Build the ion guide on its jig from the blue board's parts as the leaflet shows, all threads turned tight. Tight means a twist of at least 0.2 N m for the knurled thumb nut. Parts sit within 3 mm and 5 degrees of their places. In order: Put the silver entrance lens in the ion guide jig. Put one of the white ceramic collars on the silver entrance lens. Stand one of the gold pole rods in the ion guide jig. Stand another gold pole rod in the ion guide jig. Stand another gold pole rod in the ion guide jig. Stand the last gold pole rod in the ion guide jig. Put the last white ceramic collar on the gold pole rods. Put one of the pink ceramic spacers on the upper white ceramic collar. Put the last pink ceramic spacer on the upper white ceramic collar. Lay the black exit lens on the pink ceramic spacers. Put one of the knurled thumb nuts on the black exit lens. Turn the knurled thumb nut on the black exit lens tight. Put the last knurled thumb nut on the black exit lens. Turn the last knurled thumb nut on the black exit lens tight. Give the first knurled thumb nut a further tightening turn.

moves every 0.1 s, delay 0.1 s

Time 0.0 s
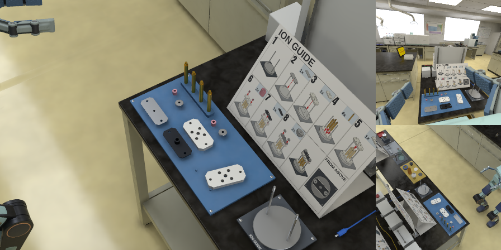C554 R433680455592520533538469413138e329653355

hold
B502498500
B507494500
B515487500
B523480500
B529475500
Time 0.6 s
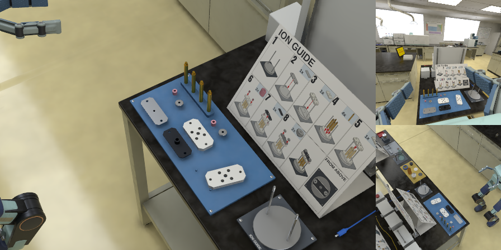C554 R438680453592520533538469413138e332653353

B534471500
B537468500
B540466500
B540465500
B539466500
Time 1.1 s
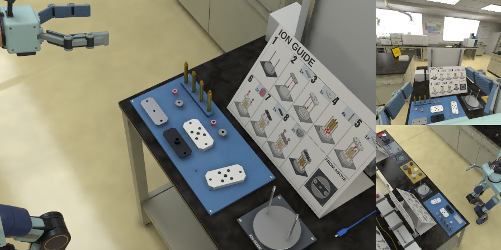C554 R463680445592520533538469413138e356653346

B537468500
B533472500
B528476500
B522481500
B515487500
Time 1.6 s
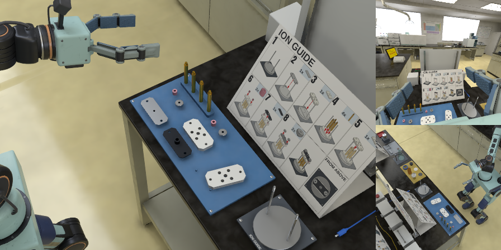C554 R486680438592520533538469413138e380653338

B507493500
hold
hold
hold
hold
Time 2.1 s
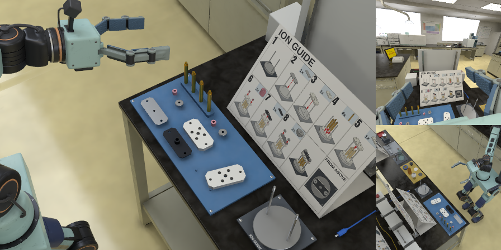C554 R489680437592520533538469413138e385653336

hold
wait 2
R503503500501500502500
R509508501503501505500
R516515501505501509500
R523522501508502513500
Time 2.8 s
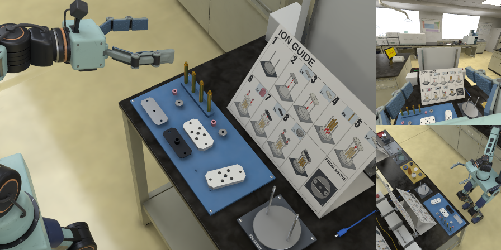C554 R492682437591524533539473412138e385652338

R530527499511504516500e517489517
R537530497514506518500e521487520
R541530493516508519500e521487523
R544528488517510518500e520488526
R546524483518511515500e520490528
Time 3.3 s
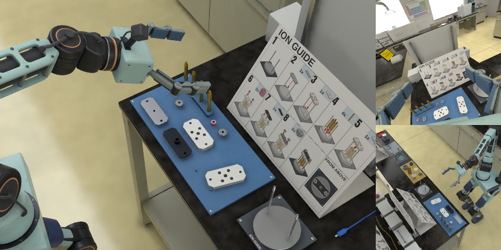C554 R508696436584543532534503406138e394646348

R548519478518512512500e519491528
R547513473517513508500e517492528
R545506470516514505500e515494527
R539500469514512502500
R533496471511511500500
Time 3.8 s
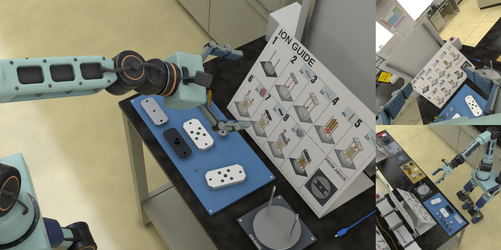C554 R534706424581550529509538408138e404641363

R526494476508509499500
R518494483505506499500
R510495490
R503497496501501499500
hold
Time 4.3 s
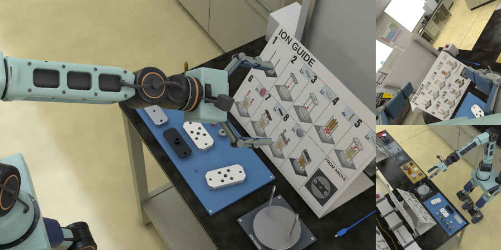C554 R546704413585547525498551414138e408641370

hold
R501500500
R500501501
R498505509498498501500
R493513525496495502500
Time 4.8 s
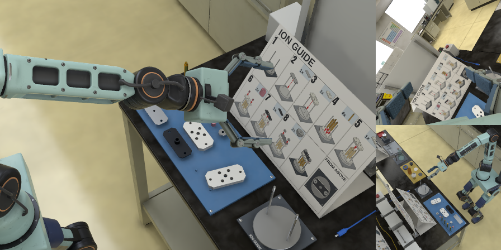C554 R545704414585546525498551414138e408640372

R487524545494492503500
R478536562492489505500
R468548573489486506500
R457557578487484507500
R445567578486482507500e501506552
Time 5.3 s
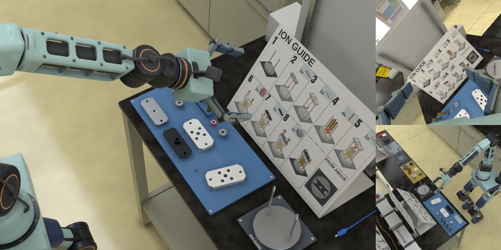C554 R534722444575557533512537408138e411640385

R437572570485482507500e496510556
R430574560484482507500e491513554
R429573546484483507500
R433568533485484506500
R441559520487486505500
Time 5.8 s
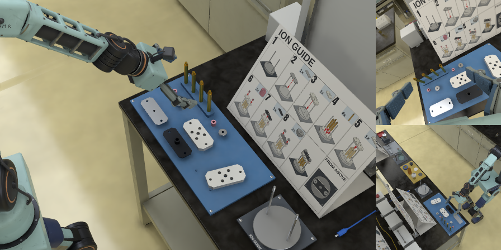C554 R498760476557575534539512409138e407647414

R451549511489489504500
R464536504492492503500
R478522501495495502500
R490510499497497502500
hold
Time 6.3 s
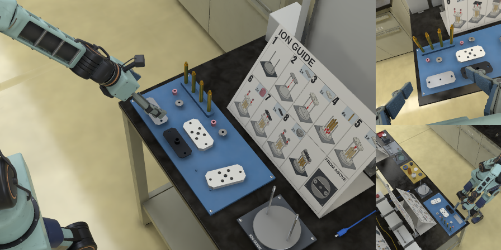C554 R478780481548582529553500415138e398655430

hold
hold
hold
hold
R500512500500500500482e487513519
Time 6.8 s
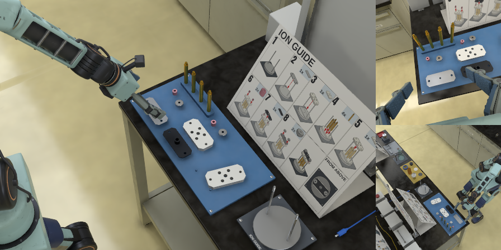C554 R478781481547583529553500415138e401654428

R501523501e477527535
R503526504500500499500e477532538
R505523504501500499500e486529531
R506520503e492525525
R506517504e496520519
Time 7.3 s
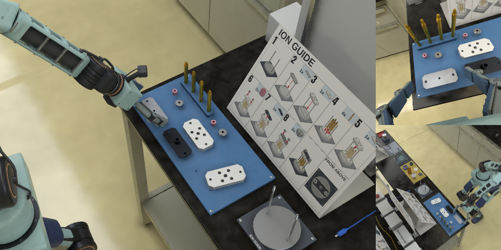C554 R479792482548583530553500415128e393666442

R504509503
R501503500
hold
hold
hold
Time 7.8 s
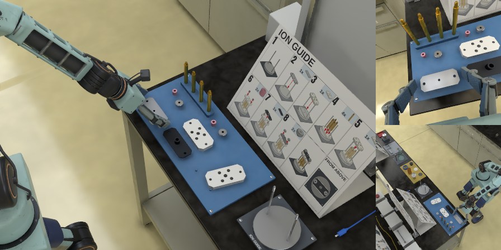C554 R480796483548583530553500415120e392671448

R500500500500500500475
hold
hold
hold
hold
hold
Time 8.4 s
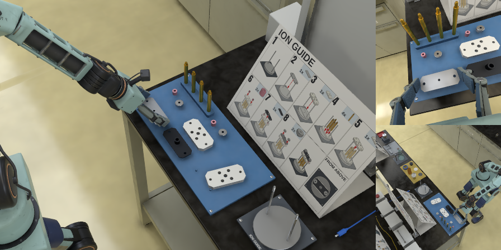C554 R480796483548583530553500415103e392671448

hold
hold
R501487499
R503474496
R512470483
R521474471
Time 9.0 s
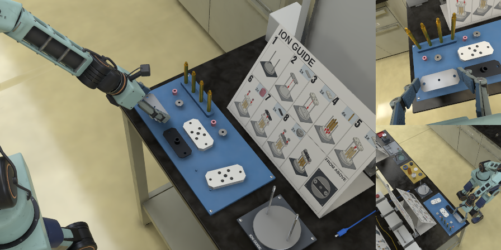C554 R482788481548583530553500415103e395665442

R527479463
R529484459
R530487458
R530487458
R530487457e522491483
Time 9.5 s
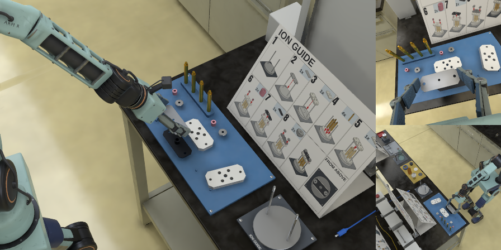C554 R497779460547583530553500415103e407655430

R530487457e521493485
R530487458500501500500e520495485
R531486458e520497487
R531486458e520499489
R530487458e521501492
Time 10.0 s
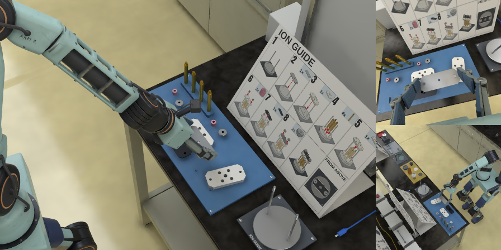C554 R514771437547583530553500415103e419651421

R530487457e522503494
R530487458e523505495
R531487457e525507495
R531487457e527508495
R531486457e529509493
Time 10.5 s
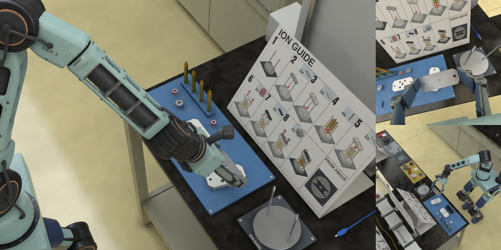C554 R531765414547583530553500415103e431653418

R531486457500501499500e530510492
R530487458e530511490
R529488460e530512488
R524489466
R519491473
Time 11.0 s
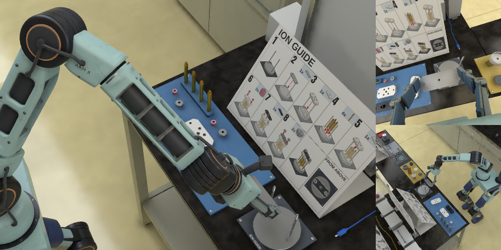C554 R546758394547583530553500415103e447659413

R512494483
R507497491
R503499497
R501499499500500500500
hold
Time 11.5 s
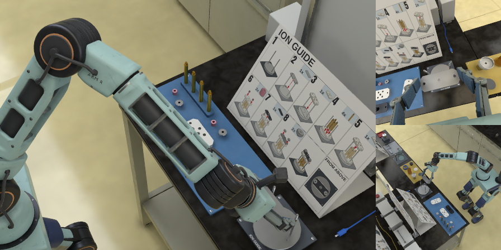C554 R552755385548583529552500415103e453661410

hold
R509501506
R519503512
R522504514499500500500
R518503512499500499500
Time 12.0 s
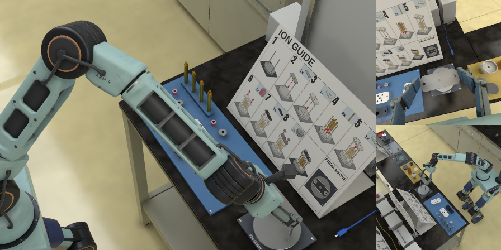C554 R556756388547583529553500415103e456664411

R509502506
R503503501
R500504500
R500505500
R500506500
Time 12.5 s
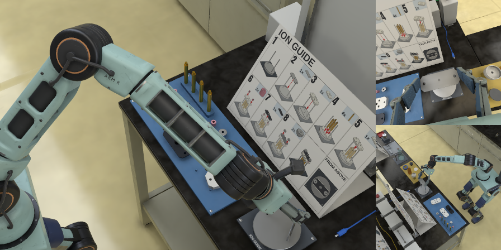C554 R561758391548583529553499415103e458667412

R499506500
R499505500
R500504500
hold
hold
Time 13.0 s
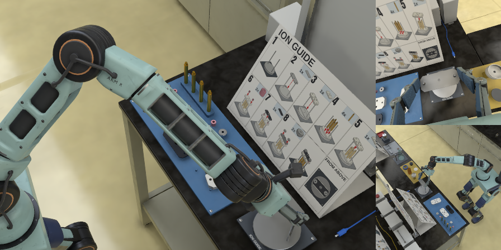C554 R561761391548583529553499415103e460667412

hold
hold
R500512500e505507503
R500525500
R500535500
R499537499
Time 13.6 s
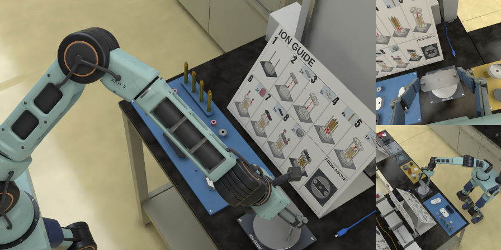C554 R561765391548583529553499415103e462670413

R499539500
R500538500
R500535500
R499532500e513518502
R499522500e509514503
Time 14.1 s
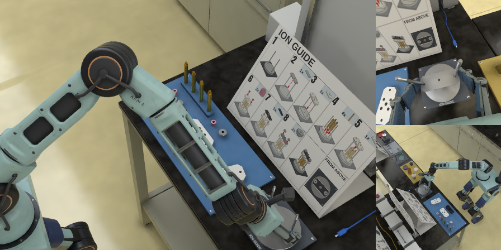C554 R561787391548583529553499415103e470679413

R499513500500500500513
R500505499
hold
R500500500
hold
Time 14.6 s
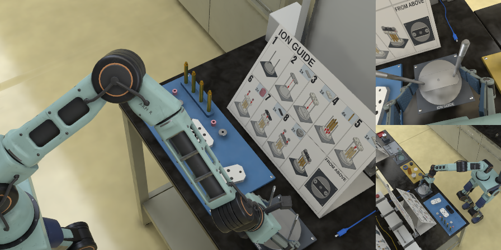C554 R561794391548583529553499415116e473684413

hold
hold
R494489497
R486478496
R476473503
R470475515500500500504
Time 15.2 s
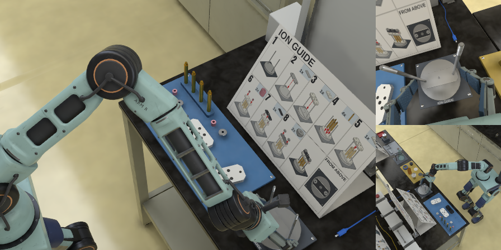C554 R558789390548583529553499415116e470679413

R469485529
R470497540e470483519
R472503546e471488520
R473503546e471489518
R473503545
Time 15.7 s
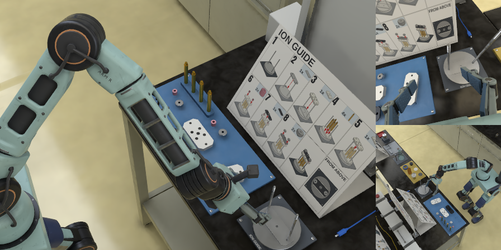C554 R542783406549582529552499415120e453667421

R473504545
R473504546
R474504545
R473504545501500500500
R473504546e472498516
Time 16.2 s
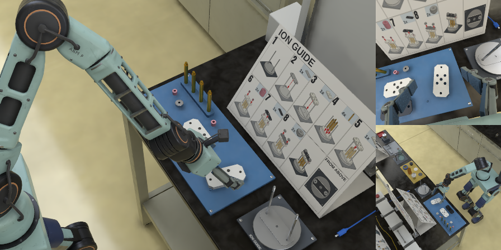C554 R528785430549582529552499415120e438662428

R473504545e472500516
R474504544e474500513
R477503539e478500510
R481502533e482500508
R487502523e488501506
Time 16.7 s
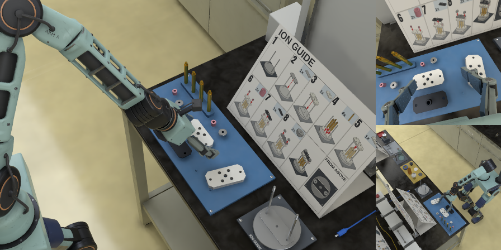C554 R513787453549582529552500415120e424661435

R493501513500500499500e493501503
R497501506e497500501
hold
hold
R500500499
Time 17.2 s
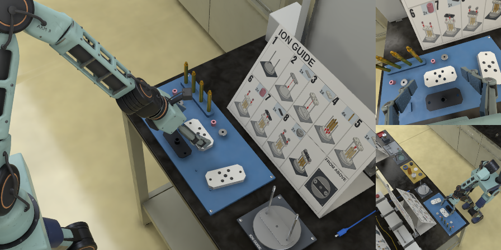C554 R509787460550582529552499415120e420662436

hold
hold
R504510502
R507520504
R508522505
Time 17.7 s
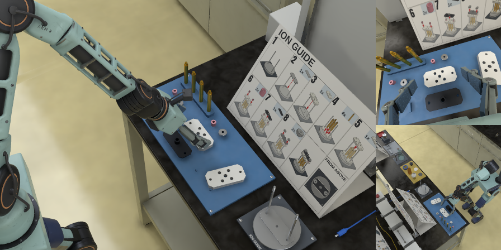C554 R509789460549582530552500415120e420663438

R507517504
R504510502
R502504501
hold
R500500500
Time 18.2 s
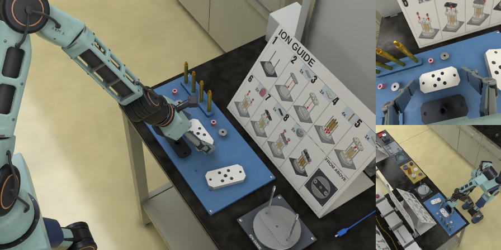C554 R512797462549582529552499415120e423671445

R500500500500500500475
hold
hold
hold
hold
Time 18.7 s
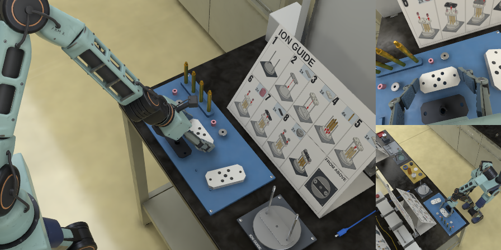C554 R512797462549582530552499415104e423671445

hold
hold
hold
R500487499
R501473495
R505466481
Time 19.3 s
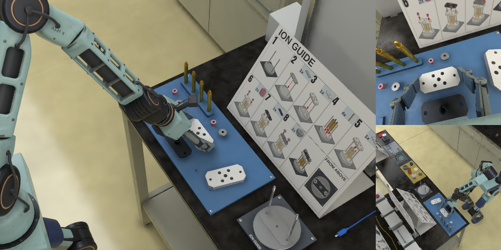C554 R512795462549582530552499415103e423669443

R510467467
R512473458e509476464
R514476453e509482467
R514479452e508485469
R514479452e507487469
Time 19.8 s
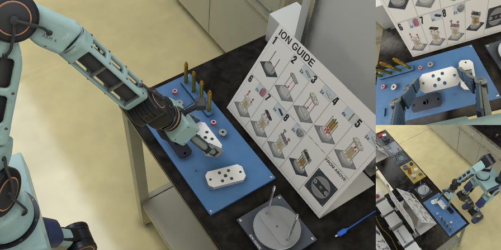C554 R518779445549582530552499415103e426655424

R514478452500500500500e506489472
R514479453
R515479452
R515479452
R515478452
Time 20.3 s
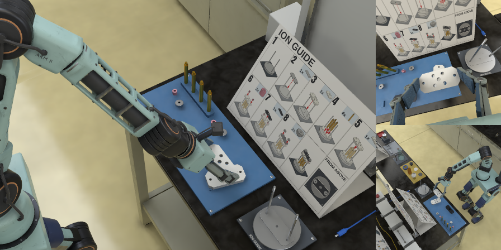C554 R526767418549582530552499415103e430649410

R516479453
R521480454e516505495
R526483457
R534488464
R538492472500500499500
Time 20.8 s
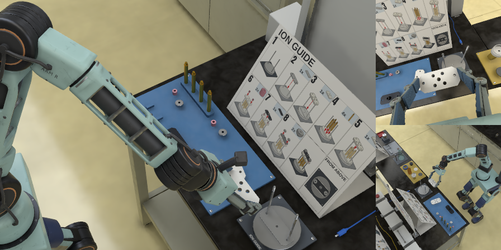C554 R537757393549582530553500415103e437650404

R533497483
R523498491
R511499497
hold
R500499500
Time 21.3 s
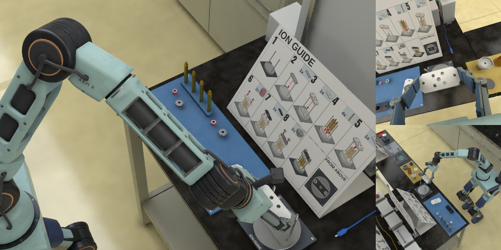C554 R551755385549582530553499415103e451657404

R500499500
R502499501
R511500506
R520501512
R523502514
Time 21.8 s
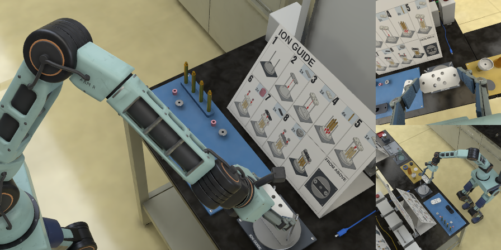C554 R552755385550582530553499415103e452658405

R520502511
R511502506
R503504502
R499504500
R499505500
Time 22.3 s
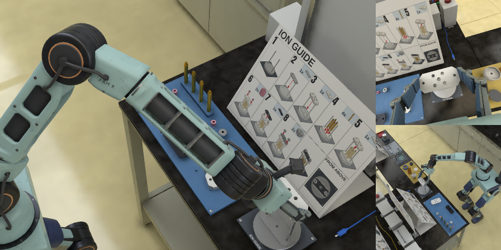C554 R561756391549582530553499415103e457663407

R500505500
R500504500
R500504500
R500504500
hold
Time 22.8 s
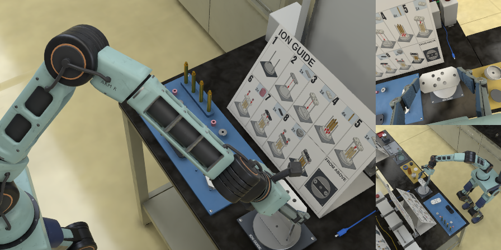C554 R561759391550582530553499415103e458664407

R500500499
hold
hold
R500512500e506506504
R499524500
R500534500
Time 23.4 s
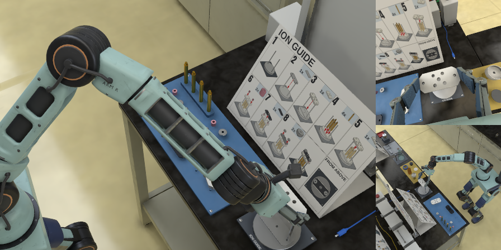C554 R561762391550582530553499415103e459665408

R500536499
R500539500
R500538500
R500535500
R500531500
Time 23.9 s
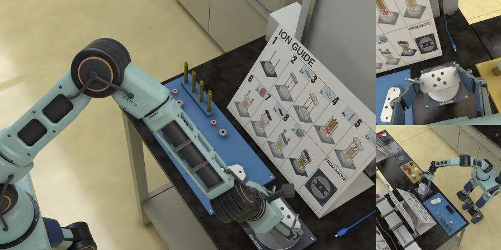C554 R561782391550581530553499415103e467673408

R500522500
R500513500500500500513
hold
hold
hold
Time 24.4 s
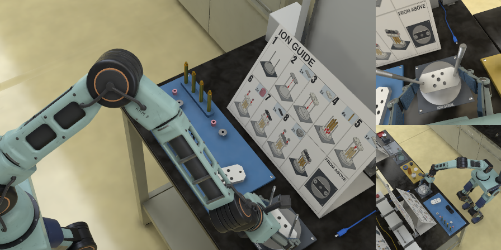C554 R562792391550581530553499415114e472679408

R499501500
hold
hold
hold
R493489497
R486477494e485482501
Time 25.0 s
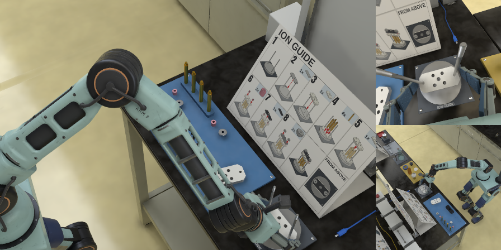C554 R561792391550582530553499415116e472679408

R478466496
R472464502500499500460
R471469519500498500460
R472479536500498501460
R475489546500497501460
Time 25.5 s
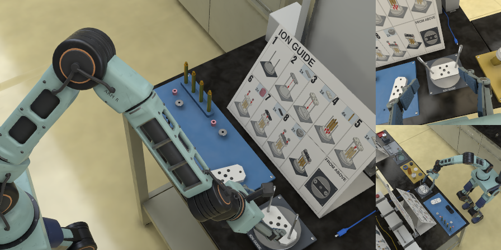C554 R551778390550581530553499415110e458664408

R477493549500497500460e469485513
R477494550500497500460e470487513
R477494550500497500465
R478494549
R478494550501497500500
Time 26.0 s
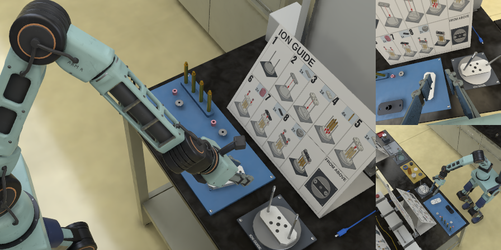C554 R536772418549581533557498418034e441655414

R477494550
R477494549500497500500
R477494550500497500500e478496506
R478495549500497500500e480498507
R478495550500497500500e482498507
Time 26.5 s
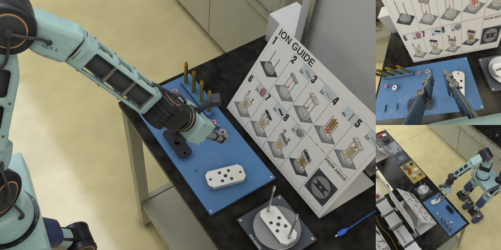C554 R523768444548581535561499421028e428651415

R479496549e485500509
R482500549501498500500e489504514
R486504547501497500500e493508518
R494509534501497500500
R501511521
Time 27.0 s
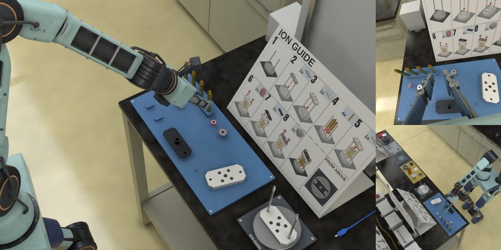C554 R512768471546580538564499424028e420652422

R503508509
R502502503500499500500
R500499500
hold
R501501500
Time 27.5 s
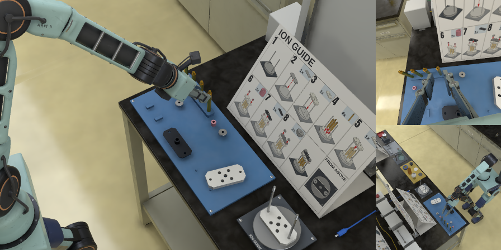C554 R513771477545580539566499425028e422655426

R506508503
R511515507
R512518509
R509515507
R505509504501500499500
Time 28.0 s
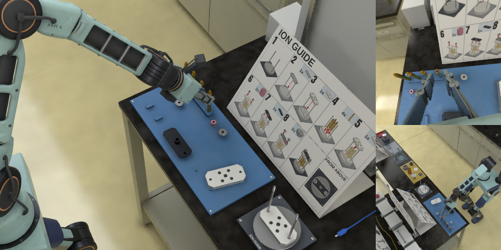C554 R516776479545580539566499425028e425659431

hold
hold
hold
hold
R500500500500500500472
hold
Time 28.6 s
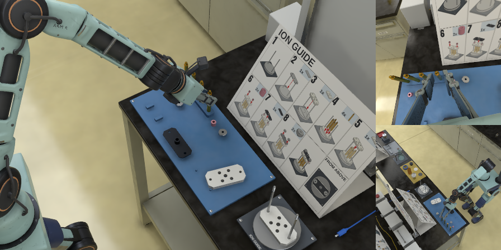C554 R518779480546580539566499425028e427661433

hold
hold
hold
hold
hold
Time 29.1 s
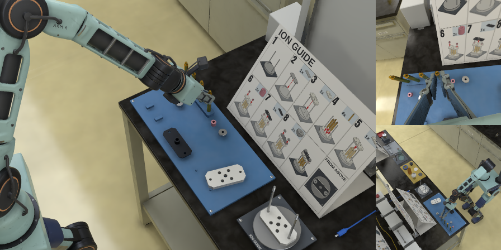C554 R518779480546580539566499425011e427661433

hold
R500488500
R501476498
R507471484500503500500
R515475469500506500500
R519483460500507501500
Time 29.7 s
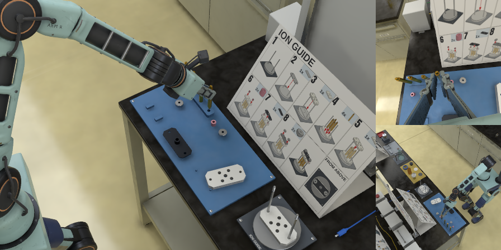C554 R519771477547580539565499424011e425657428

R521489456500508500500e502495491
R522491454500509500500
R522490454499509500500
R521490454499509500500
R522491454500509500500
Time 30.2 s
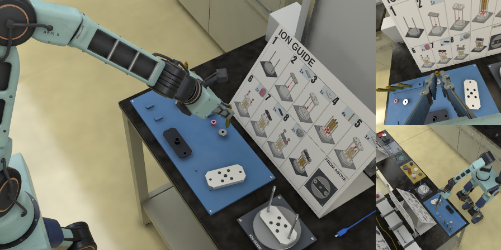C554 R530763454551580531553499415011e426653421

R522491453500509500500
R522491453500509500500
R522490454499509499500
R522491454499509499500
R522492453500509500500
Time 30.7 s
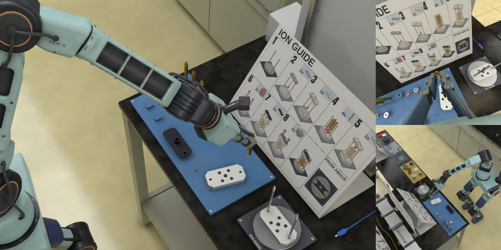C554 R543758429556580522538499408011e431653417

R522493454500508500500e516506499
R522494453500509499500e517508499
R522496454500509499500
R520497455499508499500
R519498459499507500500
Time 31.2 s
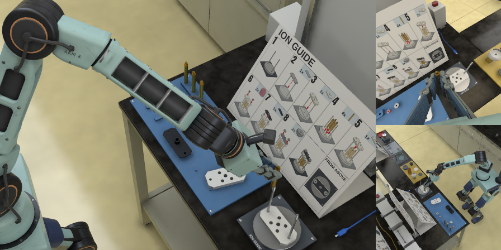C554 R555755404559580513523499403011e440656416

R515498469500506500500
R509500480500504499500
R504500490
R501500497500501500500
hold
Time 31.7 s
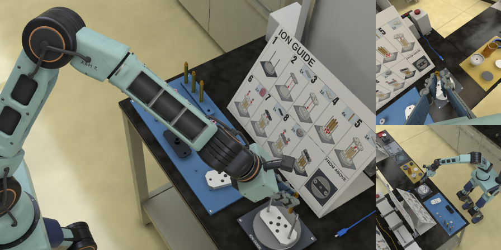C554 R562754389560579507514499401011e448659414

hold
hold
hold
R500514500
R500528501
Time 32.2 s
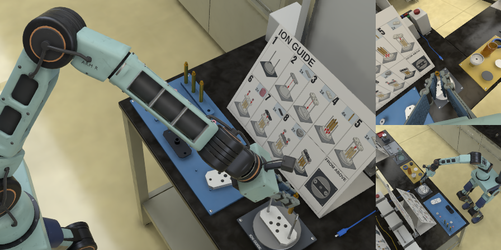C554 R562755389560580507513499401011e448660414

R501531500500500499500
R500527500
R499519500
R500513500
R500508500
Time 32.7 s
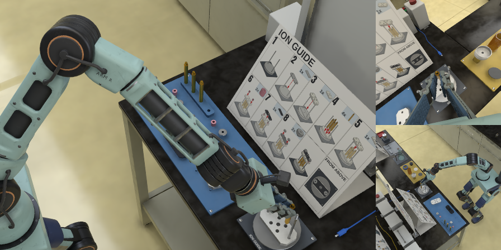C554 R562769389560579507513499401011e454663413

R500507500
R499507500
R499507500
R500506500
R500506500
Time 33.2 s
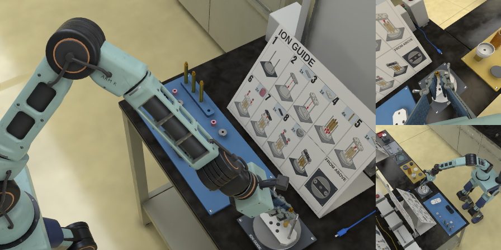C554 R562773389560579507513499401011e456665413

R500504500
hold
hold
hold
R500501500500500500510
R500501500500500500507
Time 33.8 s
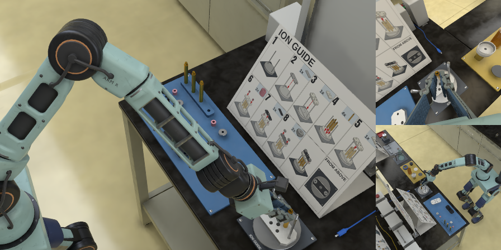C554 R562774389560579507513499401011e457666413

hold
hold
hold
hold
R493489500
R484479500e480483499
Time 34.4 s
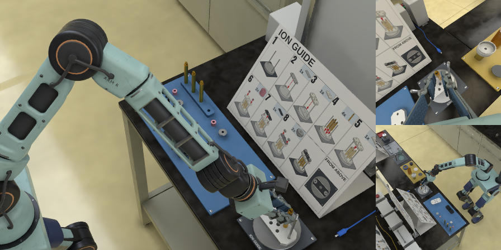C554 R562774389560579507513499401018e457666413

R474469503e468476498
R470468509500499501510
R469475522500496501500
R470486535500492500500
R474497544500491500500
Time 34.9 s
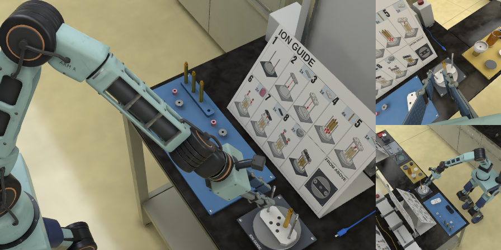C554 R547760395560579510518499402028e440654410

R476502548500491501500
R478503548500491501500
R478503548500490500500
R477504547500491500500e486497504
R477503548500491501500
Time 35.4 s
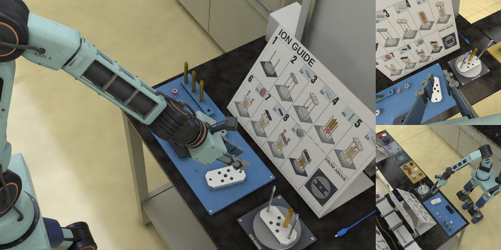C554 R534761421558579520534499406028e428648409

R478503548500491501500
R479503547500491500500
R478504548500491500500
R477503548500491500500
R478503547501491500500
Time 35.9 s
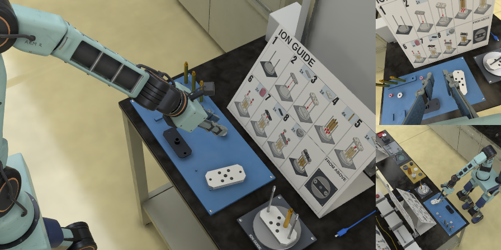C554 R522763447553580529549498413028e422648412

R478503548501491501500
R479504547500492501500
R479505548500492500500e491507519
R483508546500491500500
R487511543500491500500
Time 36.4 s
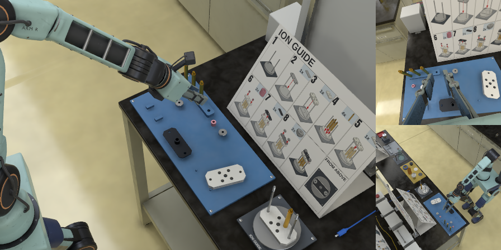C554 R510765473548580537562498422028e417650419

R495513532501492500500
R501513519501493500500
R504507507
hold
R500499500
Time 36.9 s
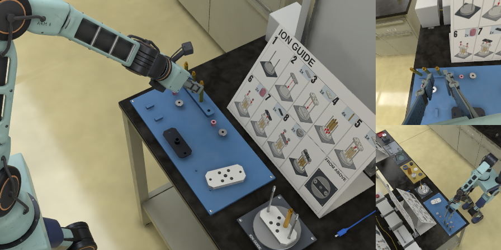C554 R508771485544580542571498429028e421655426

hold
R501501501
R505508504
R509516508
R510519510
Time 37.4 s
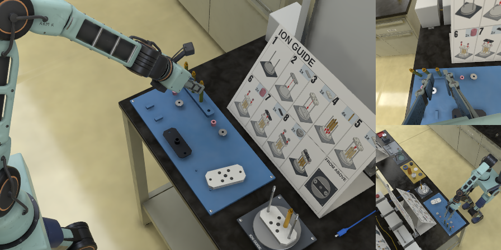C554 R509773486544580542570499429028e422656427

R509515508
R505508505
hold
R500500500
R500500500
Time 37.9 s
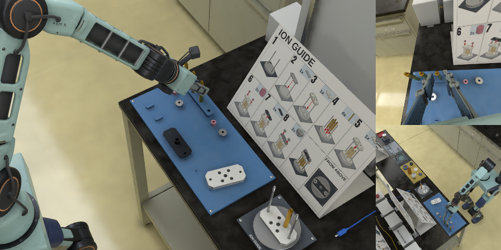C554 R512779489543580542571499429028e426661433

hold
R500500500501500500472
hold
R500500500500500500500
R500500500
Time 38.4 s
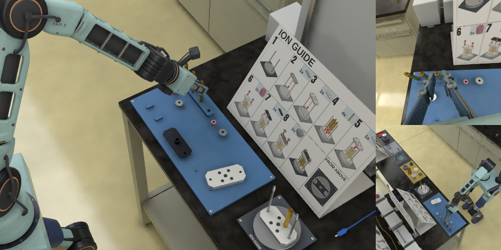C554 R512779489543579542571499429014e426661433

hold
hold
hold
hold
R500487500
R501475498
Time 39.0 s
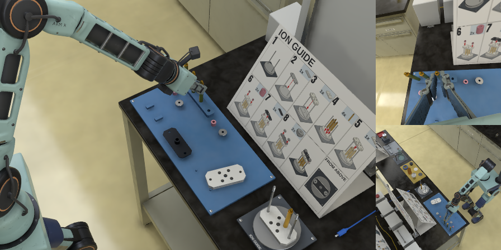C554 R512779489543580542571499429011e426661433

R505473488500505500500
R511479477500510500500
R516486469500514500500
R519491462500517500500
R520494460499518500500
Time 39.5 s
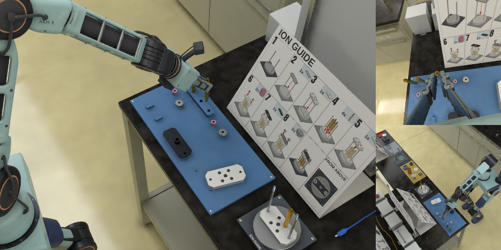C554 R517767480549579537561499421011e421656427

R521495460499518500500
R520494460500518500500
R520494460500518499500
R520494460499518499500
R520494461499518500500
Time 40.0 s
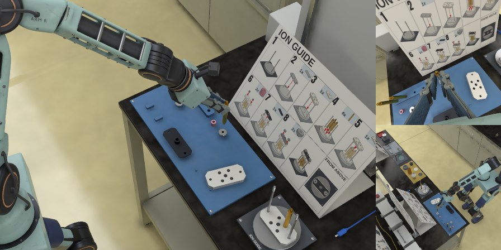C554 R527764461557579521535500406011e417658433

R520494460499518500500
R520494460500518499500
R520494460500518499500
R520494460500518500500
R520494460499518500500
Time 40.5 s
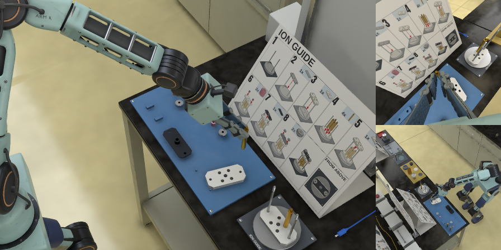C554 R539760437561579499499500400011e417668444

R519494460499517499500
R519494460500517499500
R520493460500518499500
R520494460499518500500
R519494461499517500500
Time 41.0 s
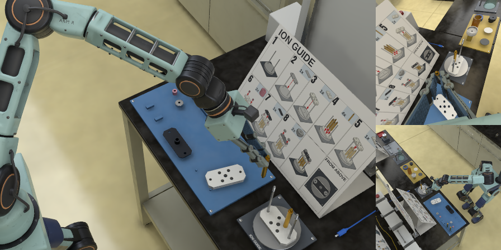C554 R550757416557579479466500406011e428681451

R517495464500515499500
R514495469500513499500
R509497480500509499500
R506498489500505499500
R503498495
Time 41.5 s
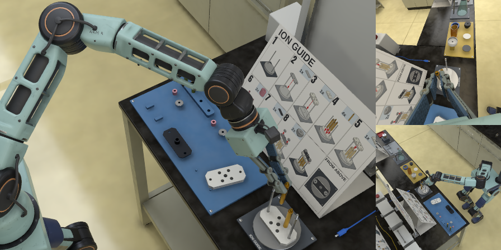C554 R559755398550579465443500418011e441691451

R500499498500501500500
hold
hold
hold
hold
R501515501
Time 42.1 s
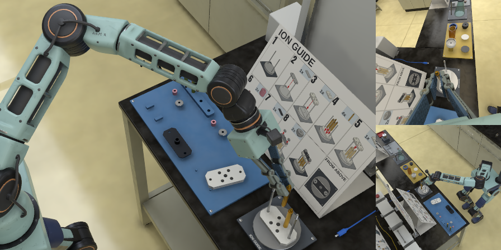C554 R559754397550579464441501419011e442691451

R501529502
R501532502
R500527502
R500519501
R500512500
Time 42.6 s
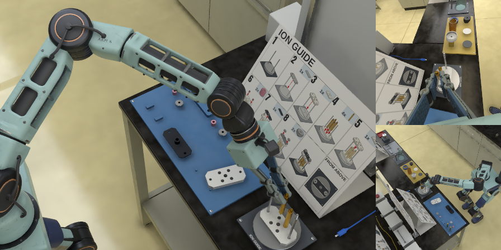C554 R560767398550579464441500419011e444696453

R499508500
R499507500
R500507500
R500507500
R500507500
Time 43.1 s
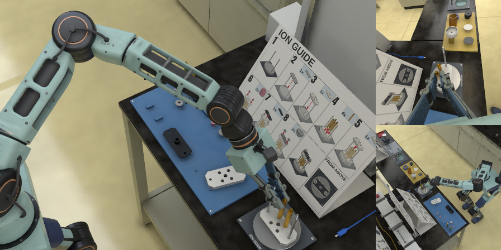C554 R560772398550579464441500419011e445698453

R500506500
hold
R500501501
hold
hold
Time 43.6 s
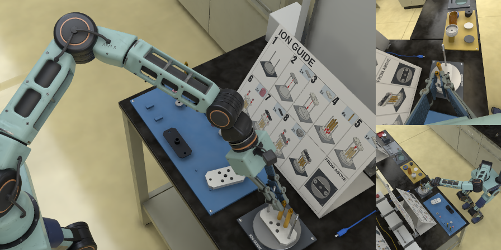C554 R560774398550579464441501419011e445699454

R500501500501500501510
R500501500501500501507
hold
hold
hold
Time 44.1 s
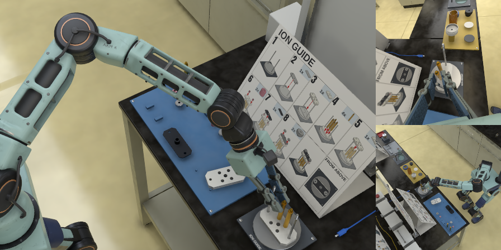C554 R560775398549579465441500419018e446699453

hold
R494490504
R487479510
R480468516
R477464518
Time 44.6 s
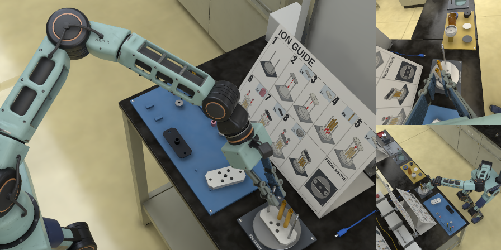C554 R556768401550579465441501419018e442697454

R476467522499499500500
R476474525499497500510
R479483528500492500500
R481492528500486501500
R482498531500483501500
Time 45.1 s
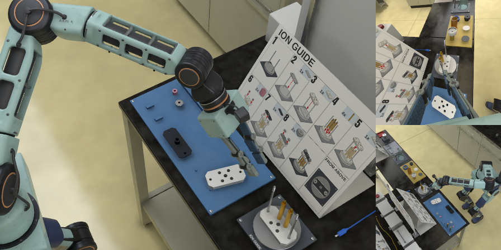C554 R543755414553579469449501414028e424689458

R482503533500482500500
R483505534499482500500
R483505534500482500500
R482505535500482500500
R481505534500482500500
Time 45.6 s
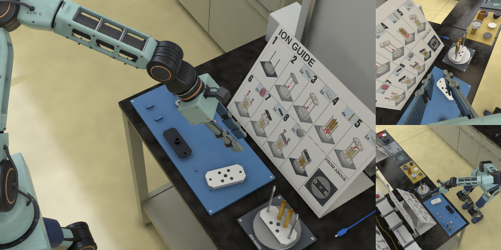C554 R533756432560579488480500402028e410677453

R482505534500482501500
R482505534500482501500
R482505534500482500500
R482505535500482500500
R482505534501482501500
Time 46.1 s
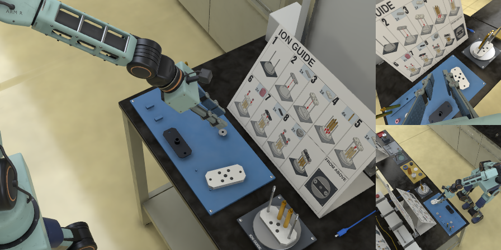C554 R523759450561579508514499401028e403664442

R482505534501482501500
R482505533500482500500
R481505535500482500500
R480505537501482501500
R480505538501483501500
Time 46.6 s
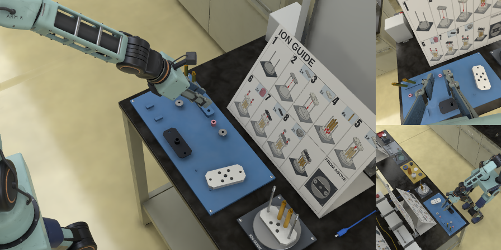C554 R513762469555579527545499411028e407654429

R481507538500482500500
R483509537500482500500
R488510533501482501500
R492511527501482501500
R497512520501483500500
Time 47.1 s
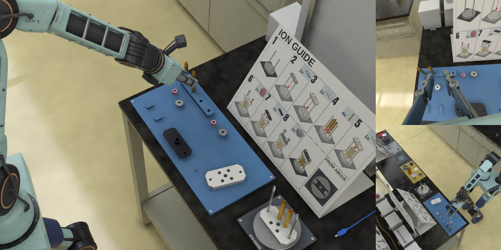C554 R504767488543580543572499431028e417653424

R501511514501486500500
R502506507501491500500
R501502502
hold
hold
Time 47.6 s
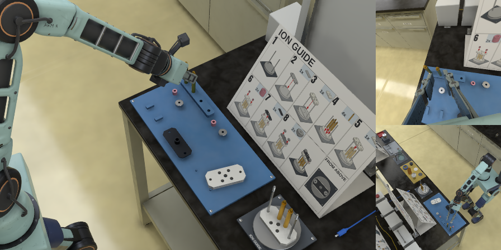C554 R504771493535579550583499444028e425655425

R504509504
R508517509
R509520512
R507515510
R504508506
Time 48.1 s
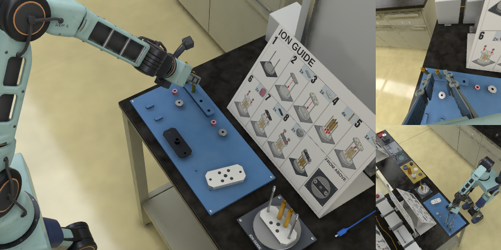C554 R506777497535579550583499444028e428659430

hold
R500500500
hold
hold
R500500500500500500472
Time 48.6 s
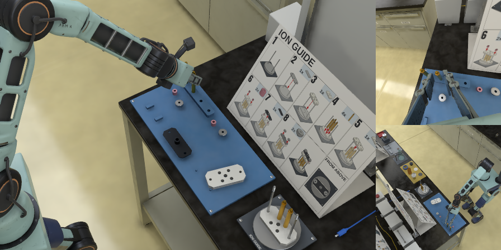C554 R507779497535579550583499444028e429661432

hold
hold
hold
hold
hold
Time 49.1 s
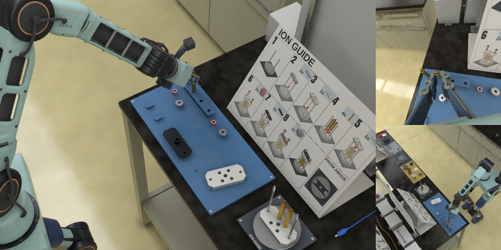C554 R507779497535579550583499444011e429661432

hold
hold
R500486500
R501473496499501501500
R506471479500505501500
R512479462500508500500
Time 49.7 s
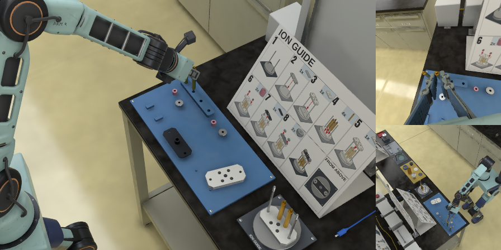C554 R507771496535580549582499443011e427658429

R515485452500510500500
R516489448500511500500
R517492447500512500500
R517493447500512500500
R516494447499511500500
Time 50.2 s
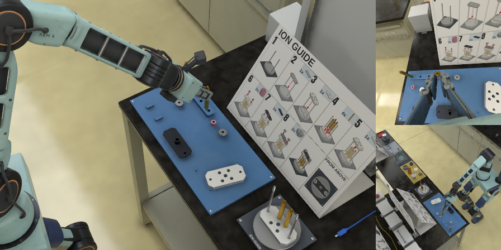C554 R517764469545579542569499427011e425650416

R516493447499511500500
R516492447500512500500
R516493446500512500500e498495488
R517493446500512500500
R516493448499512500500
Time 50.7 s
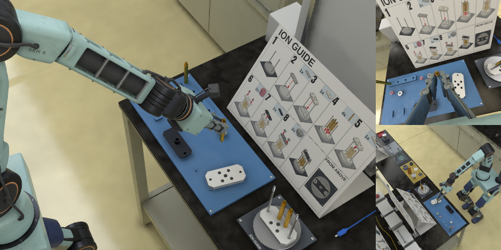C554 R526760440552579532552500414011e425647407

R517492446499512500500
R516492447500511500500
R518492446500512499500
R519493448500512499500
R524494451499512500500
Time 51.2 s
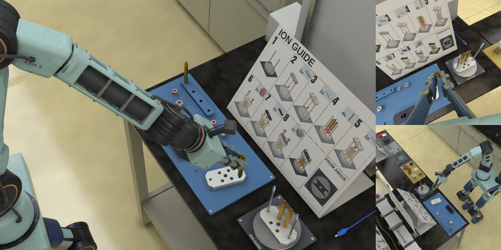C554 R535756411558579519532500405011e426645402

R529496454499512500500
R535497460500512500500e527515518
R537498467500511499500
R532499477499509499500
R522499485499506499500
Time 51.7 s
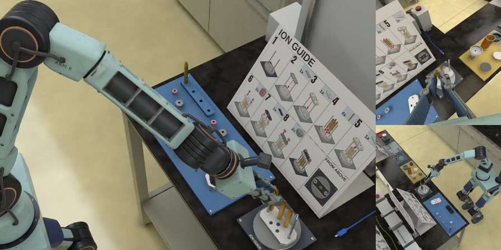C554 R553754390560579507512500401011e438652408

R511499493500503499500
hold
hold
hold
hold
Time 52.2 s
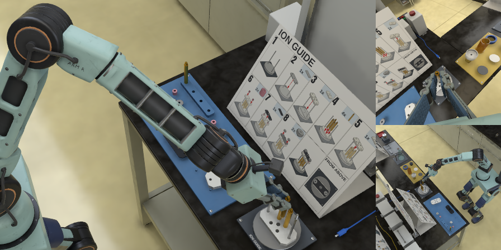C554 R557754387561579504507499400011e443655410

hold
R499514499
R499529498
R500533497
R499527498
R498520499
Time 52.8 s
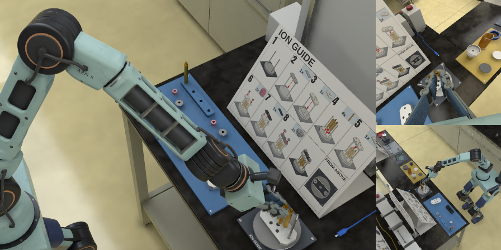C554 R557764386561579504507499400011e448657409

R499513499
R499509500
R500507500
R500507500
R500507500
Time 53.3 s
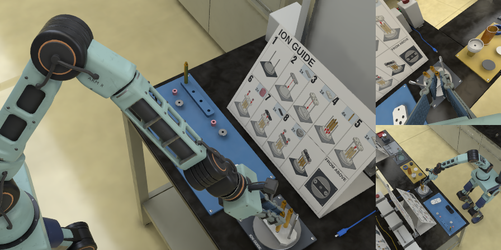C554 R557771386561579504507499400011e452659408

R499507501
R499506500499500500500
R500504500
hold
hold
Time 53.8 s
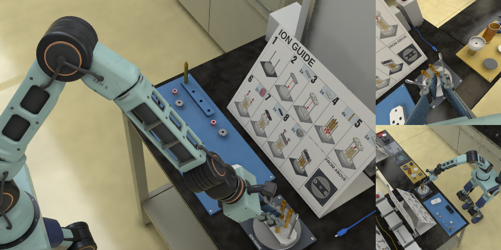C554 R557774386562579504508499400011e454661409

R500501500500500500510
R500501500500500500507
hold
hold
hold
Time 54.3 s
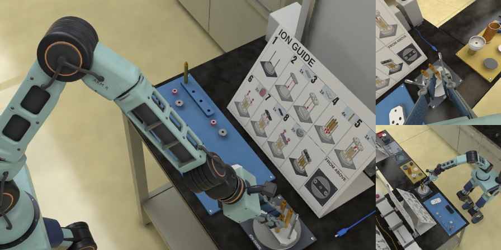C554 R557775386561579504507499400018e454661409

hold
R491489500
R482478502
R473473513500498500500
R469477527500494501510
R471487540500491501500
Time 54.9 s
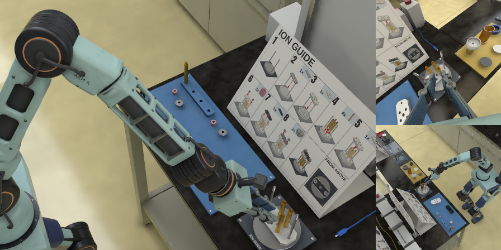C554 R551768387562579504508499400018e445654406

R475498547500490500500
R478504551500490500500
R479504552500489501500e486497506
R479504552500489501500e488498508
R479504552500489500500e489499507
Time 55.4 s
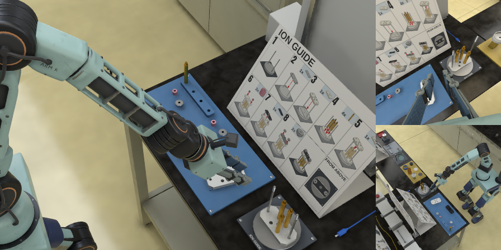C554 R536765413560579515527499404028e432648404

R479504551500489500500
R478504552501489500500
R479504552501489500500
R479504552500489501500
R479503551500489501500
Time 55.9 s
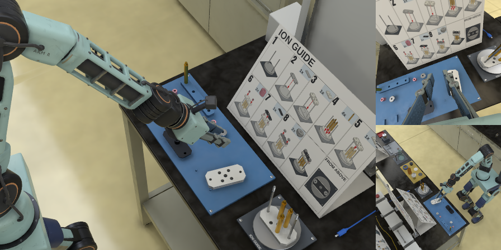C554 R524767441555579527545499411028e426648409

R479503551501489500500
R479503551501489500500
R479504552500489500500e496505516
R479503552500489500500
R478503551500489500500
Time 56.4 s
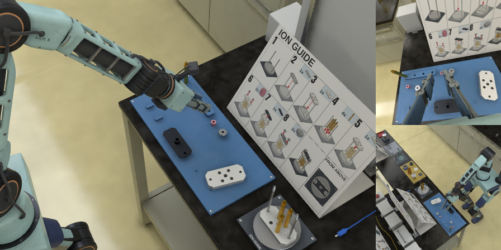C554 R512769469549579537562499422028e424650415

R479503550501490500500
R480503549501490501500
R483502543500491501500
R486501533500493500500
R491500522501495500500
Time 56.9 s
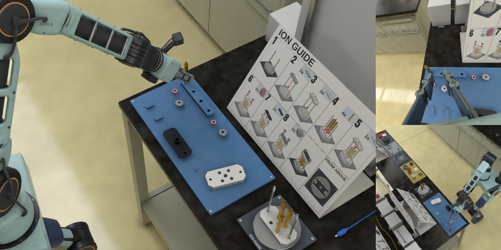C554 R501771493541579545575499434028e423654425

R495500513501497500500
hold
hold
hold
hold
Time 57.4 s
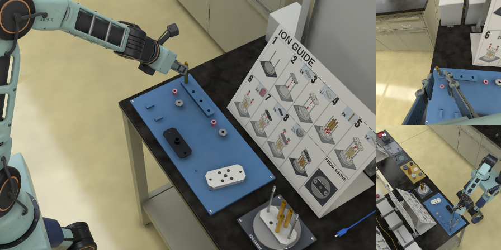C554 R497771502538579548579499438028e422655427

R504508506
R508516511
R510519512
R508514509
R505508505
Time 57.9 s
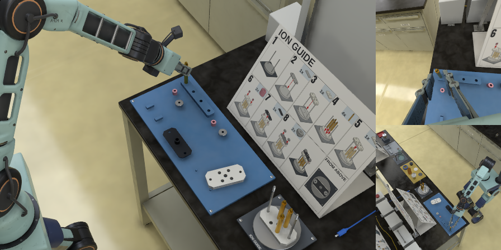C554 R500777505538579548579499438028e427659431

hold
hold
hold
hold
R500500500500500500472
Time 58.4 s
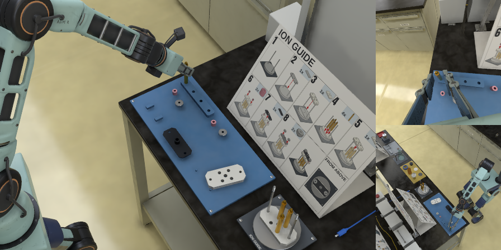C554 R501779506538579548579499438028e428661432

hold
hold
hold
hold
hold
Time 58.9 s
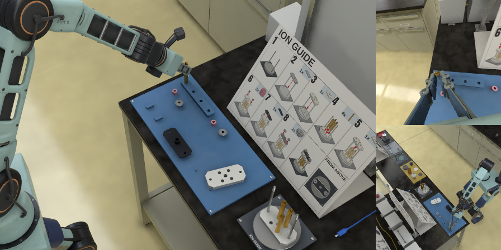C554 R501779506538579548579499438011e428661432

hold
hold
R500487500
R501475497
R505472482500503500500
R511478465500507500500
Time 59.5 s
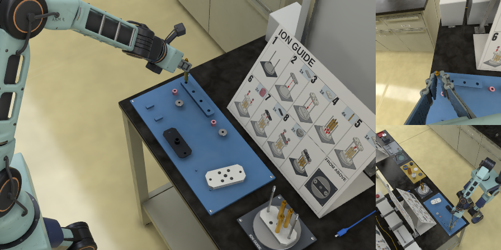C554 R502773506538579548579499439011e425659431

R515484455500509500500
R516490450500510500500
R516494450499510500500
R516494449499510500500
R515494449500510500500
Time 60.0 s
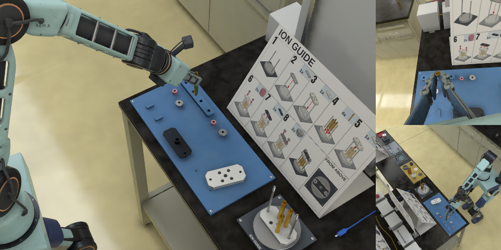C554 R509765483545579542568499427011e422651420

R516494449500510500500
R516494449499510500500
R516494449499510500500
R516493449499510500500
R517494448500511500500
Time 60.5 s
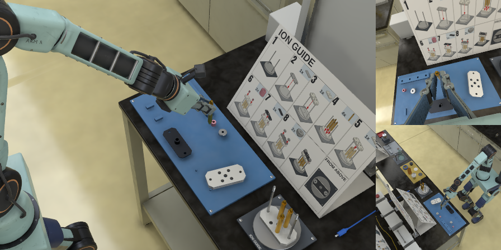C554 R518761456552579533554499416011e422647409

R516494450500510500500
R515494449499510500500
R515493450499510500500
R516493450500510499500
R518494450500510500500
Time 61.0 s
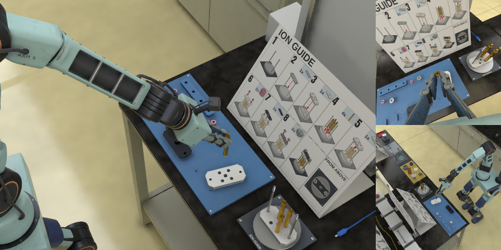C554 R526758430557579523539499408011e422645402

R520494450500511500500e507503504
R525495454499511500500e513506510
R529496457499511500500e520509513
R534498462500510500500e526513516
R535499470500509499500
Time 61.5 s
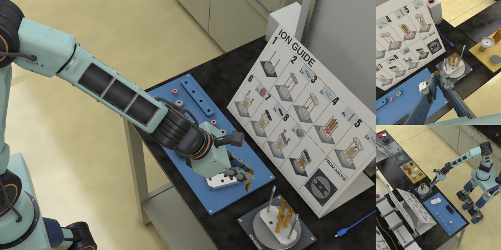C554 R540755402560579510518499402011e428647404

R530499479499507499500
R520499487499505499500
R510499494500503499500
hold
hold
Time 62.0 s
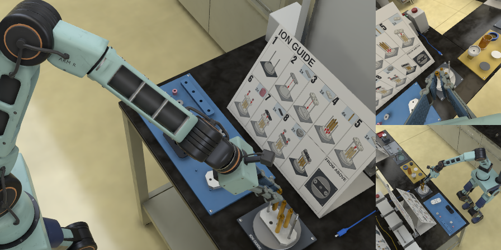C554 R553754391561579503507499400011e439653411

hold
hold
R499515500
R499529500
R500533500
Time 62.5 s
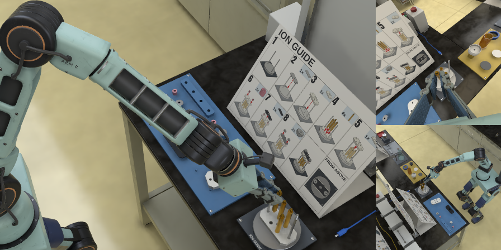C554 R553759392561579503507499400011e440654410

R500526500
R499519500
R499513499
R499508499
R500507500
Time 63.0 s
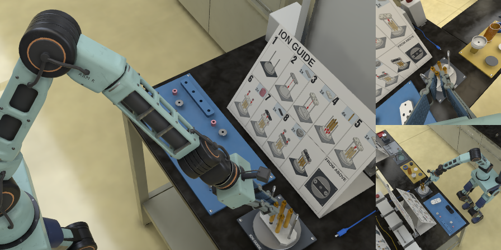C554 R553770391561579503507499400011e447656407

R500507501
R500507500
R500506500
R500506500
R500504500
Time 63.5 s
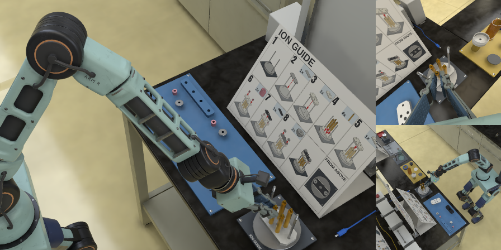C554 R553774391561579503507499400011e450658408

hold
hold
R499501500500500500510
R499501500500500500507
hold
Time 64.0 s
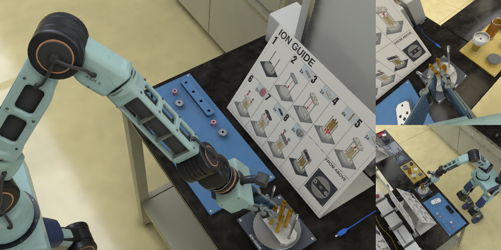C554 R553775391561579503507499400013e450659408

hold
hold
hold
R493491500
R486483501
R483484504500504500500
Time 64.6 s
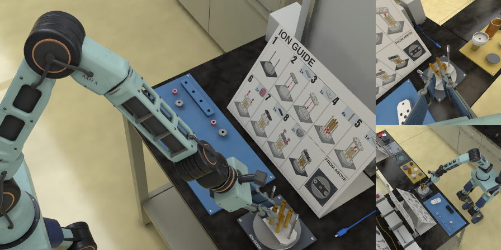C554 R551772391561579503507499400018e449657408

R486492509500508501540
R489500513500512501540
R491505514500516501540
R492509516500518501540
R492510519500518501540
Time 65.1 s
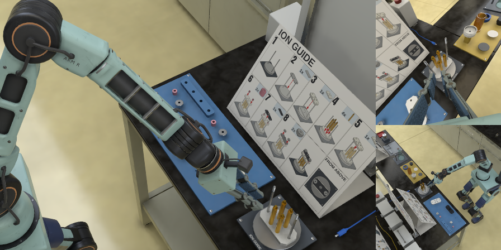C554 R544770397560580492487500401018e440655414

R493508517500518500540
R494507517501518500540
R494508518501518500540
R493509518500519500540
R493510518500519500540
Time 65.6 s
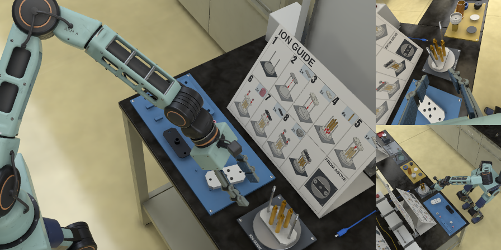C554 R540775407554580474455501410066e429680450

R493510518500518500540
R493509517500518500533
R492509518501518500500
R493509518501517501500
R493510518501517501500
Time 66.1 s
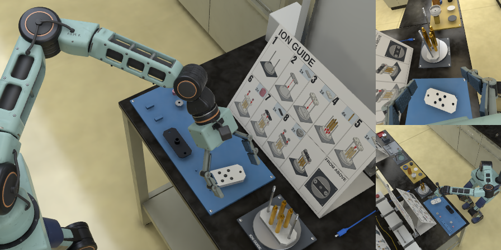C554 R536780418542581459428502430120e423706465

R493510518501518500500
R492509518500518500500
R493509518500517501500
R493509518501517501500
R493508516501515501500
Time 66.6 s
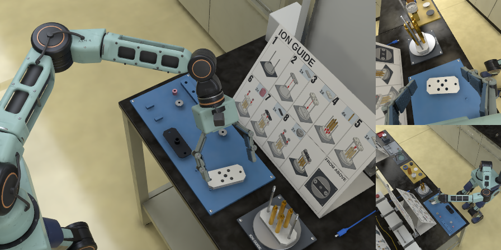C554 R532784427528581449411501455120e426720467

R494506513501512501500
R497504507
R500501502501502500500
R500500500
hold
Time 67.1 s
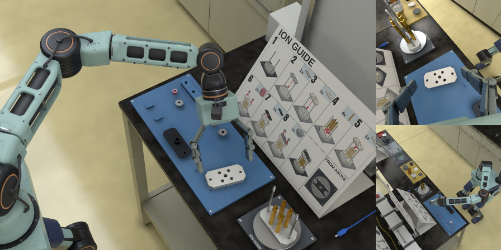C554 R530787432518582445404501471120e431724466

R500502500
R501510497500499500500
R502520494
R502522493
R502518493
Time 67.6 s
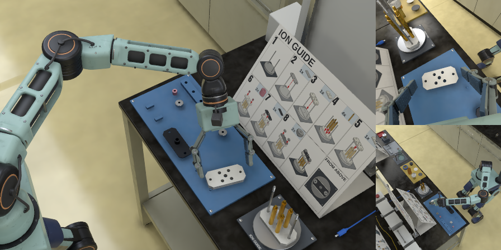C554 R530793430518582446404501470120e431725466

R501511496500499500500
R500505498
hold
hold
R500499500500500500475
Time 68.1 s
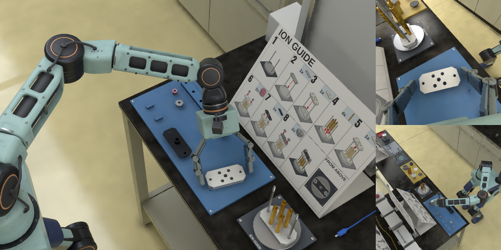C554 R531797429518582446405501470120e432728466

hold
hold
hold
hold
hold
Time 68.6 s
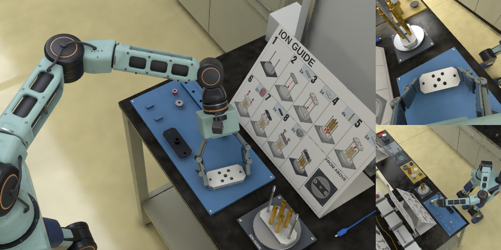C554 R531796429518582446405501470103e431728466

hold
hold
R501488499
R501476498
R502473496500496500500
R503477493500492500500
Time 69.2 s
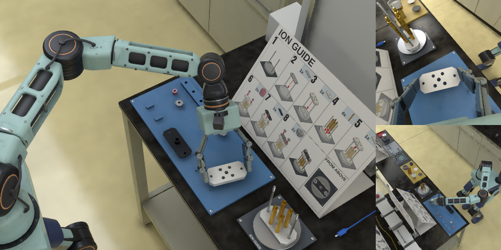C554 R531790428518582446405501469103e431725466

R505481490500487500500
R506485488500484500500
R507488486499482500500
R507488485499482500500
R507488485500482500500
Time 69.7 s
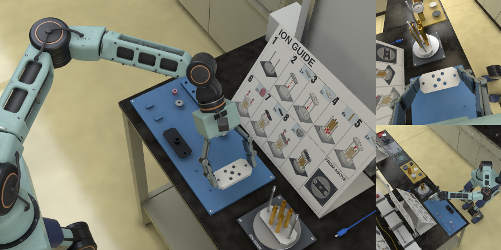C554 R534782422532582453417500444103e426715466

R507488485500482500500
R507488485500482500500
R507488485500482500500
R507488485500481500500
R507489485500481500500
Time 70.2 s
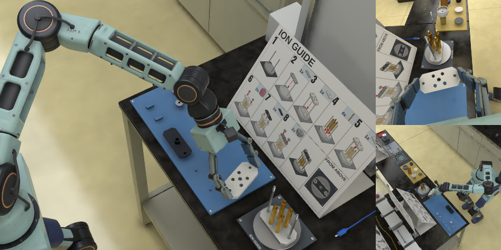C554 R538775413546582466441500419103e425699462

R507488485500482500500
R507488485500482500500
R507488485500482500500
R507488485500482500500
R506488486500481500500
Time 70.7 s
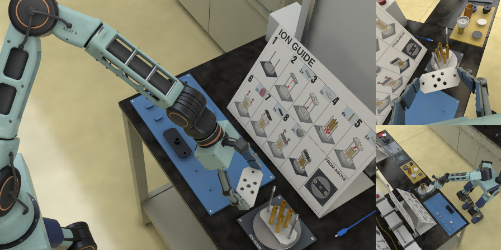C554 R543769405555582484472500404103e430673445

R506488486500481500500
R507488486501481500500
R507488486501481500500
R507487486500482500500
R507487486500482499500
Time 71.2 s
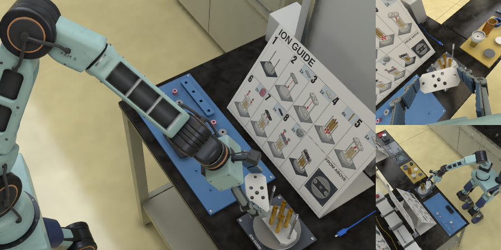C554 R546763397557582503506500400103e438655416

R507488486500481499500
R507487484500481500500
R507487485500482500500e514502485
R507488485500482500500
R505490487500484499500
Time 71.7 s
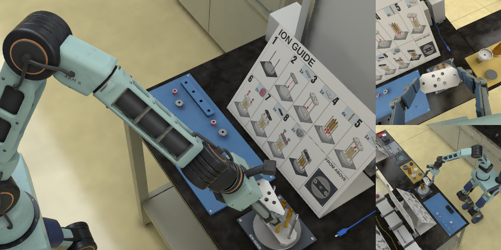C554 R550757389554582520537499407103e444653402

R504492489500488499500
R502495494500493500500
hold
hold
hold
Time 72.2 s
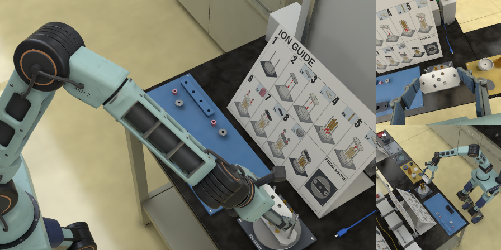C554 R552754385549582530554499416103e449654398

hold
R511501506
R521502512
R524503514
R519502511
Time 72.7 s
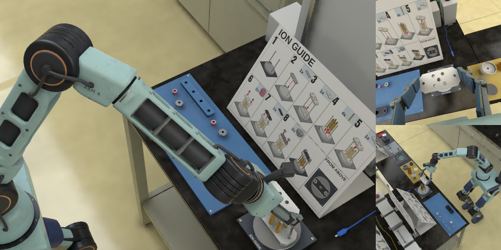C554 R558755388548582530554499416103e452657400

R510502506
R503503502
R500504500
R500505500
R500505500
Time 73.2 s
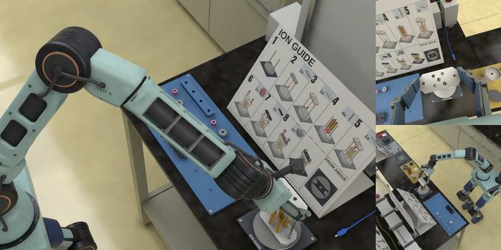C554 R562757391549582530553499415103e456660401

R499504500
R500505500
R500505500
hold
hold
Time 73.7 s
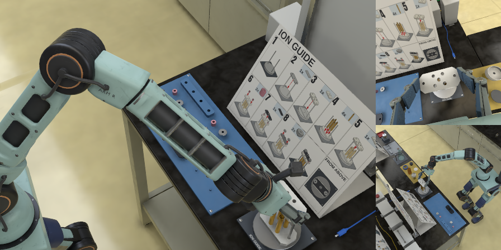C554 R562760391549582530553499416103e457661401

hold
hold
R500509500
R500518500
R500518500
R500511500
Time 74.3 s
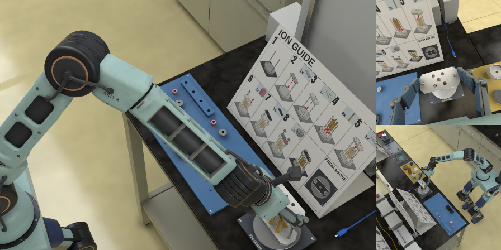C554 R562765391549582530553499415103e459662401

R500506500
R500505500
R500505500
R500506500
hold
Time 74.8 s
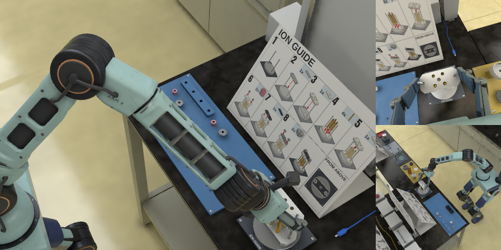C554 R562769391549582530553499416103e461664401

hold
hold
hold
R500501500500500500513
hold
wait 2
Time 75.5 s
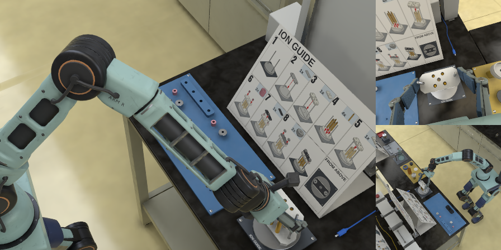C554 R562769391549582530553499416106e461664401

hold
hold
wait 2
R493489497
R484479496
R474474505500498499500
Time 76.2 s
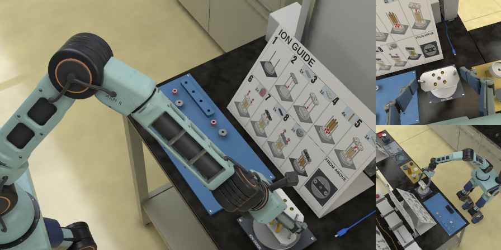C554 R560766390549582530553499415116e460663401

R468479517500497500460
R467491532500495500460
R470503542500494501460e476489508
R473510546500494501460e481493510
R473510548501494500460
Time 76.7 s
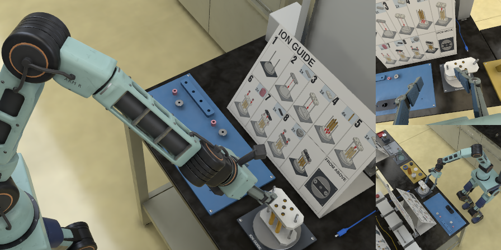C554 R543761404547582533560498420083e444652401

R472510547501494500460
R472510545500494501472
R472510547500494501500
R472510547501494500500
R473510545501494500500
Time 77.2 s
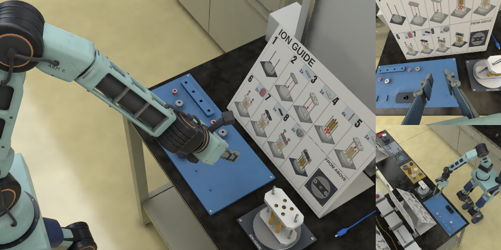C554 R528766429543581539568499426033e435649404

R473510545500494500500
R473510546500494500500
R473510546501494500500e493502514
R473510546501494500500
R473510546500494500500
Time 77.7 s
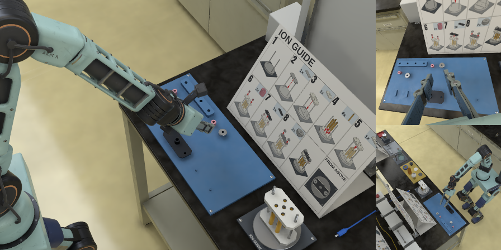C554 R514771452540581543575499433033e430649409

R473510545500494500500
R473510546501494500500
R473511546501495500500
R474511546501495500500
R478515545500495500500
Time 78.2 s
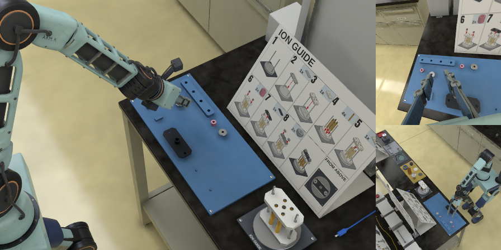C554 R498778479535581548582499442033e427652418

R483517542500494500500
R491518532501495500500
R498515520501496500500
R501508508
R501502502
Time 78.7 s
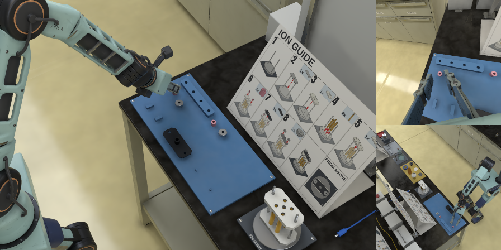C554 R492786496530581551586499450033e427659431

hold
hold
R504509503
R507518507
R507521508
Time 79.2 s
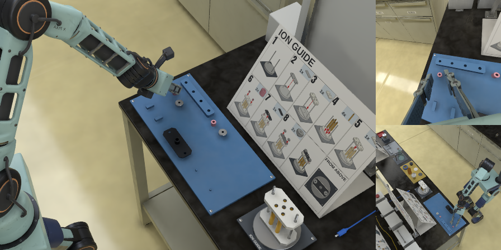C554 R492789497530581551586499450033e428661433

R505517507500500499500
R503509504
R501504502
hold
hold
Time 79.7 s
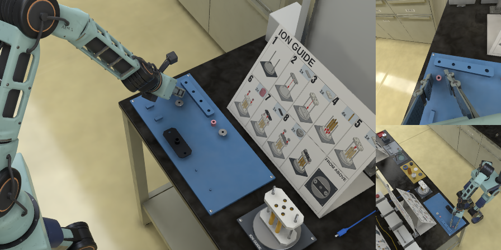C554 R494795500531580551587499450033e429667440

hold
R500500500500500500475
hold
hold
hold
hold
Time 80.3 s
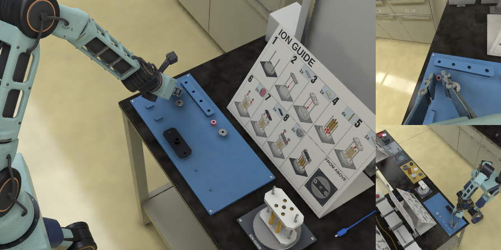C554 R494795500531580551587499450017e429667440

hold
hold
hold
R501487499
R502475496
R508470483500503501500
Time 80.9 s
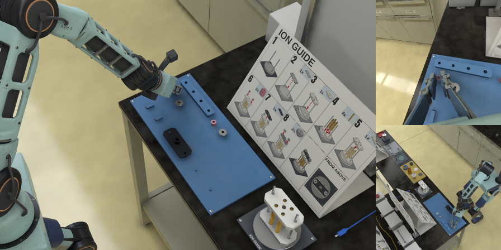C554 R495791500531580551586499450013e429666438

R516473470500507501500e500479472
R520478461500510500500e499483475
R522483457500511500500e500486477
R524486456500511500500
R524487455499510500500
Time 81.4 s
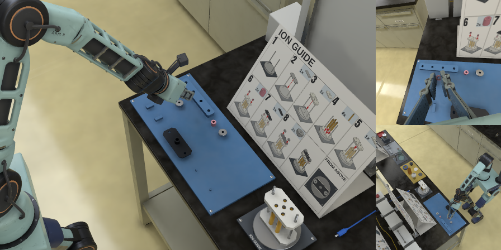C554 R503780484537580547579499439013e429656424

R523486455499510500500
R523485455499511500500
R523485456500511500500
R524486455500511500500
R524487455500511500500
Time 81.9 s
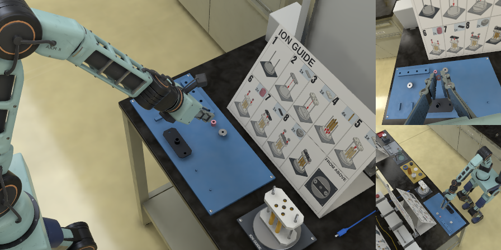C554 R516772459546580538566499424013e430650411

R523486456499511500500
R523486455499511500500
R524485455500511500500
R523486456500511500500
R523486456499511500500
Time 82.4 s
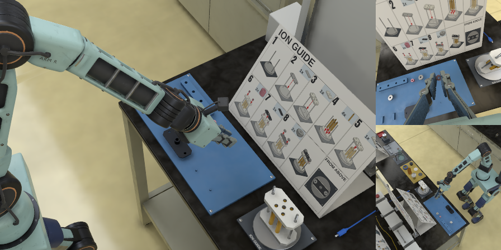C554 R531763432553580528547499412013e430647404

R524486455499511500500
R524487455500511500500e505503504
R524488455500511499500
R524489455499511499500
R524491453499511500500
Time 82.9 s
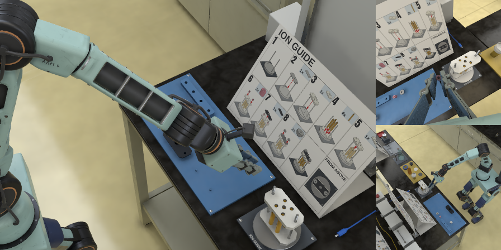C554 R544756408557580516528499404013e432648404

R524493454500511500500
R523495456500511499500
R521497459500510499500
R516499468499507499500
R511500479499505499500
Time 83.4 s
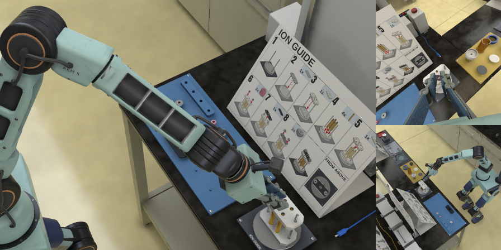C554 R556753385559580505510499400013e442653405

R505499490
R501499497500501500500
hold
hold
hold
hold
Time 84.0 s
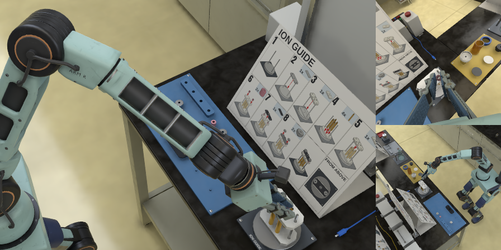C554 R558753381560580503507499400013e445654406

R508502501
R516503502
R518503502
R514502502
R508503501
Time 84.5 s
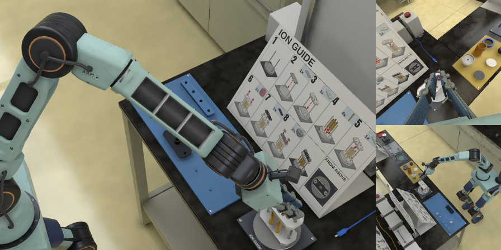C554 R564754382560580503507498400013e449657407

R503505500
R500504500
R499504499
R500505500
R500506500
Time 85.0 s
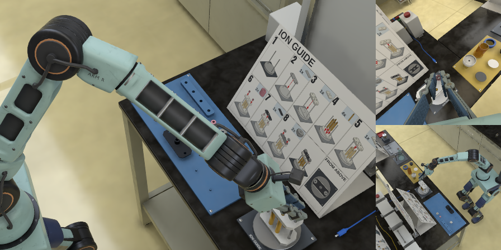C554 R566756382560580503507498400013e451659407

R500505500
R500505500
hold
hold
hold
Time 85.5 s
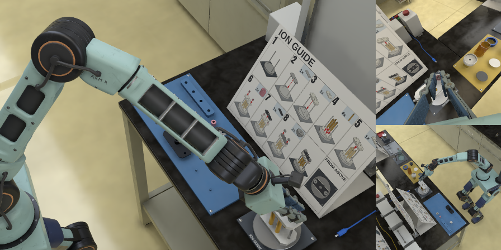C554 R566758382560580503507498400013e452660407

R500509500
R500517500
R500517500
R500509500500500500513
R500504500
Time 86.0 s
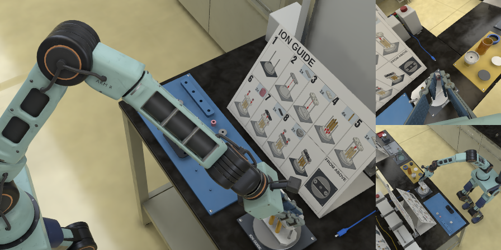C554 R566764382560580503507498400013e455661406

hold
hold
hold
hold
R491489501
R482478502
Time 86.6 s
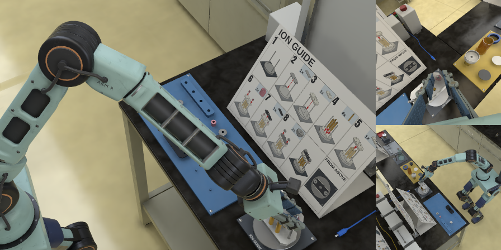C554 R565764382560580503507498400026e455661406

R477475507500497500500
R477482515500493500507
R479491524500488500500
R482499531500484501500
R484506535500482501500
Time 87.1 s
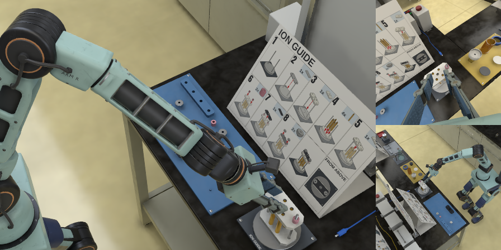C554 R553755390560580511520498402033e442652403

R485509538501481500500
R484509538501481500500
R484509538500480500500
R484509538500481501500
R485510538500481501500
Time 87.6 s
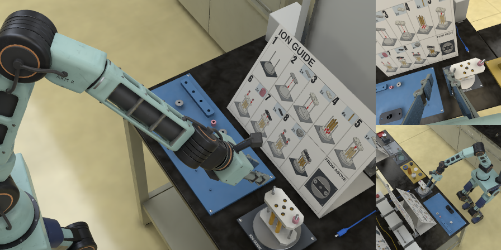C554 R545760410552580530553498415033e440650399

R485510538500481500500
R484509538501481500500e506504507
R484509538501481501500
R484510538500481501500
R484511539500481500500
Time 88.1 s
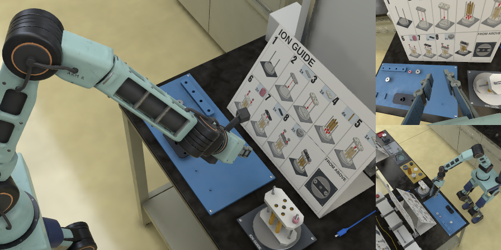C554 R536765431537581546579498439033e443652402

R484510540501481500500
R485512538501481500500
R486515537500481500500
R488518534500481500500
R490520533501481500500
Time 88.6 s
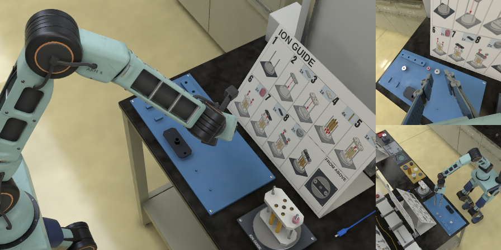C554 R527772452519581556596498471033e448657407

R493522528501482501500
R494523526500482500500
R496522521500484500500
R498519515501488500500
R500510507501494500500
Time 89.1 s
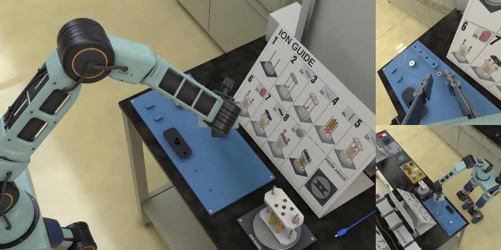C554 R524783465500581558600499501033e459668414

hold
hold
hold
R501511504
R501521508
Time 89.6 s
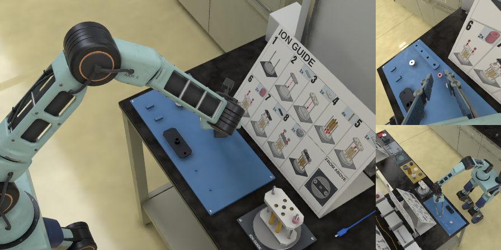C554 R524786467497581559600499506033e461671415

R500524509
R499518508500500499500
R500510505
hold
R500500501
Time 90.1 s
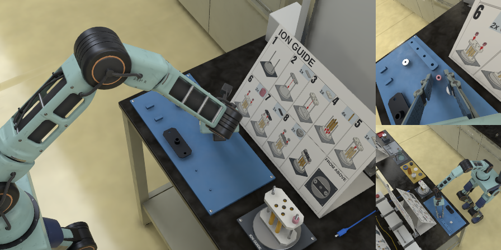C554 R524795471497581559600499506033e465677418

R500500500500500500475
hold
hold
R500500500
hold
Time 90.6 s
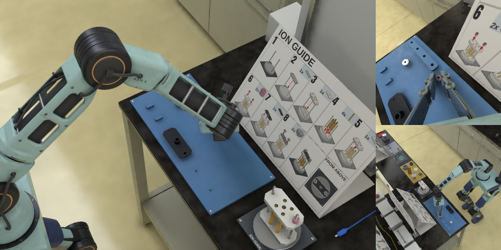C554 R524795471497581559600499506014e465677418

hold
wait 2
R500487499
R501474497500501500500
R503470490499506500500
R505476484500511500500
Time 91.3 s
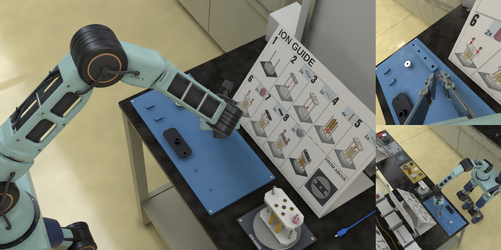C554 R524790470498581559600498506014e463673417

R507481478500515500500
R509485473500517500500e485483492
R510486472500518500500
R510487471500518500500
R510487470500519500500
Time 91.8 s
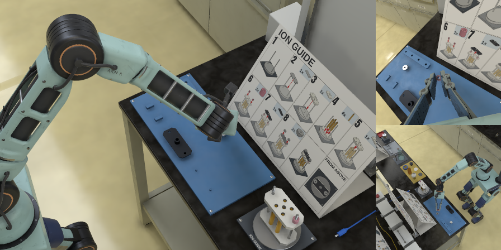C554 R528780458515581557598498478014e455663412

R510487470500519500500
R510487471499519500500
R510487471499518500500
R509487471500518500500
R509487470500518500500
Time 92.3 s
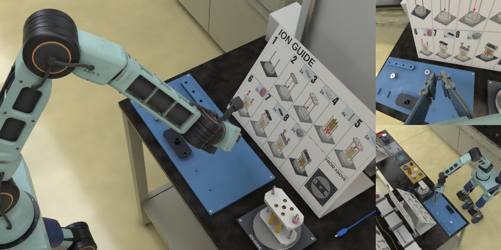C554 R534772442534580549584498445014e447655406

R510487470500519500500
R509487471500519500500
R509487470500519500500
R509487470499519500500
R510487470499519500500
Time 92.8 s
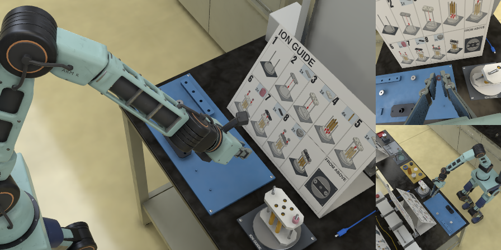C554 R539765425549580535560499420014e440650402

R510487470500518500500
R509487470500518500500
R509487470500519500500
R509487471499519500500
R509488472499518500500
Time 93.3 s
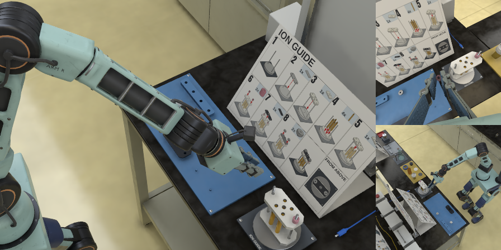C554 R544758411557580519532499405014e434648403

R507491478500514500500
R504494485500509500500
R502497493500505500500
hold
hold
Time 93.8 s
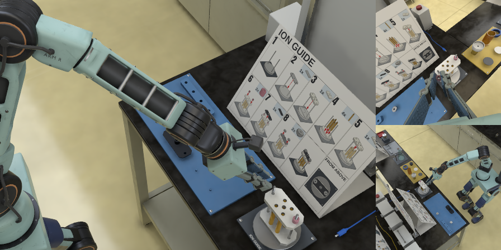C554 R547753399560580504507499400014e433650409

R509502500
R516503501
R518503501
R513502501
R507503500
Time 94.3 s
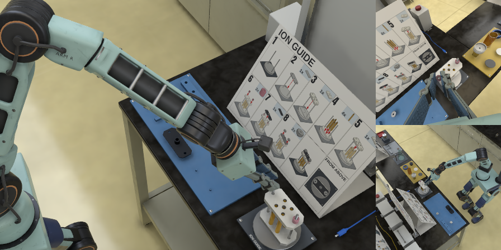C554 R552754399560580503507499400014e437653412

R503504500
R501504500
R500505500
R499505500
R499505500
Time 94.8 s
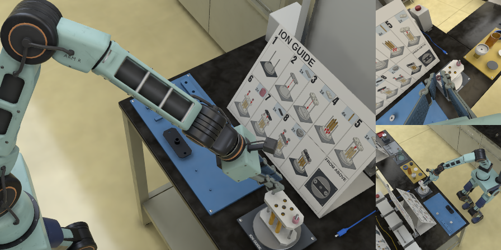C554 R555756400560580503507499400014e440654412

R500506500
R501505500
R500503500
hold
hold
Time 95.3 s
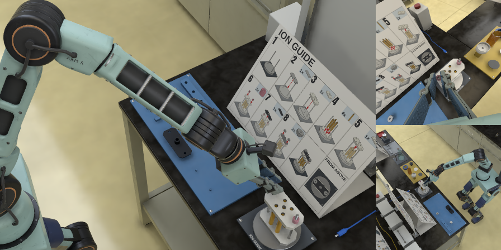C554 R555758400560580503507499400014e441654412

hold
R500509500
R500517500
R500516500
R500509499500500500512
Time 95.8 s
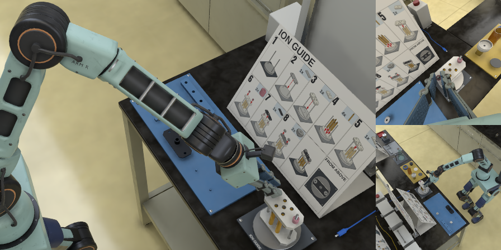C554 R555763400560580503507499400014e443655411

R500504500
hold
hold
hold
hold
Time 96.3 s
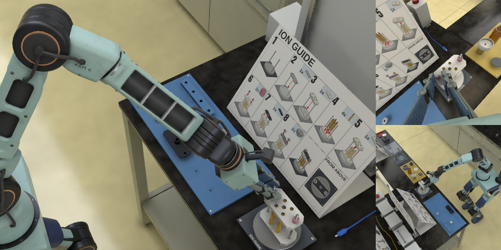C554 R555765400560580503507499400026e444656410

hold
hold
R492490500
R482482503
R470487514500497500500
R464501525500493501540
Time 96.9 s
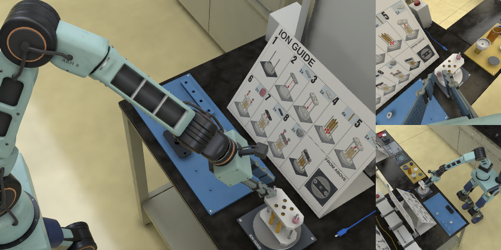C554 R551761400560580504507499400026e439653410

R463513532500491501540
R465518534499491501540
R472516528499492501540
R479513522500494501540e498498492
R483511518501495501540e499499497
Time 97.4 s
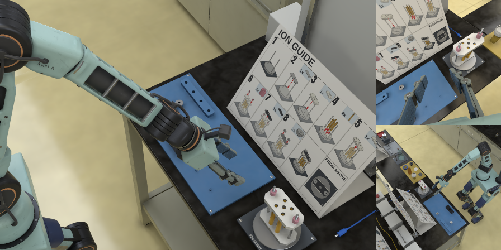C554 R532766416558580512522498402073e431647402

R482512521500494501540e498500504
R477514523500493501500
R472518528500492501500
R469518532499492501500
R467519534499491501500
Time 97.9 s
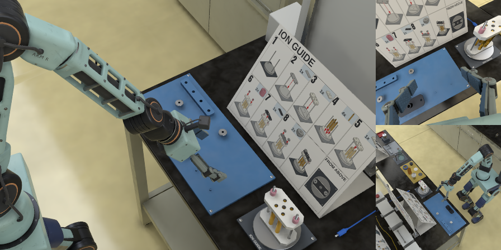C554 R519774429555582518534499406120e427648408

R465520535500491501500
R465521535500491501500
R468519532500491501500
R472517528500492501500
R479512521500494501500
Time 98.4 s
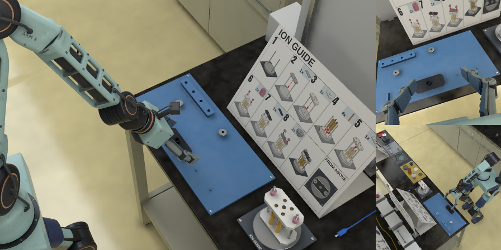C554 R500785447550583526549499413120e418653425

R486508513500496501500
R493504506
hold
hold
hold
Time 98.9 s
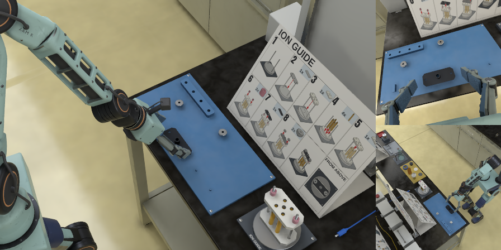C554 R495788452548583529553499415120e415656430

R503509503
R505519506500500501500
R506522506
R506517505
R503510503
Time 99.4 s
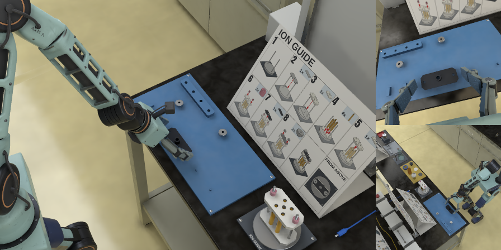C554 R497795454547584529553499415120e418661437

hold
hold
R500500500500499500475
hold
hold
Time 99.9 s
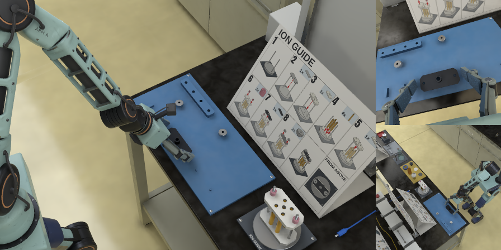C554 R498797455547584529554499416117e419664439

hold
hold
hold
hold
hold
R501486499
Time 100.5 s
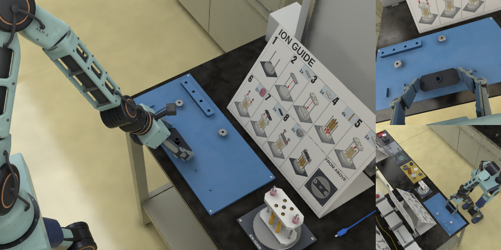C554 R498797455547584529554499416103e419664439

R503473496
R512468483
R522470471
R528475464
R530479460
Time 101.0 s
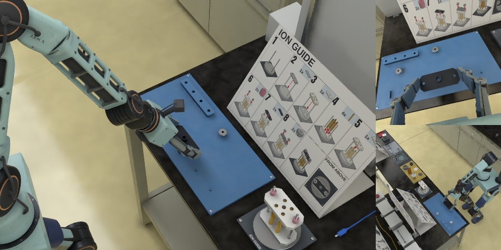C554 R504783446547584529554499416103e422653423

R531482459
R532482459500501500500
R532482459
R531482459
R530482459
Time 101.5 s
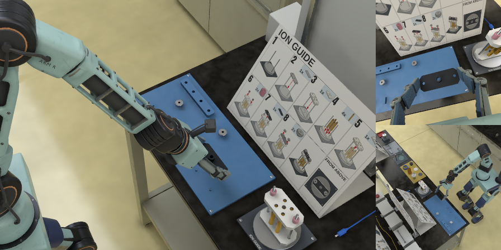C554 R522773424547584529553499415103e431648406

R531482458
R532482458e516506498
R532482458e518508499
R531483460500500499500e520508496
R531482459500501498500e522509494
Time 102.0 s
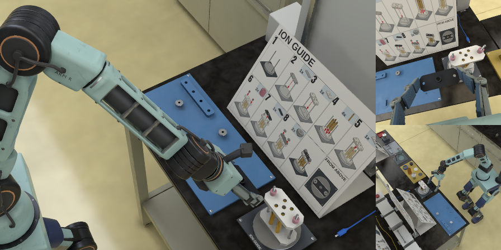C554 R539763401547584529553499415103e440651403

R527484464e520509494
R523487470e518509493
R516491479
R509494488
R504497496
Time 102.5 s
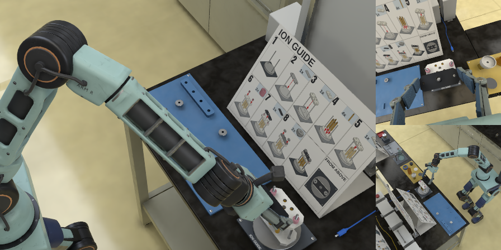C554 R552757386548583529553499415103e450655400

R501499499
hold
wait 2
R511501506
R521503512
R523504514499499501500
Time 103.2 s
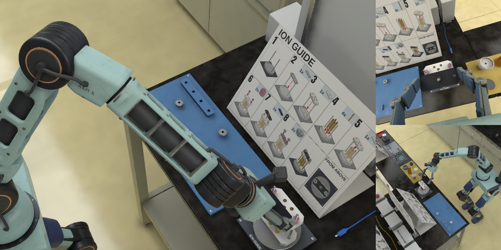C554 R554756386548583528553498415103e451657400

R518503511
R510502506
R503504502
R500504500
R500505500
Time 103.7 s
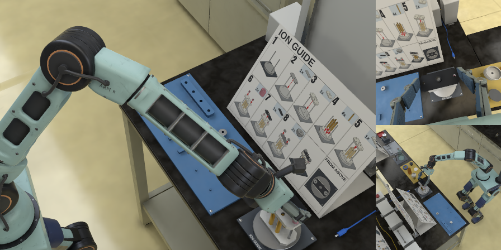C554 R562758391547584528554498416103e457661403

R500505500
R499505499
R500505500
R500506500
R500506500
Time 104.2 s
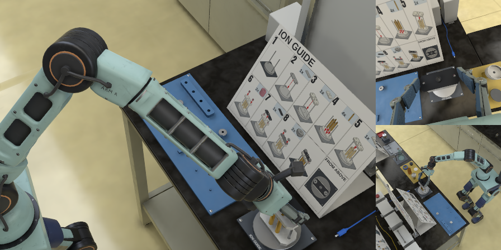C554 R562761391547583528553498416103e458662403

R500507500
R500506500
R500505500
hold
hold
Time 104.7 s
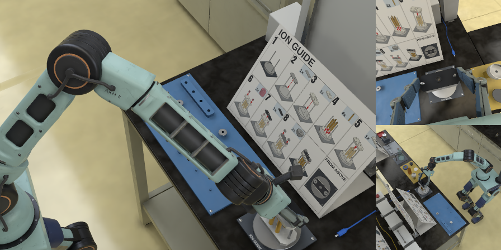C554 R562765391547583528553498416103e459663403

R500501500500500500513
hold
hold
hold
hold
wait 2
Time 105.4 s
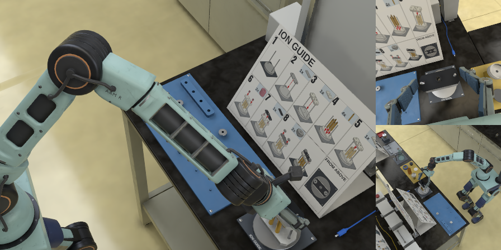C554 R562765391547583528553498416116e459663403

hold
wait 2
R494489497
R486477495
R477468498499498501500
R472469507498495503460
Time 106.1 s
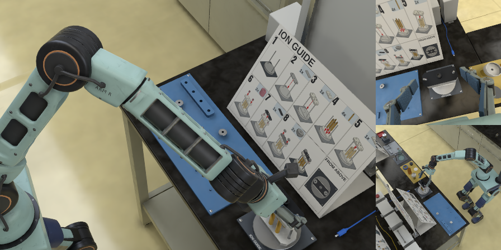C554 R559760390548583528553498415116e456660402

R475485525496488506460
R480504541495482508460
R485517549493481509460
R486519549493482508460e506513525
R485519550493482507460
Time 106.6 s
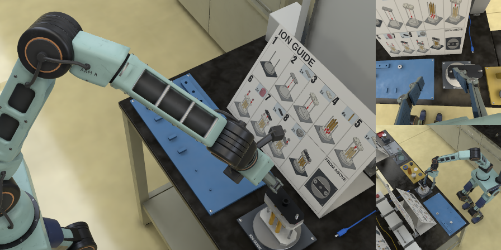C554 R546756407530591530574498433077e448656406

R486519549493482507500
R487519549492483506500
R487520549492483505500
R486519549492482504500
R487519548492483504500
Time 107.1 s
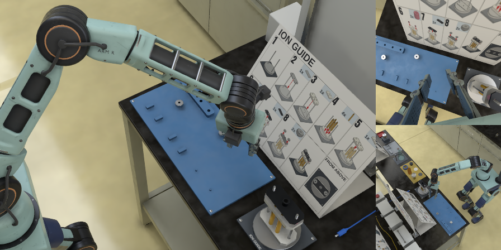C554 R538767434511597522592499460044e450664420

R487519548492484503500
R487521547492485502500
R488524543492484502500
R490527538491483502500
R494526524492485501500
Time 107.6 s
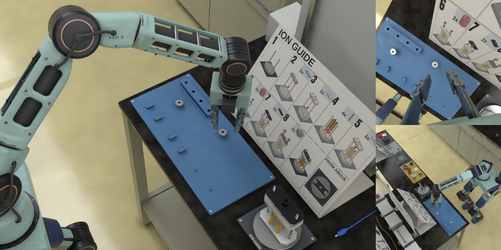C554 R531779459501600507600500490044e450676435

R497521511494488500500
R499511503497493500500
R500504501
hold
hold
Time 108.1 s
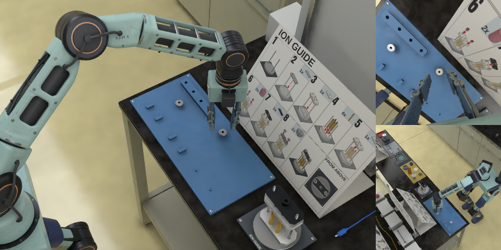C554 R529786464500600499600500505044e451685441

R501509500501500499500
R502519500501500498500
R501523500
R501518500
R500511500
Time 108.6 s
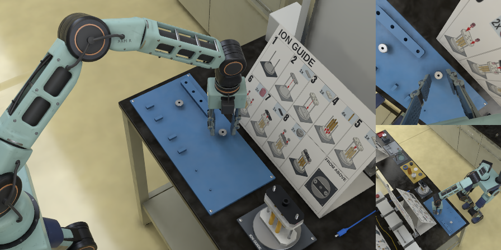C554 R530794464502600500600498505044e452687442

R500504500
hold
hold
R500500500500500500460
R500500500500500500460
R500500500500500500460
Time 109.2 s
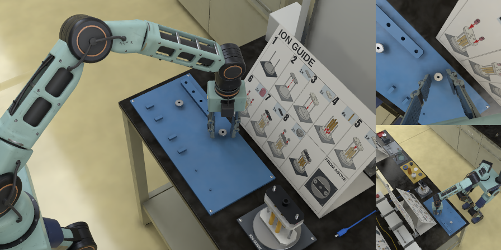C554 R530795463502600500600498505043e453688443

R500500501500500500466
hold
R500500500
hold
hold
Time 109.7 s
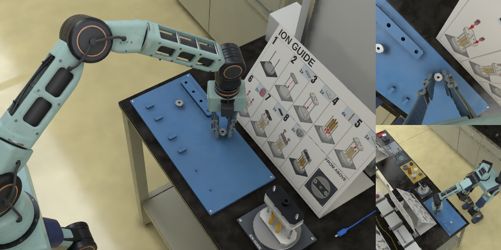C554 R530795464502600500600498505022e453688443

hold
R500487499
R502474497500499500500
R506465486500495500500
R512466474500490501500
R516468464500487501500
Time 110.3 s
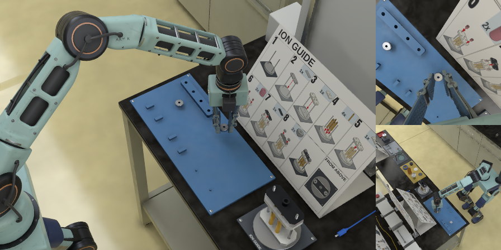C554 R531788463502600500600498507022e452683440

R518472460500486501500e510489480
R519474459500486500500e509494485
R519475458500485500500e510495485
R519474459500485500500
R519474459499485500500
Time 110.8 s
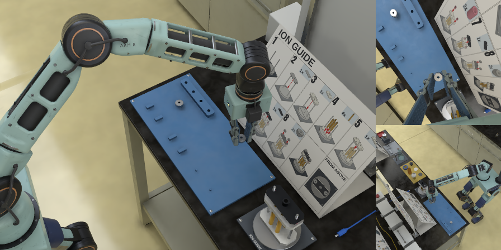C554 R541771440501600501594499534022e457677430

R519474458499485500500e514500482
R519475458500485500500e515502482
R519476459500485500500
R519475458500485500500
R519475459500485500500
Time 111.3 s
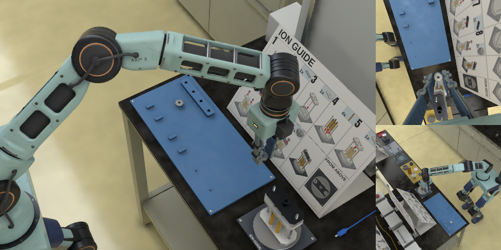C554 R552757417501600500580499559022e464676419

R519476458500485500500
R520483457500485500500
R520491455500484500500
R519504457500484500500
R517514462500486499500
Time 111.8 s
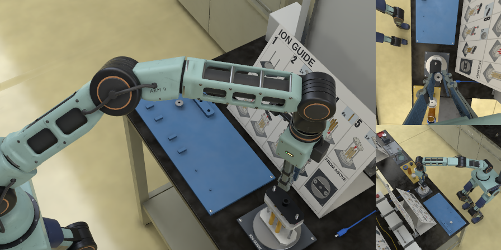C554 R563746394500600499560500580022e475681402

R514516471500489499500
R509512482500493499500
R504506491
hold
R500499500499500500500
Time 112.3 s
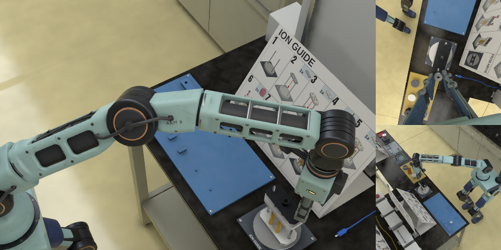C554 R569752381501600499545500589022e482688393

hold
hold
R497505503501500500500
R494509506
R495508505
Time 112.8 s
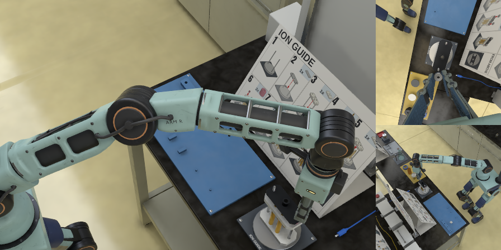C554 R568753381501600499545500589022e481687394

R498505501
R500505500
R500506500
R500506500
R500505500
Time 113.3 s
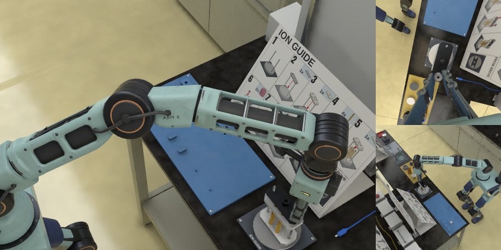C554 R567757382501600499545500589022e480686396

R500505501
R500505501
R500505500
R500506500
hold
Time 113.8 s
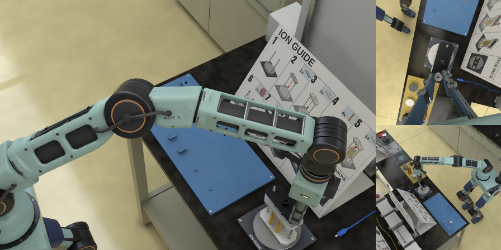C554 R567759382501600499545500589022e480687396

hold
R500501501500522500500
R500501501500545500500
R500501501500553500500
R500501501500553500500
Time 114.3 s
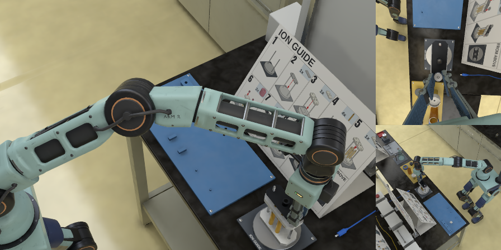C554 R567760382501600499564500577022e480687398

R501501501500553500500
R501501501500554500500
R501501501500554500500
R501501501500554500500
R502501501500553500500
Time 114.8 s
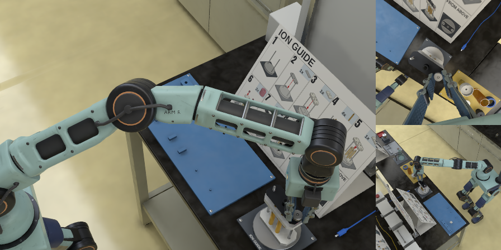C554 R567760382501600500598499478022e481690401

R502501501500554500500
R502501501500554500500
R503501501500554500500
R503501501500553500500
R503501500500554500500
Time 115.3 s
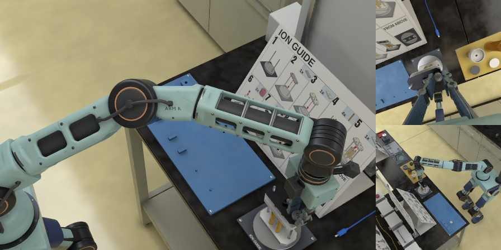C554 R567760382501600499534499406022e481692404

R503501500500554500500
R503501500500553500500
R503501499500554500500
R503501499499553500500
R503501499499553500500
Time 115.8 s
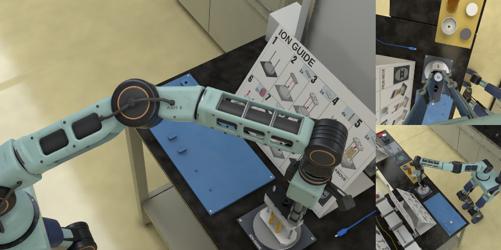C554 R567760382501600500447500415022e482695405

R503501499499554500500
R502501499499554500500
R502501498499554500500
R502501498499554500500
R502501498499553500500
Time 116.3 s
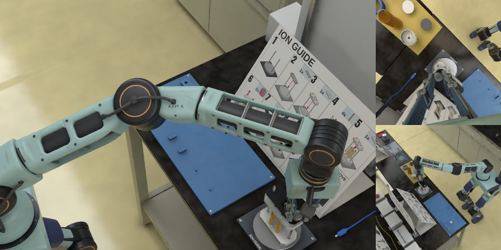C554 R567761382501600500400501509022e483698407

R502501498499553500500
R501501498500554500500
R501501499500554500500
R501501499500554501500
R501500499500554501500
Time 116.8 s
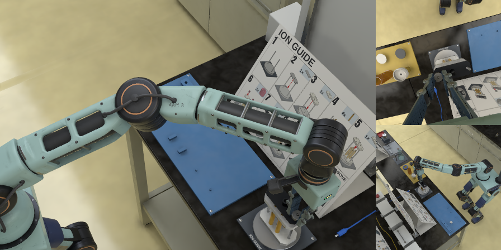C554 R567761382502600500445501584022e483700409

R501501499500550500511
R501501499500531500500
R500500499500511500500
R500499499500502500500
hold
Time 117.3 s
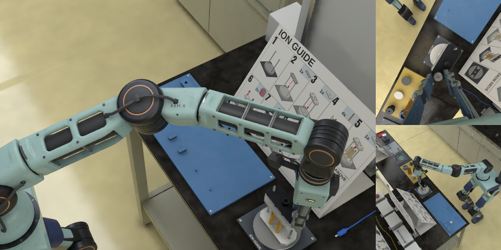C554 R567761382501600499520500598033e484702409

hold
hold
R500500500500477500500
R500500500500455500500
R500500500500447500500
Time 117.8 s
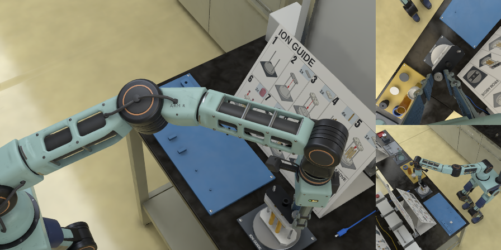C554 R567761382501600500497500600033e484701409

R500500500500447500500
R500500500500446500500
R500500500500446500500
R500499500500446499500
R500499500500446499500
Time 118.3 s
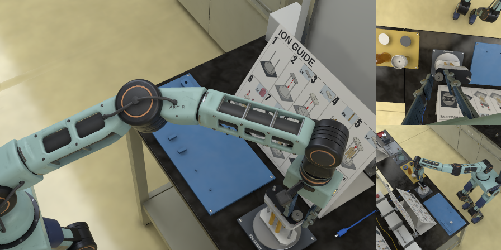C554 R567761382501600500414501552033e483699407

R500500500500446500500
R500501500500447500500
R500500500500447500500
R500499501500446499500
R500499500500446499500
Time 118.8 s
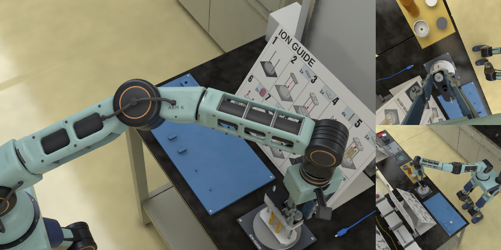C554 R567761382501600500411501455033e483697406

R500500500500446500500
R500500500500447500500
R500500500500446500500
R500500500500446499500
R500500500500446499500
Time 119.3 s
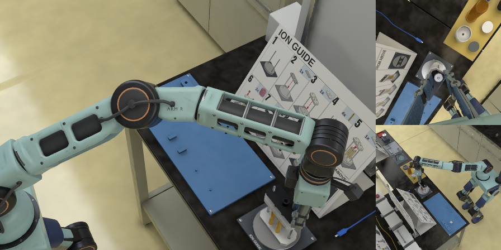C554 R567761382501600500491500400033e482694404

R500499500500446500500
R500499500500446500500
R500500500500447500500
R500500500500446500500
R500500500500446500500
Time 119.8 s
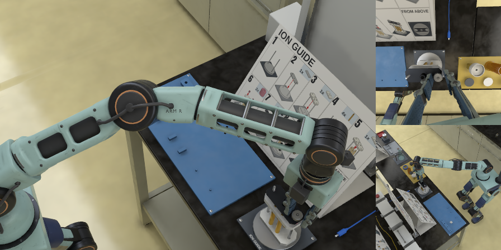C554 R567760382501600499579499439033e481691402

R500500500500447500500
R500500500500446500500
R500500500501446500500
R500500500501446500500
R500499500500446500500
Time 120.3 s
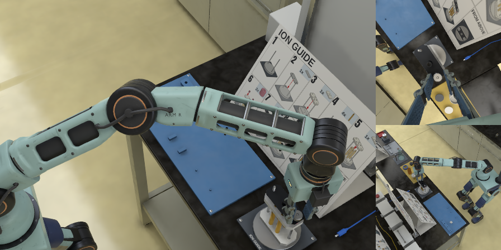C554 R568760382501600499597499525033e481689399

R500500500500446500500
R500500500500449500500
R500500499500469500500
R500499500500489500500
R500500501
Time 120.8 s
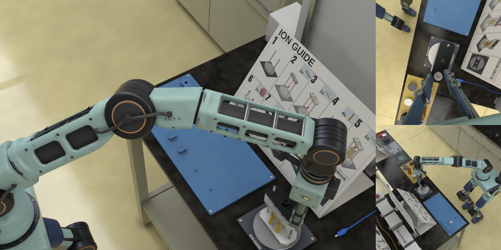C554 R568760382501600499542500591033e481687396

R500500501500501500467
hold
hold
hold
hold
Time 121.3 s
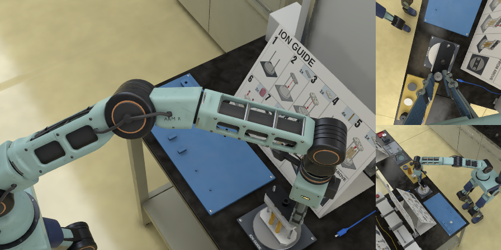C554 R568760382501600499542500591024e480687396

hold
hold
hold
R500500500500522500500
R500500500500544500500
R500500500500553500500
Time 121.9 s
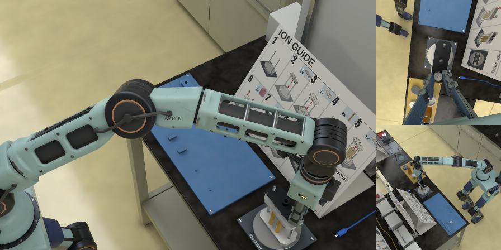C554 R567760382501600499553500585024e481687397

R500500501500554500500
R500500501500553500500
R501500501500553500500
R501500501500554500500
R501500501500554500500
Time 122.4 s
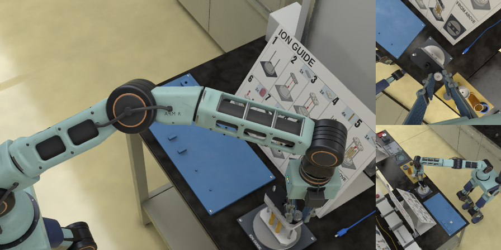C554 R567760382501600500600499492024e481689400

R501500501499554500500
R502500501500553500500
R502500501500554500500
R502500501500553500500
R502500501500553500500
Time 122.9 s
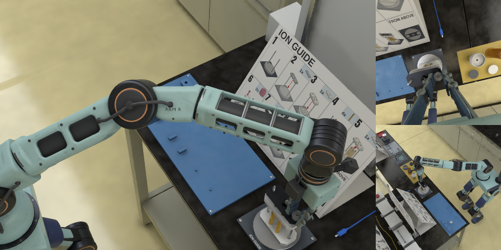C554 R567760382501600500546499411024e481692403

R502500500500553500500
R503500500500554500500
R503500500499554500500
R503500500499554499500
R503500500499554499500
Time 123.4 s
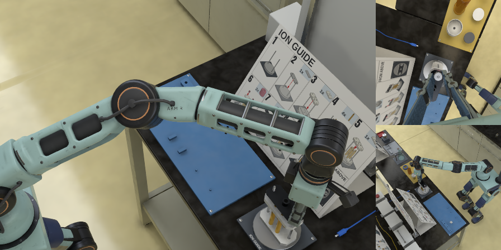C554 R567760382500600500450500414024e482695405

R503500499499554500500
R503500499499553500500
R502500499499553500500
R502500499499553500500
R502500499499553500500
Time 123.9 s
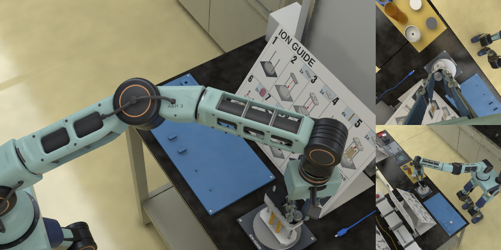C554 R567760383501600500400501496024e483697407

R502500499499554500500
R502500498500553500500
R502500498500554500500
R501500499500554500500
R501500499500554500500
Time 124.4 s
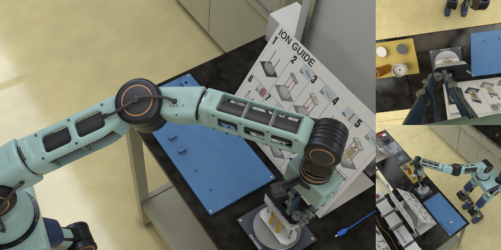C554 R567760382501600500443501582024e483700408

R501500499500554500500
R501500499500550500510
R501500499500531500509
R501500499500511500500
hold
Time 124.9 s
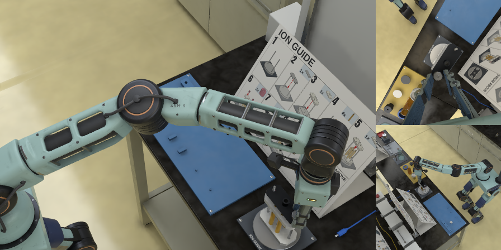C554 R568761382501600499518500598034e484702409

hold
hold
hold
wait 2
R500500500500478500500
R500500500500456500500
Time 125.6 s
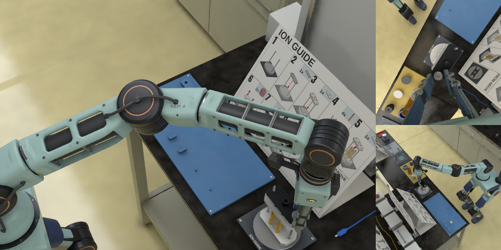C554 R568761382501600500514500599033e484702408

R500500500500447500500
R500500500500446500500
R500500500500447500500
R500500500500447500500
R500500500500447499500
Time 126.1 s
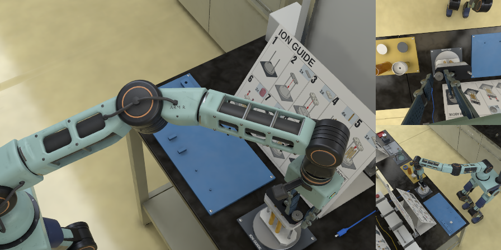C554 R568761382501600500425501567033e484700407

R500500500500446499500
R499500500500446500500
R500500500500447500500
R500499500500447499500
R500499500500446499500
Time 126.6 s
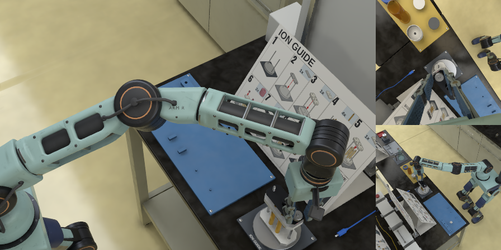C554 R568761382501600500404501473033e483697406

R500500500499446500500
R500501500499446500500
R500500501500446500500
R499499500500447500500
R500500499500446500500
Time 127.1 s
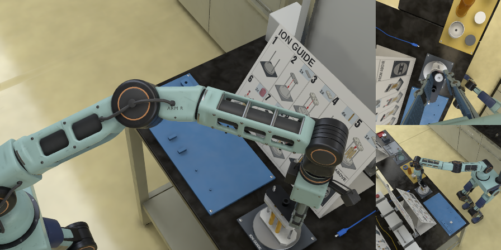C554 R568760382501600499472500404033e482694405

R500501500501447500500
R500500500501446500500
R500499500500446500500
R500500501500447499500
R500500500500446499500
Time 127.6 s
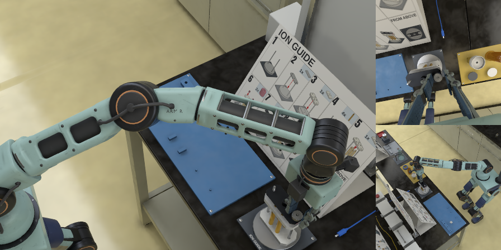C554 R568760382501600499566499425033e482692402

R500500499500446500500
R500500500500446500500
R500500500500447500500
R500499501500447500500
R500500500500447500500
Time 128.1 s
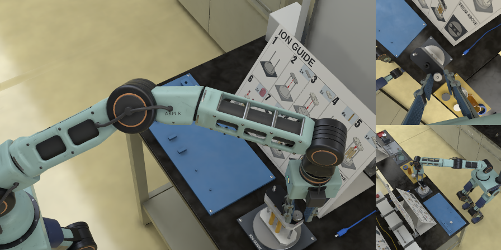C554 R568760382501600499599499516033e481689400

R500501500500447500500
R500500500500446500500
R500499500500450500500
R500499500500469500500
hold
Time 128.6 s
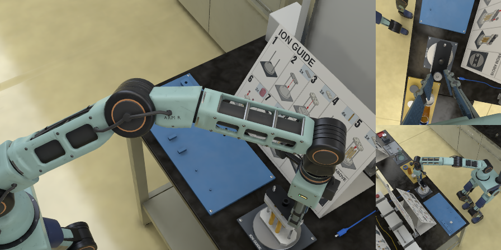C554 R568760382501600499545500589033e480687397

hold
R500501500500500500467
hold
hold
hold
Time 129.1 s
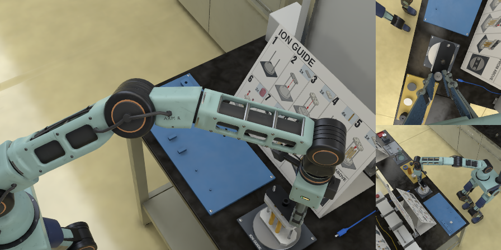C554 R568760382501600499542500591023e480687396

hold
hold
hold
hold
R500500501500523500500
R500500501500545500500
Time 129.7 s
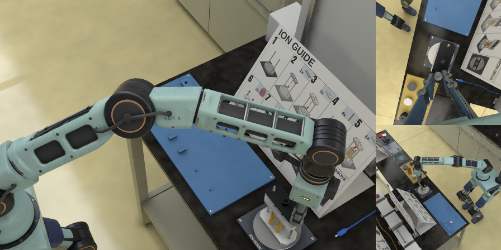C554 R568761382501600499546500589022e480687396

R500500501500553500500
R500500501500554500500
R500500501500554500500
R501500502500554500500
R501500502500553500500
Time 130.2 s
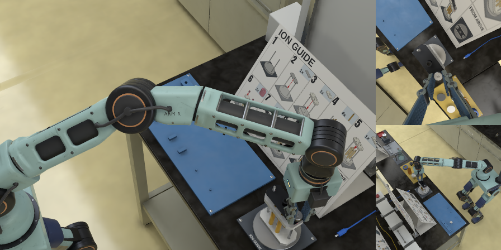C554 R567761382501600499599499511022e481689400

R501500502500554500500
R502500502500555500500
R502500502500554500500
R502500501500554500500
R503500501500554500500
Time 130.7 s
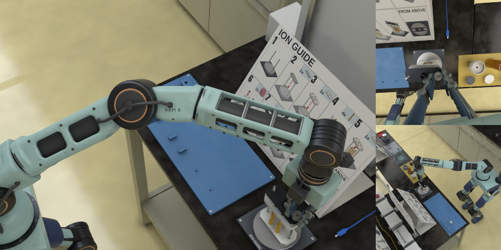C554 R567761382501600499563499422022e481691403

R503500501500554499500
R503500501500554499500
R503500500500554499500
R504500500499554499500
R504500500499554500500
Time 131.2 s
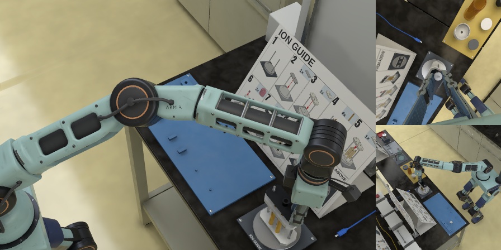C554 R567761382501600500467500405022e482694405

R504499499500554500500
R503499499499555499500
R503499499499554499500
R503499498499554500500
R503499498499554500500
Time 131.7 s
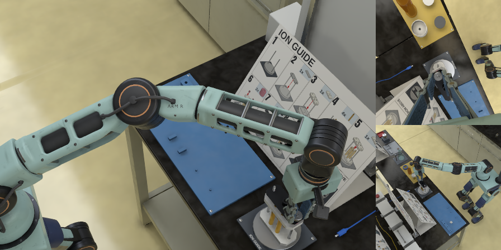C554 R567761383501600500406501467022e483697407

R502499498499554500500
R502499498499555500500
R502499498499555500500
R501499498499554500500
R501499498499554500500
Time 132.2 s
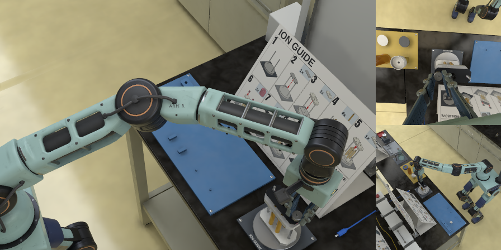C554 R567761383501600500429501570022e483699408

R501499498500554500500
R501499498500554500500
R501499499500549501511
R500499499500531501500
R500499499500512500500
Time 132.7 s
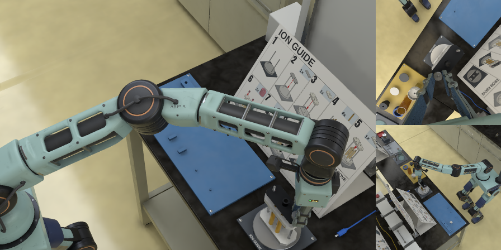C554 R568761382501600500509500600024e484702408

hold
hold
hold
R500500500500477500500
R500500500500455500500
R500500500500447500500
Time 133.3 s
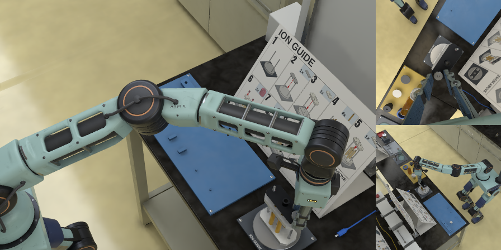C554 R568761382501600500506500600033e484702408

R500500500500447500500
R500500500500446500500
R500500500500446499500
R500500500500446499500
R499500500500447500500
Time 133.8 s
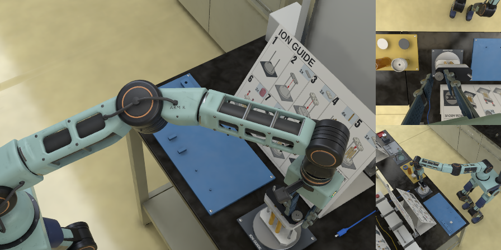C554 R568761382501600500419501559033e483699407

R500500500499446500500
R500500500500446500500
R500500500500447500500
R500500500500446499500
R500500500500446499500
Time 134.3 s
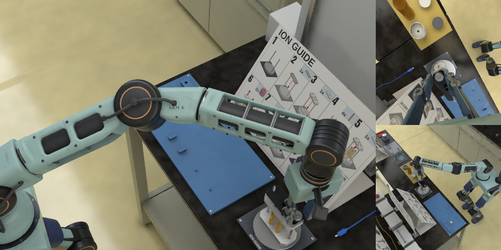C554 R568761382501600499407501464033e483697406

R500500500500446500500
R500500500500446500500
R500499500500447500500
R500499500500446500500
R500500500500446500500
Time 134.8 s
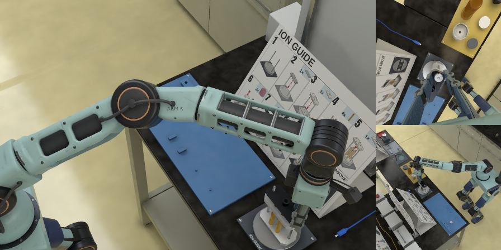C554 R568761382501600500472500404033e482694404

R500500500500446500500
R500500500500447500500
R500500500501446500500
R500500500501447500500
R500500500500447499500
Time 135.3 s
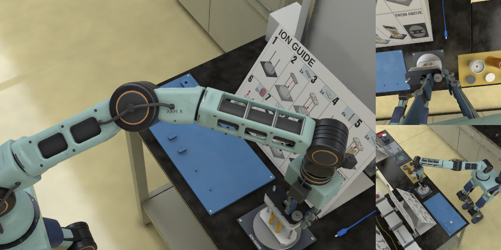C554 R568761382501600499566499425033e482692402

R500500500500446499500
R499500501500446500500
R500500500500446500500
R500500500500446500500
R500500500500447500500
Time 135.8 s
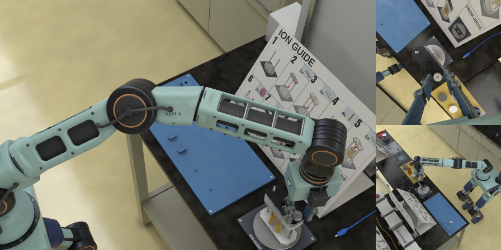C554 R568761382501600499597499526033e481689399

R500500500500447500500
R500500500500450500500
R500500500500469500500
R500500500500489500500
hold
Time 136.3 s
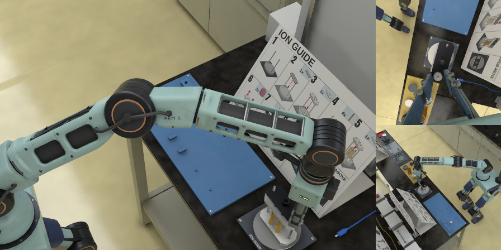C554 R568761382501600499543500590033e480687397

R500500500500501500467
R500500500
hold
hold
hold
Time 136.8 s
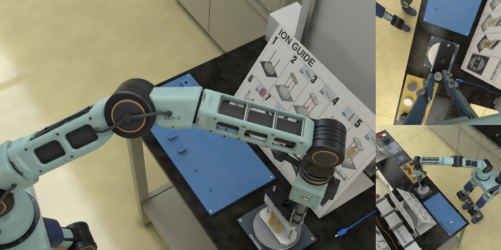C554 R568761382501600499542500591024e480687397

hold
hold
hold
R500500501500522500500
R500500501500544500500
R500500501500553500500
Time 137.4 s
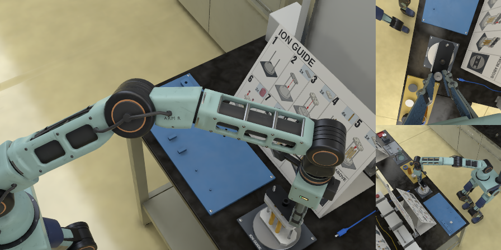C554 R568761382501600499553500585024e480687397

R500500501500554500500
R500500501500554500500
R501500501500554500500
R501500501500554500500
R501500502500554500500
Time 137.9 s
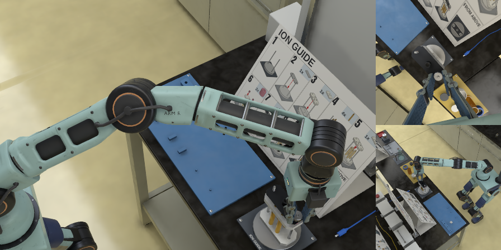C554 R567761382501600499600499502024e481689400

R502500502500554500500
R502500501500554500500
R502500501500554500500
R503500501500554500500
R503500501500555499500
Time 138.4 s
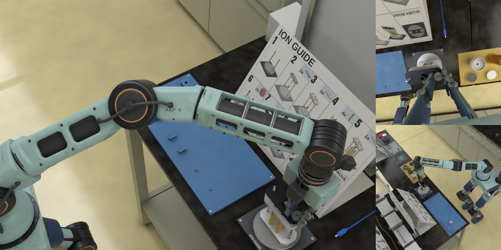C554 R567761382500600499555499417024e482692403

R503500501500554499500
R503500500499554499500
R503500500499554500500
R503500500499555500500
R503499499499554499500
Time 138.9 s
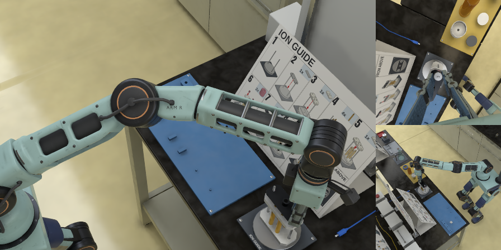C554 R567761382500600500459500409024e482695405

R503499499499554499500
R503499499499555500500
R503499498499554500500
R503499498499554500500
R502499498499554500500
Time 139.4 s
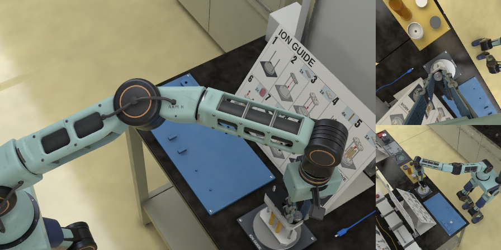C554 R567761383500600500401500487023e483698407

R502499498499554499500
R502499498499554500500
R501499498499555500500
R501499498499554500500
R501499498500554500500
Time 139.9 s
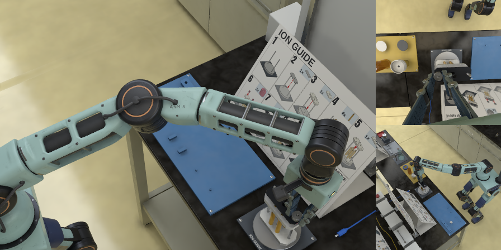C554 R567761383501600500436501576024e484700408

R501499498500554500500
R501499499499550500500
R501499499499532500500
hold
R501499500500502499500
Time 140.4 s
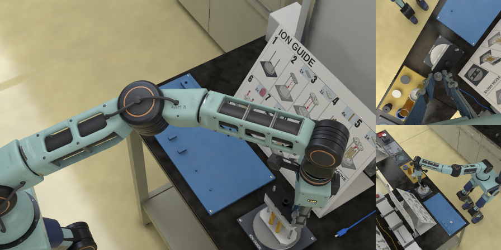C554 R567761382501600500517500599023e484702408

hold
hold
R501499500500499500510
hold
hold
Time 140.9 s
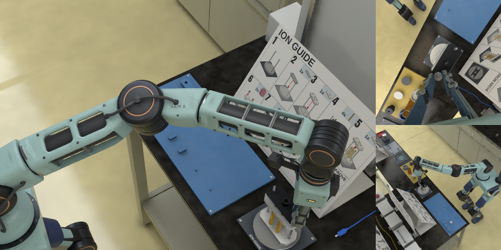C554 R568761382501600499519500598025e484702408

hold
hold
hold
R499487500
R497474503500498500500
R491470514500490500500
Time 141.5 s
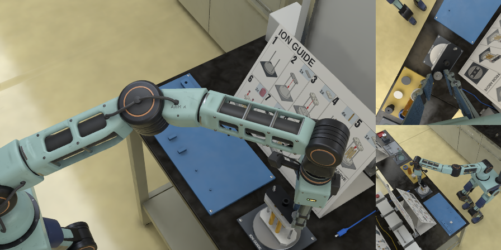C554 R568759382501600500519500598034e484701408

R484477527500479500510
R478492537500471500500
R473507542500467500500
R472515544500465501500e472496545
R473516544500465501500
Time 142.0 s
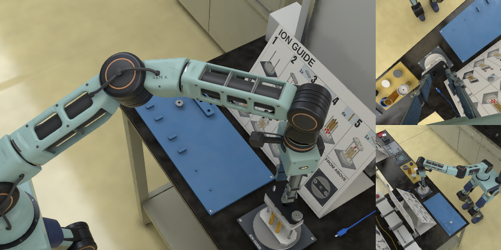C554 R558752397502600500478500598044e474693422

R474516543499466501500
R473516544500465500500
R472516544500465500500
R472516543499465501500
R473516544499465501500
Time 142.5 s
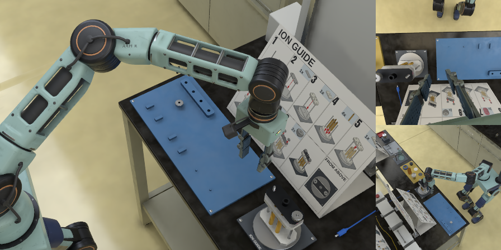C554 R543760420501600500423501564044e457690441

R473516544500466501500
R473516543500466500500
R473515543500466500500
R473515544500466500500
R473516544500465501500
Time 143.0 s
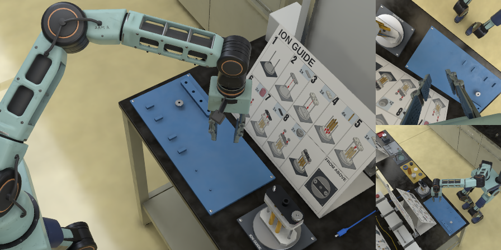C554 R528769444501600499400501504044e441688450

R473516543500465501500
R474516543500466500500
R473516543500466500500
R473516543501466500500
R474516543501466500500
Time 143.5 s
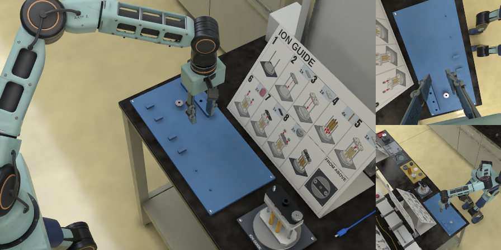C554 R513778468501600499418500442044e428688456

R475515541501468500500
R479512534500473500500e487507507
R485509525500480500500
R490506516501487500500
R494503509501492500500
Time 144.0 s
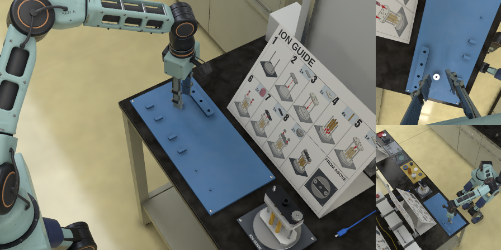C554 R500785487501600499459500409044e421690459

R497501504
hold
hold
hold
R500510500
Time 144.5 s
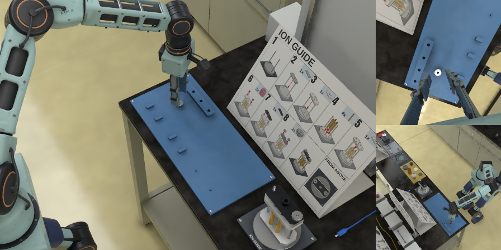C554 R499786490501600500466500406044e420690459

R500520501
R500523501
R500519501501500500500
R500511501
R500504500
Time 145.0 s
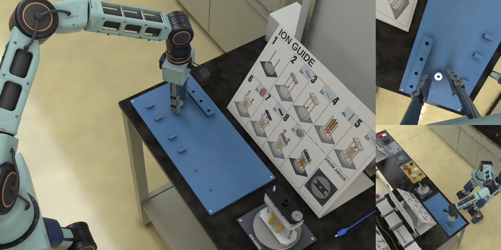C554 R499795490501600501466501406044e421694461

hold
R500500500500500500460
R500500500500500500460
R500500500500500500460
R500500500500500500466
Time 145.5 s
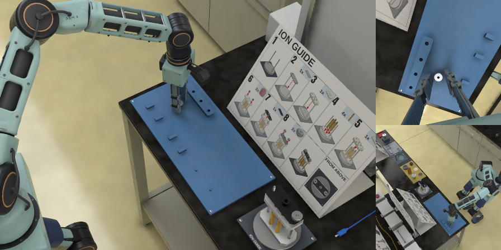C554 R499796490501600501466501406027e422695461

hold
hold
hold
hold
R500486499
R502473496500497500500
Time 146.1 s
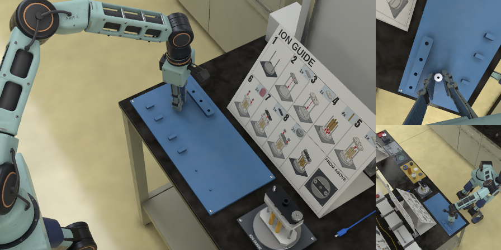C554 R499796490501600501466501406022e422695461

R510468483500484500500
R519472470500470501500
R525477461500462501500
R526483458501459501500
R527484457501458500500
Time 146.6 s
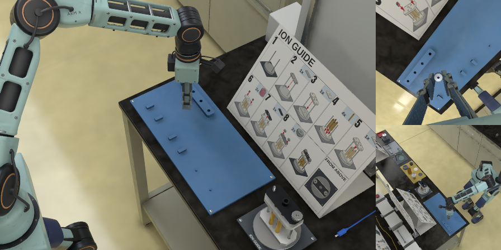C554 R505782481501600501496501400022e426684454

R528484456500458500500
R527484457500457500500
R527485457500457500500
R528484456500457500500
R528484456500457500500
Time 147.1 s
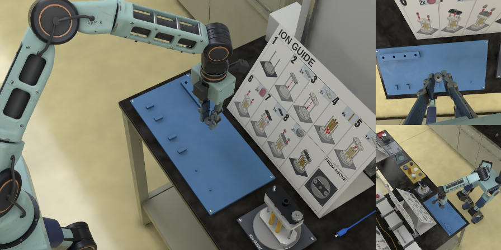C554 R521773455500600500574501433022e440674441

R527484457500458500500
R527484457500458500500e522496475
R528484457500457500500e521501480
R528485456501457500500e521503480
R528485456501457499500e521504481
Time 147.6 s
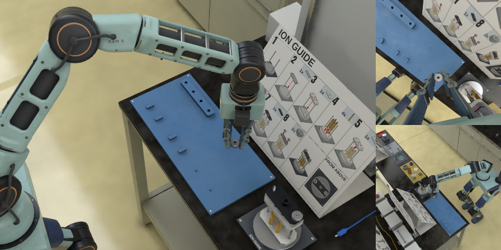C554 R537764432500600499600501506022e453671427

R528485456500457499500e521507482
R527485458500458499500e522508480
R527485458500459499500e522507475
R523487463500464499500
R518490471500471499500
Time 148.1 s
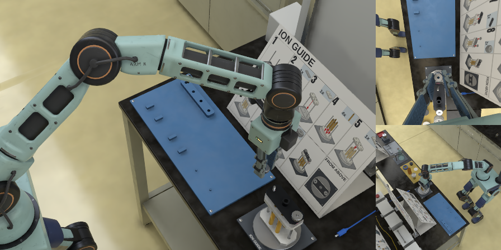C554 R552756408501600499566500575022e465675415

R512493481500481499500
R507496489500490500500
R503499497500496500500
hold
R499500500
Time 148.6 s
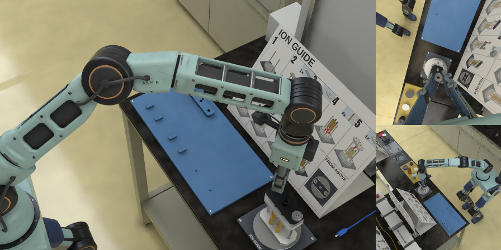C554 R558753399502600499539500592022e470677408

R499500500500500500500
hold
R496503502
R492506503
R494507503
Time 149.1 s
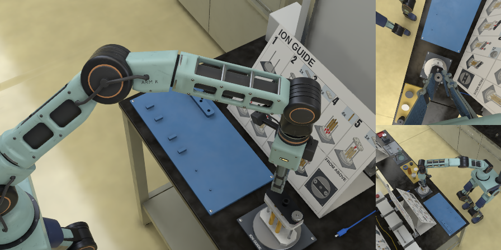C554 R557753399502600499539500592022e469676408

R498505501
R500505500
R500505500
R500506500
R500506500
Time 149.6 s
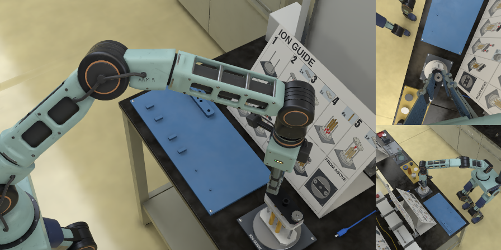C554 R556757400502600499539500592022e468675410

R500505500
R500504500
R500505500
R500506500
R500504500
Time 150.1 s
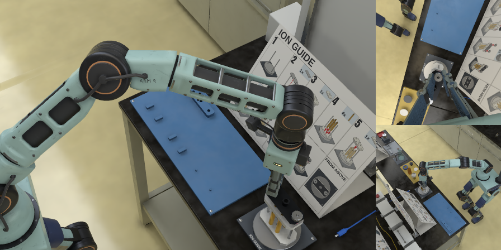C554 R556759400502600499539500592022e469676410

hold
hold
R499501500500522500500
R500501500500545500500
R500501500500554500500
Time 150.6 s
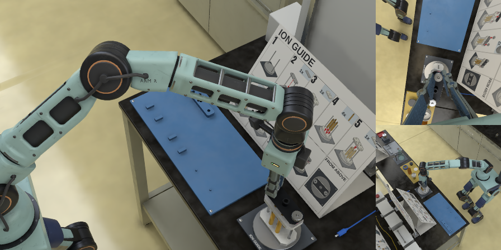C554 R556760400502600499558500581022e469677411

R500501501500555500500
R500501501500554499500
R500501501500554499500
R501501500500555500500
R501501500500555500500
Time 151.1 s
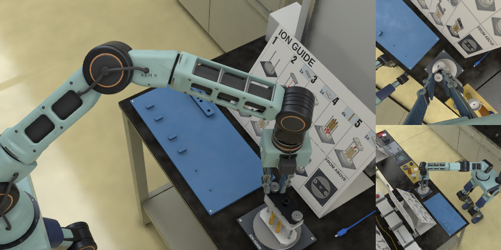C554 R556760400502600499600498493022e469680416

R501501500500554499500
R502501500500555499500
R502501500500554499500
R502501500500554499500
R502501500500554499500
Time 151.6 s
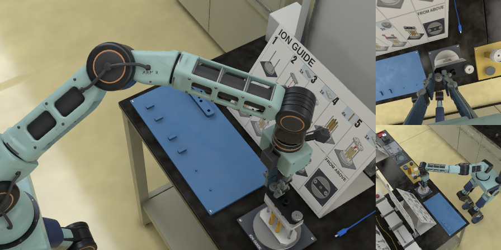C554 R556760400501600499546498411022e470685420

R502501499500555499500
R502501499500555499500e503512509
R502501499500554499500
R502501499500554499500
R502501498500554499500
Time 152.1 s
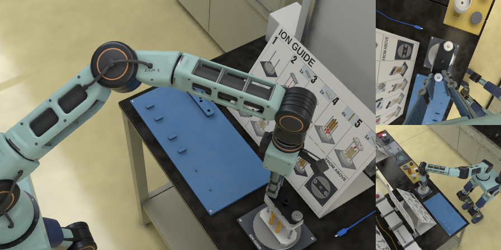C554 R556760400501600499448500414022e471690424

R502501498500554499500
R502501498500555499500
R502501498500554499500
R501501498500554499500
R501501498500555499500
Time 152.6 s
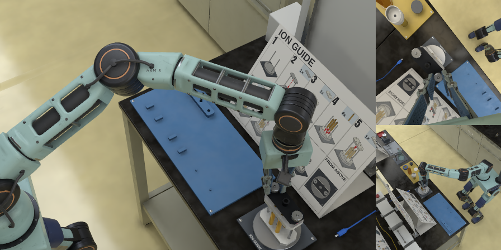C554 R556761400501600499400501498022e472695427

R501501498500555499500
R501501498500555500500
R501501498500554500500
R501501498500555499500e501510505
R501501499500554500500
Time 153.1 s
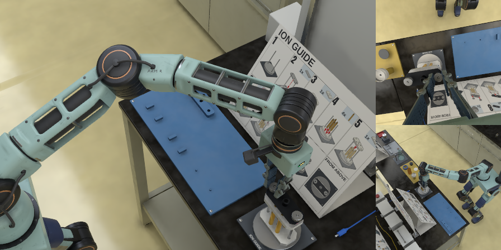C554 R556761400502600499447501585022e472698428

R501501499500554500500
R501501499500551499511
R501501499500532499500
R501501499500512500500
hold
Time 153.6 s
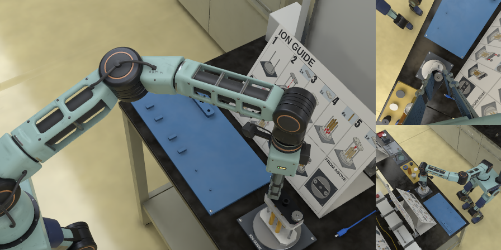C554 R556761400502600499521501598028e473702430

hold
hold
hold
R500499500500477500500
R500499500500454500500
R500500499500446500500e499495498
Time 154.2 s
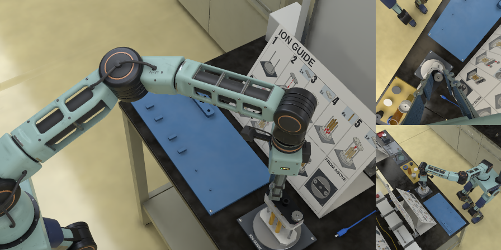C554 R556761400502600499500501600033e473701429

R500500500500446500500
R500500500499446500500
R500499500499445500500
R500500500500445500500
R500500500500446500500
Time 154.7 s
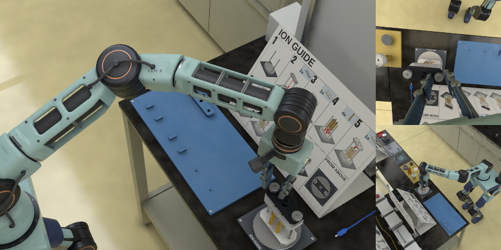C554 R556761400502600499415502552033e472698428

R500500500499446500500
R500499500499446499500e498495500
R500500500500445500500
R500500500500446500500
R500500500499446500500
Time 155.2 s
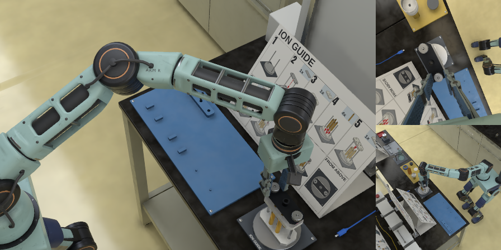C554 R556761400502600499411501454033e471694427

R500499500499445500500
R500500500500445500500
R500500500500446500500
R500500500500445500500
R501499500500445500500
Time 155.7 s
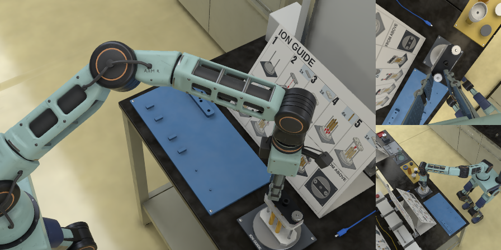C554 R556761400502600499482500402033e471689423

R500499500500445500500
R500499501500445500500
R500500501499446500500
R500500500500446500500
R500500500500446500500
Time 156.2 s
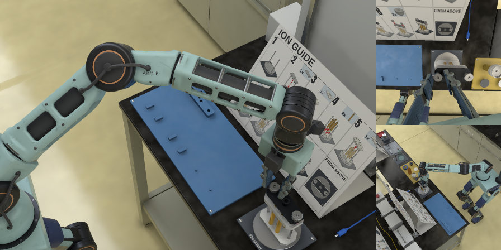C554 R556760400502600499582498442033e470684419

R500500500500446500500
R500500500500445500500e499494494
R500499500500445500500
R500500500500446500500
R500500500500446500500
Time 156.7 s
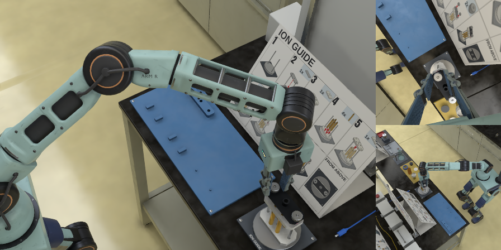C554 R556760400502600499592499540033e469680415

R500499500500446500500
R500500500500449500500
R500500500500468500500
R500500500500489500500
hold
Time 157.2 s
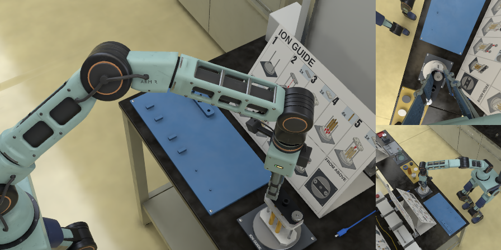C554 R556760400502600500537500593033e469676410

R500500499500500500467
hold
R500500500
hold
hold
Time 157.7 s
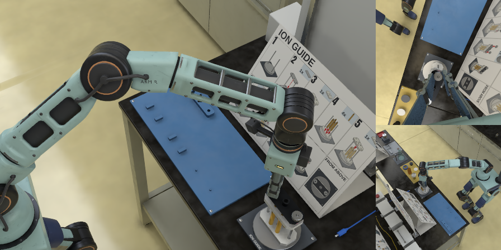C554 R556760400502600500536500593024e469676410

hold
hold
hold
R500500500500523500500
R500500500500546500500
R500500500500554500500
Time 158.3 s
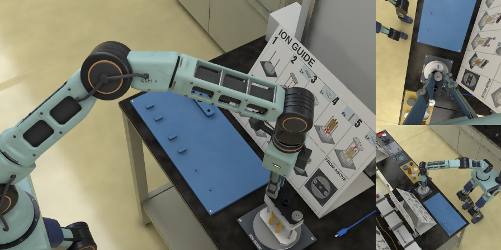C554 R556760400502600499557499582023e469677410

R500500500500554500500
R500500500500555500500
R500500500500555500500
R500500500500555500500
R500500500500554500500
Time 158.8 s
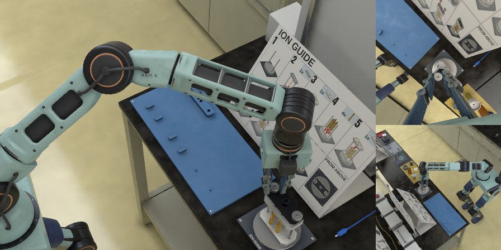C554 R556760400502600499600498495023e469680416

R501500500500554500500
R501500500500554500500
R501500500500555499500
R501500500500555499500
R502500500500555499500e502512509
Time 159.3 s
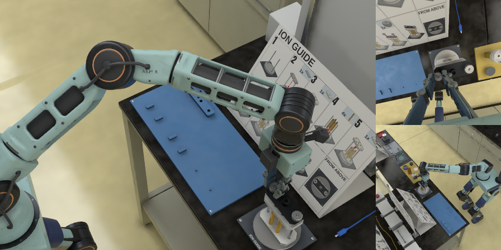C554 R556760400502600499547499412023e470685420

R502500500500554500500
R502500500500555500500
R502499499500555499500
R502499499500555499500
R502499499500554499500
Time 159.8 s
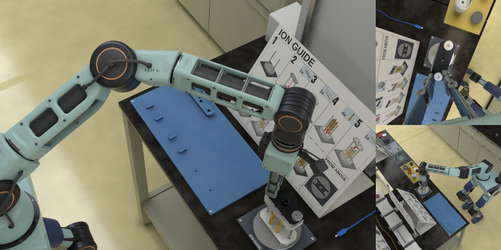C554 R556760400501600500458500409023e471690424

R502499499500554500500
R502499499500555500500
R502499499500555499500
R502499498500555499500
R502499498500555500500
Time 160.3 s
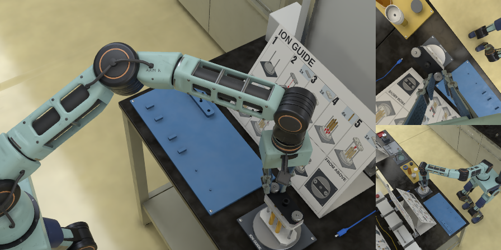C554 R556761400502600500400502498023e471694427

R502499498500555500500e502511504
R502499498500555500500
R502499498500555500500
R501499498500555500500
R501499498500555499500
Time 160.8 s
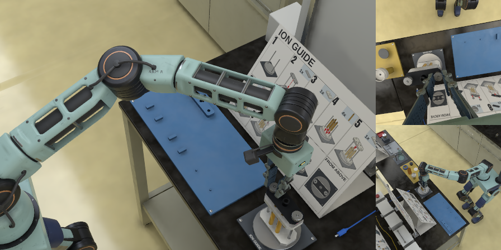C554 R556761400501600499438501579023e473699428

R501499498500555499500
R501499498500551500510
R501499499500532500500
R501499499
hold
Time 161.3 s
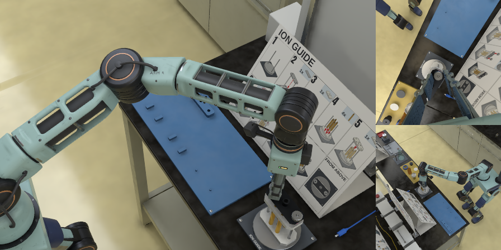C554 R556760400502600499524501597033e473702429

R500501500500500500500
hold
hold
hold
R500500500500477500500
R500500500500454500500e499497499
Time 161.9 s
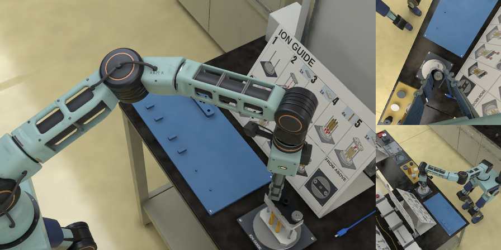C554 R556761400502600499524501597033e473702429

R500499499500446500500
R500500499499446500500
R500500500499445500500
R499500501499445500500
R500500500500446500500
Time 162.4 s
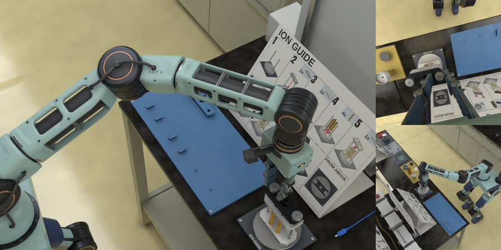C554 R556761400502600499443502582033e473699428

R500499500500445500500
R500500500499446500500e500495498
R500500500499446500500
R500500500499445500500
R500499500500445500500
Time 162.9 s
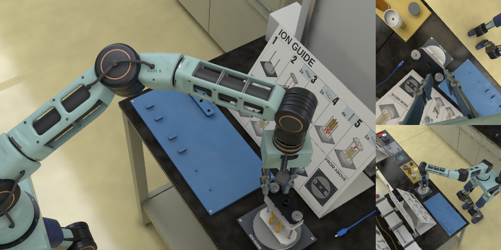C554 R556761400502600499401502484033e472695427

R500500500500445500500
R500500500500445500500
R500500500499446500500
R500499500499446499500
R499500500500446500500
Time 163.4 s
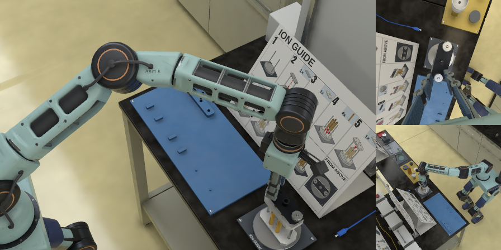C554 R556760400502600499463500407033e471690424

R500500500500445500500e499494495
R500500500500445500500
R500500500499446500500
R500500500499446500500
R500500501500446500500
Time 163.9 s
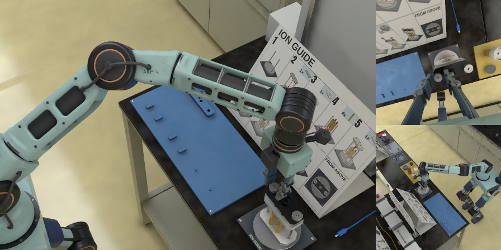C554 R556760400502600499560498420033e470686421

R500500500500446500500
R500500499500445500500
R500500500500445500500
R500500500500445500500
R499499501500445500500
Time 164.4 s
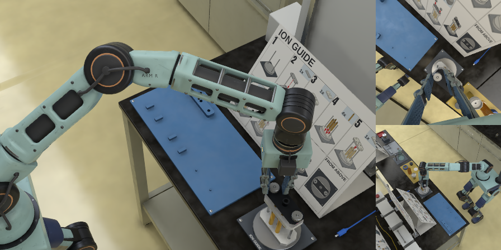C554 R556761400502600499600498499033e470681416

R500500500499446500500
R500500500499446500500
R500500500500449500500
R500499500500468500500
hold
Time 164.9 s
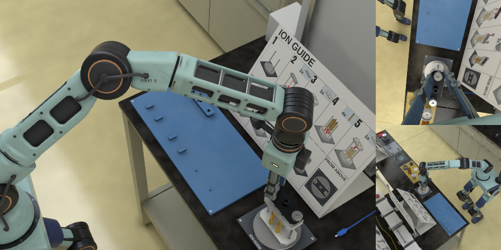C554 R556760400502600499545500589033e469677410

hold
R500500500500500500467
hold
hold
hold
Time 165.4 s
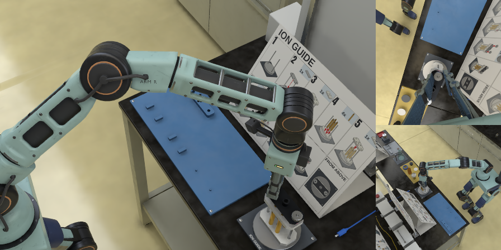C554 R556760400502600499536500593025e469676410

hold
hold
hold
hold
R500500500500523500500
R500500500500546500500
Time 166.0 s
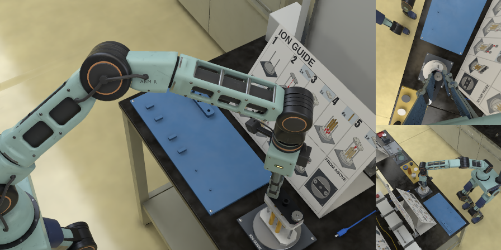C554 R556760400502600499536500593024e469676410

R500500500501554500500
R500500500501554500500e501509513
R500500500500555500500
R500500500500554500500
R500500500500554500500
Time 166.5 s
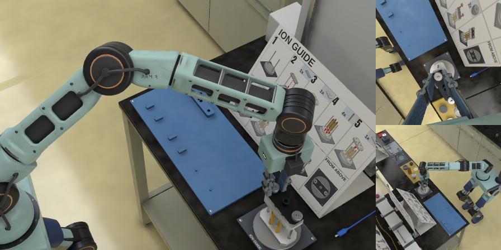C554 R556760400502600500597499525024e470680416

R501500500500555500500
R501500500500554500500
R501500500500555500500
R501500500500555500500
R501500500500554500500
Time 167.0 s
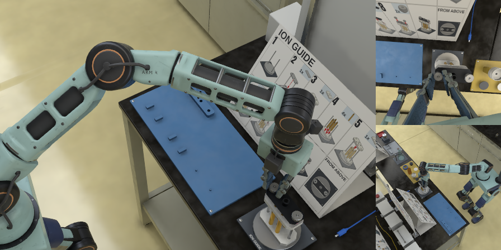C554 R556761400502600500572498430024e470684420

R502500500500555500500
R502500500500555500500
R502500500500555499500
R502500499500555499500
R502500499500555499500
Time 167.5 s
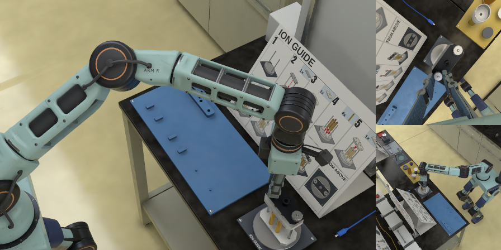C554 R555761400501600499478500402024e470689424

R502500499500555499500
R502500499500555499500e504511505
R502500499500555499500
R502500498500554499500
R502500498500554499500
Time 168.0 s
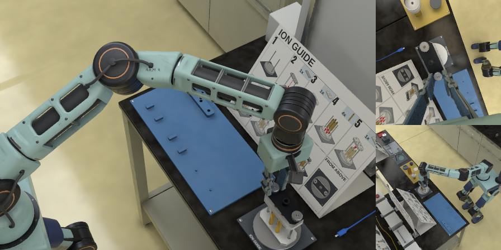C554 R556761400502600499405501469024e471694427

R502500498500555499500
R502500498500555499500
R502500498500554499500
R502500498500555499500
R501500498500555500500e503509502
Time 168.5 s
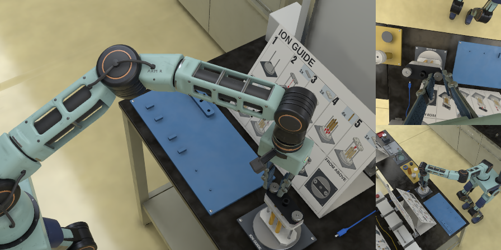C554 R556761400502600499418502557024e472698428

R501500498501554500500
R501500498500555499500
R501500498500551499510
R501500499500532500509
R501500499500512500500
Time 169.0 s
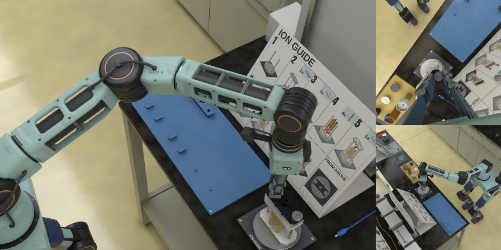C554 R556761400502600499514501599024e473702430

hold
hold
hold
R500500500500477500500
R500500500500454500500e499497499
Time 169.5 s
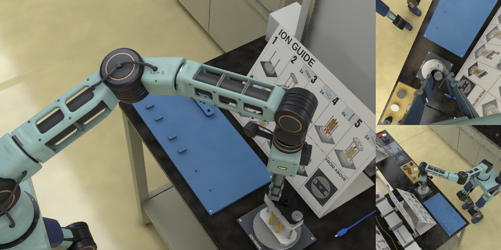C554 R556761400502600499524500597033e473702429

R500500500500445500500
R500500499499445500500
R500500500499445500500
R500500500500446500500
R500500500500446500500
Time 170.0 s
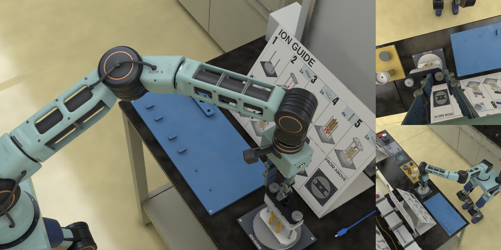C554 R556761400502600499435502576033e473699428

R500499500499445500500
R500499500499446500500
R500500500499446500500e498495499
R500500499500446500500
R499501500500445500500
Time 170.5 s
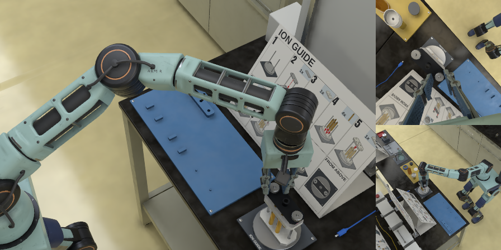C554 R556761400502600499401502485033e472695427

R500500500500445500500
R500499501499446500500
R500500500499446500500
R500500500500445500500
R500500500500445500500
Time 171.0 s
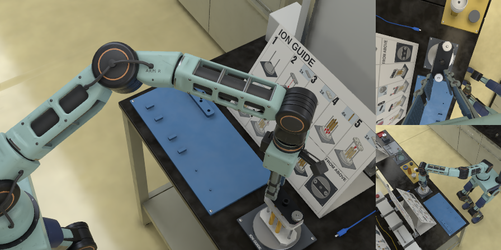C554 R556761400502600499462499408033e471691424

R500500500500445500500
R500500500500446500500e497494496
R500500500500446500500
R500500500500446500500
R500499500500445500500
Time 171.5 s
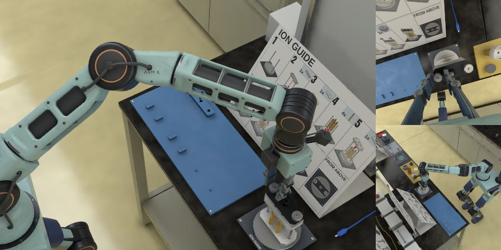C554 R556761400502600499559498419033e470686421

R500499500500445500500
R500500500500446500500
R499500500500446500500
R499500500500446500500
R500500500500446500500
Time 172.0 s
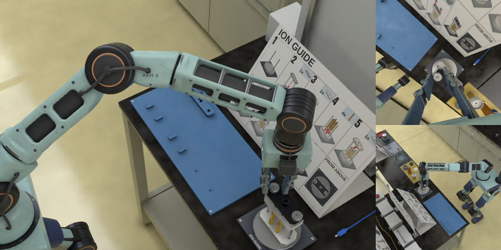C554 R556761400502600499600498509033e470681416

R500500500499445500500
R500500500499445500500
R500500500500449500500
R500500499500469500500
R500500500500489500500
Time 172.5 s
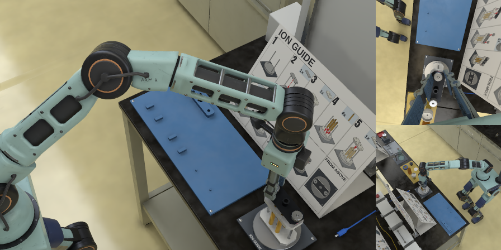C554 R556761400502600499554500584033e469677411

R500500501
R500500500500500500467
hold
hold
hold
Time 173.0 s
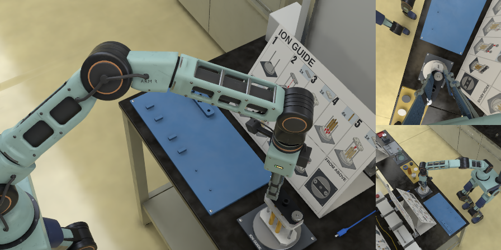C554 R556761400502600499537500593026e469677410

hold
hold
hold
hold
R500500500500523500500
R500500500500546500500
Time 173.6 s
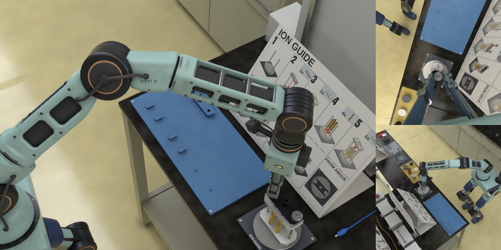C554 R556761400502600499537500593023e469677410

R500500500500554500500
R500500500501554500500e501509512
R500500500501554500500
R500500500500554500500
R500500500500555499500
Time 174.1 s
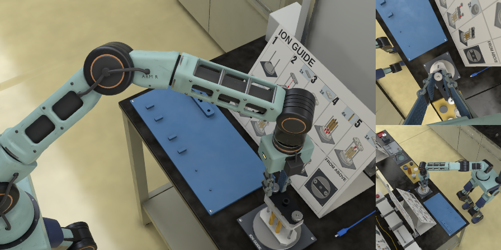C554 R556761400501600500597499525022e470681416

R501500500500555499500
R501500500500554500500
R501500500500555500500
R501500500500555500500
R502500500500554500500
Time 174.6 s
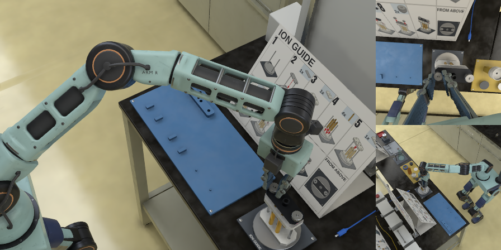C554 R556761400502600500578498437022e470685420

R502500500500555500500
R502500500500554499500
R502500500500554499500
R502500499500554500500
R502500499500555500500e502513507
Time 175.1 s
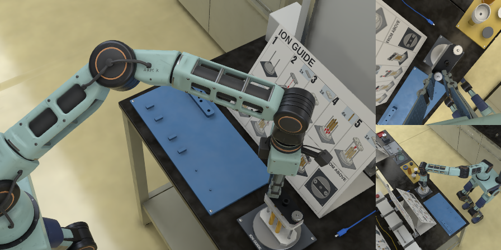C554 R555761400502600499487500401022e470689424

R502500499500555499500
R502500499500555499500
R502500499500555499500
R502500498500554500500
R502500498500554500500
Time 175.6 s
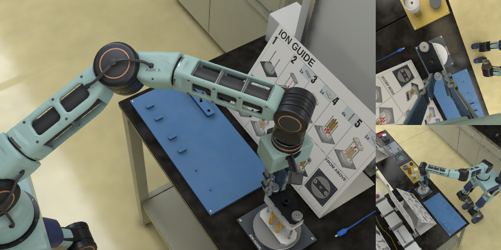C554 R556761400502600499409501460022e471695427

R502500498500554499500
R502500498500554500500
R502500498500555500500
R502500498500555499500
R501500498500555500500
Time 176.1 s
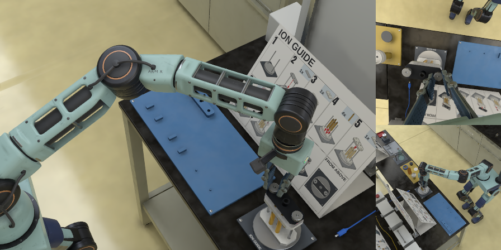C554 R556761400501600500417501556022e473699428

R501500498500554500500e502509502
R501500498500554500500
R501500498500551500500
R501500499500533499500
hold
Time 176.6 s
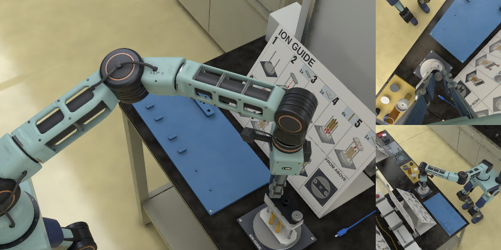C554 R556761400502600499513501599022e473703429

hold
R501500499500500500500
hold
hold
R501500499500500500511
hold
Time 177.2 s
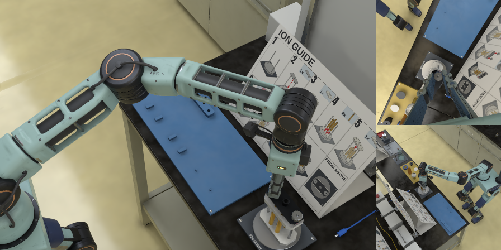C554 R556761400502600499524501597023e473703430

hold
hold
R500500500500496500500
R500500500500478500500
R500500500500458500500
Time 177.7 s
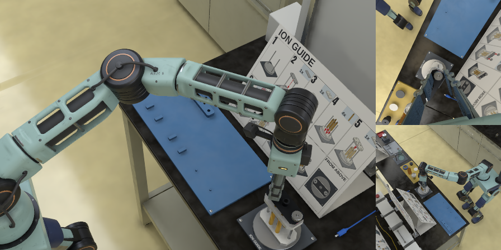C554 R556761400502600499522501598033e474703429

R500500500500450500500e499496499
R500500500499448500500
R500500500499447500500
R500500500500448500500
R500500499500448500500
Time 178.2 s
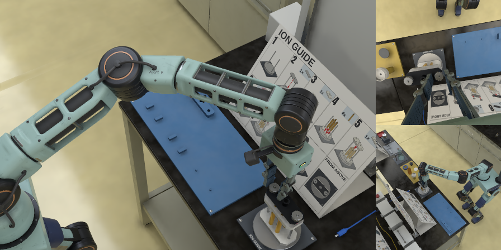C554 R556761400502600499431502572033e473700429

R500500500499448500500
R500499500499447500500
R500499500500447500500e498495498
R500500500500448500500
R500500500500448500500
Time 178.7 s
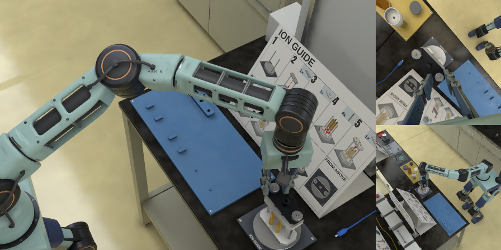C554 R556761400502600499402502482033e472696427

R500500500499448500500
R500500500499447500500
R500500501500448500500
R499500500500448500500
R500500500500448500500
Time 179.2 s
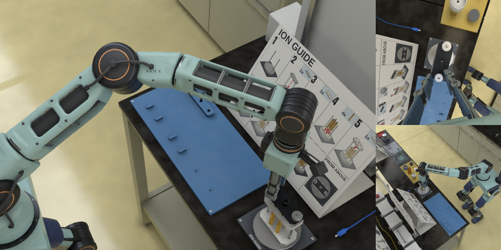C554 R556761400502600499460500408033e471692425

R500500500500447500500
R500500500500447500500
R500500500500448500500
R500500500500449500500e497495497
R500500500500448499500
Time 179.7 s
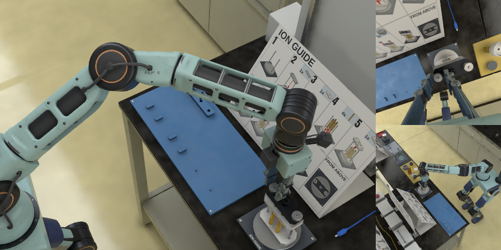C554 R556761400501600499554499416033e471687421

R499500500500448500500
R500499500499447500500
R501500500499448500500
R500500500500448500500
R500500500500448500500
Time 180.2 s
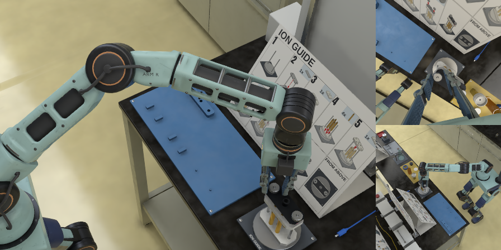C554 R556761400502600499600498498033e470683418

R499500500500452500500
R500500501500470500500
R500500500500489500500
R500500499
hold
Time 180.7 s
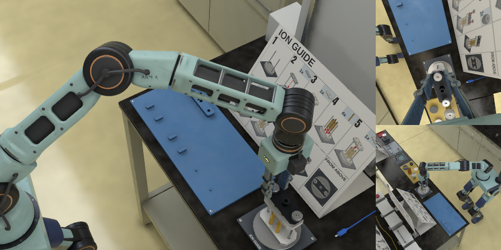C554 R556761400502600499585499552033e469680415

R500499500500501500467
R500500500
R500500500
hold
hold
hold
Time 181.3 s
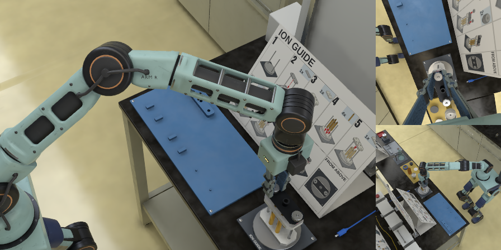C554 R556761400502600499586499552023e469680415

hold
hold
R501500500500523500500
R501500500500546500500
R501500500500554500500
R501500500500555500500
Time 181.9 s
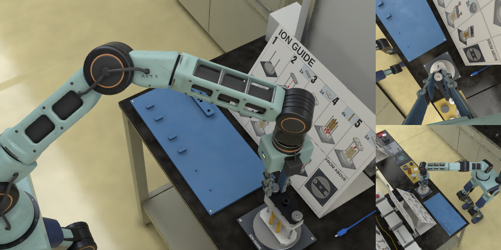C554 R556761400502600499598499521022e470681416

R501500500500556499500
R501500500500556499500
R501500500500556499500
R502500500500556499500
R502500500500553499500
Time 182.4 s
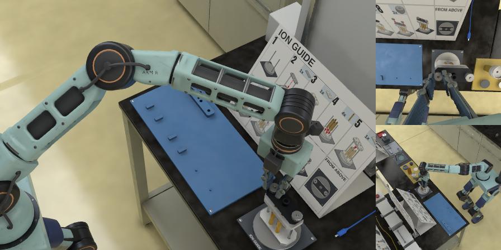C554 R556761400502600499576498435022e470685421

R502500500500548499500e502511509
R502500499500542499500
R502499499500537499500
R502499499500532499500
R502499499500528499500
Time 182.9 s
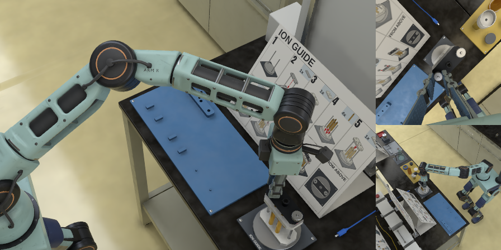C554 R556761400501600499493499400022e471690424

R502499499500524499500
R502499499500521499500
R502499499500519499500
R502499498500518499500
R502499498500517499500
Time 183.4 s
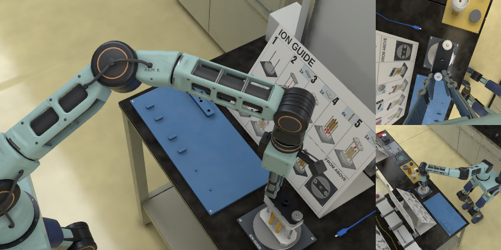C554 R556761400502600499455500411022e471692426

R502499498500516499500
R502499498500511499500
hold
hold
R502499498500521499500
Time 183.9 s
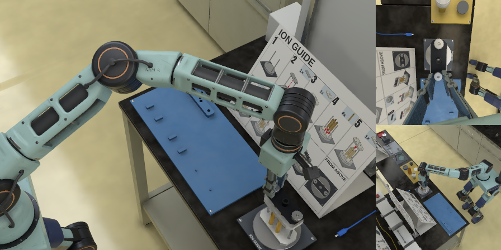C554 R556761400502600499434500425022e471693426

R502499498500542499500
R502499498500551500500
R502499498500551499500
R502499498500548499500
R502499498500544499500
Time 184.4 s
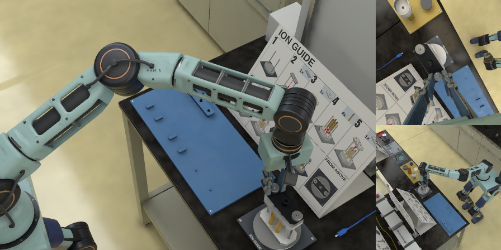C554 R556761400501600499402501481022e472695427

R502499498500539499500
R501499498500534500500e502508502
R501499498500530500500
R501499498500526499500
R501499498500522499500
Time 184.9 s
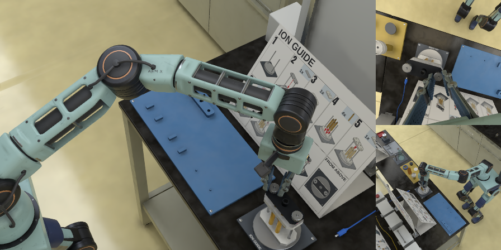C554 R556761400501600499410502543022e472699428

R501499499500519500500
R501499499500518500500
R501499499500517500500
R501499499500516500500
R501499499500515500500
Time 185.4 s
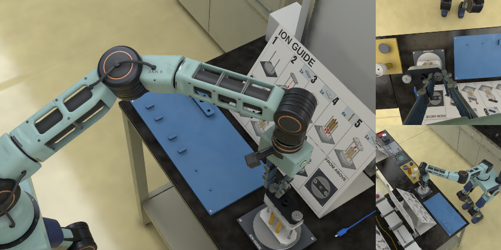C554 R556761400502600499431502573022e473700429

R501499499500510500500
hold
hold
R501499499500515500500
R501499499500529500500
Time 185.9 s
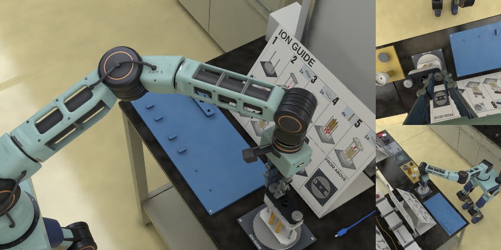C554 R556761400502600499444501583022e473700429

R501499499500531499500
R501499499500527499500
R501499499500523500500
R501499499500521500500
R501499499500519500500
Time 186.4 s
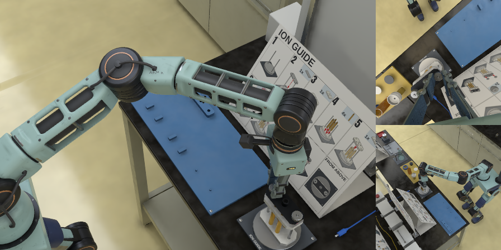C554 R556761400502600499488501599022e473702429

R501499499500518499500
R501499499500518499500
R501499499500517500500
R501499499500511500500
hold
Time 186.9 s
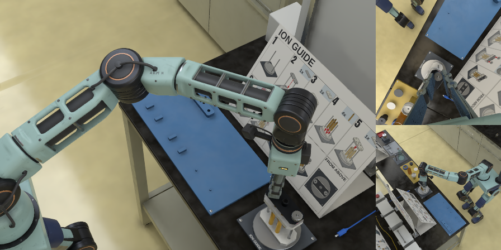C554 R556761400502600499517501599022e473703429

hold
R501499499500501499511
hold
hold
hold
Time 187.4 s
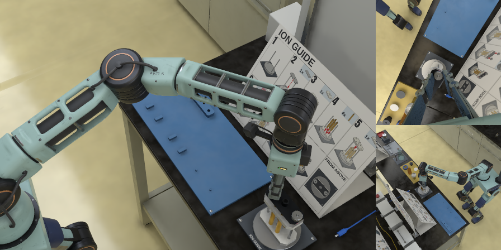C554 R556761400502600499523500597032e473702429

R500500501500497500500
R500500501500478500500e501501500
R500500500500458500500
R500500500499450500500
R500500500499448500500
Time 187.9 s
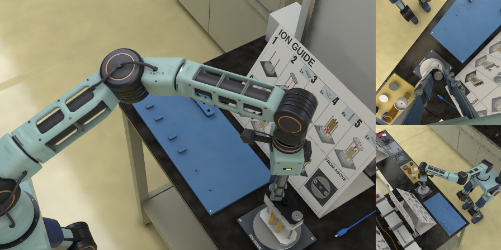C554 R556761400502600499492501600033e473702429

R500500500499447500500
R500500499500448500500
R500500500500448500500
R500500500499448500500e499496499
R500500500499448500500
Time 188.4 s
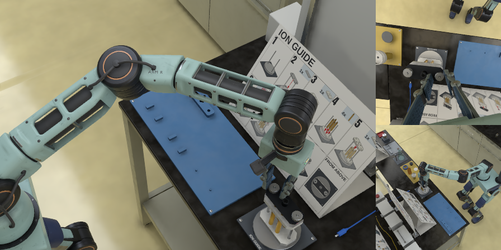C554 R556761400502600500413502549033e473698428

R500500500499448500500
R500500500500447500500
R500500500500451500500
R500500500500469500500
hold
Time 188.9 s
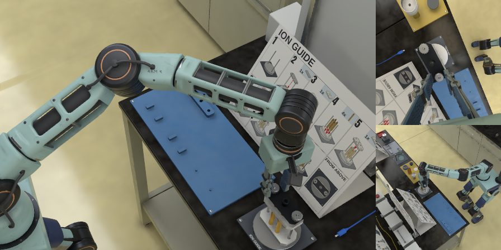C554 R556761400502600500407502464033e472695426

R500500500
hold
R500500500500500500467
R500500500
hold
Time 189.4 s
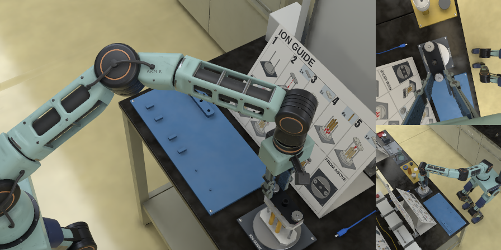C554 R556761400502600500415501448031e472694426

hold
hold
hold
hold
hold
R501499501500516499500
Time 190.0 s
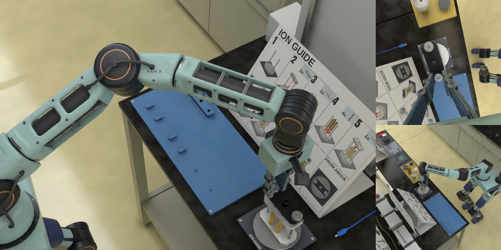C554 R556761400501600500415501448022e472694426

R501499500500531499500
R501499500500534499500
R501499501500531500500
R501500501500527500500
R502500501500523499500
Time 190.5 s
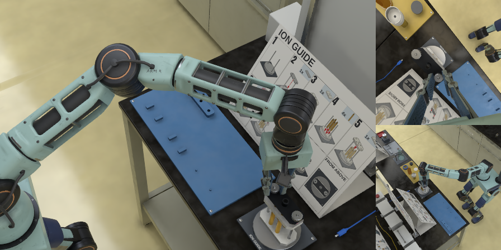C554 R556761399501600499400501493024e472696427

R502500501501520499500
R502500501501518499500
R502500500500516499500
R502500500500515500500
R502500500500514500500e502506501
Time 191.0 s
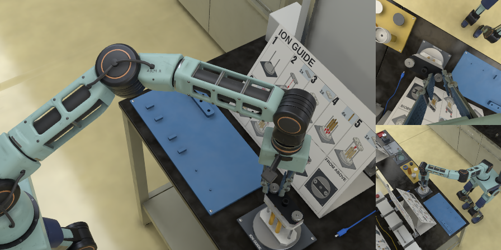C554 R556761400502600499403502524023e472697428

R502500500500512499500
R502500500500508499500
hold
hold
R502499499500507499500
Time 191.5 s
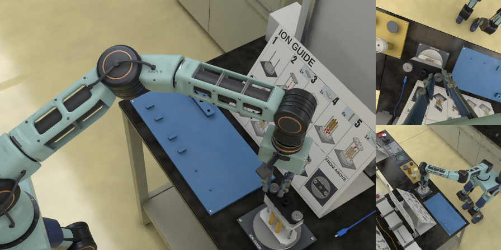C554 R556761400501600499408501539022e472698428

R502499499500512499500
R502499499500514499500
R502500499500514499500
R502500499500514499500
R502500499500512500500
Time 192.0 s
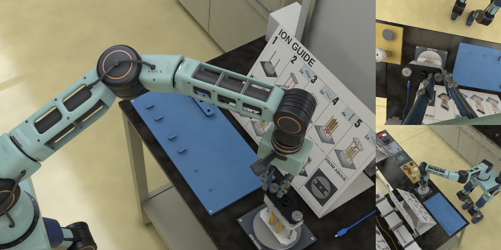C554 R556761400502600499416502555023e472699429

R502500499500508500500
hold
hold
R502500499499502499511
hold
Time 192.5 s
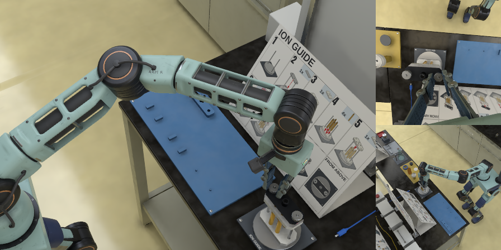C554 R556761400501600500421501561024e473699428

hold
hold
R500499500500496500500
R500494500501477500500
R500489500501456500500
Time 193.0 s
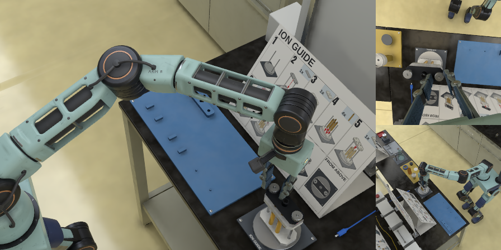C554 R556761400502600499418502557035e473699429

R500488499501446499500
R501489499501443499500
R502491496500443499500
R503493494500444500500e504494488
R505496493501444500500e506497486
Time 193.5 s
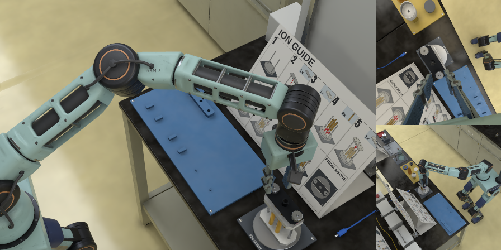C554 R557755399502600501408502460035e472692424

R506500490501444500500
R507500489501443499500
R507500490501443499500
R507500490501444499500
R507500489501444499500
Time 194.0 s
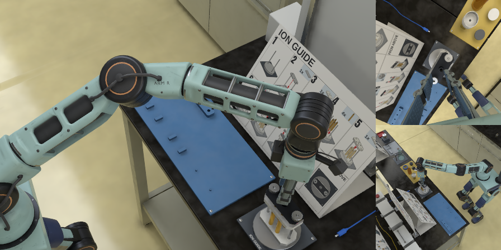C554 R560755393499600502490502401035e476691415

R506500489501444499500
R506500489501444499500
R507500489501444499500
R507500489501444499500
R507500489501443499500
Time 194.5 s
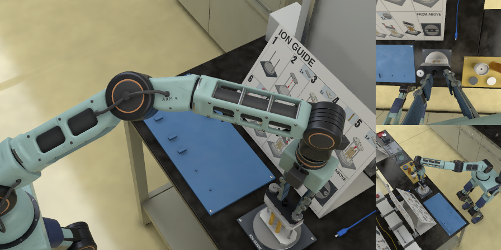C554 R564755387498600501581502442035e480691406

R507500490501443499500
R506501490500443499500
R505503491500444499500
R503505495501444500500
R502509498501447500500
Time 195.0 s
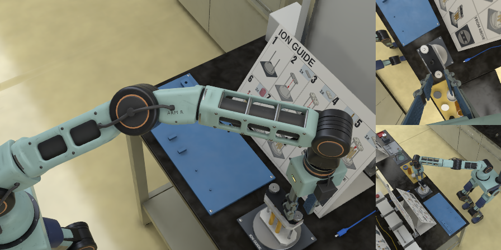C554 R567755383499600499594502534035e482691399

R501513499500462500500
R500513500500481500500
R500509501500492500500
R499504500500498500465
hold
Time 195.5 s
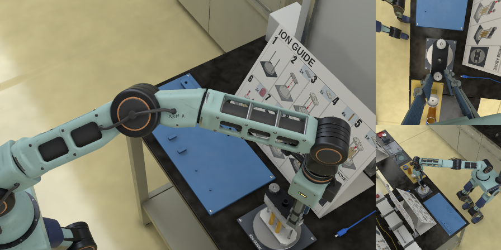C554 R568761382499600498559502580035e482691399

hold
hold
hold
hold
hold
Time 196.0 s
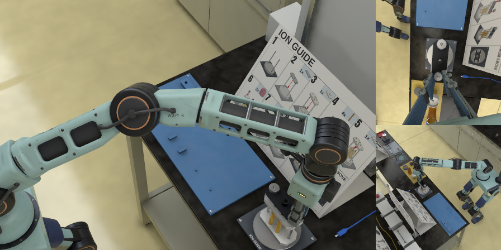C554 R567761382499600498560502580022e482691400

hold
R501500500500519499500
R501500500499538499500
R501500500499546499500
R501500500499547499500
R501500501498546499500
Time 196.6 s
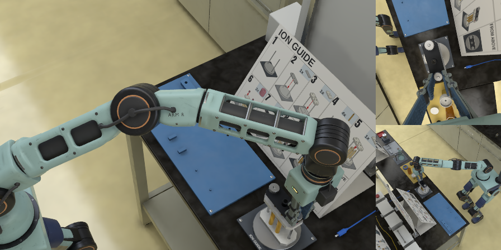C554 R567761382499600499589502546022e482692400

R501500501498546499500
R501500501498544499500
R501500501499541499500
R502500501499535499500
R502500501499531499500
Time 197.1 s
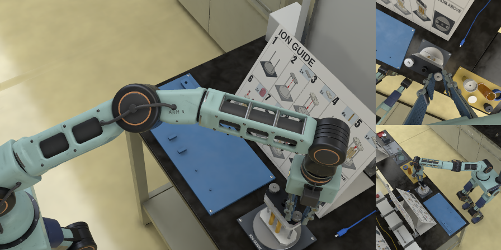C554 R567761382499600498594501467022e483694402

R502500501499527499500
R502500501499523499500
R502500501499520499500
R502500501499518499500
R502500501499517499500
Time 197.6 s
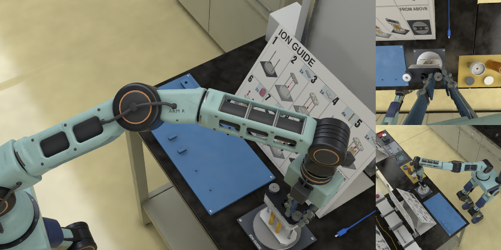C554 R567761382499600498570500428023e483695403

R502500500500516499500
R501500500500516499500
R501500499500514500500
R500500499500509500500
hold
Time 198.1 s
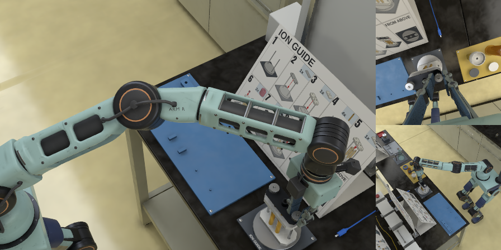C554 R568761383500600498550499413024e483696404

hold
R500500499500501500511
hold
hold
hold
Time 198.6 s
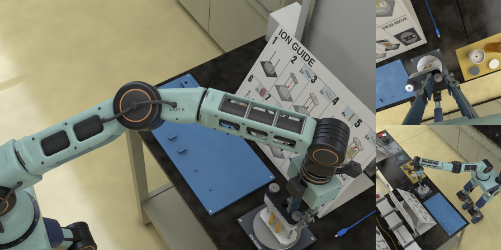C554 R568761382500600498545499411035e483696404

R500498501
R500489501
R498478500
R488469499
R478466500500500500540
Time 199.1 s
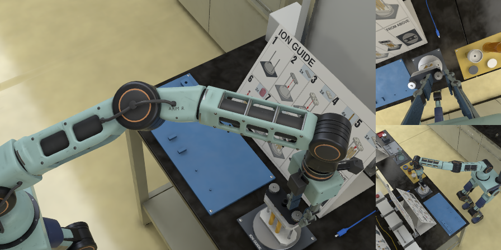C554 R567756382500600498545499411035e483694403

R468469502500500500540e477473523
R462473501499500501540e472472526
R462477501499500501540e472473522
R466480500500499501534
R474486500
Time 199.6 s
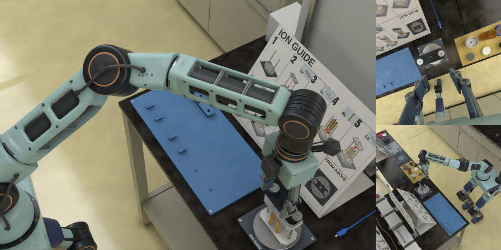C554 R551741382500600498545498411070e469679414

R483491500
R492495501
hold
hold
hold
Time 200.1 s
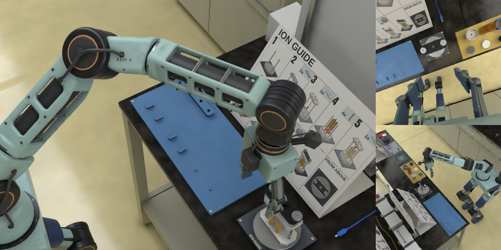C554 R543736382500600498545499411090e463673417

hold
hold
hold
hold
hold
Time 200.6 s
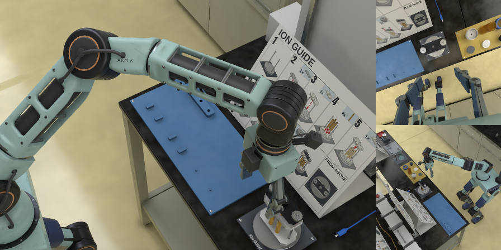C554 R543736382499600498545499411090e463673417

hold
hold
hold
hold
hold
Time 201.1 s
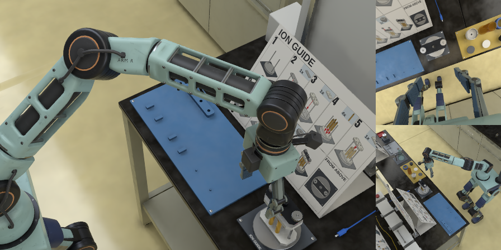C554 R543736382499600498545499411090e463673417

done
